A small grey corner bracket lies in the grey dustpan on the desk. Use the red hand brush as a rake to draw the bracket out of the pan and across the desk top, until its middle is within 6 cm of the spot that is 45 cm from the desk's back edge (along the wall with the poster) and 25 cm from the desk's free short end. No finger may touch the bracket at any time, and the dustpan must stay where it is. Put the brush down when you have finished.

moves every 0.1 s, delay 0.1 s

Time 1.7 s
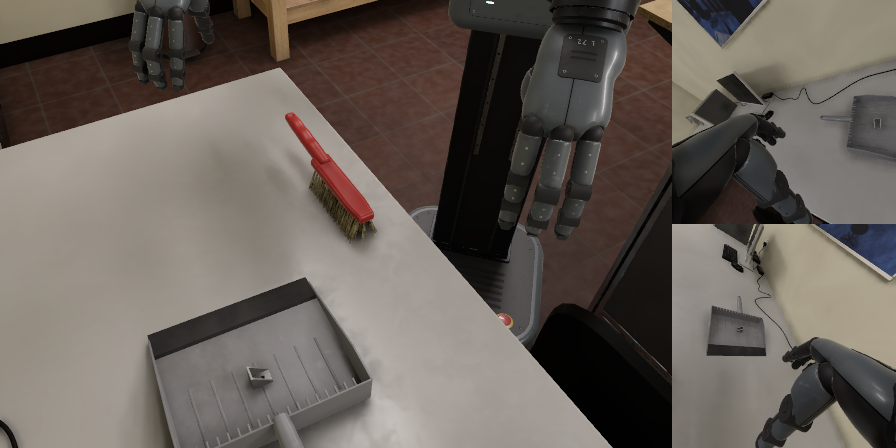C548 R449603423500600499471499404096t517487622i529606624m506607625r482607621e468611516 L543590349500600499530501596096t517513622i529394623m506393625r482393621e639558386

hold
R503502500500496500500t500506502i499494501m500494500r501494500
R507505501500491500500t500511502i499489501m500488500r501488500
R513509501500483500500t500512501i499489501m500488500r501488500
R519513502501474500500t500512500i499488500m500488500r501489500
R522515502501469500500t500510500i499490500m500489500r501489500
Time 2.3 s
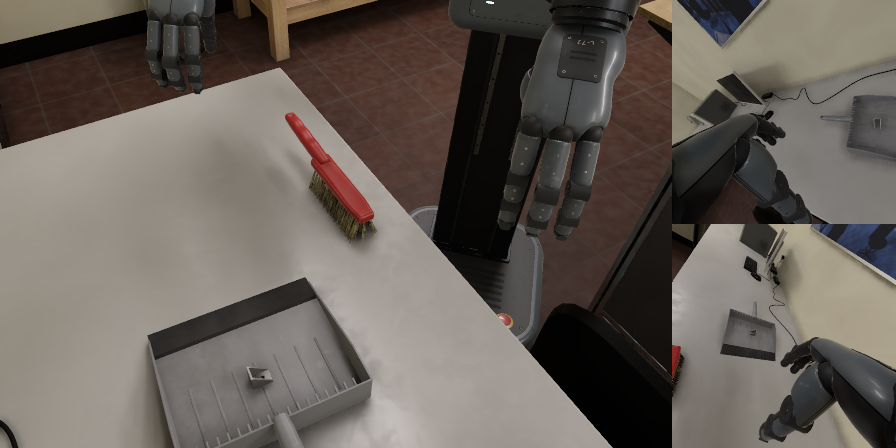C548 R453606423499600500490500400080t517499624i528594625m506595625r483595621e469613517 L543590349500600499530501596096t517513622i529394623m506393625r482393621e638558386

R523516502500468499500t500503500i500498500m500498500r501494500
R523517502500468499500t501518500i499490500m500493500r500495500
R523517502500468500500t500501500i500499500m500499500
R523516501500468500500t500514499i499492499m500495499
R523516501500468499500t499495500i500502500m500499500
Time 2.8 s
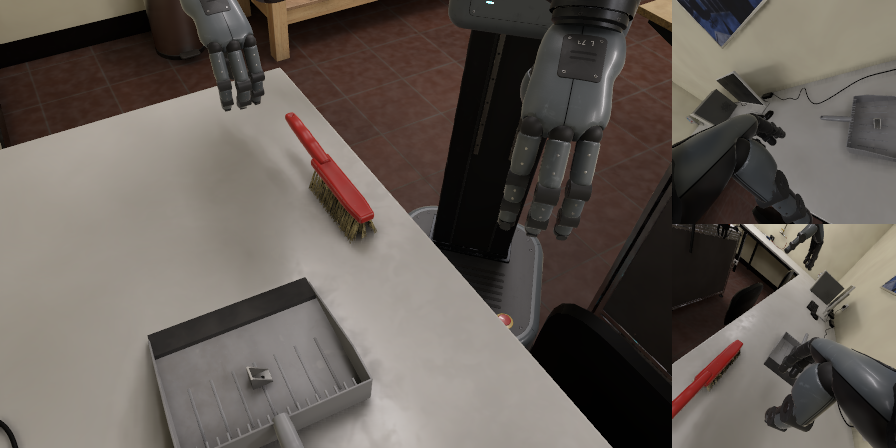C548 R466615424499600500549500413057t517512624i527584625m506586625r484586621e471617515 L543590349500600499529501596096t517513622i529394623m506393625r482393621e638558386

R523516502500467499500e495494495
R523516502500467500500t500493500e492487497
R523516503500468500500e492487495
R523516502500468500500e490484493
R523517502500468500500e487475493
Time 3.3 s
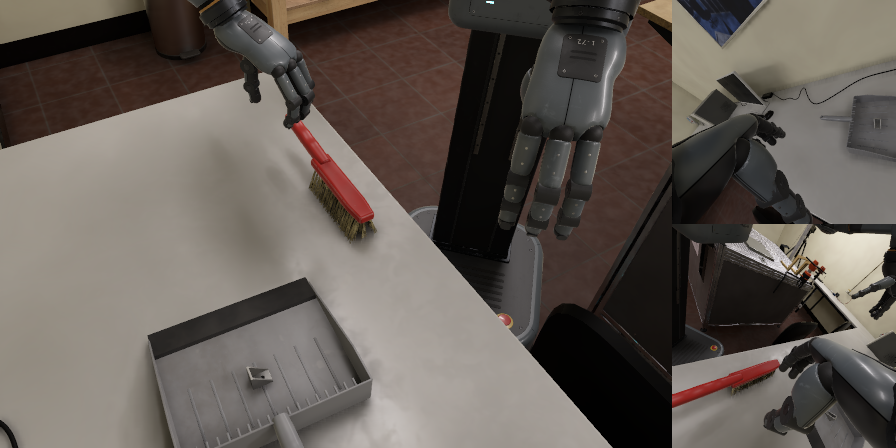C548 R479624425500600500590500457060t517508624i527585625m506585625r484585621e468614512 L543590349500600499529501596096t517513622i529394623m506393625r482393621e638557386

R523517502500468499500e488477489
R523518502500468499500e490481485
R523520502500468500500e492487481
R523525502500469500500e493489479
R523531501500470500500e496497477
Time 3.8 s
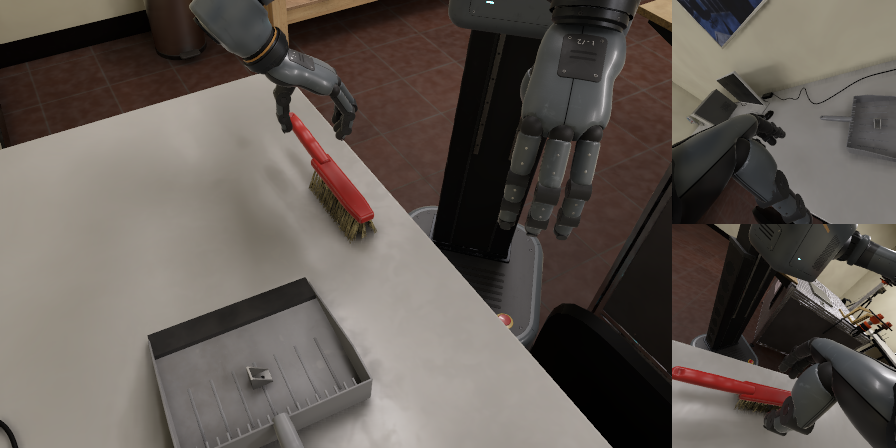C548 R491635426500600500599500516060t517508624i527585625m506585625r484585621e462603505 L543590349500600499529501596096t517513622i529394623m506393625r482393621e638557386

R518528501500476500500e498500481
R512521501500484499500e498497488
R505512501499492500500e498495495
R502504501499498500500e499497499
hold
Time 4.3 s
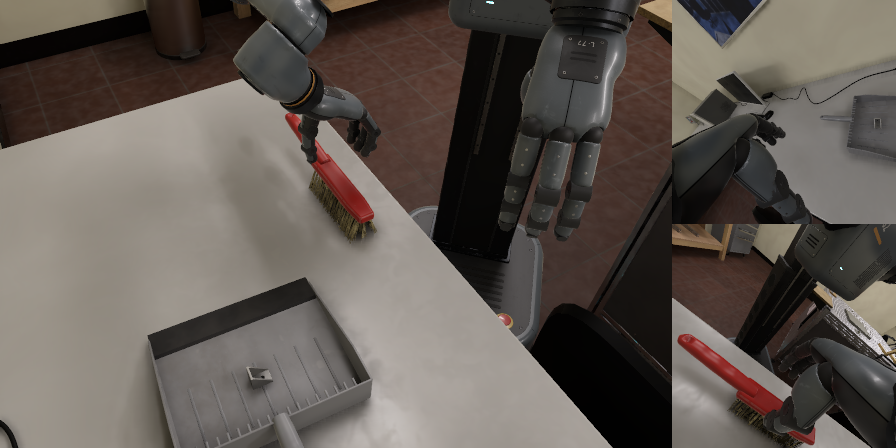C548 R498647426500600500588500547060t517508624i527585625m506585625r484585621e461601496 L543590349500600499529501596096t517513622i529394623m506393625r482393621e638557386

R500500500
Rm500499500
R500503500r500497500
R500507500t500511500i500495500m500497500
R499513500t500502500i500498500
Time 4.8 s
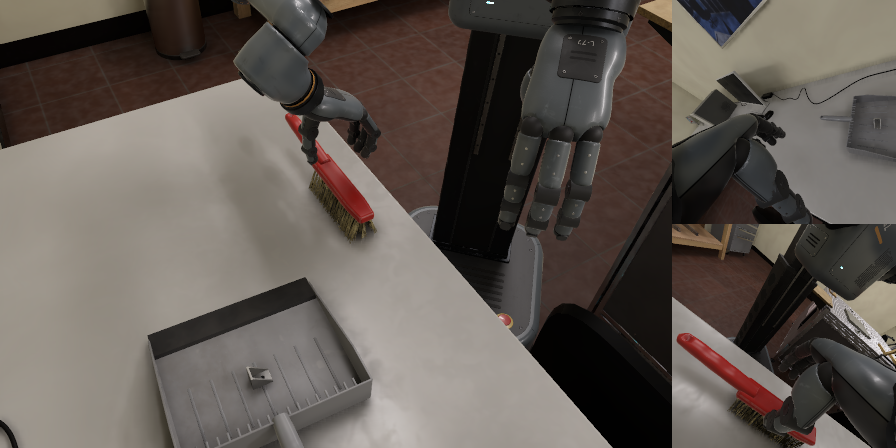C548 R498648426500600500588500547060t517508624i527585625m506584625r484584621e461601497 L543590349500600499530501596096t517513622i529394623m506393625r482393621e638558386

R499518500500501500500t500508500i500496500m500497500
R500521500t501520497i499488499m500492499r500499500
R500521500t500499500i500499500m500499500
R500517500
R500511500t499486500
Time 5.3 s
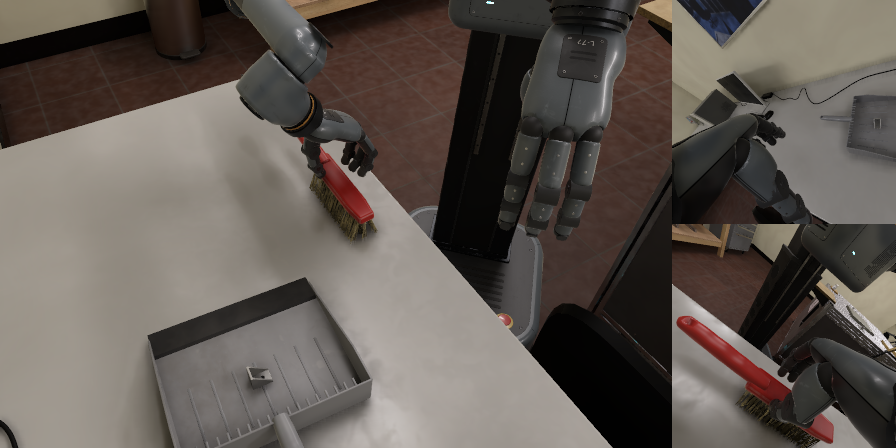C548 R497658426500600500589500546040t517521623i526577625m506579624r484582621e462605497 L543590349500600499529501596096t517513622i529394623m506393625r482393621e638558386

R500507501t499492500m500502500
Rt500498500
hold
hold
Rt501502500
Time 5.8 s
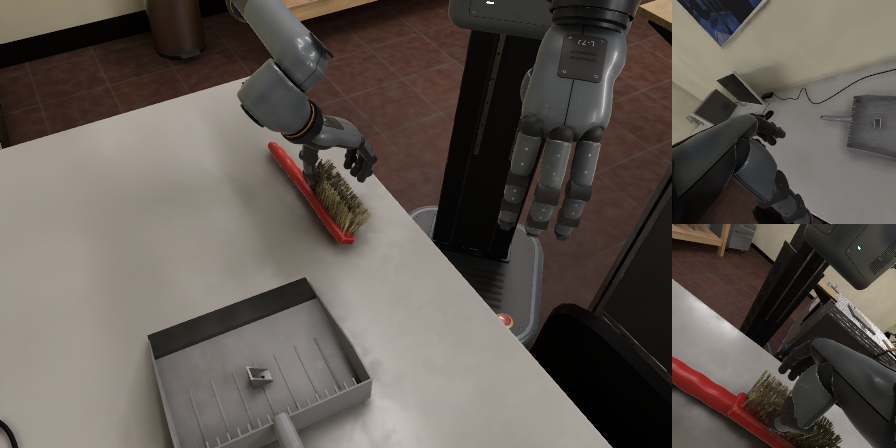C548 R497660426500600500589500546054t516511624i527581625m506582625r484582621e462606497 L543590349500600499529501596096t517513622i529394623m506393625r482393621e638558386

Rt500506500i500495500m500495500r500495500
hold
Rt500505500i500495500m500495500r500495500
Rt500504500i499494500m500495500r500495500
Rt500504500i499494500m500495500r500495500
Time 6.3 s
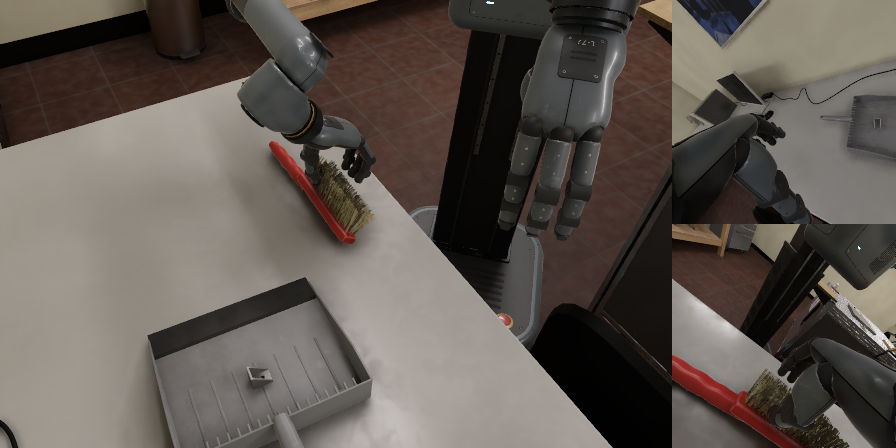C548 R497660426500600500589500546043t517516624i526576625m506576625r485577621e462606497 L543590349500600499529501596096t517513622i529394623m506393625r482393621e638558386

Rt500504500i499494500m500495500r500495500
Rt500504500i499494500m500495500r500495500
Rt500504500i499494500m500495500r500495500
Rt500504500i500498500m500495500r500494500
Rt500505500m500495500r501494500
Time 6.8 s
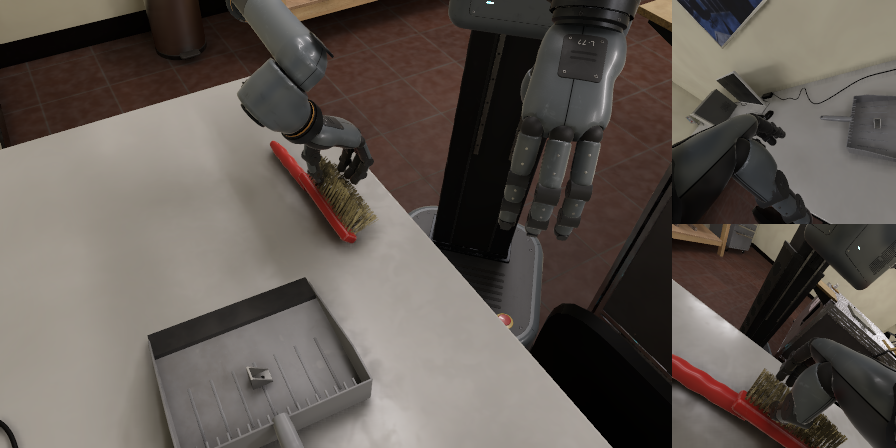C548 R497660427500600500589500546029t517522624i525567625m506568625r485569621e462606497 L543590349500600499529501596096t517513622i529394623m506393625r482393621e638558386

Rt500505500m500495500r501494500
Rt500505499i500495499m500499500r501494500
Rt502519494i499486496m500495497
Rt504533487i498479493m500490495r500495498
Rt505538483i498478491m500489495r501493497
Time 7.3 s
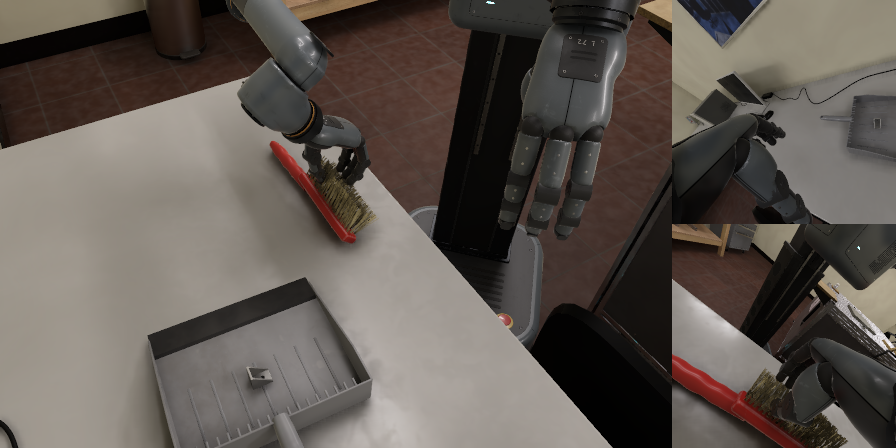C548 R497660426500600500589500546022t517526623i525565625m506565624r486562622e462606497 L543590349500600499529501596096t517513622i529394623m506393625r482393621e638558386

Ri498477491m500488495
Rt505535485r500496499
Rt505535485i498476491m500487496
hold
R500498500
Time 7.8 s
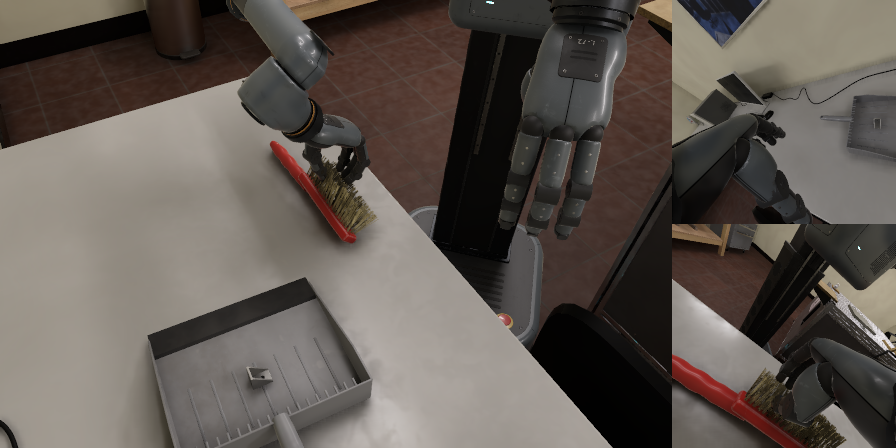C548 R497660427500600499589501546019t517529623i525564625m506564624r486559620e462606497 L544590349500600499529501596096t517513622i529394623m506393625r482393621e638558386

R500491500
R500480499
R500468497501501500500t506536484i498475490m500485494r500498500
R499464490500505500500
R498469478500511500500r500498500
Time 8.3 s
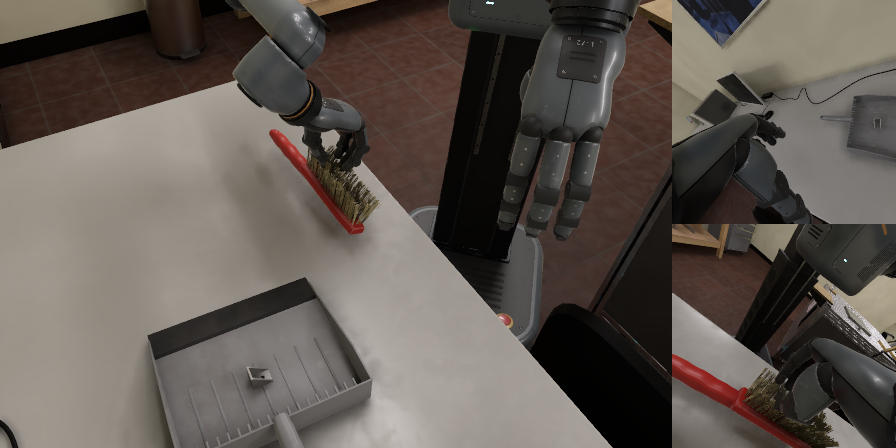C548 R497650425500600500590500544013t515532622i525561625m506563625r487556620e461603497 L543590349500600499529501596096t517513622i529394623m506393625r482393621e638558386

R497480467500515500500
R496492462500517500500m500485493r500497499
R496498461500518500500t507533485i498477490m500486493
R497499461500518500500t506529488i498480492m500487494r500499500
R497499461499518500500t505524491i499483493m500489495
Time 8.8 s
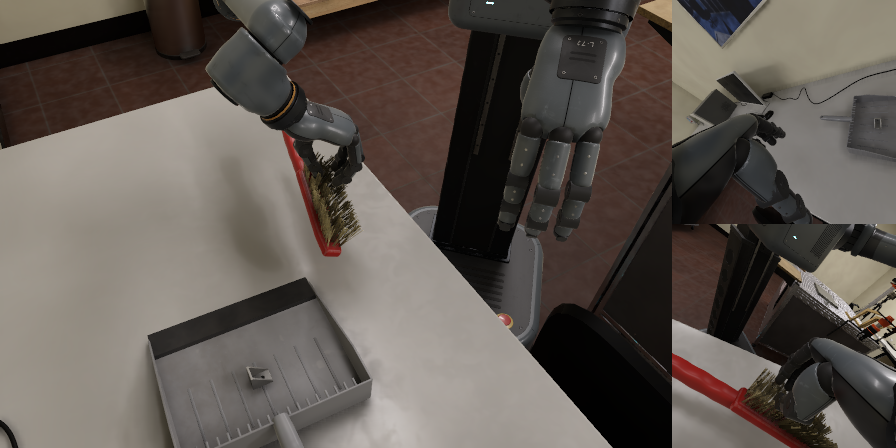C548 R495643407500600501599500516013t516532623i525561625m506562625r487553619e461604486 L543590349500600499529501596096t517513622i529394623m506393625r482393621e638558386

R497500462499518501500t505520494i499485495m500491496r500501501
R497500461499518501500t504515496i499488496m500493497
R497500461499518501500t504511498i499491498m500495498r500501501
R497500461499519501500t503508498i500494498m500497499
R497501461499519501500t499500500i500499500m500500501e506499480
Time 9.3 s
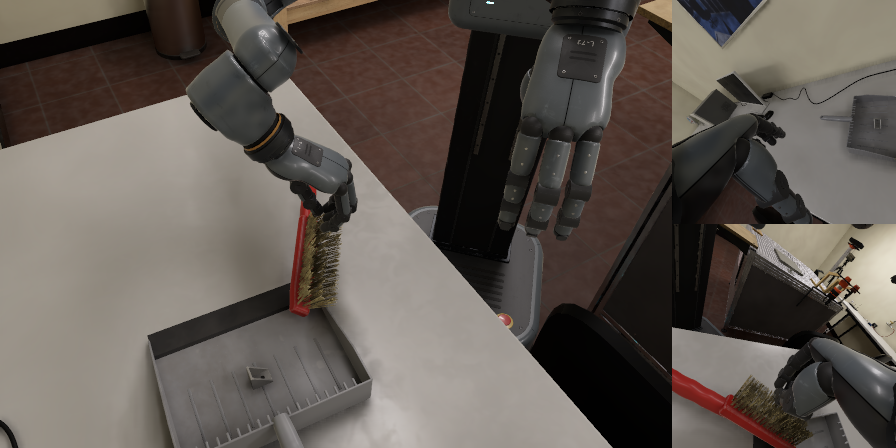C548 R492643386500600501598500482000t519540621i524553623m506556622r487555620e465607473 L543590349500600499529501596096t517513622i529394623m506393625r482393621e638558386

R496501461499518500500t499501500m500500501
R496501467499515500500t498498502i500500501m500499501r500496500
R499501483499508501500i500500501m500497501
Rt499500502i500499501m500497501
Rt500503501i500498501m500496501r500499500
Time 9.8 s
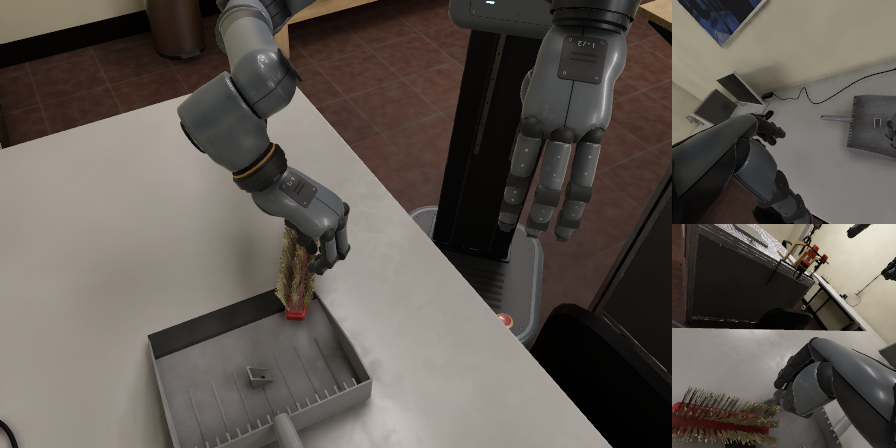C548 R491643370500600501591500459000t517537623i524554624m506555624r487552621e468607463 L543590349500600499529501596096t517513622i529394623m506393625r482393621e639557386

Rt500505500m500497500
Rt501511496i500494498m500496498
Rt503525489i499485493m500492496
Rt504527487i499483492m500492496
R500500501t503520491i499489495m500497498r500504501
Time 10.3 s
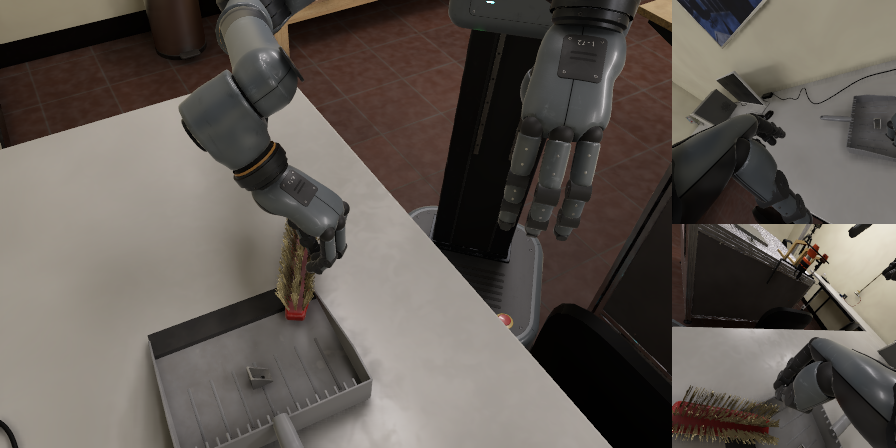C548 R491643370500600500591500459000t516543622i524551624m506550624r487551621e468607464 L543590349500600499529501596096t517513622i529394623m506393625r482393621e638557386

R499500504500499500500t501494500i501510501m500510501r499515503
R498502507500497500500t500466502i503532502m500537503r497533502
R497503509500495500500t499460502i503536501m500540501r497534499
R497503511500494500500t500463500m500529499r498524498
R497503512500494500500i502516498m500513498r499513498
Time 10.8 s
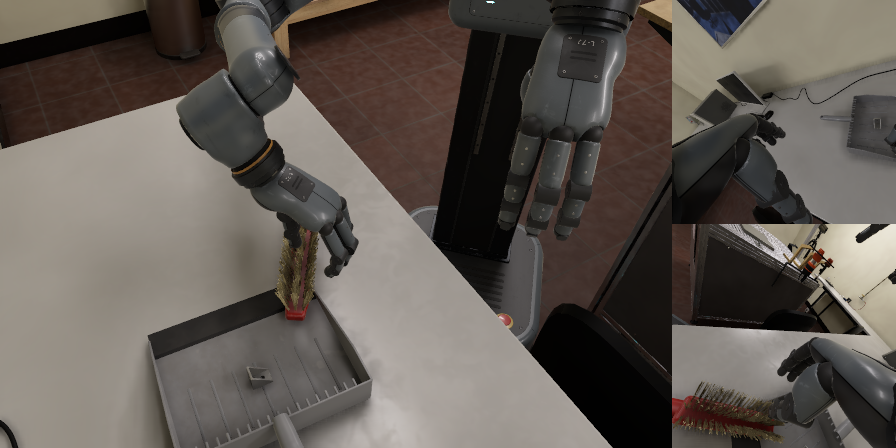C548 R490644374500600500593500463054t516513625i527583627m506586626r484584623e467607465 L543590349500600499529501596096t517513622i529394623m506393625r482393621e638557386

R497504513500494500500i501507499m500504499
R496504513500495500500
R496504512500495499500t501500501
R496504512501494499500
R496504512501494500500i500499500
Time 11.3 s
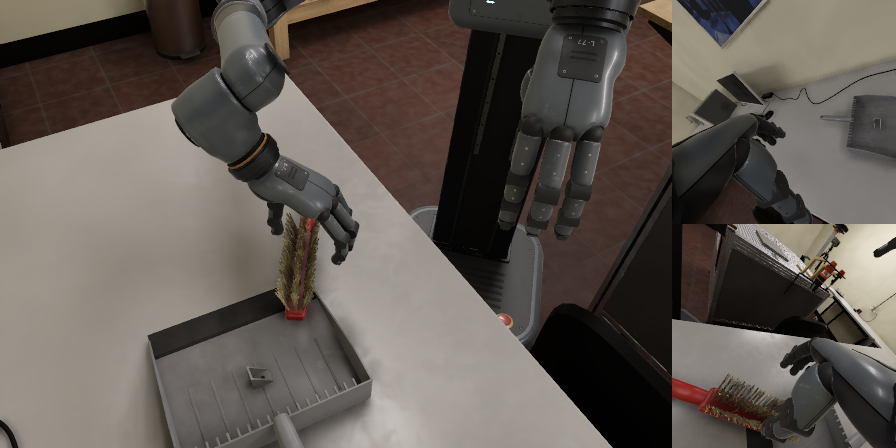C548 R488646380500600500596500474076t517501623i528593625m506593625r483593621e466608470 L543590349500600499529501596096t517513622i529394623m506393625r482393621e639557386

R497504512500494500500
R497504512500494500500
R496503512500495500500
R496503512500495500500
R497504512500494500500
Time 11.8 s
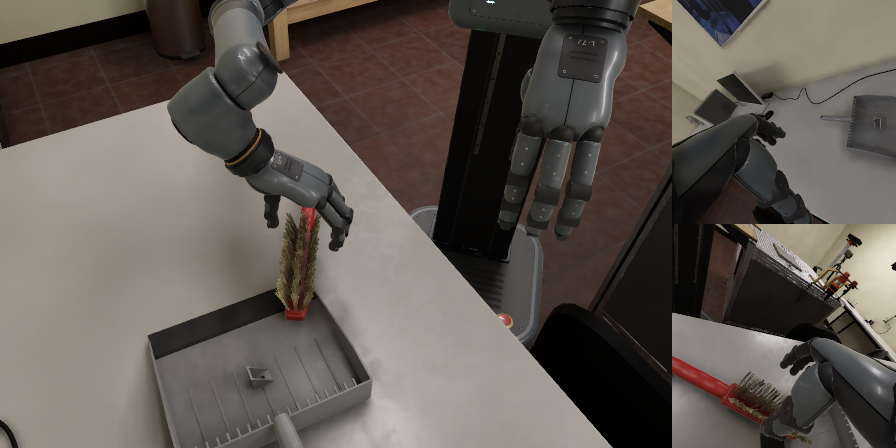C548 R486648387500600499599500484075t517501624i528592625m506593625r483593621e465608474 L543590349500600499529501596096t517513622i529394623m506393625r482393621e639557386

R497503510501495500500
R498503508501497500500
R499502505500498500500
hold
hold
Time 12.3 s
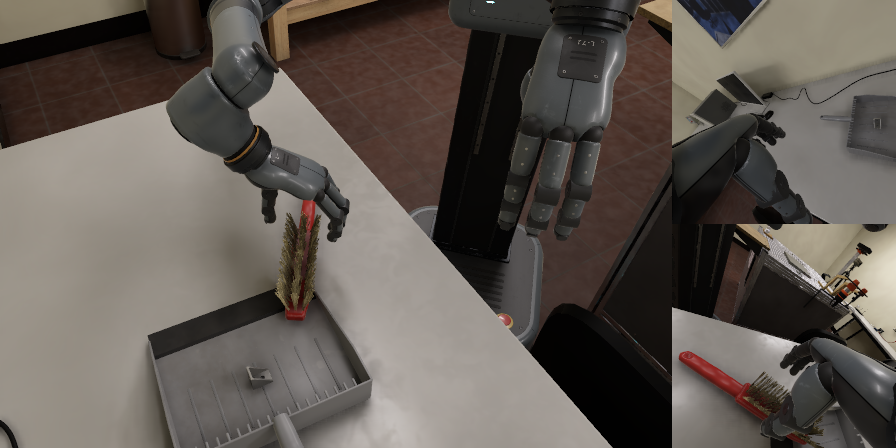C548 R485649391500600500600500491075t517501624i528592625m506593625r483593621e464608477 L543590349500600499529501596096t517513622i529394623m506393625r482393621e639557386

hold
R500504500i500501500r500498500
R500509500t500508500i500496500m500497500
R500516499t500500499i500500499m500498500r500499500
R500522499t500504500i500498500m500498500r500499500
R500524499t500518499i499490500m500493499
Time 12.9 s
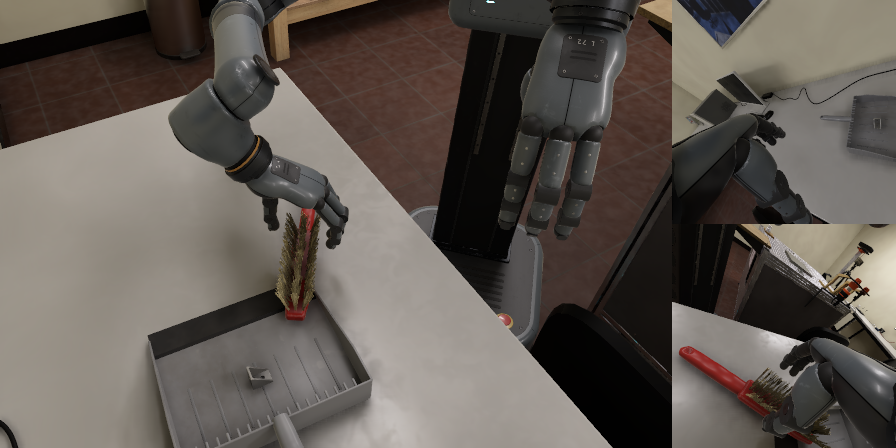C548 R485655391500600500600500491070t517505624i528590625m506591625r483591621e465609476 L543590349500600499529501596096t517513622i529394623m506393625r482393621e639557386

R500524499t500499500i500499500m500499500
R500522500i500502500m500501500
R500518500
R500513500
R501508500
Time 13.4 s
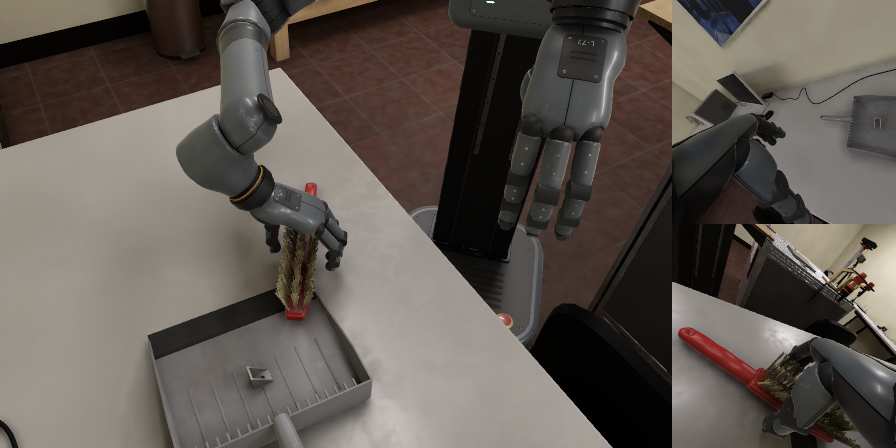C548 R484666391500600500600500491069t517504624i527590625m506590624r483591621e467614476 L543590349500600499529501596096t517513622i529394623m506393625r482393621e639557386

R501504500
hold
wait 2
Rt500504500i500497500m500495500r500496500
hold
Rt500504500i500497500m500495500r500496500
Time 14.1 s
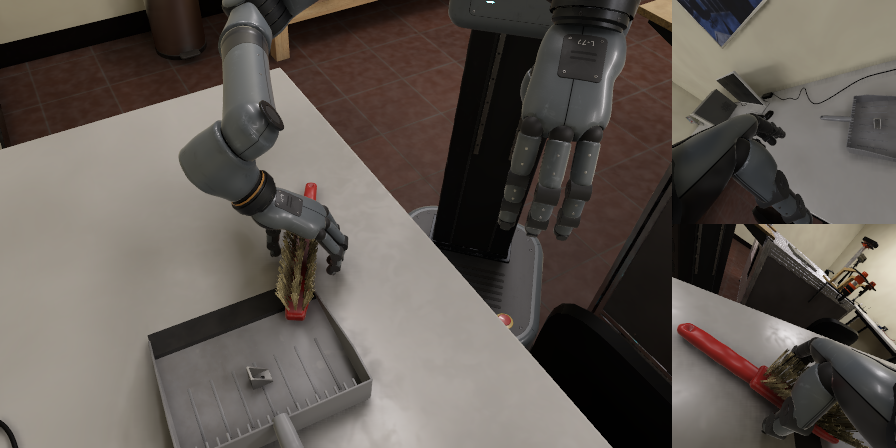C548 R485668391500600500600500491069t517504624i527590625m506589625r484590621e467614476 L543590349500600499529501596096t517513622i529394623m506393625r482393621e639557386

Rt500504500i500496500m500495500r500495500
Rt500504500m500495500
Rt500504500i500496500m500495500r500495500
Rt500504500i500496500m500495500r500495500
Rt500504500i500496500m500495500r500495500
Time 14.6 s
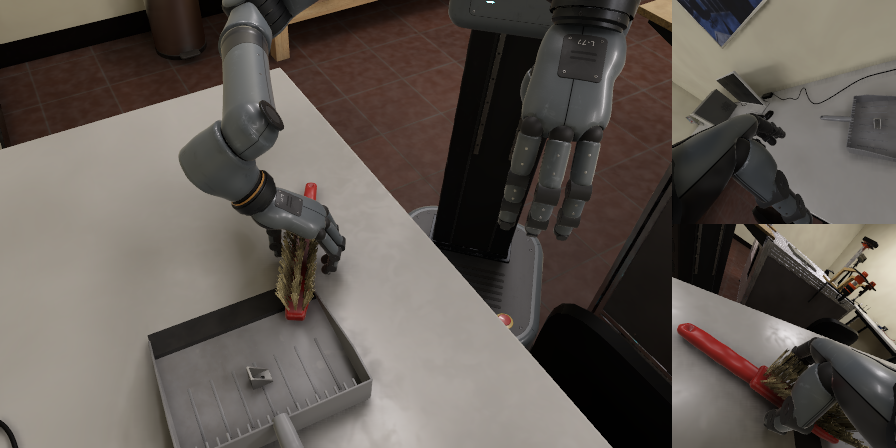C548 R485668391500600500600500491056t517510624i527584625m506581625r484583621e467614476 L543590349500600499529501596096t517513622i529394623m506393625r482393621e639557386

Rt500504500i500496500m500495500r500495500
Rt500504500i500495500m500495500r500495500
Rt500504500i500495500m500495500r500495500
Rt500504500i499494500m500495500r500494500
Rt500504500i499494500m500495500r501494500
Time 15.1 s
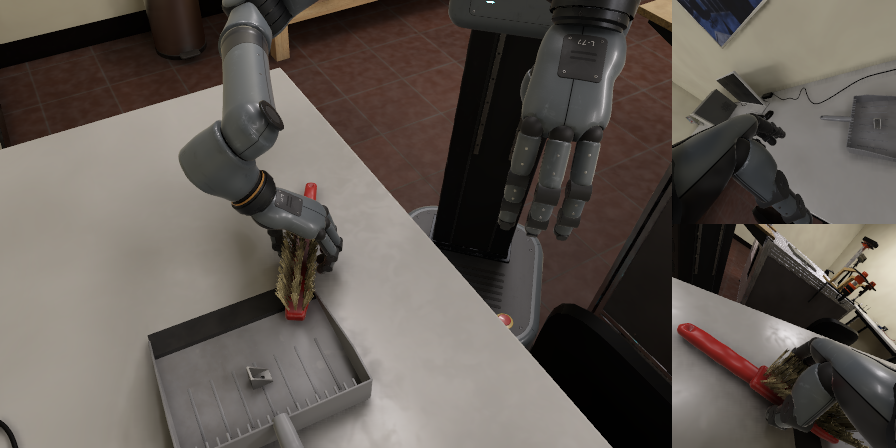C548 R485668391500600500600500491043t517516624i526577625m506573625r485575621e467614476 L543590349500600499529501596096t517513622i529394623m506393625r482393621e639557386

Rt500504500i499494500m500495500r501494500
Rt500505500i499494500m500495500r501494500
Rt499500500i499494500m500501500r501494500
Ri499493500r500499499
Rt500508499i500495499m500497499r500497499
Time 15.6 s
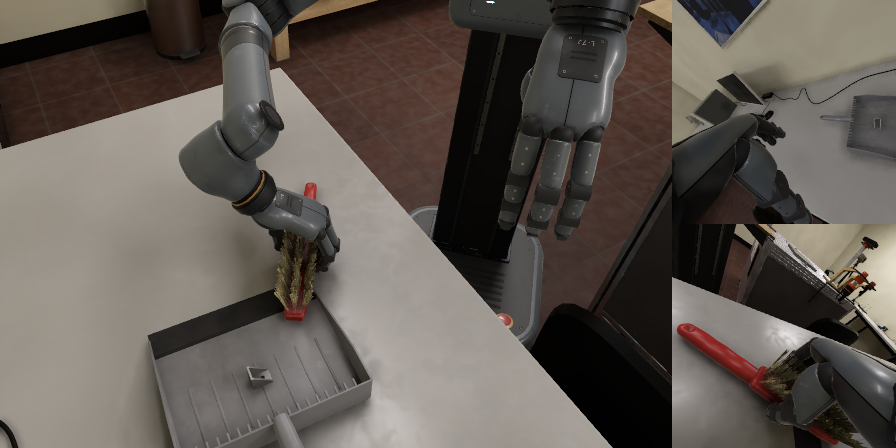C548 R485668391500600500600500491034t517519624i525569625m506568625r486568622e467614476 L543590349500600499529501596096t517513622i529394623m506393625r482393621e639557386

Rt502525494i499489496m500492497r500496499
Rt504539487i499482493m500488496r500496499
Rt505542484i498479492m500488496r500494498
Ri498478492
hold
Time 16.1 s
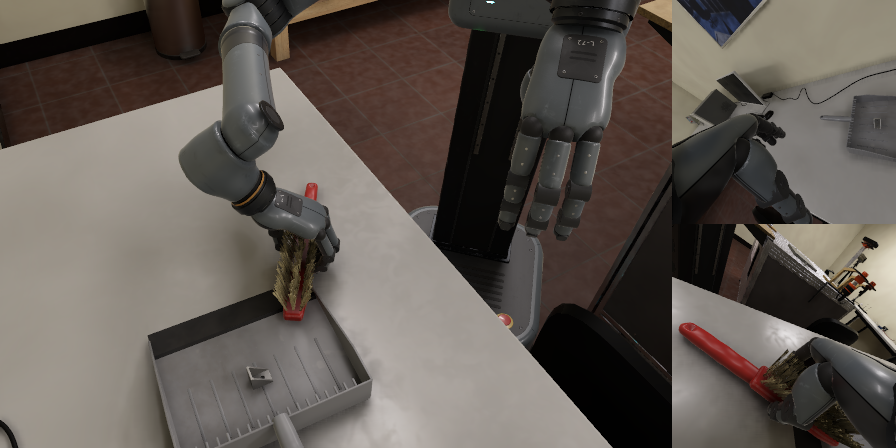C548 R485668391500600500600500491030t517521624i525567625m506567624r486567621e467614476 L543590349500600499529501596096t517513622i529394623m506393625r482393621e639557386

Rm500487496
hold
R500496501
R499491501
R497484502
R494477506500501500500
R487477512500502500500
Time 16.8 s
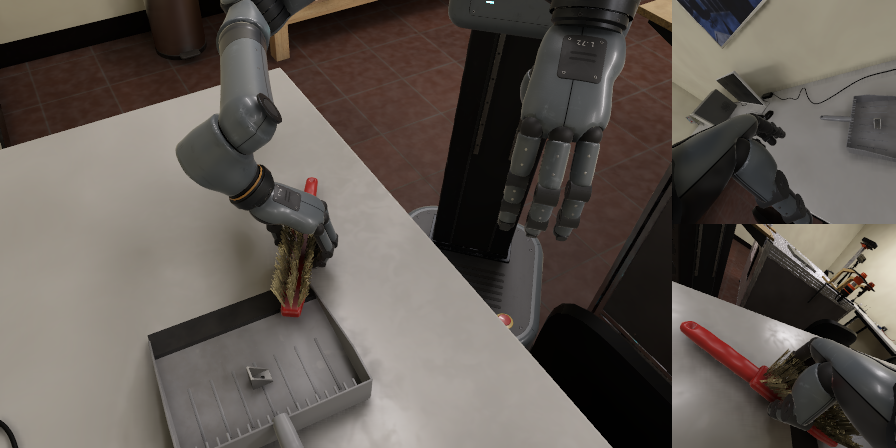C548 R484665391500600500600500491030t517521624i525567625m506567625r486567621e467613476 L543590349500600499529501596096t517513622i529394623m506393625r482393621e638557386

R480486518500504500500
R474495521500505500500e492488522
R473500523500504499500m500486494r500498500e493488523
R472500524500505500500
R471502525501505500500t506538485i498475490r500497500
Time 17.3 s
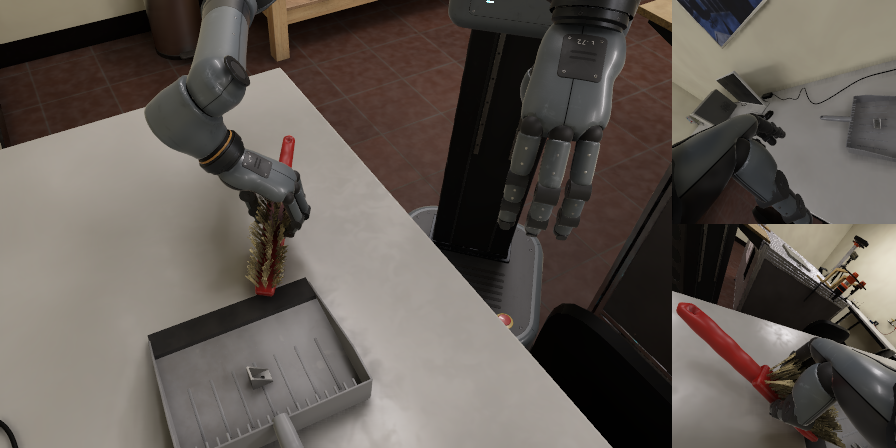C548 R473658401500600499599500484028t516522623i525568625m506566625r486562620e462607487 L543590349500600499530501596096t517513622i529394623m506393625r482393621e639557386

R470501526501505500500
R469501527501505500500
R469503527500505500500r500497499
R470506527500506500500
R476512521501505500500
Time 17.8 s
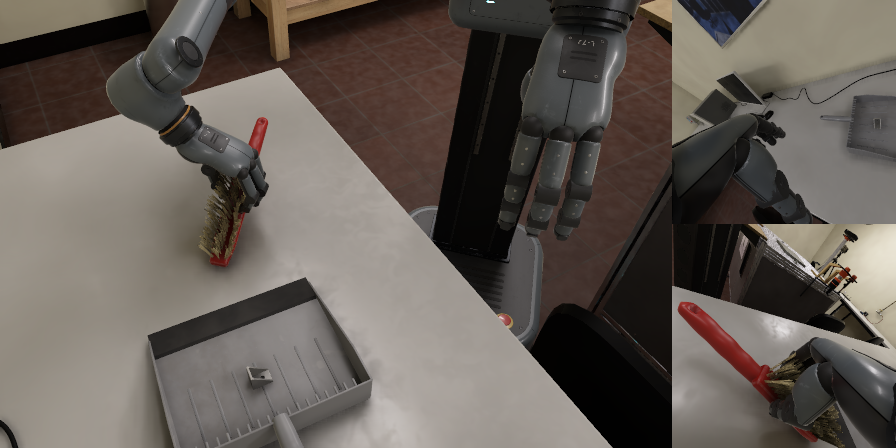C548 R457659415500600499597500475028t516522623i525568625m506566624r486560620e461602499 L543590349500600499529501596096t517513622i529394623m506393625r482393621e639557386

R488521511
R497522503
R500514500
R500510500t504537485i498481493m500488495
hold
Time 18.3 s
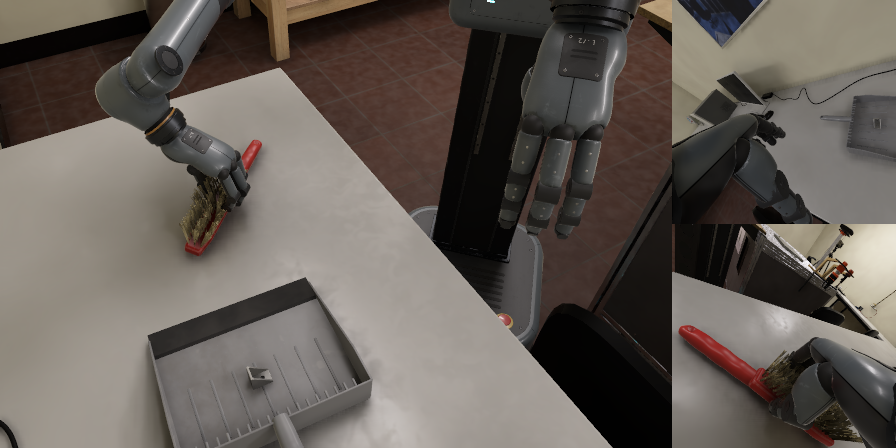C548 R450665421500600499596500471024t517524623i525563624m506566625r486561620e462603502 L544590350500600499529501596096t517513622i529394623m506393625r482393621e638557386

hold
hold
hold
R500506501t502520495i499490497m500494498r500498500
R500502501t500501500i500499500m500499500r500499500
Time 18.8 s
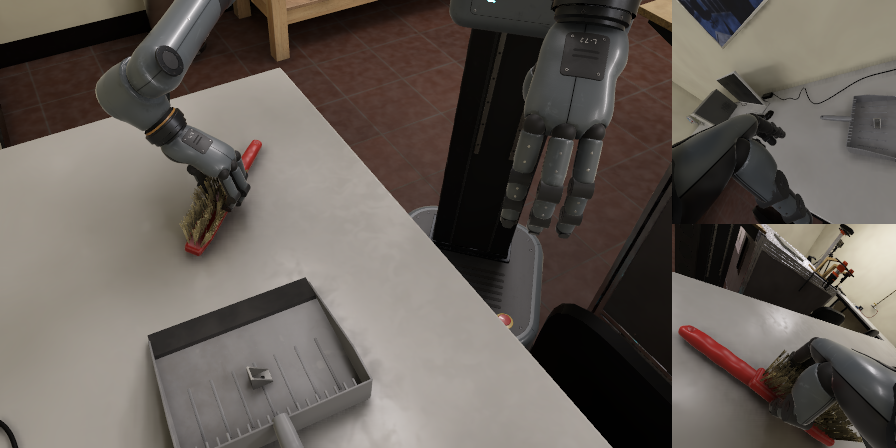C548 R450665421500600499596500471024t517524623i525564624m506566625r486561620e462603502 L544590350500600499529501596096t517513622i529394623m506393625r482393621e639557386

R500501501t500499500i500501500m500501500r500501500
R500501500t500499500i500502500m500502500r500502500
Rt500499499i500503500m500503500r500502500
R500500500t500498499i500504500m500504500r500502500
Rt500493500i501511501m500508500r499510500
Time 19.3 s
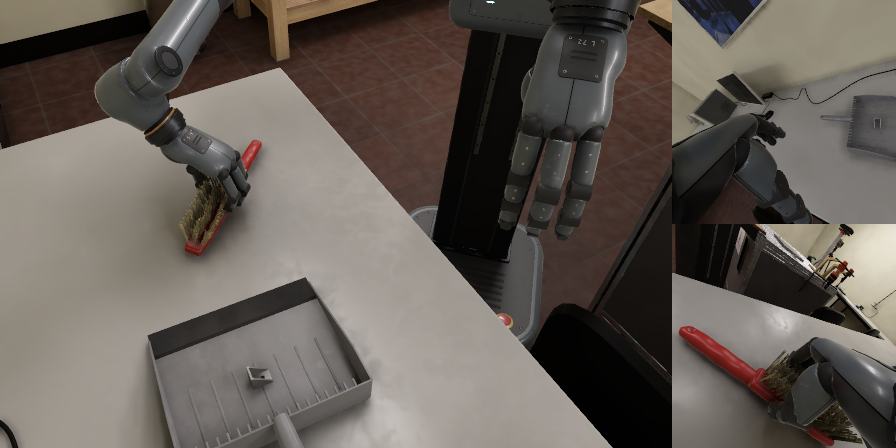C548 R450665421500600500596500471029t517521623i525564624m506568625r486564621e462603502 L544590349500600499529501596096t517513622i529394623m506393625r482393621e639557386

R500499500t500489501i502519501m500513500r499512500
R501496500t500486501i502521501m500516500r498517501
R500494500t500485500i502518500m500517500r498520501e498493501
R500492500t500488500i501511500m500513500r498517500
R501491500t500493500r499511499
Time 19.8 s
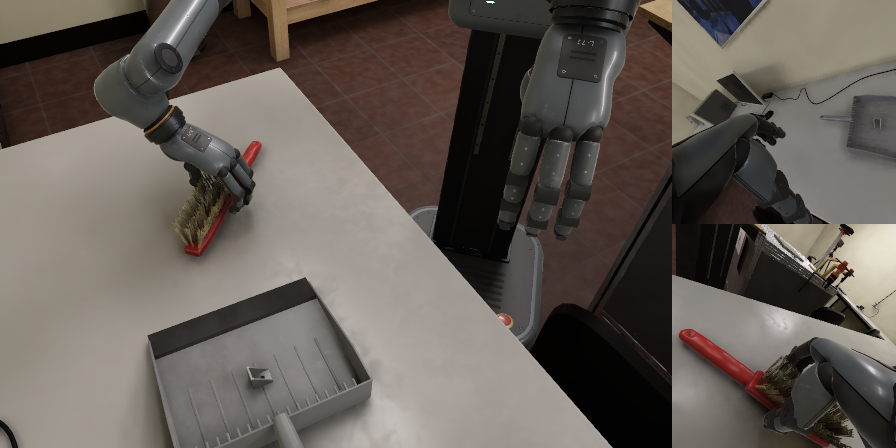C548 R450664421500600500596500471064t517506624i527588625m506586625r484583622e461602503 L543590349500600499530501596096t517513622i529394623m506393625r482393621e638557386

R501490500
R503490500
R507493498
R510497497
R512500497
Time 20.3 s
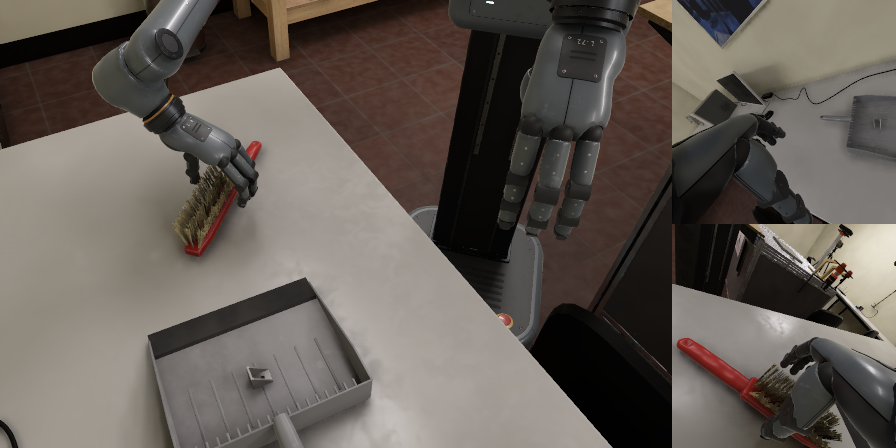C548 R452659420500600500596500471078t517499624i528593625m506594625r483594621e461599503 L543590349500600499530501596096t517513622i529394623m506393625r482393621e638557386

R513500496
R514501496
R515501496
R514501496
R514502496
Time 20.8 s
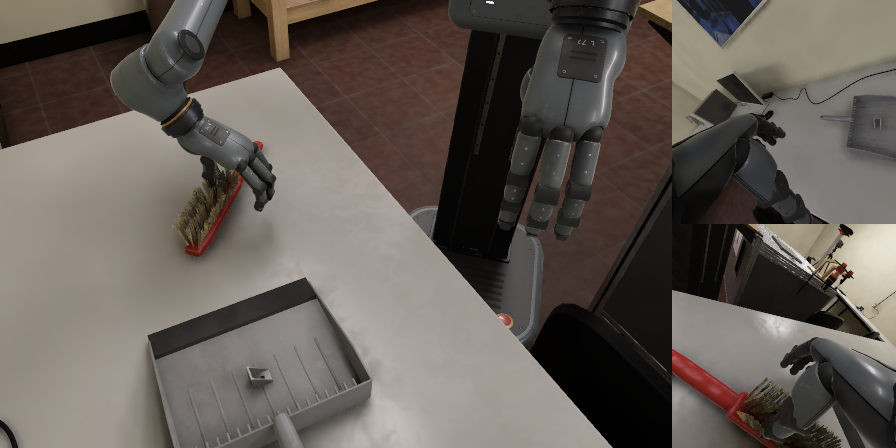C548 R459660418500600500596500471078t517499624i528593625m506594625r483594621e461600504 L543590349500600499529501596096t517513622i529394623m506393625r482393621e638557386

R513502496
R512502497t500501500
R511501497
R510501497
R507501498
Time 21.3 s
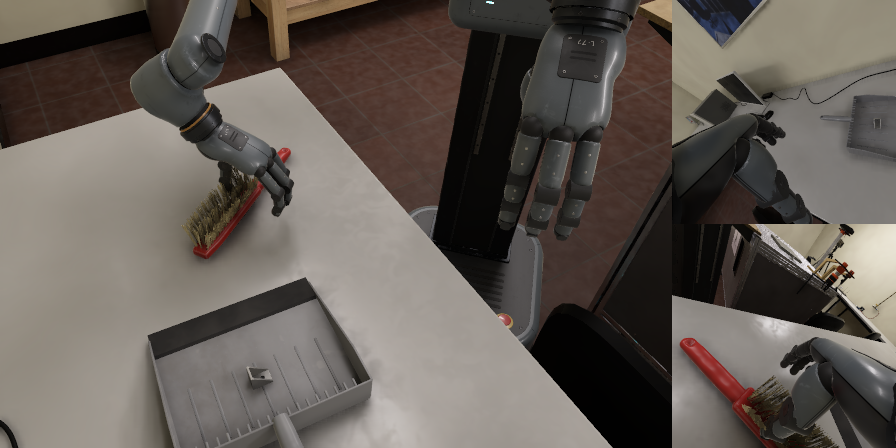C548 R466661416500600500596500471078t517499624i528593625m506594625r483594621e461601504 L543590349500600499529501596096t517513622i529394623m506393625r482393621e638557386

R505500499
hold
hold
R500500500
hold
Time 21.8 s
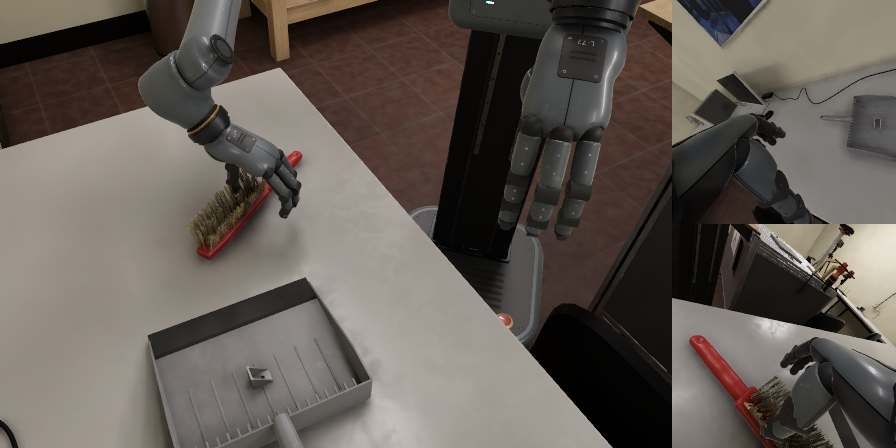C548 R468661416500600500596500471078t517499624i528593625m506594625r483594621e462601504 L543590349500600499529501596096t517513622i529394623m506393625r482393621e638557386

Rt500503500i500498500m500498500r500497500
R498500500500502500500t500505500i500496500m500495500r501494500
R496500500500504500500t500505500
R493499501500506500500t500499500i500496500m500495500r501494500
R490498501500508500500i500496500m500495500r500495500
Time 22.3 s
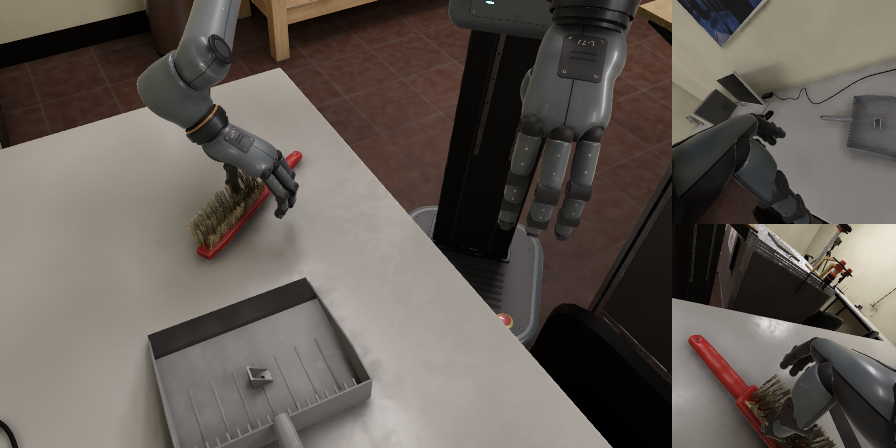C548 R467661415500600500595500468071t517503624i528590625m506590625r484589621e462601504 L543590349500600499529501596096t517513622i529394623m506393625r482393621e638557386

R489499501500510500500i500496500m500495500r500495500
R489499500500510500500i500496500m500495500r500495500
R490499500500509500500i500496500m500495500r500495500e500493507
R491499500500508501500i500496500m500495500r500495500
R494499501500505501500i500496500m500495500r500495500
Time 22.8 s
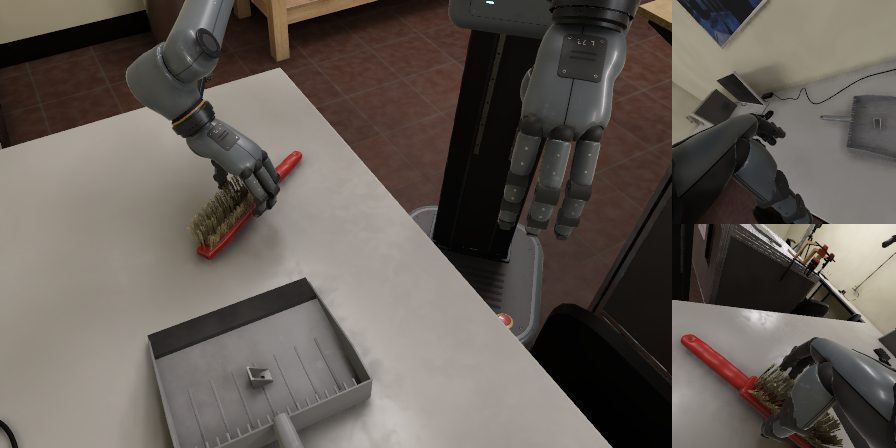C548 R462660416500600500588500453066t517501624i527584625m506583625r484581621e462599507 L543590349500600499529501596096t517513622i529394623m506393625r482393621e638557386

R497499501500503500500i500495500m500494500r500495500
R498499500i500495500m500494500r500495500
Ri500495500m500494500r500495500
Ri499495500m500494500r500495500
Ri499494500m500494500r500495500
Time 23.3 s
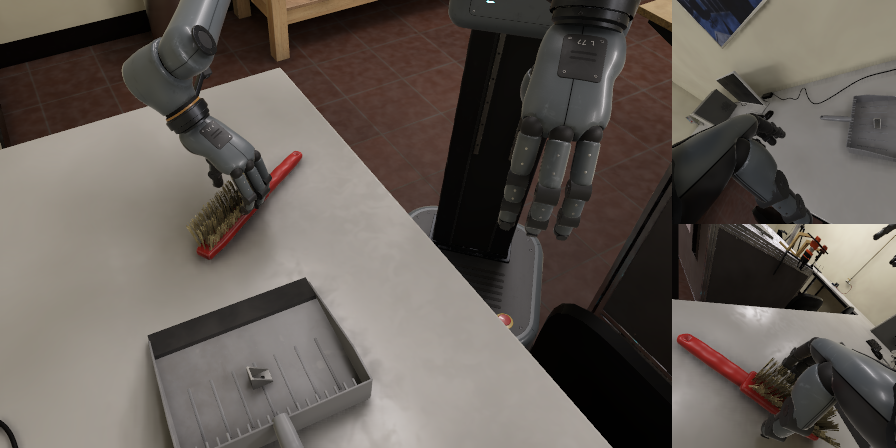C548 R459660416500600500585500448059t517500624i526577625m506574625r485574621e462598508 L543590349500600499529501596096t517513622i529394623m506393625r482393621e638557386

Ri499494500m500494500r500495500
Ri499494500m500494500r500495500
Ri499494500m500494500r500495500
Ri499494500m500494500r500496500
Ri499494500m500494500r500495500
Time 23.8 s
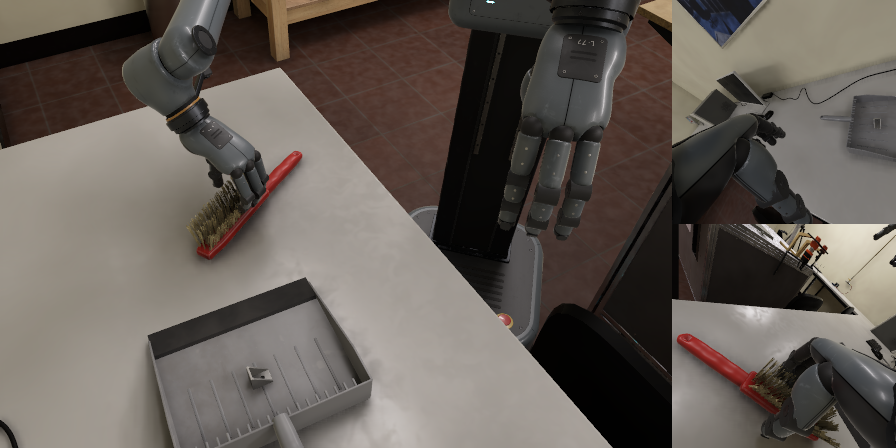C548 R460660416500600500585500448050t517500624i525568625m506565625r486566621e462598508 L543590349500600499529501596096t517513622i529394623m506393625r482393621e639557386

Ri499494500m500494500r500495500
Ri499494499m500499499r500495500
Ri499493499r500495500
Ri499494500r500495500
Rm500501500r500495500
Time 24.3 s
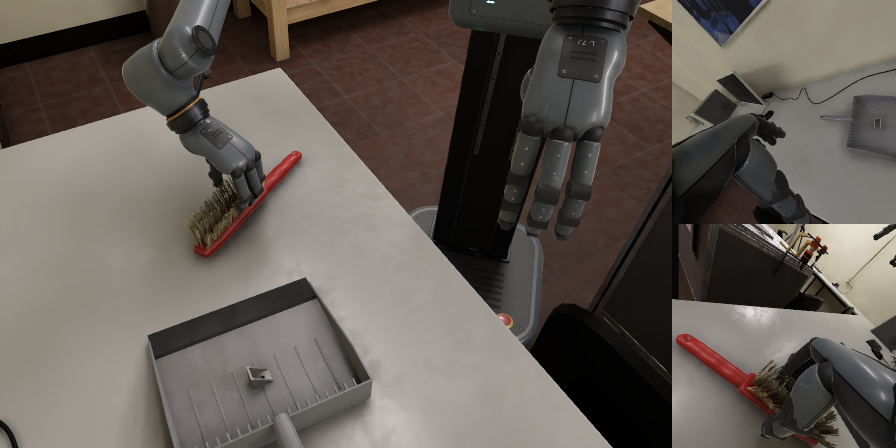C548 R460660416500600500585500448043t517500624i525559624m506560624r486559621e462598508 L543590349500600499529501596096t517513622i529394623m506393625r482393621e639557386

Ri500495500r500495500
Rt500505500i500497499m500499500
Rt501519500i499491496m500496498
Rt502534497i499485493m500491497r500498500
Rt503542491i498479490m500487495r500497500
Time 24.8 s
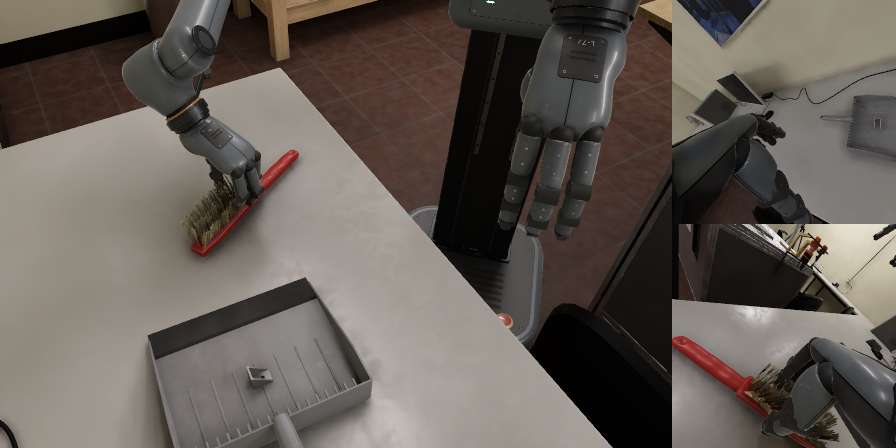C548 R460660416500600500585500448033t517506624i524552624m506559624r487553621e462598508 L543590349500600499529501596096t517513622i529394623m506393625r482393621e639557386

Rt502533492r500497500
Rt503535489i498473487m500486497r500496500
Rt504535488i498472486m500485496
Rt504537487m500484495
Ri498473485
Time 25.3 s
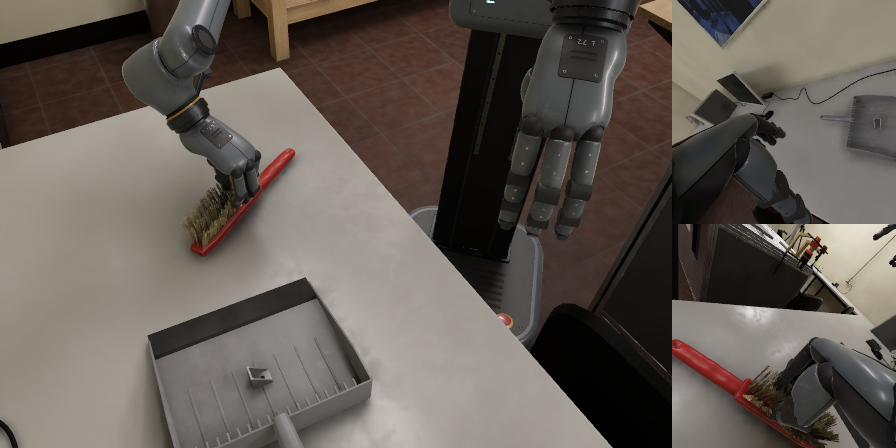C548 R460659416500600500585500448016t516518624i524550625m506551624r487549621e462598508 L544590349500600499529501596096t517513622i529394623m506393625r482393621e638557386

hold
hold
R502501500502500503500
R505501499504500507500
R508501498507500511500t505540487i498475486m500486492
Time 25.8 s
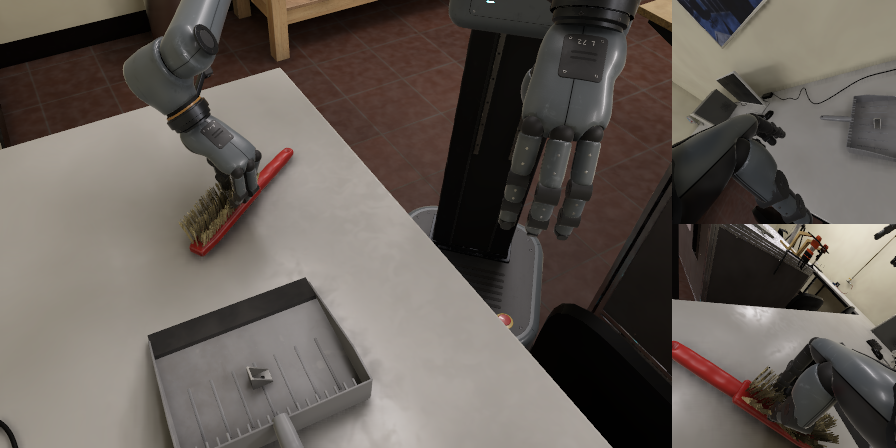C548 R460659416498600501585502448016t516517623i524549624m506549625r487548621e461597508 L543590349500600499529501596096t517513622i529394623m506393625r482393621e639557386

R510501497509500514500
R511501496509500516500
R512501496509500516500
R512502497509500516500
R511503497509500516500
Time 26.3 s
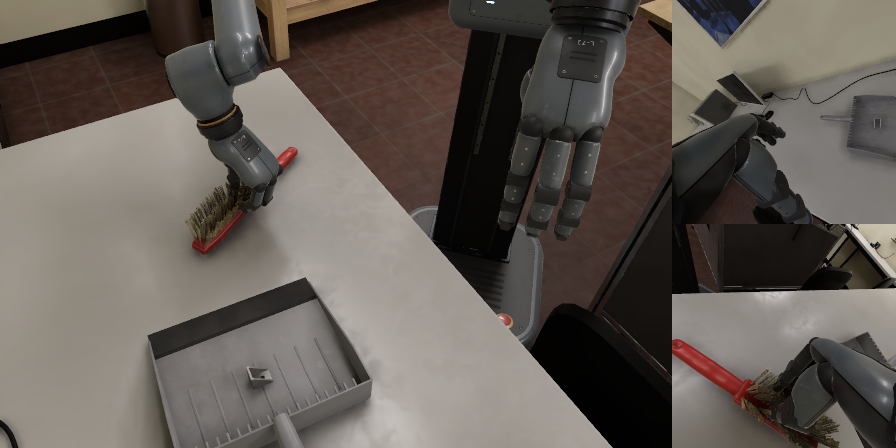C548 R464661415473595517581532451016t516517623i524549624m506549625r487548621e460594503 L543590349500600499529501596096t517513622i529394623m506393625r482393621e638557386

R510503497509500516500
R510504498509500516500
R510504498509500517500
R510504498509500517500t506540487m500485491
R509505498509499516500
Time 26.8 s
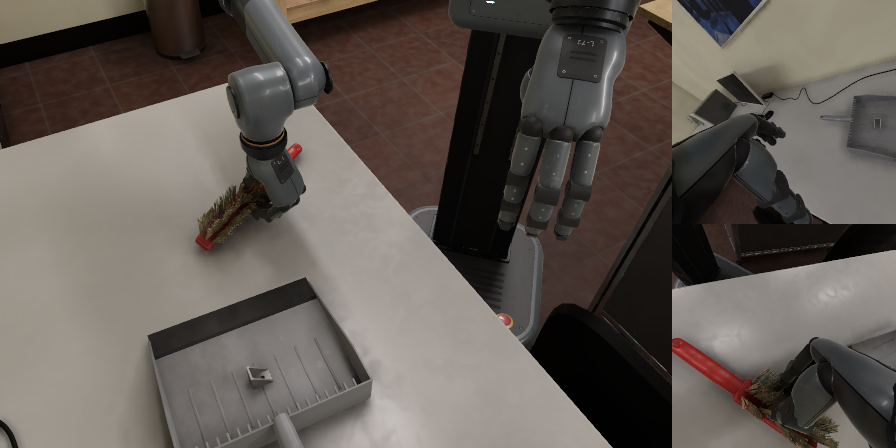C548 R468663414447578533566563459016t516517623i524549624m506549625r487548621e460599491 L543590349500600499529501596096t517513622i529394623m506393625r482393621e638557386

R508506498509500516500
R508506499509500516500
R507506500509500515500
R506506500508500513500
R505504500506499511500e506504482
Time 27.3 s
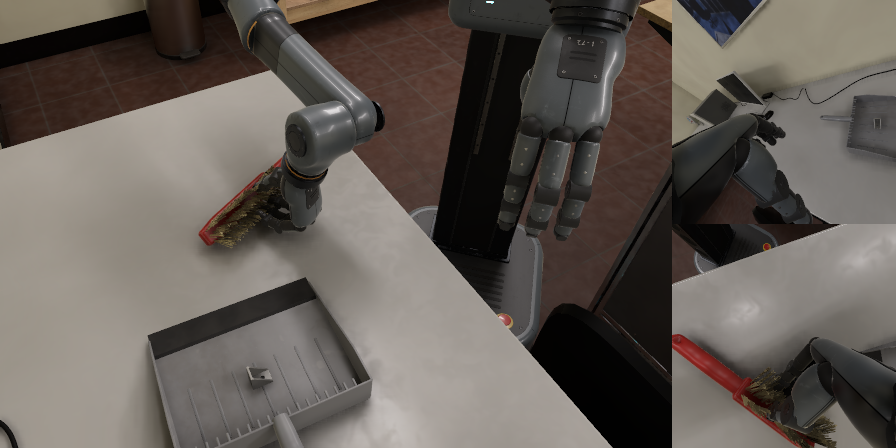C548 R472666414428553545545585472016t517517623i524549624m506549625r487548621e464607478 L543590349500600499529501596096t517513622i529394623m506393625r482393621e638557386

R503502500503499507500e502499489
hold
hold
Ri498474485m500484490
Rt504532492i498480490m500488493
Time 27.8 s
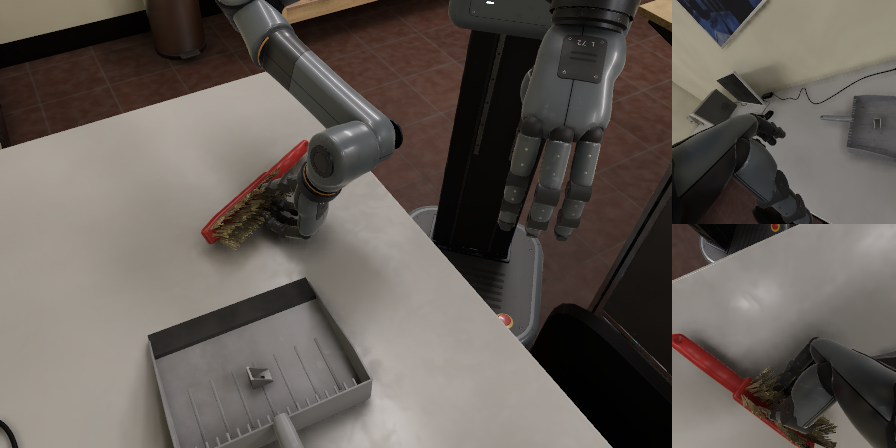C548 R473667414423542547536591478016t517517623i524549624m506549625r487548621e465608473 L543590349500600499529501596096t517513622i529394623m506393625r482393621e638557386

R501499500499500498500t501511499i499493497m500496498
R501498500498500496500t500499500i500501500m500501500r500501500
R501497500497500494500t500499500i500501500m500502500r500502500
R501496500495500491500t500499499i500502500m500502500r500503500
R502496499494500489500t500499500i500502500m500502500r500503500
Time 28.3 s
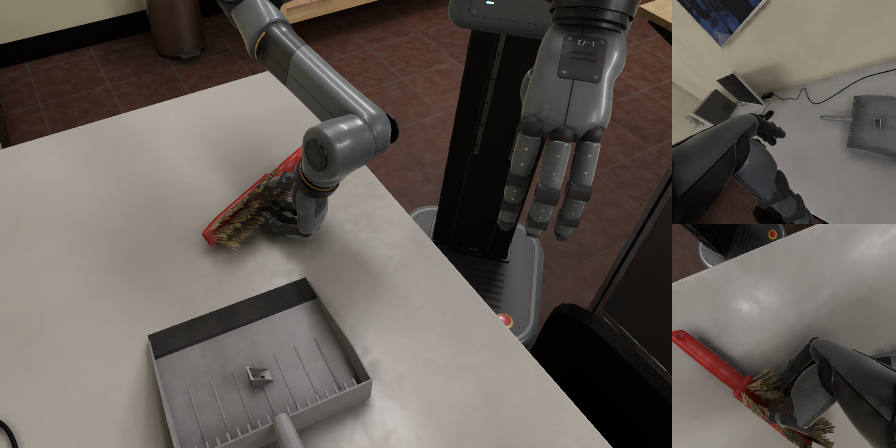C548 R473666414425548546541588475020t518514624i524551625m506551625r487549621e464607475 L543590349500600499529501596096t517513622i529394623m506393625r482393621e638557386

R502496499494500489500t500498500i501507500m500507500r499507500
R502496499493500488500t500497500i502520499m500516500r499513500
R502496499493501488500t500495500i502526500m500521500r498523500
R503497500493501488500t499494500m500521500r498518500
R503497499493500488500t499497500
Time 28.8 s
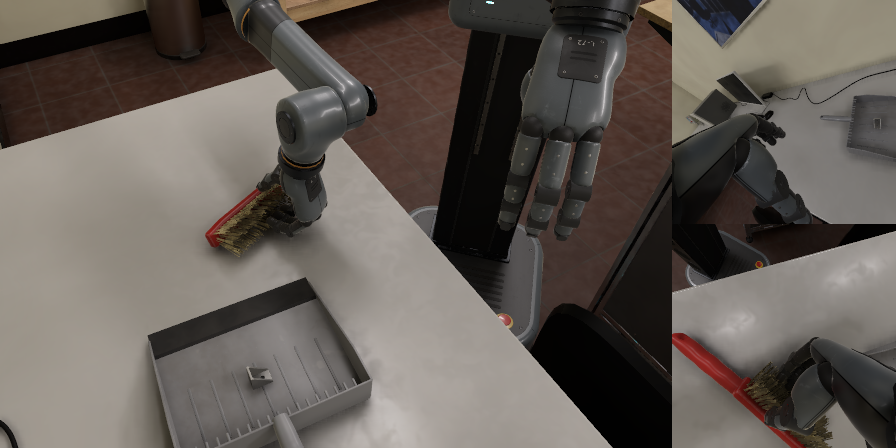C548 R474665413437568538558573464040t517511623i525569625m506566625r486563621e461603483 L543590349500600499529501596096t517513622i529394623m506393625r482393621e638558386

R502498499494500489500t500501500i500503500r499508500
R502499499494500490500t500504500
R502499499494500490500t500505500
R502499499495500490500t500505500
R502500499495500490500t500504500
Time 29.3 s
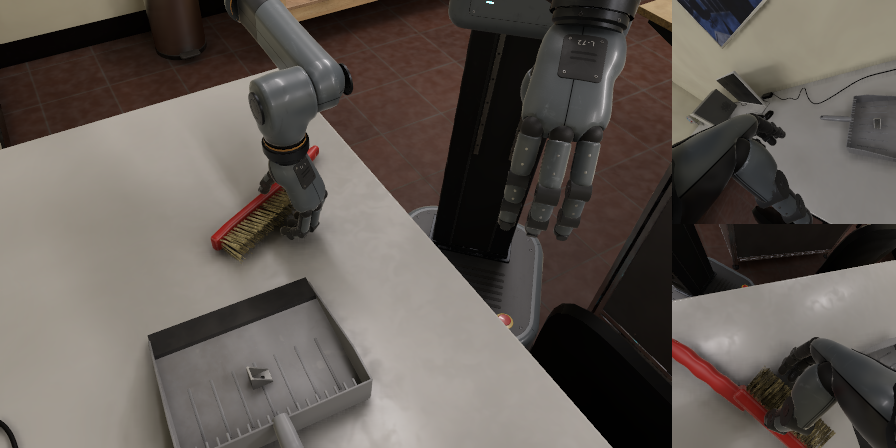C548 R477664412453584528571555456052t517511623i526579625m506579625r485579621e460599491 L543590349500600499529501596096t517513622i529394623m506393625r482393621e639558386

R502500499494500490500
R502500499495500491500
R503500499495500491500
R502498500495500490500
R501494500494500489500
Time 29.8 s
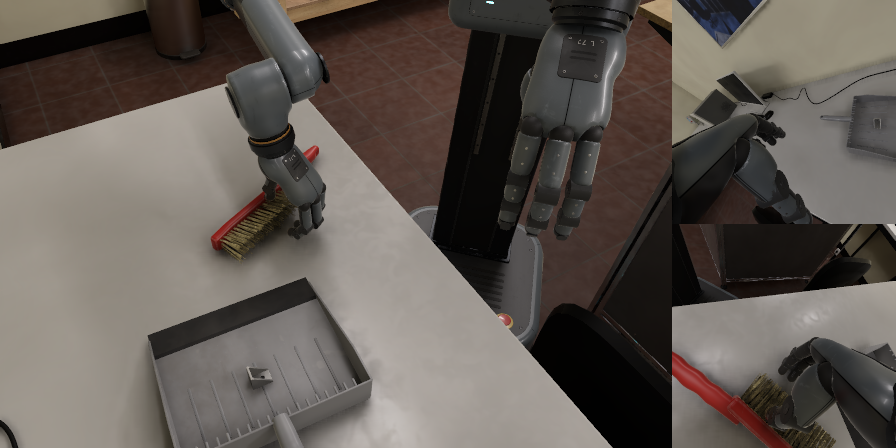C548 R478664411469593519579537451048t517514624i526579625m506579625r485579621e460598497 L543590349500600499529501596096t517513622i529394623m506393625r482393621e638558386

R499488501493500487500
R498484503492501486500
R497484511494501489500
R497486521496502493500e502472524
R497490528496502494500e503460527
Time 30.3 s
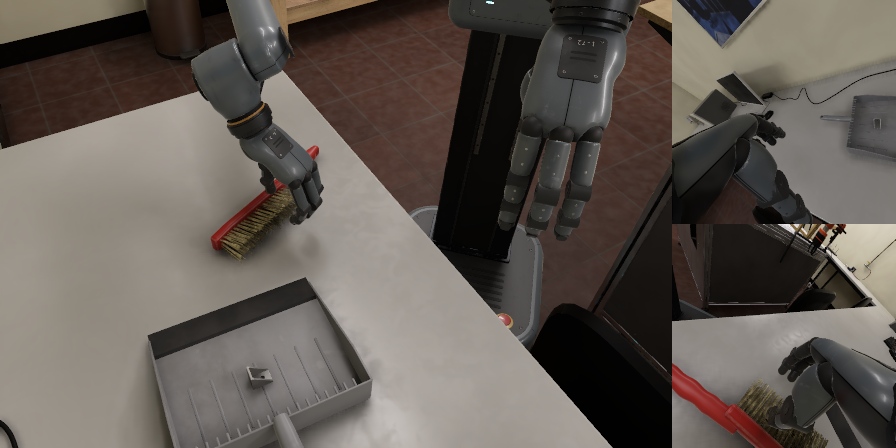C548 R479658412490599506584512448048t517514624i526579625m506579625r485579621e460592506 L543590349500600499530501596096t517513622i529394623m506393625r482393621e638558386

R498494531496502493500e507476530
R498498533497502493500e513510539
R496500538499503496500e518521545
R495502540500504499500
R497502532
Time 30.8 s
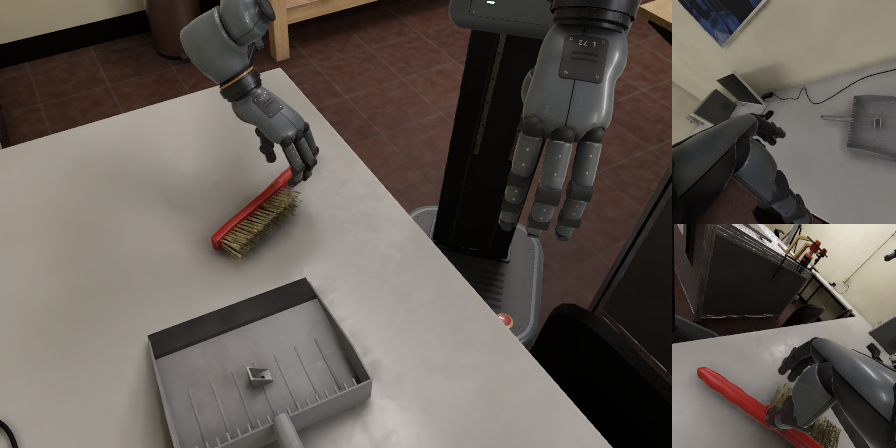C548 R478655429500600499583499444048t517514623i526579625m506579625r485579621e466587525 L543590349500600499529501596096t517513622i529394623m506393625r482393621e639558386

R499502520501501501500
R500501508
R499501502501501500500
hold
hold
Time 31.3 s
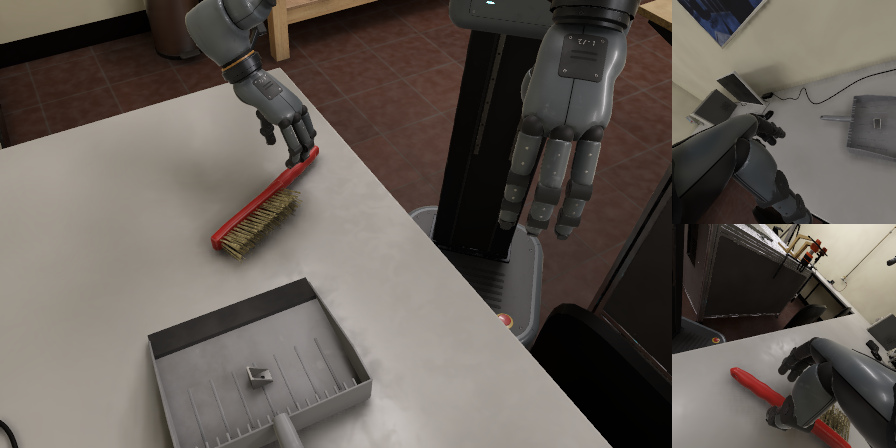C548 R478656438500600500581500442048t517514624i526579625m506579625r485579621e471590535 L543590349500600499529501596096t517513622i529394623m506393625r482393621e638558386

R502503499500501500500t500504500i500496500m500496500r500496500
R503508497500502500500t500505500i500495500m500495500r500495500
R504514496500503500500
R504519496500504500500t500508499i500495499m500498499
R503519497500503500500t500501500i500499500m500499500
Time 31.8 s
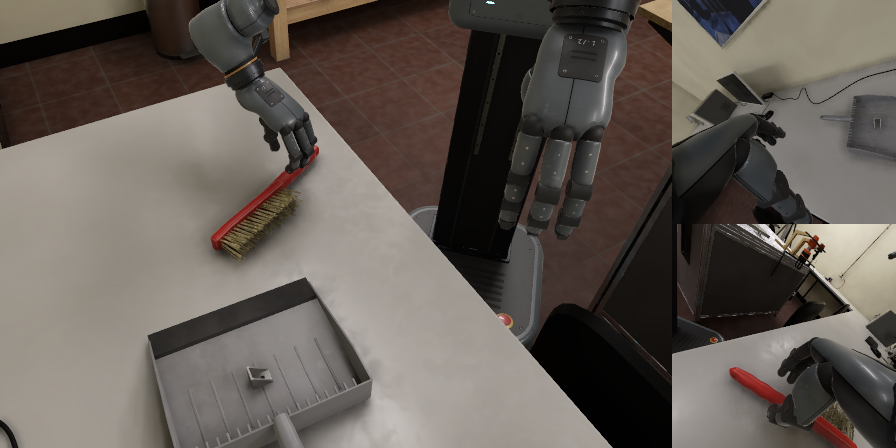C548 R479659437500600500580500439040t517518624i526575625m506574625r485575621e471590534 L544590349500600499529501596096t517513622i529394623m506393625r482393621e638558386

R502517498500502500500t500506499i500495499m500497499e497499495
R501513499t500498500i500501500m500500501
R500508500
R500503500
hold
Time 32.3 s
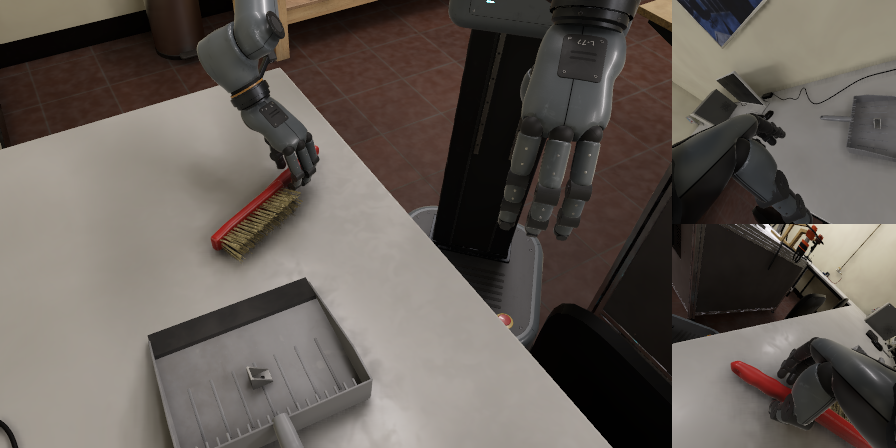C548 R479668436500600500577500437035t517522623i526573624m506573625r485574621e470590532 L543590349500600499529501596096t517513622i529394623m506393625r482393621e639557386

hold
Rt500504501i500496501m500494500r500495500
Ri500496500
Ri500495500m500494499r500494500
Rt500505500i499494500m500494500r501494500
Rt500505500m500494500r501494500
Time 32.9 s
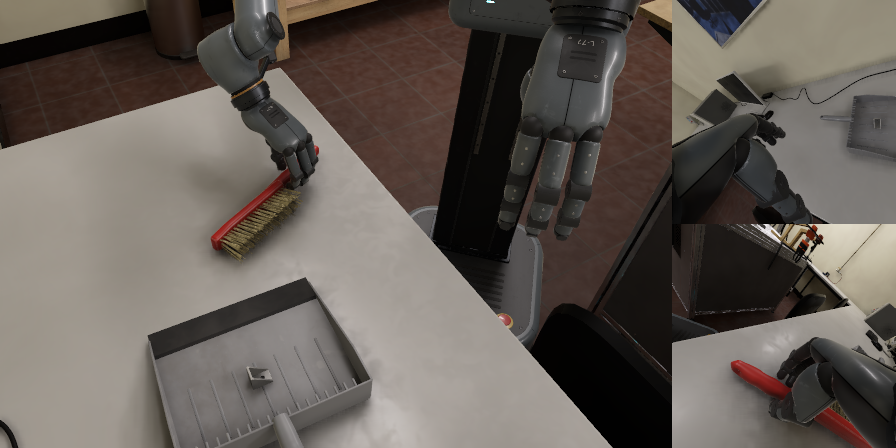C548 R479668436500600500577500437029t517524624i526570625m506568625r485569621e470590532 L543590349500600499529501596096t517513622i529394623m506393625r482393621e639557386

Rt500505500i500495500m500495500r501494500
Rt500500499i499494500m500499500r500499500
Rt500500499i499494499
Ri499494500
Rt500508499i500496499m500497499r500498499
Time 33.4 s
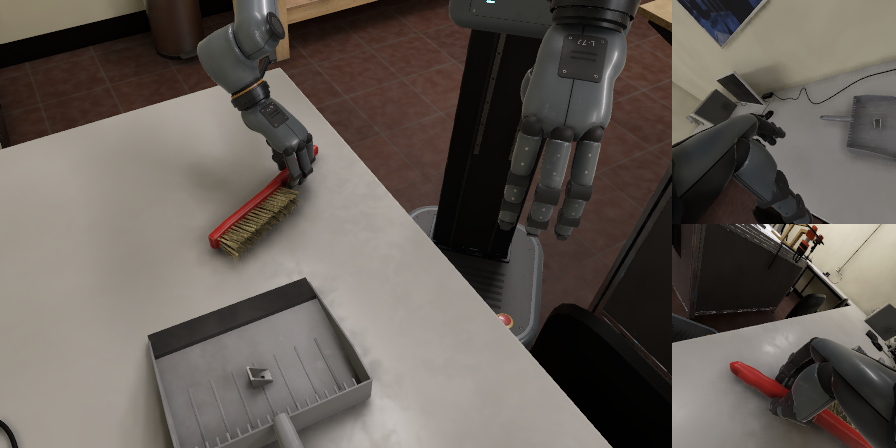C548 R479668436500600500577500437021t517526624i525562625m506564625r486565622e470590532 L543590349500600499529501596096t517513622i529394623m506393625r482393621e639557386

Rt502524493i499490496m500493497r500496499
Rt504537485i499482492m500489495r500494498
Rt505539483i498479491m500488495
Rt505538483i498478490r500494498
Rm500488495
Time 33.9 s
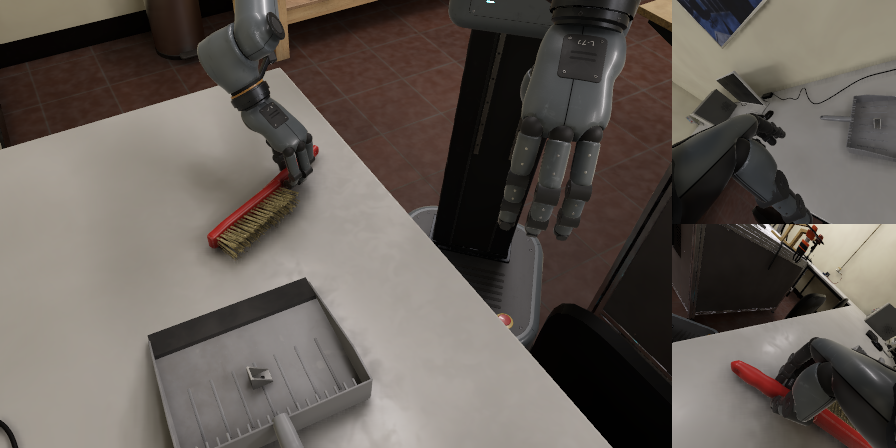C548 R479668436500600500577500437016t517529623i525560625m506562624r486564621e470590532 L543590349500600499529501596096t517513622i529394623m506393625r482393621e639557386

hold
hold
R502497499504500505500
R503494498508500511500
R504492497510500513500
R504492496510500513500
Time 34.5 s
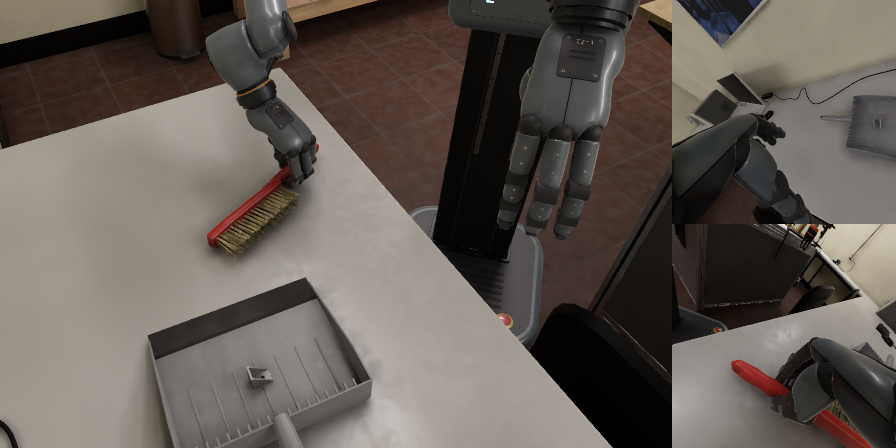C548 R480666436490599508577513437016t517529623i525560625m506562625r486564621e468586529 L543590349500600499529501596096t517513622i529394623m506393625r482393621e638557386

R505493496509500513500e490468471
R506494495509500512500e491463465
R507495495509500511500e493471466
R504495496508500511500e494495479
R504495496507500511500e494525490
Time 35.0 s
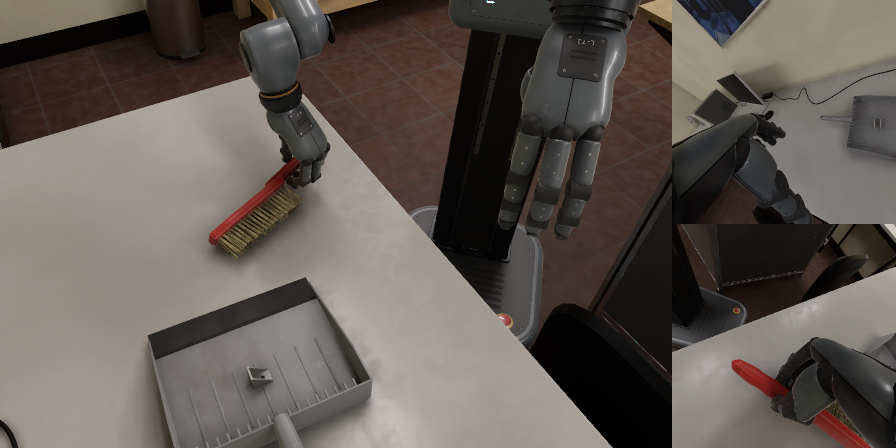C548 R482663435469591527571541442016t516529623i525560624m506562625r486564621e462569512 L543590349500600499529501596096t517513622i529394623m506393625r482393621e638557386

R507496494508499511500e493543489
R508496494509499512500
R508496493509499513500
R508496493509500513500
R508496493509500513500
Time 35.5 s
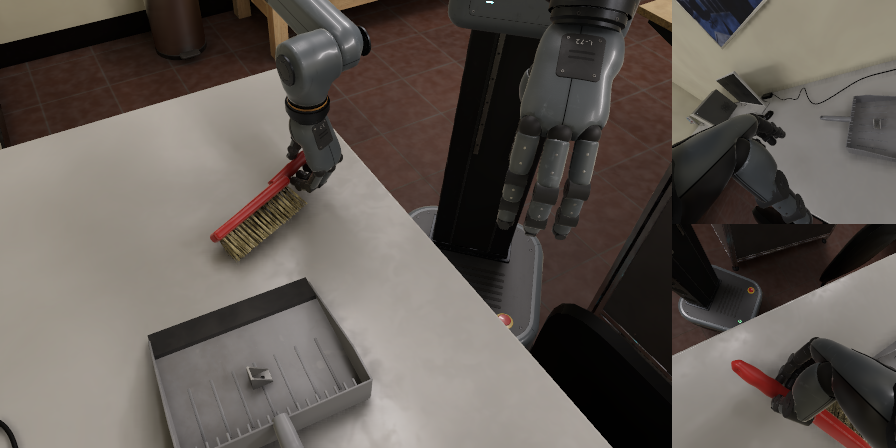C548 R484661433450576541559564452016t516529623i525560624m506562625r486564621e459588504 L543590349500600499530501596096t517513622i529394623m506393625r482393621e638557386

R508497493509499513500e502524467
R508498494510499513500
R508499494510500513500
R509499494509500513500e506512465
R508499493509499513500e506505464
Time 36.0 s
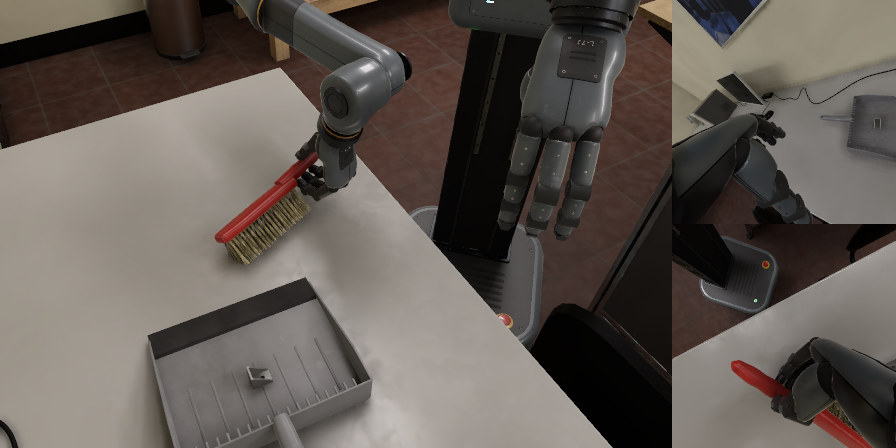C548 R487660430435554554542584466016t516529623i525560624m506562625r486564621e461602486 L543590349500600499529501596096t517513622i529394623m506393625r482393621e639557386

R508500494509499513500t507537483e508504465
R508501494509500513500e508497463
R508502494509500513500e508484458
R508502494509499513500e510477456
R507502494509499513500e514476456
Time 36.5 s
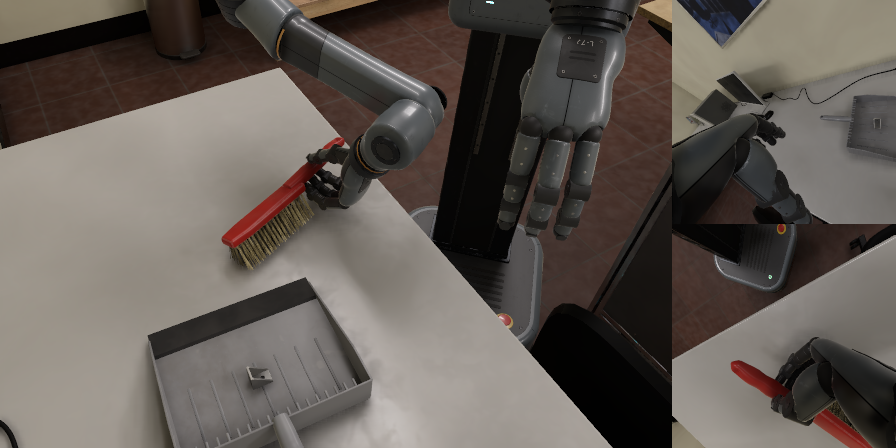C548 R491659427425526561520597484016t516529623i525560624m506562625r486564621e465601465 L543590349500600499529501596096t517513622i529394623m506393625r482393621e638557386

R506503495509500513500e518478457
R506503495509500512500e521484461
R505502496507500509500e518488471
R502501498502500505500
hold
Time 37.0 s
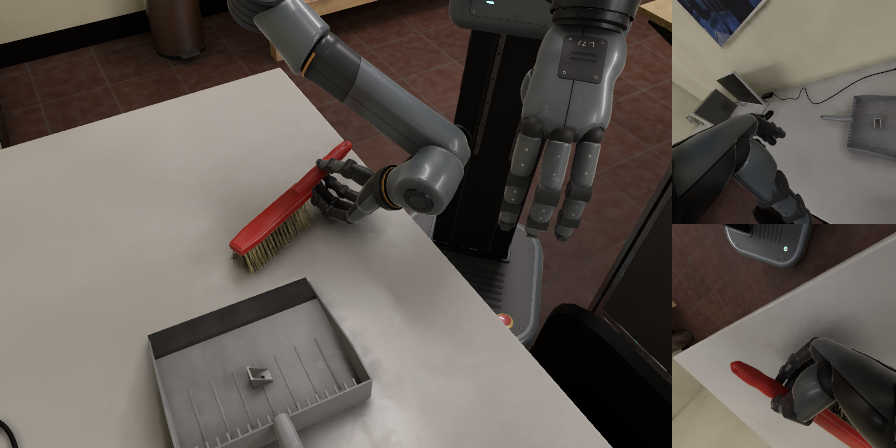C548 R494660424423500563500600501016t516529623i525560624m506562625r486564621e474591444 L543590349500600499529501596096t517513622i529394623m506393625r482393621e638557386

hold
hold
Rt503520494i499489496m500494498r500497499
Rt500499500i500499500m500499500r500499500
Ri500501500m500501500r500501500
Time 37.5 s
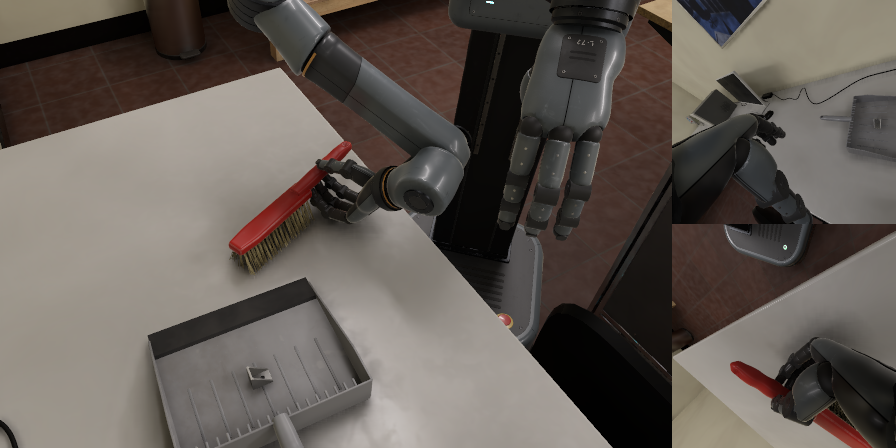C548 R494660424423500563500600500017t516528623i525560625m506563625r486564621e474591443 L543590349500600499530501596096t517513622i529394623m506393625r482393621e638557386

Rt500499500i500502500m500502500r500502500
Rt500499500i500502500m500502500r500503500
Rt500498500i500502500m500503500r500503500
Rt501494500i501510500m500508500r499508500
Rt501489500i502517499m500513499r499512500
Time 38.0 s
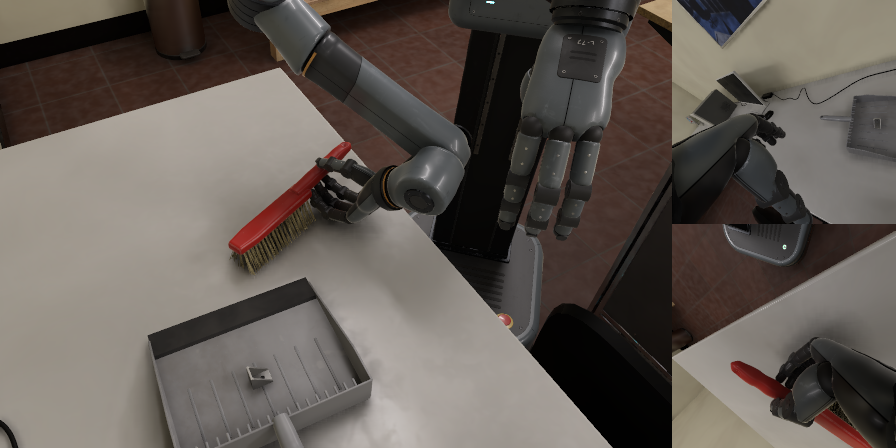C548 R494660424423500563500600500024t516525624i525564625m506566625r486568621e474591443 L543590349500600499530501596096t517513622i529394623m506393625r482393621e638557386

Rt501491500m500512499r499509500
Ri501507500m500506500
hold
Ri500498500m500502500
hold
Ri500499500
hold
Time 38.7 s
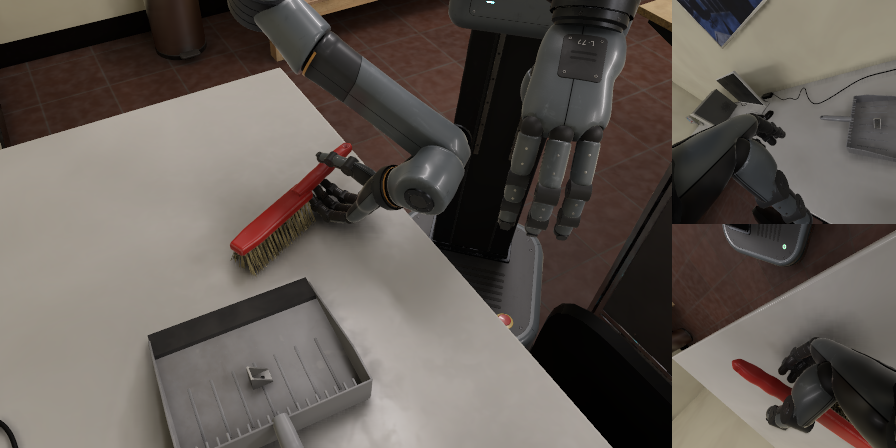C548 R494660424423500563500600499046t517515624i526578625m506577624r485578621e474591443 L543590349500600499530501596096t517513622i529394623m506393625r482393621e638557386

Rm500503500
R503500498
R507500495501500500500e507497491
R512501491m500503500e512494485
R516501488e516495482
R516496487497500497500e511487486
R514489488493500492500m500504500e502475494
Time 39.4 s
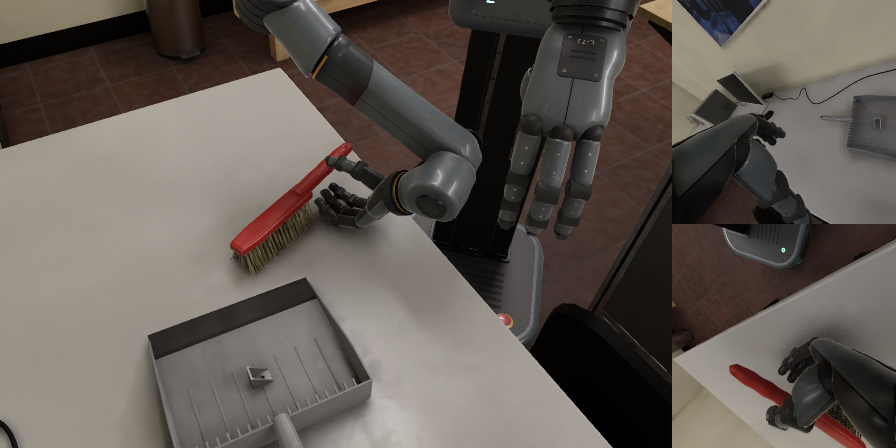C548 R498660421423500563500600500046t517515624i526578625m506577624r485578621e479589438 L543590349500600499529501596096t517513622i529394623m506393625r482393621e638557386

R509483493491500488500m500501500e493469504
R503481498490500486500m500498500e484470515 Le499497500
R500481501489500486500e480475523
R499482502490500486500
R499482501490500486500
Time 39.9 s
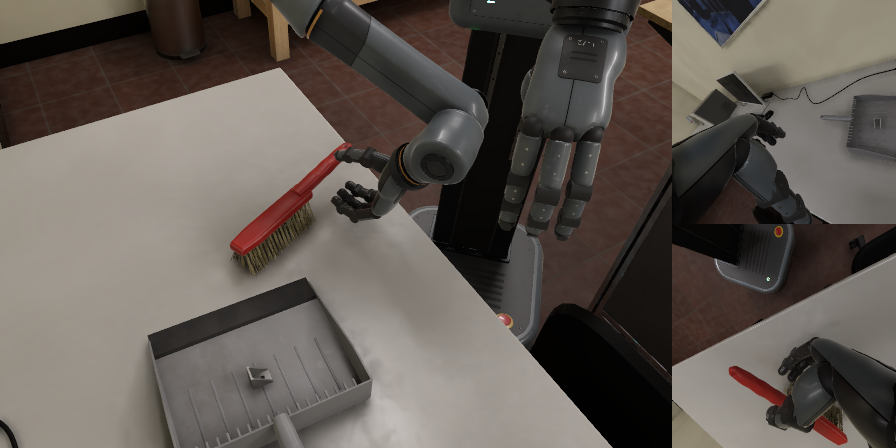C548 R503653417425527561521596483047t517515624i526578625m506579624r485578621e474575442 L543590349500600499529501596096t517513622i529394623m506393625r482393621e638557386

R499482501490501486500
R498482501490501487500
R497483501490500487500
R494486500490500486500
R490492498490500486500
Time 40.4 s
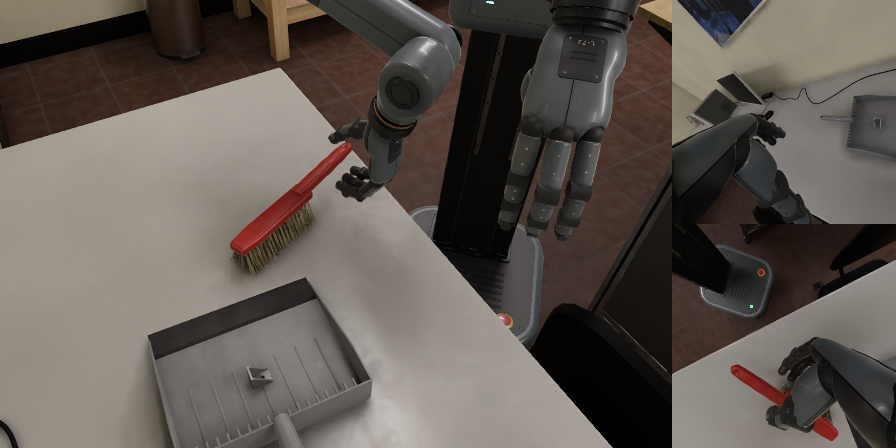C548 R502644417436556552544583464047t517515624i526578625m506578624r485578621e465566460 L543590349500600499530501596096t517513622i529394623m506393625r482393621e639557386

R486497497490500486500
R483499496490500486500
R482499495490501486500
R480500495491501486500
R479501495490500487500
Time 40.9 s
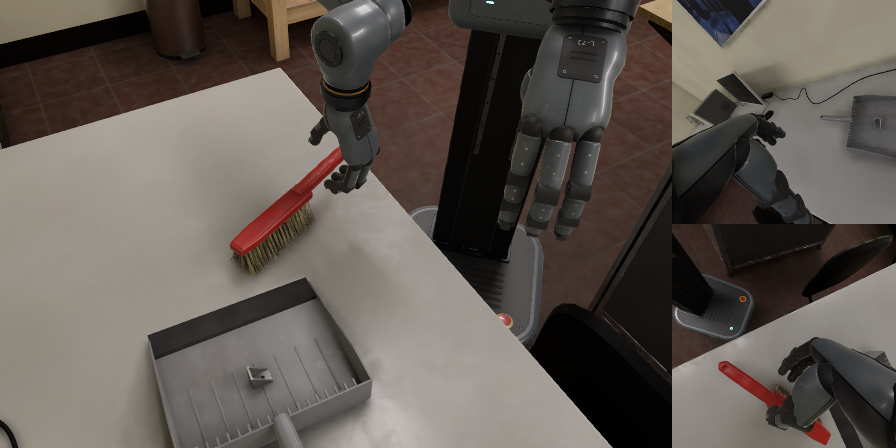C548 R495642415454580538562560449046t517515624i526578625m506578624r485578621e460563480 L543590349500600499530501596096t517513622i529394623m506393625r482393621e639557386

R478502494490500487500
R479504495490500486500
R480506495490500486500
R482508496490500486500
R484508496490500486500
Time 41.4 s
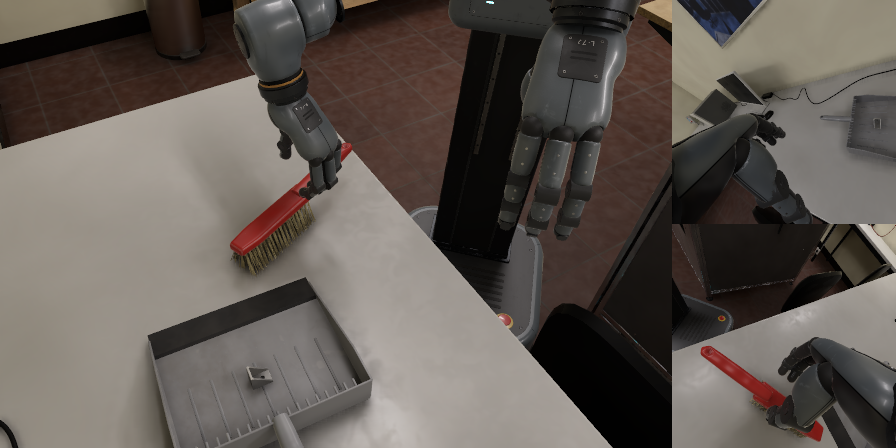C548 R484644411476595520574531440046t517515624i526578625m506578624r485578621e460561495 L543590349500600499529501596096t517513622i529394623m506393625r482393621e639557386

R487507497489500486500
R491505499489500486500
R495503500492500489500
R497501500496500495500
hold
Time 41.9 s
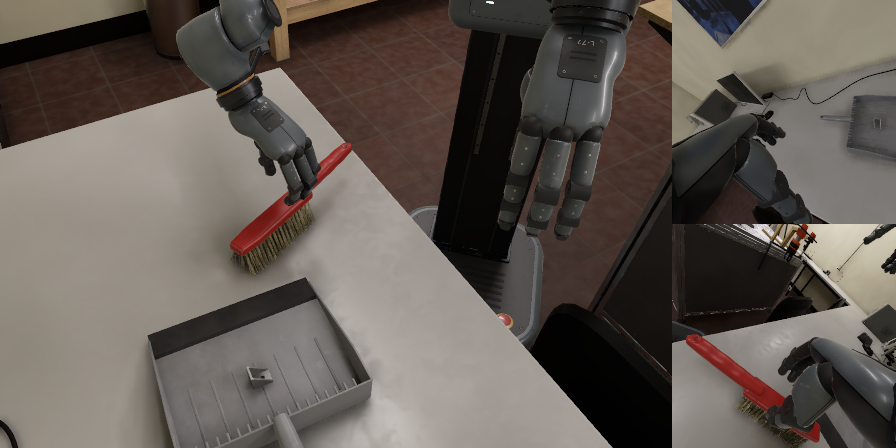C548 R478647409499600501577501437046t517515624i526578625m506578624r485578621e461560500 L543590349500600499529501596096t517513622i529394623m506393625r482393621e639557386

hold
hold
hold
R500502500t500497500i500503500m500503500r500503500
R500505499t500492500i501509500m500509500r499509500
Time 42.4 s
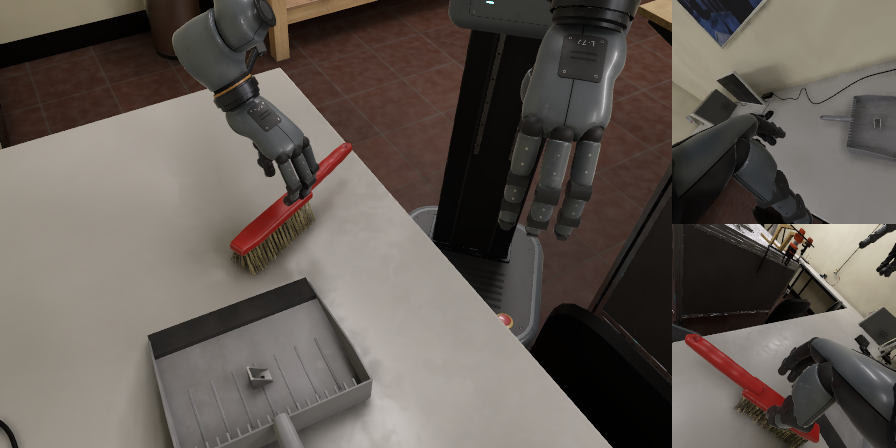C548 R478647409500600500578500437047t517515624i526578625m506578624r485578621e461560500 L543590349500600499529501596096t517513622i529394623m506393625r482393621e639557386

R499509498t500490500i501510500m500510500r499510500
R499512498t500493500
R499513498
R499514498
R499515499
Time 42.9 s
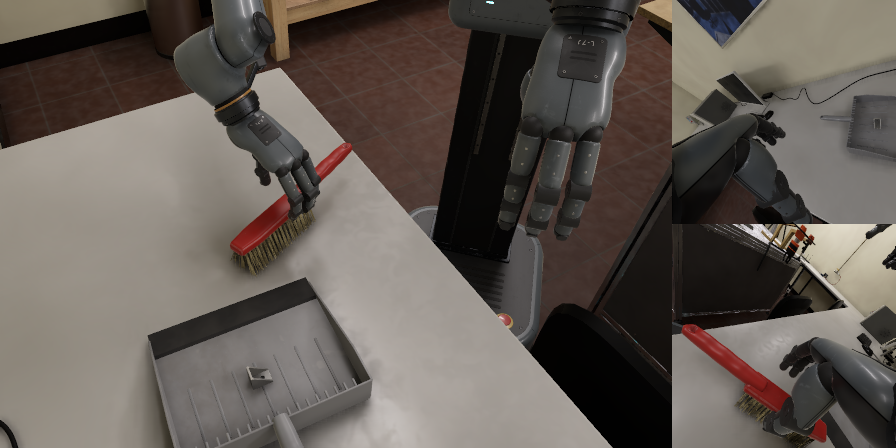C548 R478653408500600500578500437066t517506624i527588625m506588624r484588621e460562497 L543590349500600499529501596096t517513622i529394623m506393625r482393621e639557386

R500514500
R500511500
R501508500
R501504500
hold
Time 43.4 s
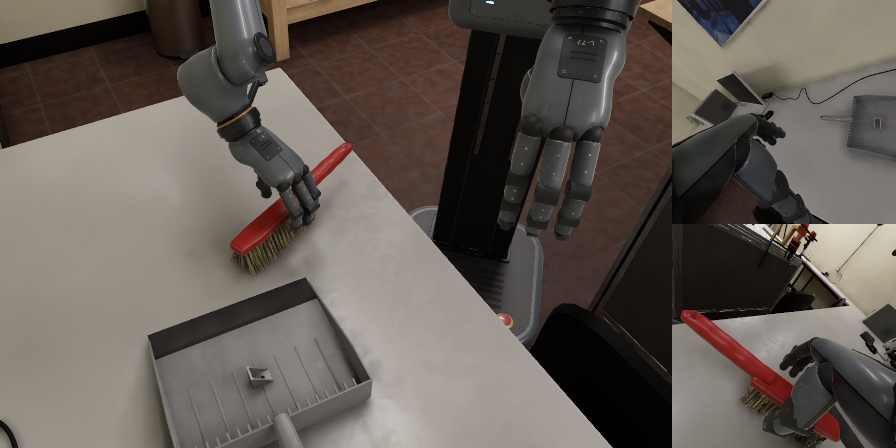C548 R478659408500600500578500437066t517506624i527588625m506588624r484589621e459564495 L543590349500600499529501596096t517513622i529394623m506393625r482393621e639557386

hold
Rt500504500i500497500m500497500r500498500
Rt500506500i499495500m500495500r500496500
R500500500i499495500m500495500r500496500
Rt500505500i499495500m500495500r500496500
Rt500504500i500495500m500495500r500495500
Rt500504500i500495500m500495500r500495500
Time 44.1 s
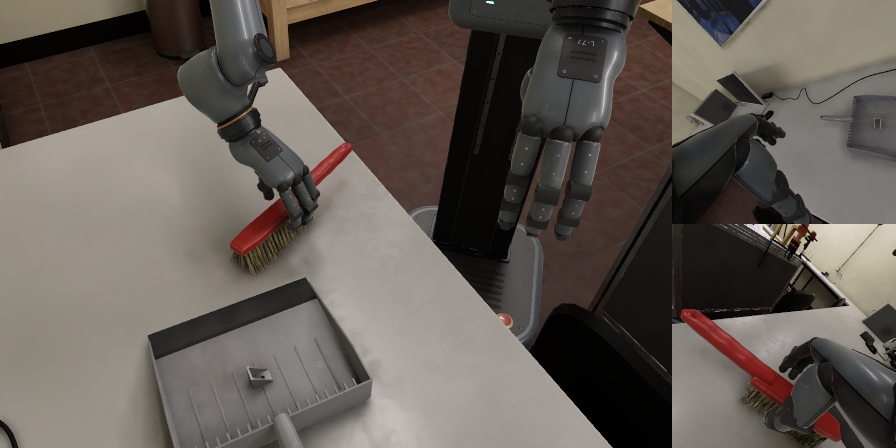C548 R477659408500600500577500437055t517511624i527583625m506583624r484585621e459565495 L543590349500600499529501596096t517513622i529394623m506393625r482393621e639557386

Rt500504500i500495500m500495500r500495500
Ri500495500m500495500r500495500
Rt500504500i500495500m500495500r500495500
Rt500504500i500495500m500495500r500495500
Rt500504500i500495500m500495500r500494500
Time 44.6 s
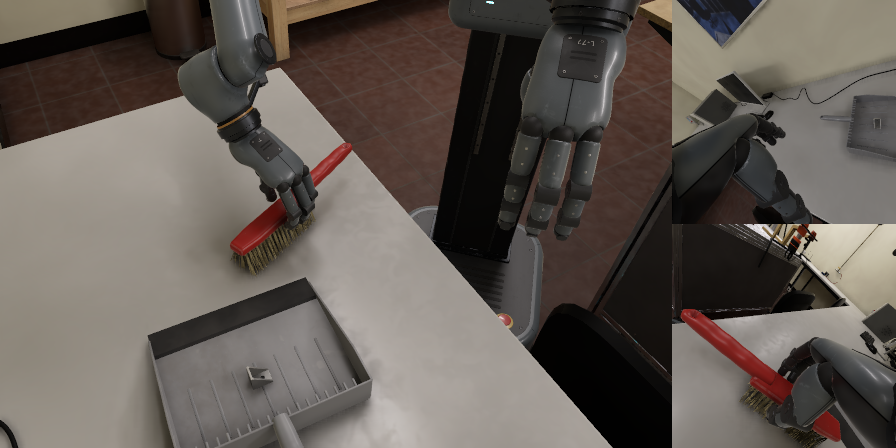C548 R477659408500600500577500437042t517517624i526575625m506575624r485577621e459565495 L543590349500600499529501596096t517513622i529394623m506393625r482393621e639557386

Rt500504500i500495500m500495500r501494500
Rt500504500i500495500m500495500r501494500
Rt500499500i500500499m500498500r501494500
Rt501514497i499493498m500497499
Rt502530491i499486496m500494497r500495499
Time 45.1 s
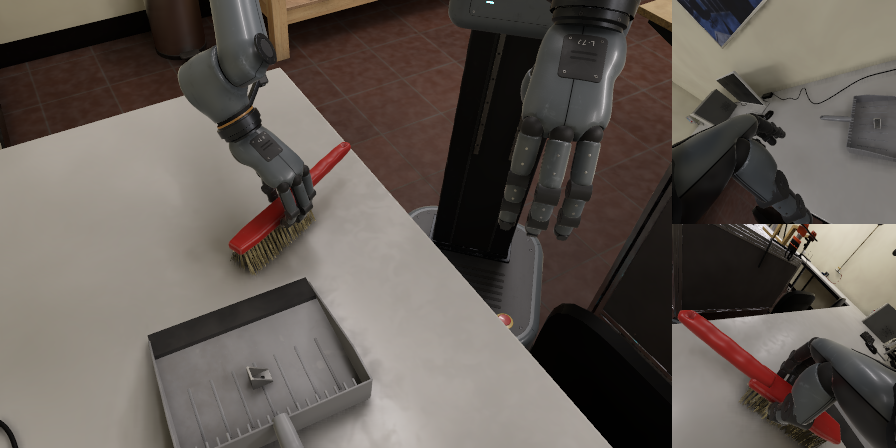C548 R478659408500600500578500437034t517519624i526570625m506569625r485569621e459565495 L543590349500600499529501596096t517513622i529394623m506393625r482393621e639557386

Rt504541485i498479494m500490496r500494498
Rt504538485r501493498
Rt504538485i498477493m500488496
hold
hold
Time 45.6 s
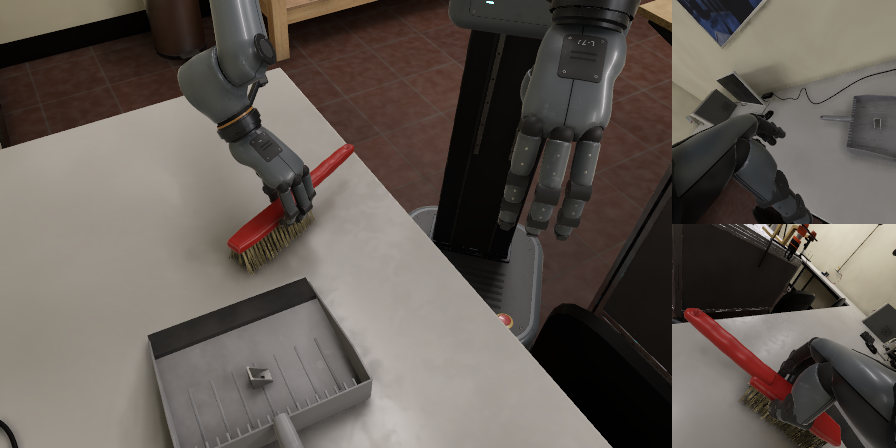C548 R477659408500600500577500437030t517523623i526569625m506569624r486568622e459565495 L543590349500600499529501596096t517513622i529394623m506393625r482393621e639557386

R500492500
R500483500
R500471498500501501500
R500464495
R501466484501503501500
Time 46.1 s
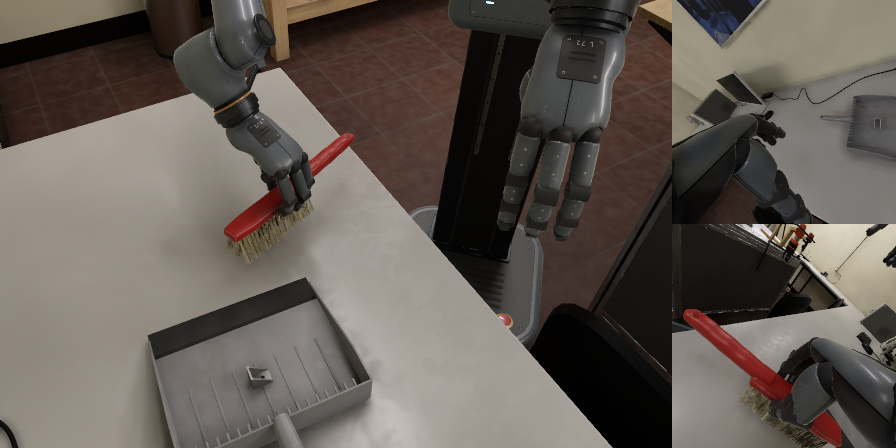C548 R477651407499600500577501436030t517523623i526569625m506569624r486568622e460562497 L543590349500600499529501596096t517513622i529394623m506393625r482393621e639557386

R502475472501505501500
R502487462500506501500e497503474
R502496457500507500500
R503499456500507501500
R504499456500507501500
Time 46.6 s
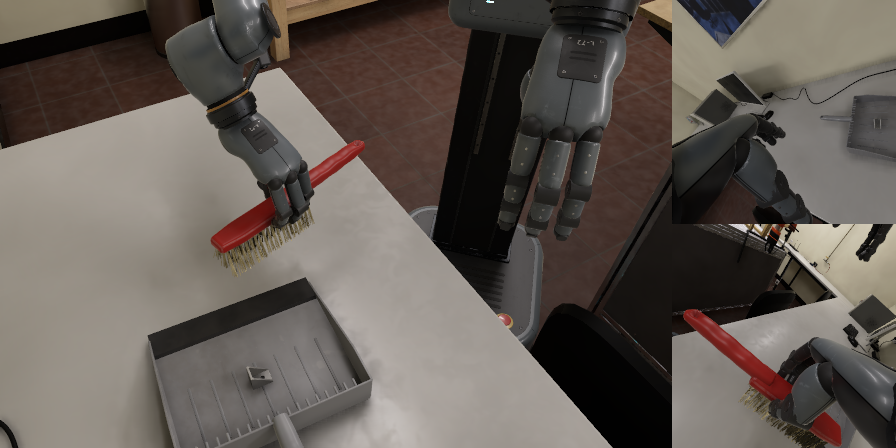C548 R478642390499600502570502429030t517523623i526569625m506569624r486568622e459563488 L543590349500600499529501596096t517513622i529394623m506393625r482393621e639557386

R504499455500507501500
R503500454499508501500
R503500453499508501500e509505462
R503499453499508501500e511506461
R504498453500508502500e514508460
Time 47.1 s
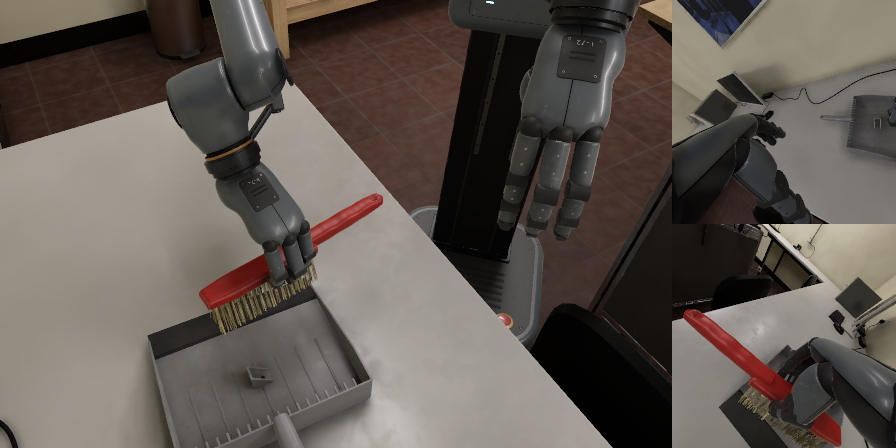C548 R479642365499600503560503420030t517523623i526569625m506569624r486568622e462568467 L543590349500600499529501596096t517513622i529394623m506393625r482393621e639557386

R503499453500508502500e517510460
R503500452499508501500e521509460
R503500453499508501500e525508460
R503499463499506501500
R502499475499504501500
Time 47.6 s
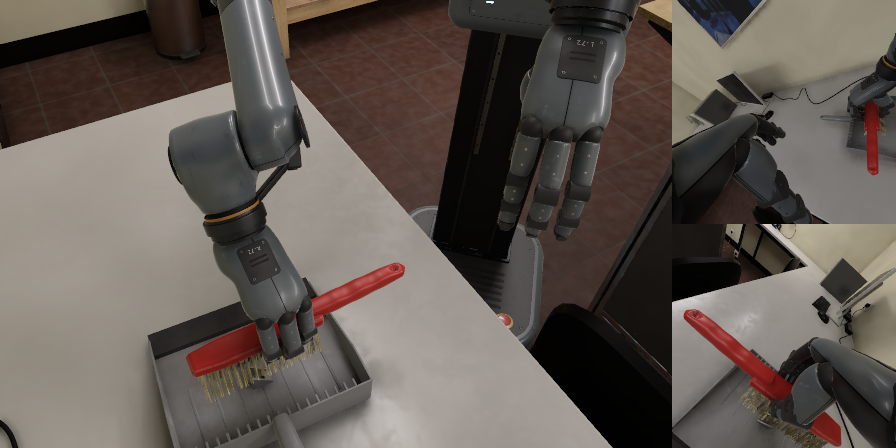C548 R481642339499600504547504412030t517523623i526569625m506569624r486568622e472573445 L543590349500600499529501596096t517513622i529394623m506393625r482393621e639557386

R500499488
hold
hold
R500499501
R501500500
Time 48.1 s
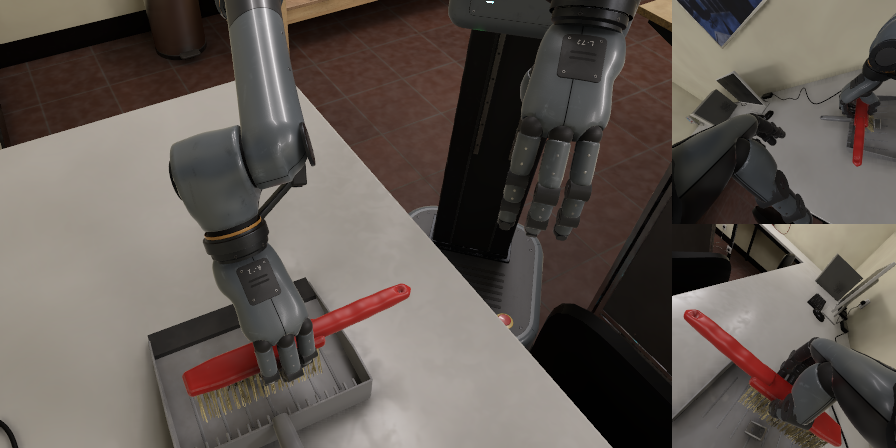C548 R481642335498600504545504411030t517523623i526569625m506569624r486568622e477575439 L543590349500600499530501596096t517513622i529394623m506393625r482393621e639557386

R502504499500501501500
R503510499
R504519500500501500500
R503525501
R500525504500501500500
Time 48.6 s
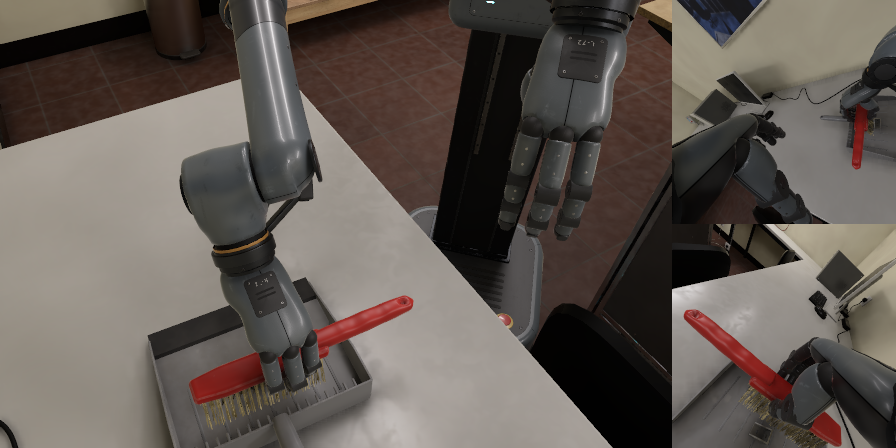C548 R482649335498600504544505410030t517523623i526569625m506569624r486568622e477577439 L543590349500600499529501596096t517513622i529394623m506393625r482393621e639557386

R497520508
R493510515e490497511
R491502522
R490498524
R490500524
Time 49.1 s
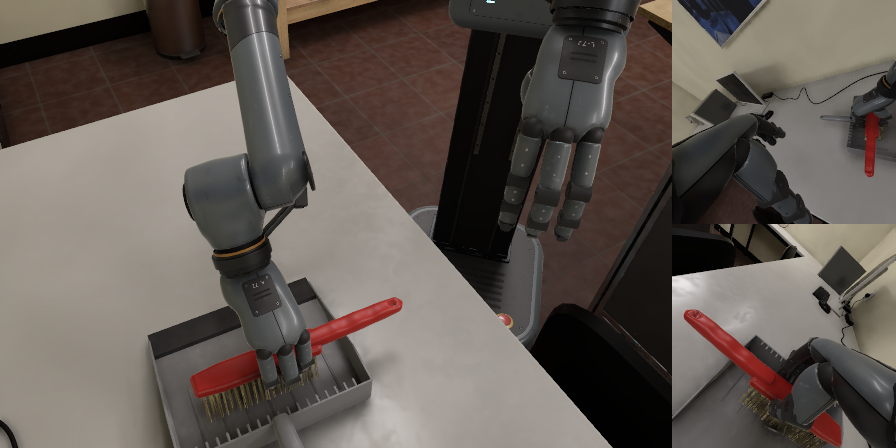C548 R479656342498600504543504410030t517523623i526569625m506569624r486568622e473579443 L543590349500600499529501596096t517513622i529394623m506393625r482393621e639557386

R490499523
R491499523
R495499525
R500499527
R502499528
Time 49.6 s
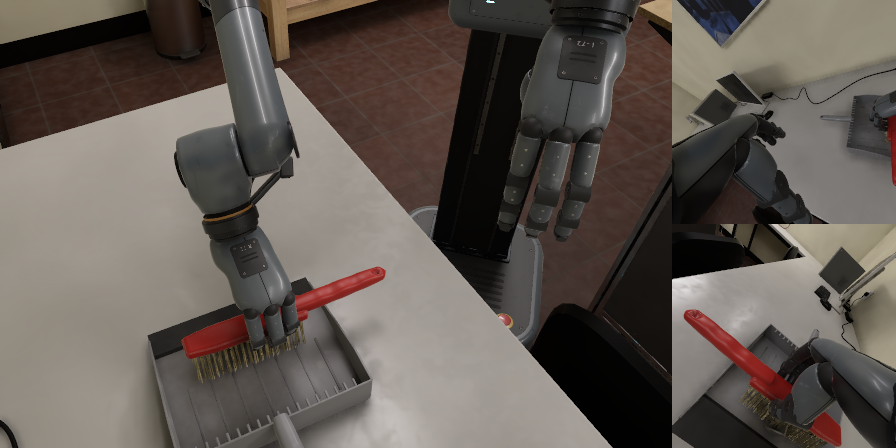C548 R475656355497600504543504410030t517523623i526569625m506569624r486568622e466575455 L543590349500600499529501596096t517513622i529394623m506393625r482393621e639557386

R503499526500500499500e492489521
R502500517
hold
hold
hold
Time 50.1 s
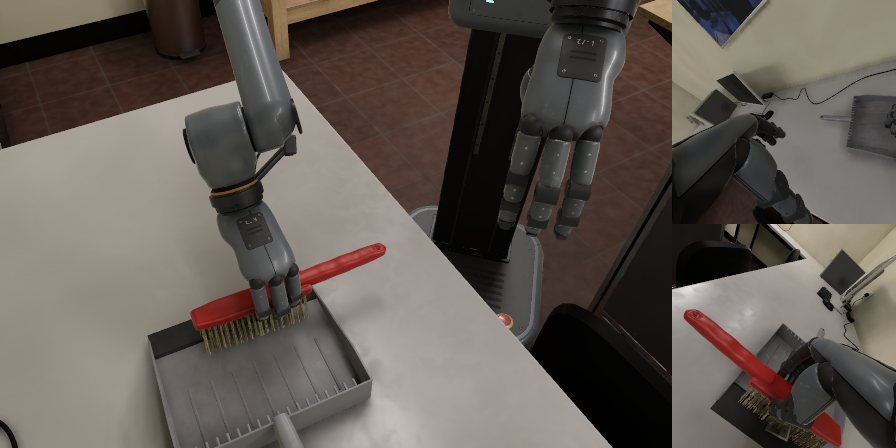C548 R476656364498600504543504410030t517523623i526569625m506569624r486568622e462571463 L543590349500600499529501596096t517513622i529394623m506393625r482393621e639557386

hold
R500498501t503538485r500492497
R498498504
R495499510
R491500521500501500500
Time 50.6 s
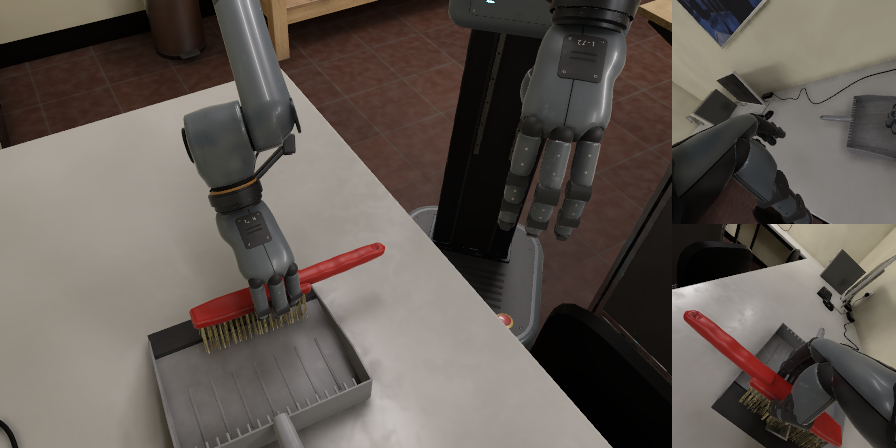C548 R476656365498600504543504410030t517523623i526569625m506569624r486568621e462571464 L543590349500600499529501596096t517513622i529394623m506393625r482393621e639557386

R486500532500502500500
R483501540500503500500r500493498
R482501544500503500500
R481501546
R481500547501501499500
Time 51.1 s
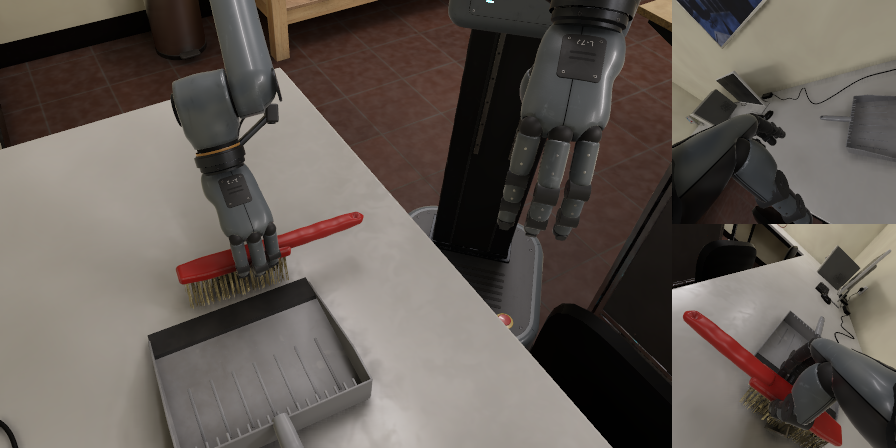C548 R467657384498600503539504408030t517523623i526569625m506569624r486568621e459567480 L543590349500600499530501596096t517513622i529394623m506393625r482393621e639557386

R482500547501501499500
R483500547
R483500547500501500500
R482499547
R483499546
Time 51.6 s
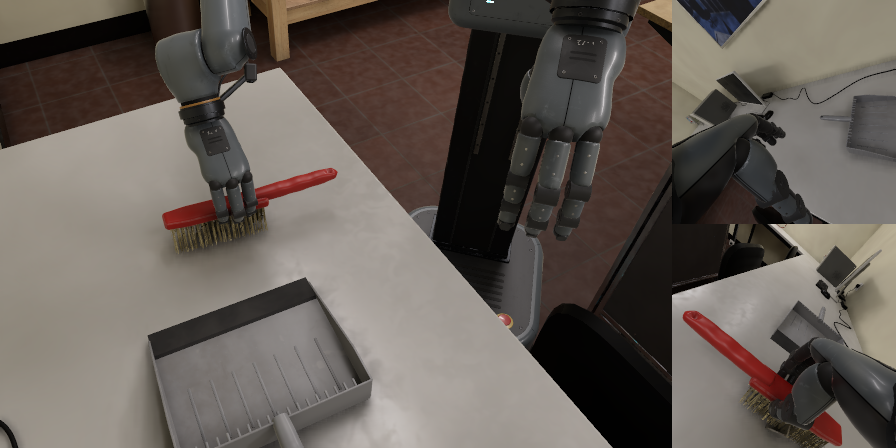C548 R458657410498600503537504407030t517523623i526569625m506569624r486568621e461561501 L543590349500600499529501596096t517513622i529394623m506393625r482393621e639557386

R484499545501500499500
R484500544
R484499542e511495523
R487499536e510497520
R491499525e507498513
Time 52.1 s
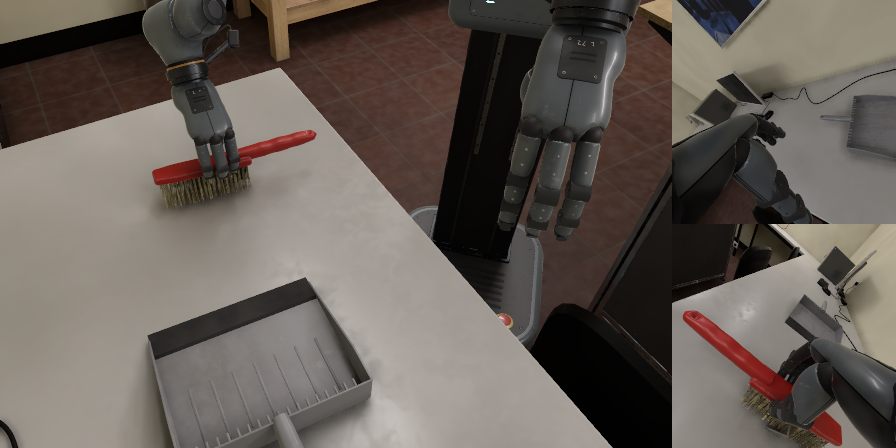C548 R449657434498600504537504407030t517523623i526569625m506569624r486568621e467555516 L543590349500600499529501596096t517513622i529394623m506393625r482393621e639557386

R494500515e504499507
hold
hold
R500498499500501500500
hold
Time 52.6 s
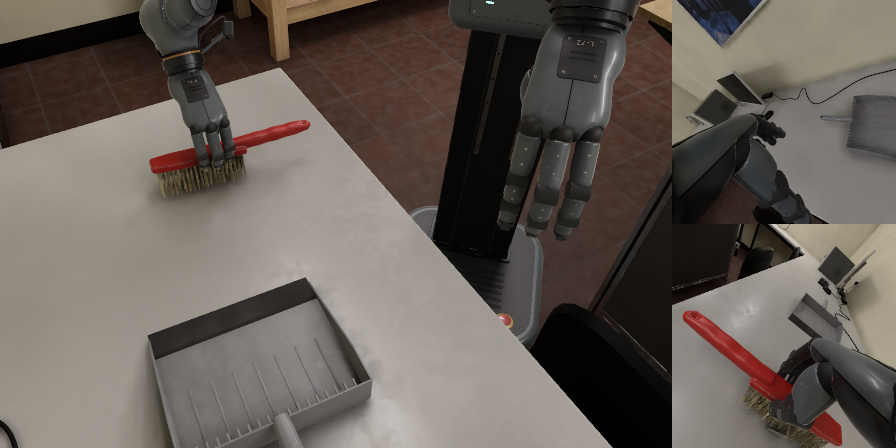C548 R447657440498600504537505407030t517523623i526569625m506569624r486568621e469555520 L543590349500600499529501596096t517513622i529394623m506393625r482393621e639557386

R500499501500500500500
hold
hold
R503495494500497500500
R506490488500494500500
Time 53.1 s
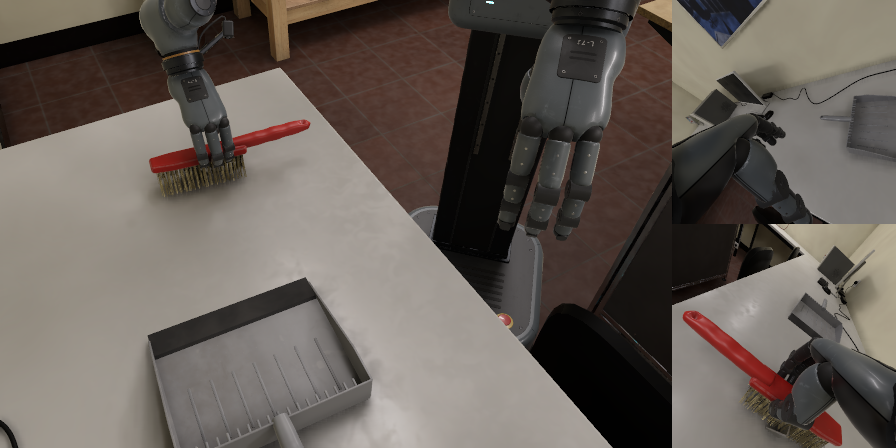C548 R447657440498600504537504407030t517523623i526569625m506569624r486568621e469555520 L543590349500600499529501596096t517513622i529394623m506393625r482393621e639557386

R511488485500489500500
R515489485500485500500
R517492489500483500500
R518495493500482500500
R518497496499482500500
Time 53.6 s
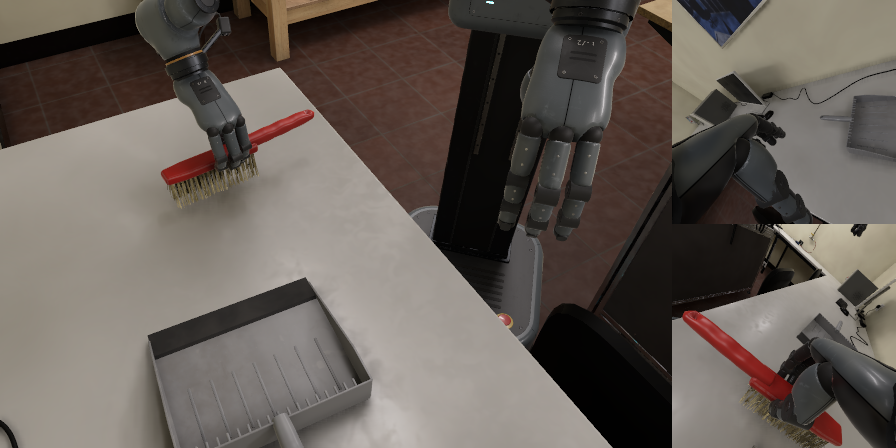C548 R454653433497600504559505420030t517523623i526569625m506569624r486568621e467556516 L543590349500600499529501596096t517513622i529394623m506393625r482393621e639557386

R518498498500482500500
R518498498500483500500
R518499498500483500500
R519499498500482500500
R518499498500482500500
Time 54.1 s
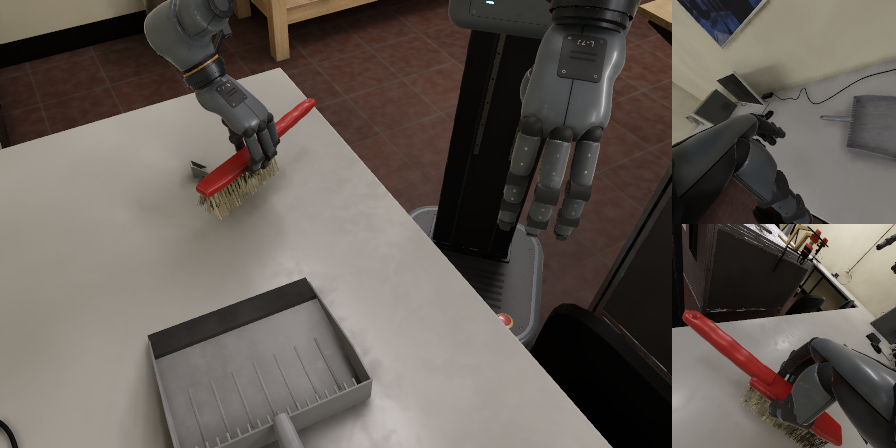C548 R464652431496600503583505444030t517523623i526569625m506569624r486568621e465557512 L543590349500600499529501596096t517513622i529394623m506393625r482393621e639557386

R518499498500483499500
R518499498500483499500
R518498498500482500500
R518498498500482500500
R518499498500483500500
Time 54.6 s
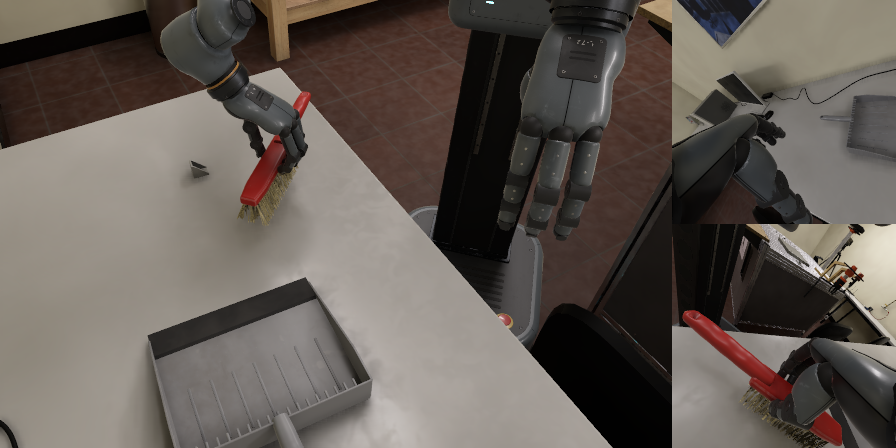C548 R474652429496600501597504475030t517523623i526569625m506569624r486568621e463558506 L543590349500600499529501596096t517513622i529394623m506393625r482393621e639557386

R518499499500483500500
R518499499500482500500
R518499498500482500500
R518499498500483500500
R518499498500483500500
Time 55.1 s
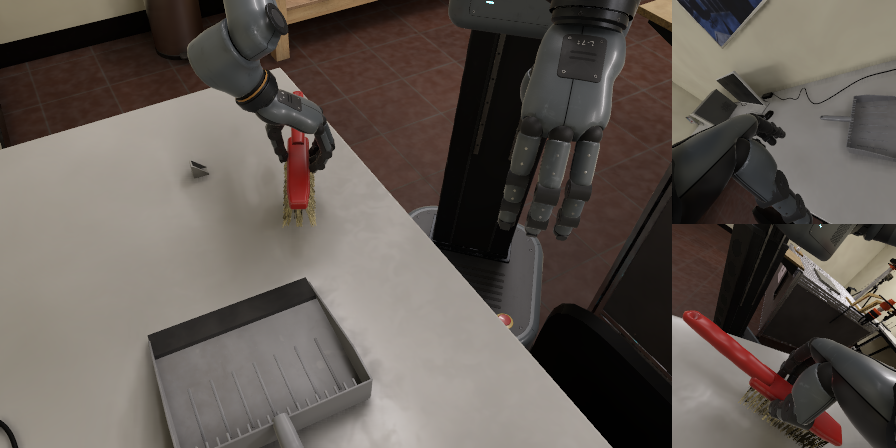C548 R484652428496600500600504508030t517523623i526569625m506569624r486568621e461560499 L543590349500600499529501596096t517513622i529394623m506393625r482393621e639557386

R518499498500483500500e498501482
R518499498500482500500
R518500498500482500500
R518503498500484500500
R513511498500488500500
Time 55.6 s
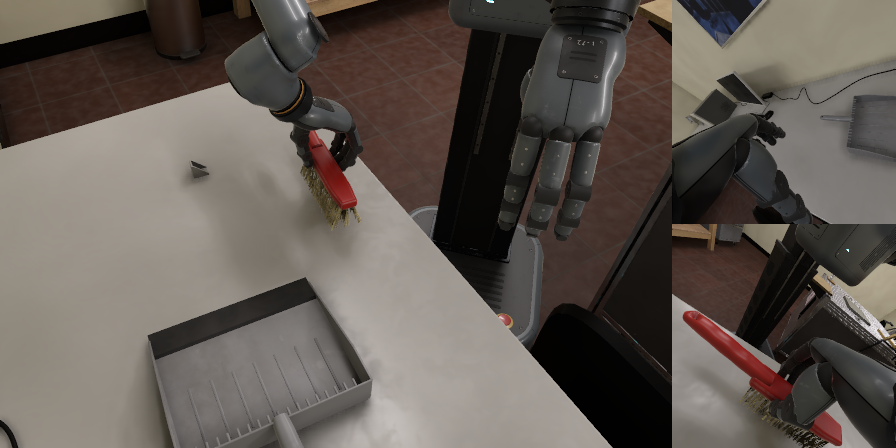C548 R494653427496600499591504540030t517523623i526569625m506569624r486568621e460562489 L543590349500600499529501596096t517513622i529394623m506393625r482393621e639557386

R508518500500492499500
R503516500
R501508500499499500500
R501502500
hold
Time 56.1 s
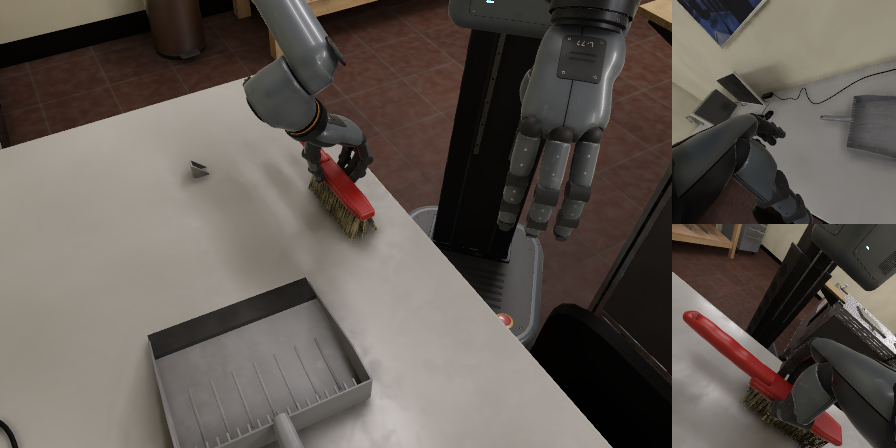C548 R497660426496600498587504549030t517523623i526569625m506569624r486568621e459565483 L543590349500600499529501596096t517513622i529394623m506393625r482393621e639557386

hold
hold
R500501500
R500502501
R500501501
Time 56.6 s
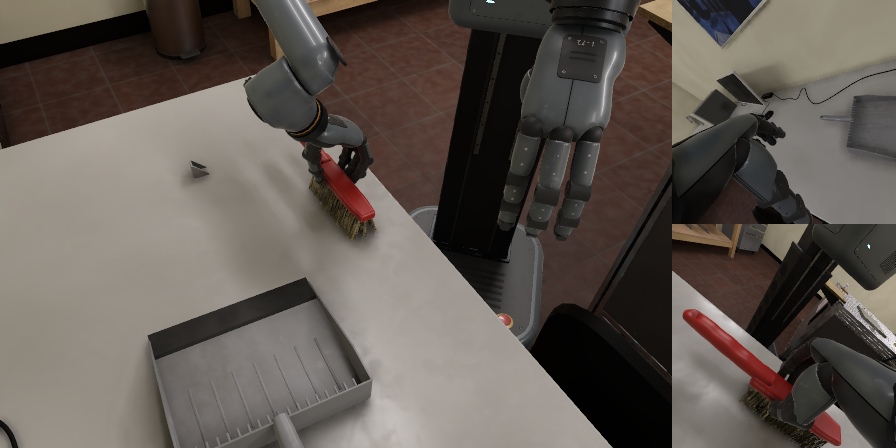C548 R497660426496600498587504549030t517523623i526569625m506569624r486568621e459565483 L543590349500600499529501596096t517513622i529394623m506393625r482393621e639557386

hold
hold
R500499500
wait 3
R500500500t504533489i499481494m500490497r500494498
Rt501514497i499492498m500496499r500498499
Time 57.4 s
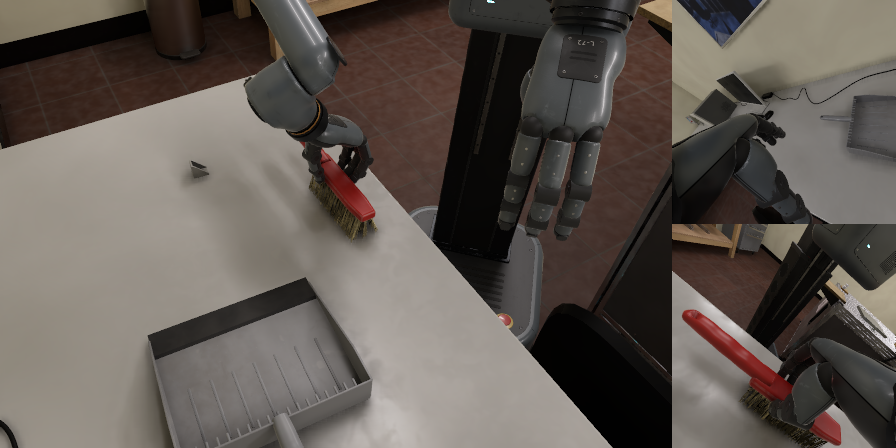C548 R497660426496600498587504549030t517523623i526569625m506569624r486568621e459565483 L543590349500600499529501596096t517513622i529394623m506393625r482393621e639557386

Rt500499500i500501500m500501500r500501500
Rt500499500r500501500
Rt500499500i500502500m500502500r500502500
Rt500499500i500502500m500502500r500502500
Rt500496500i500504500m500505500r500505500
Rt500491500i501509500m500509500r499510500
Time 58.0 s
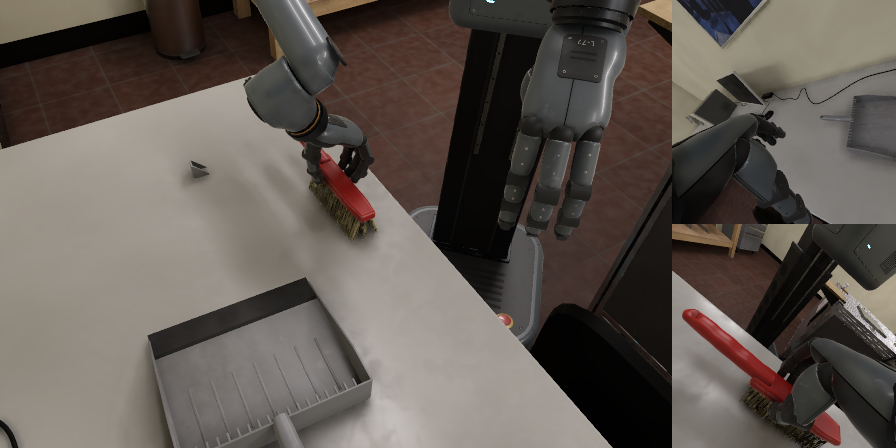C548 R497660426496600498587504549036t517519624i526572625m506572625r485571621e459565483 L543590349500600499529501596096t517513622i529394623m506393625r482393621e639557386

Rt500488500i501514500m500514500r499513500
Rt500486500i502516500m500517500r499515500
Rm500512500r499512500
hold
hold
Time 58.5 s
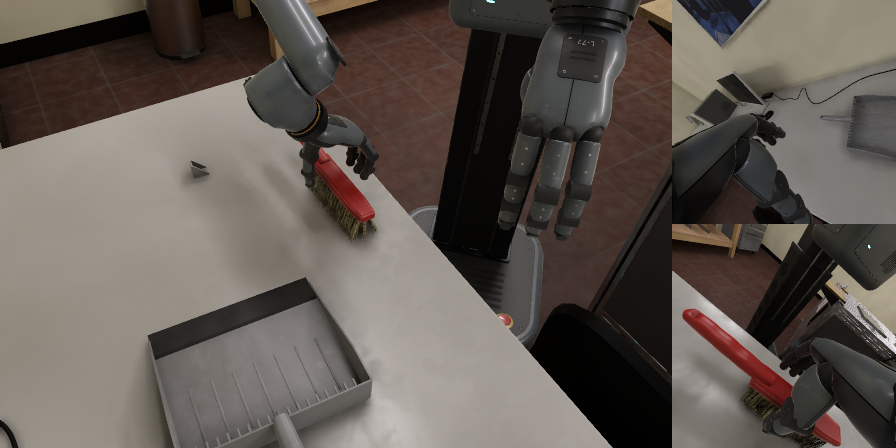C548 R497660426496600498587504549071t517504624i528590625m506591625r484589621e459565483 L543590349500600499529501596096t517513622i529394623m506393625r482393621e639557386

hold
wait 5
R500496500
R500490500
R500480500
R500471500
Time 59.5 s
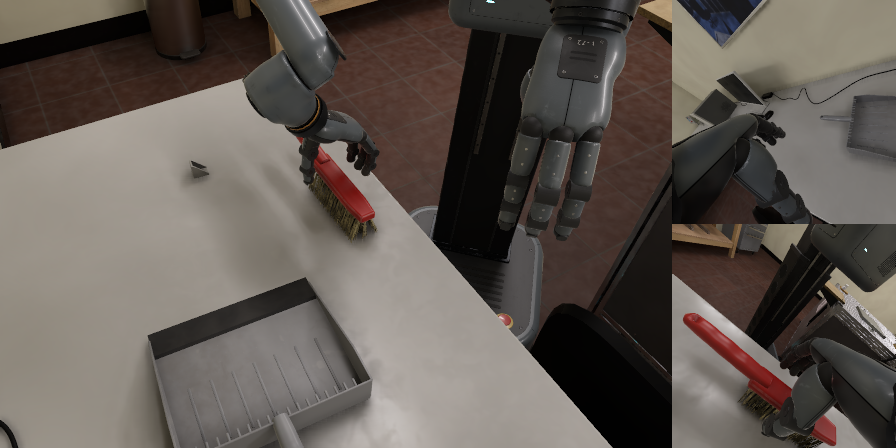C548 R497657426496600498587504549073t517502624i528591625m506592625r483591621e459565483 L543590349500600499529501596096t517513622i529394623m506393625r482393621e639557386

R500466501
R500464501
R500464500
R500465500
R499472500501500501500
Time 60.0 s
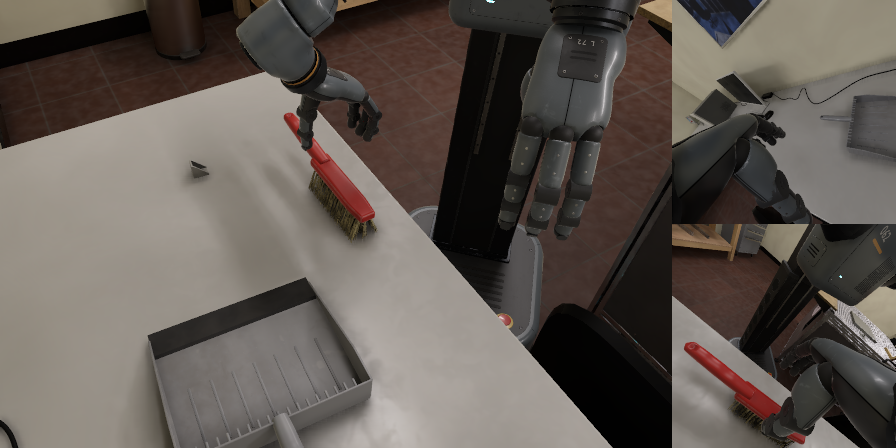C548 R497638426497600497587505549073t517502624i528591625m506592625r483591621e460559490 L543590349500600499529501596096t517513622i529394623m506393625r482393621e639557386

R499480500
R500489500
hold
hold
hold
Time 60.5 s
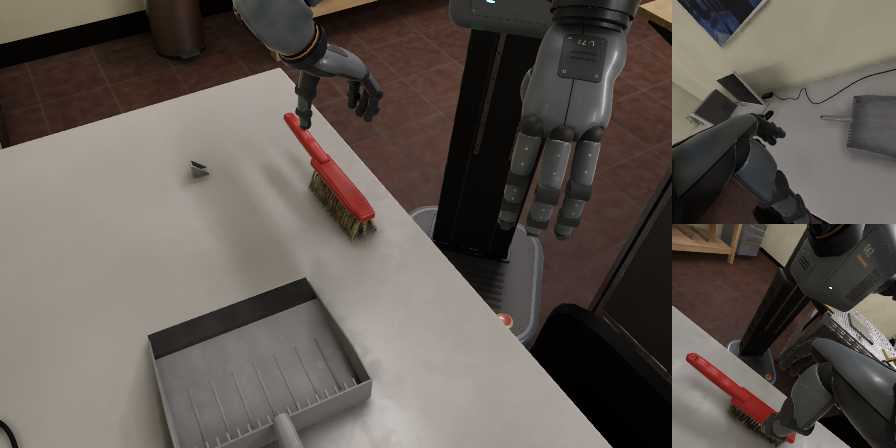C548 R497630426496600498587505549073t517502624i528591625m506592625r483591621e461557493 L543590349500600499529501596096t517513622i529394623m506393625r482393621e639557386

hold
R500500500
hold
hold
hold
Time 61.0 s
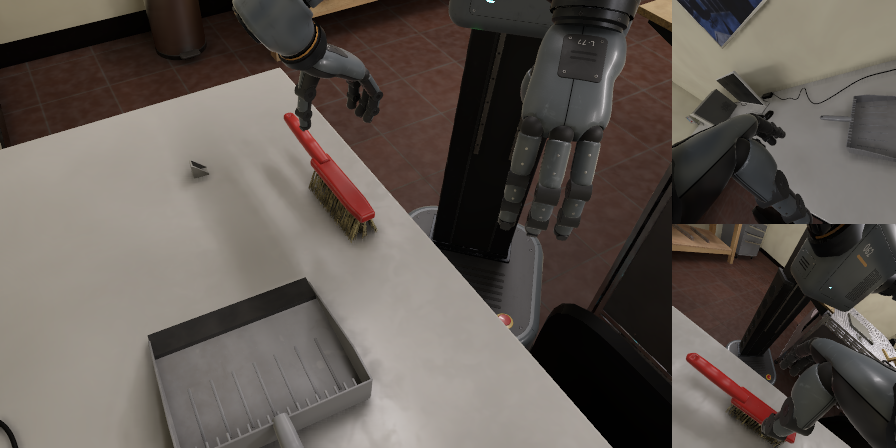C548 R497630426496600498587505549073t517502624i528591625m506592625r483591621e461557493 L543590349500600499529501596096t517513622i529394623m506393625r482393621e639557386

done
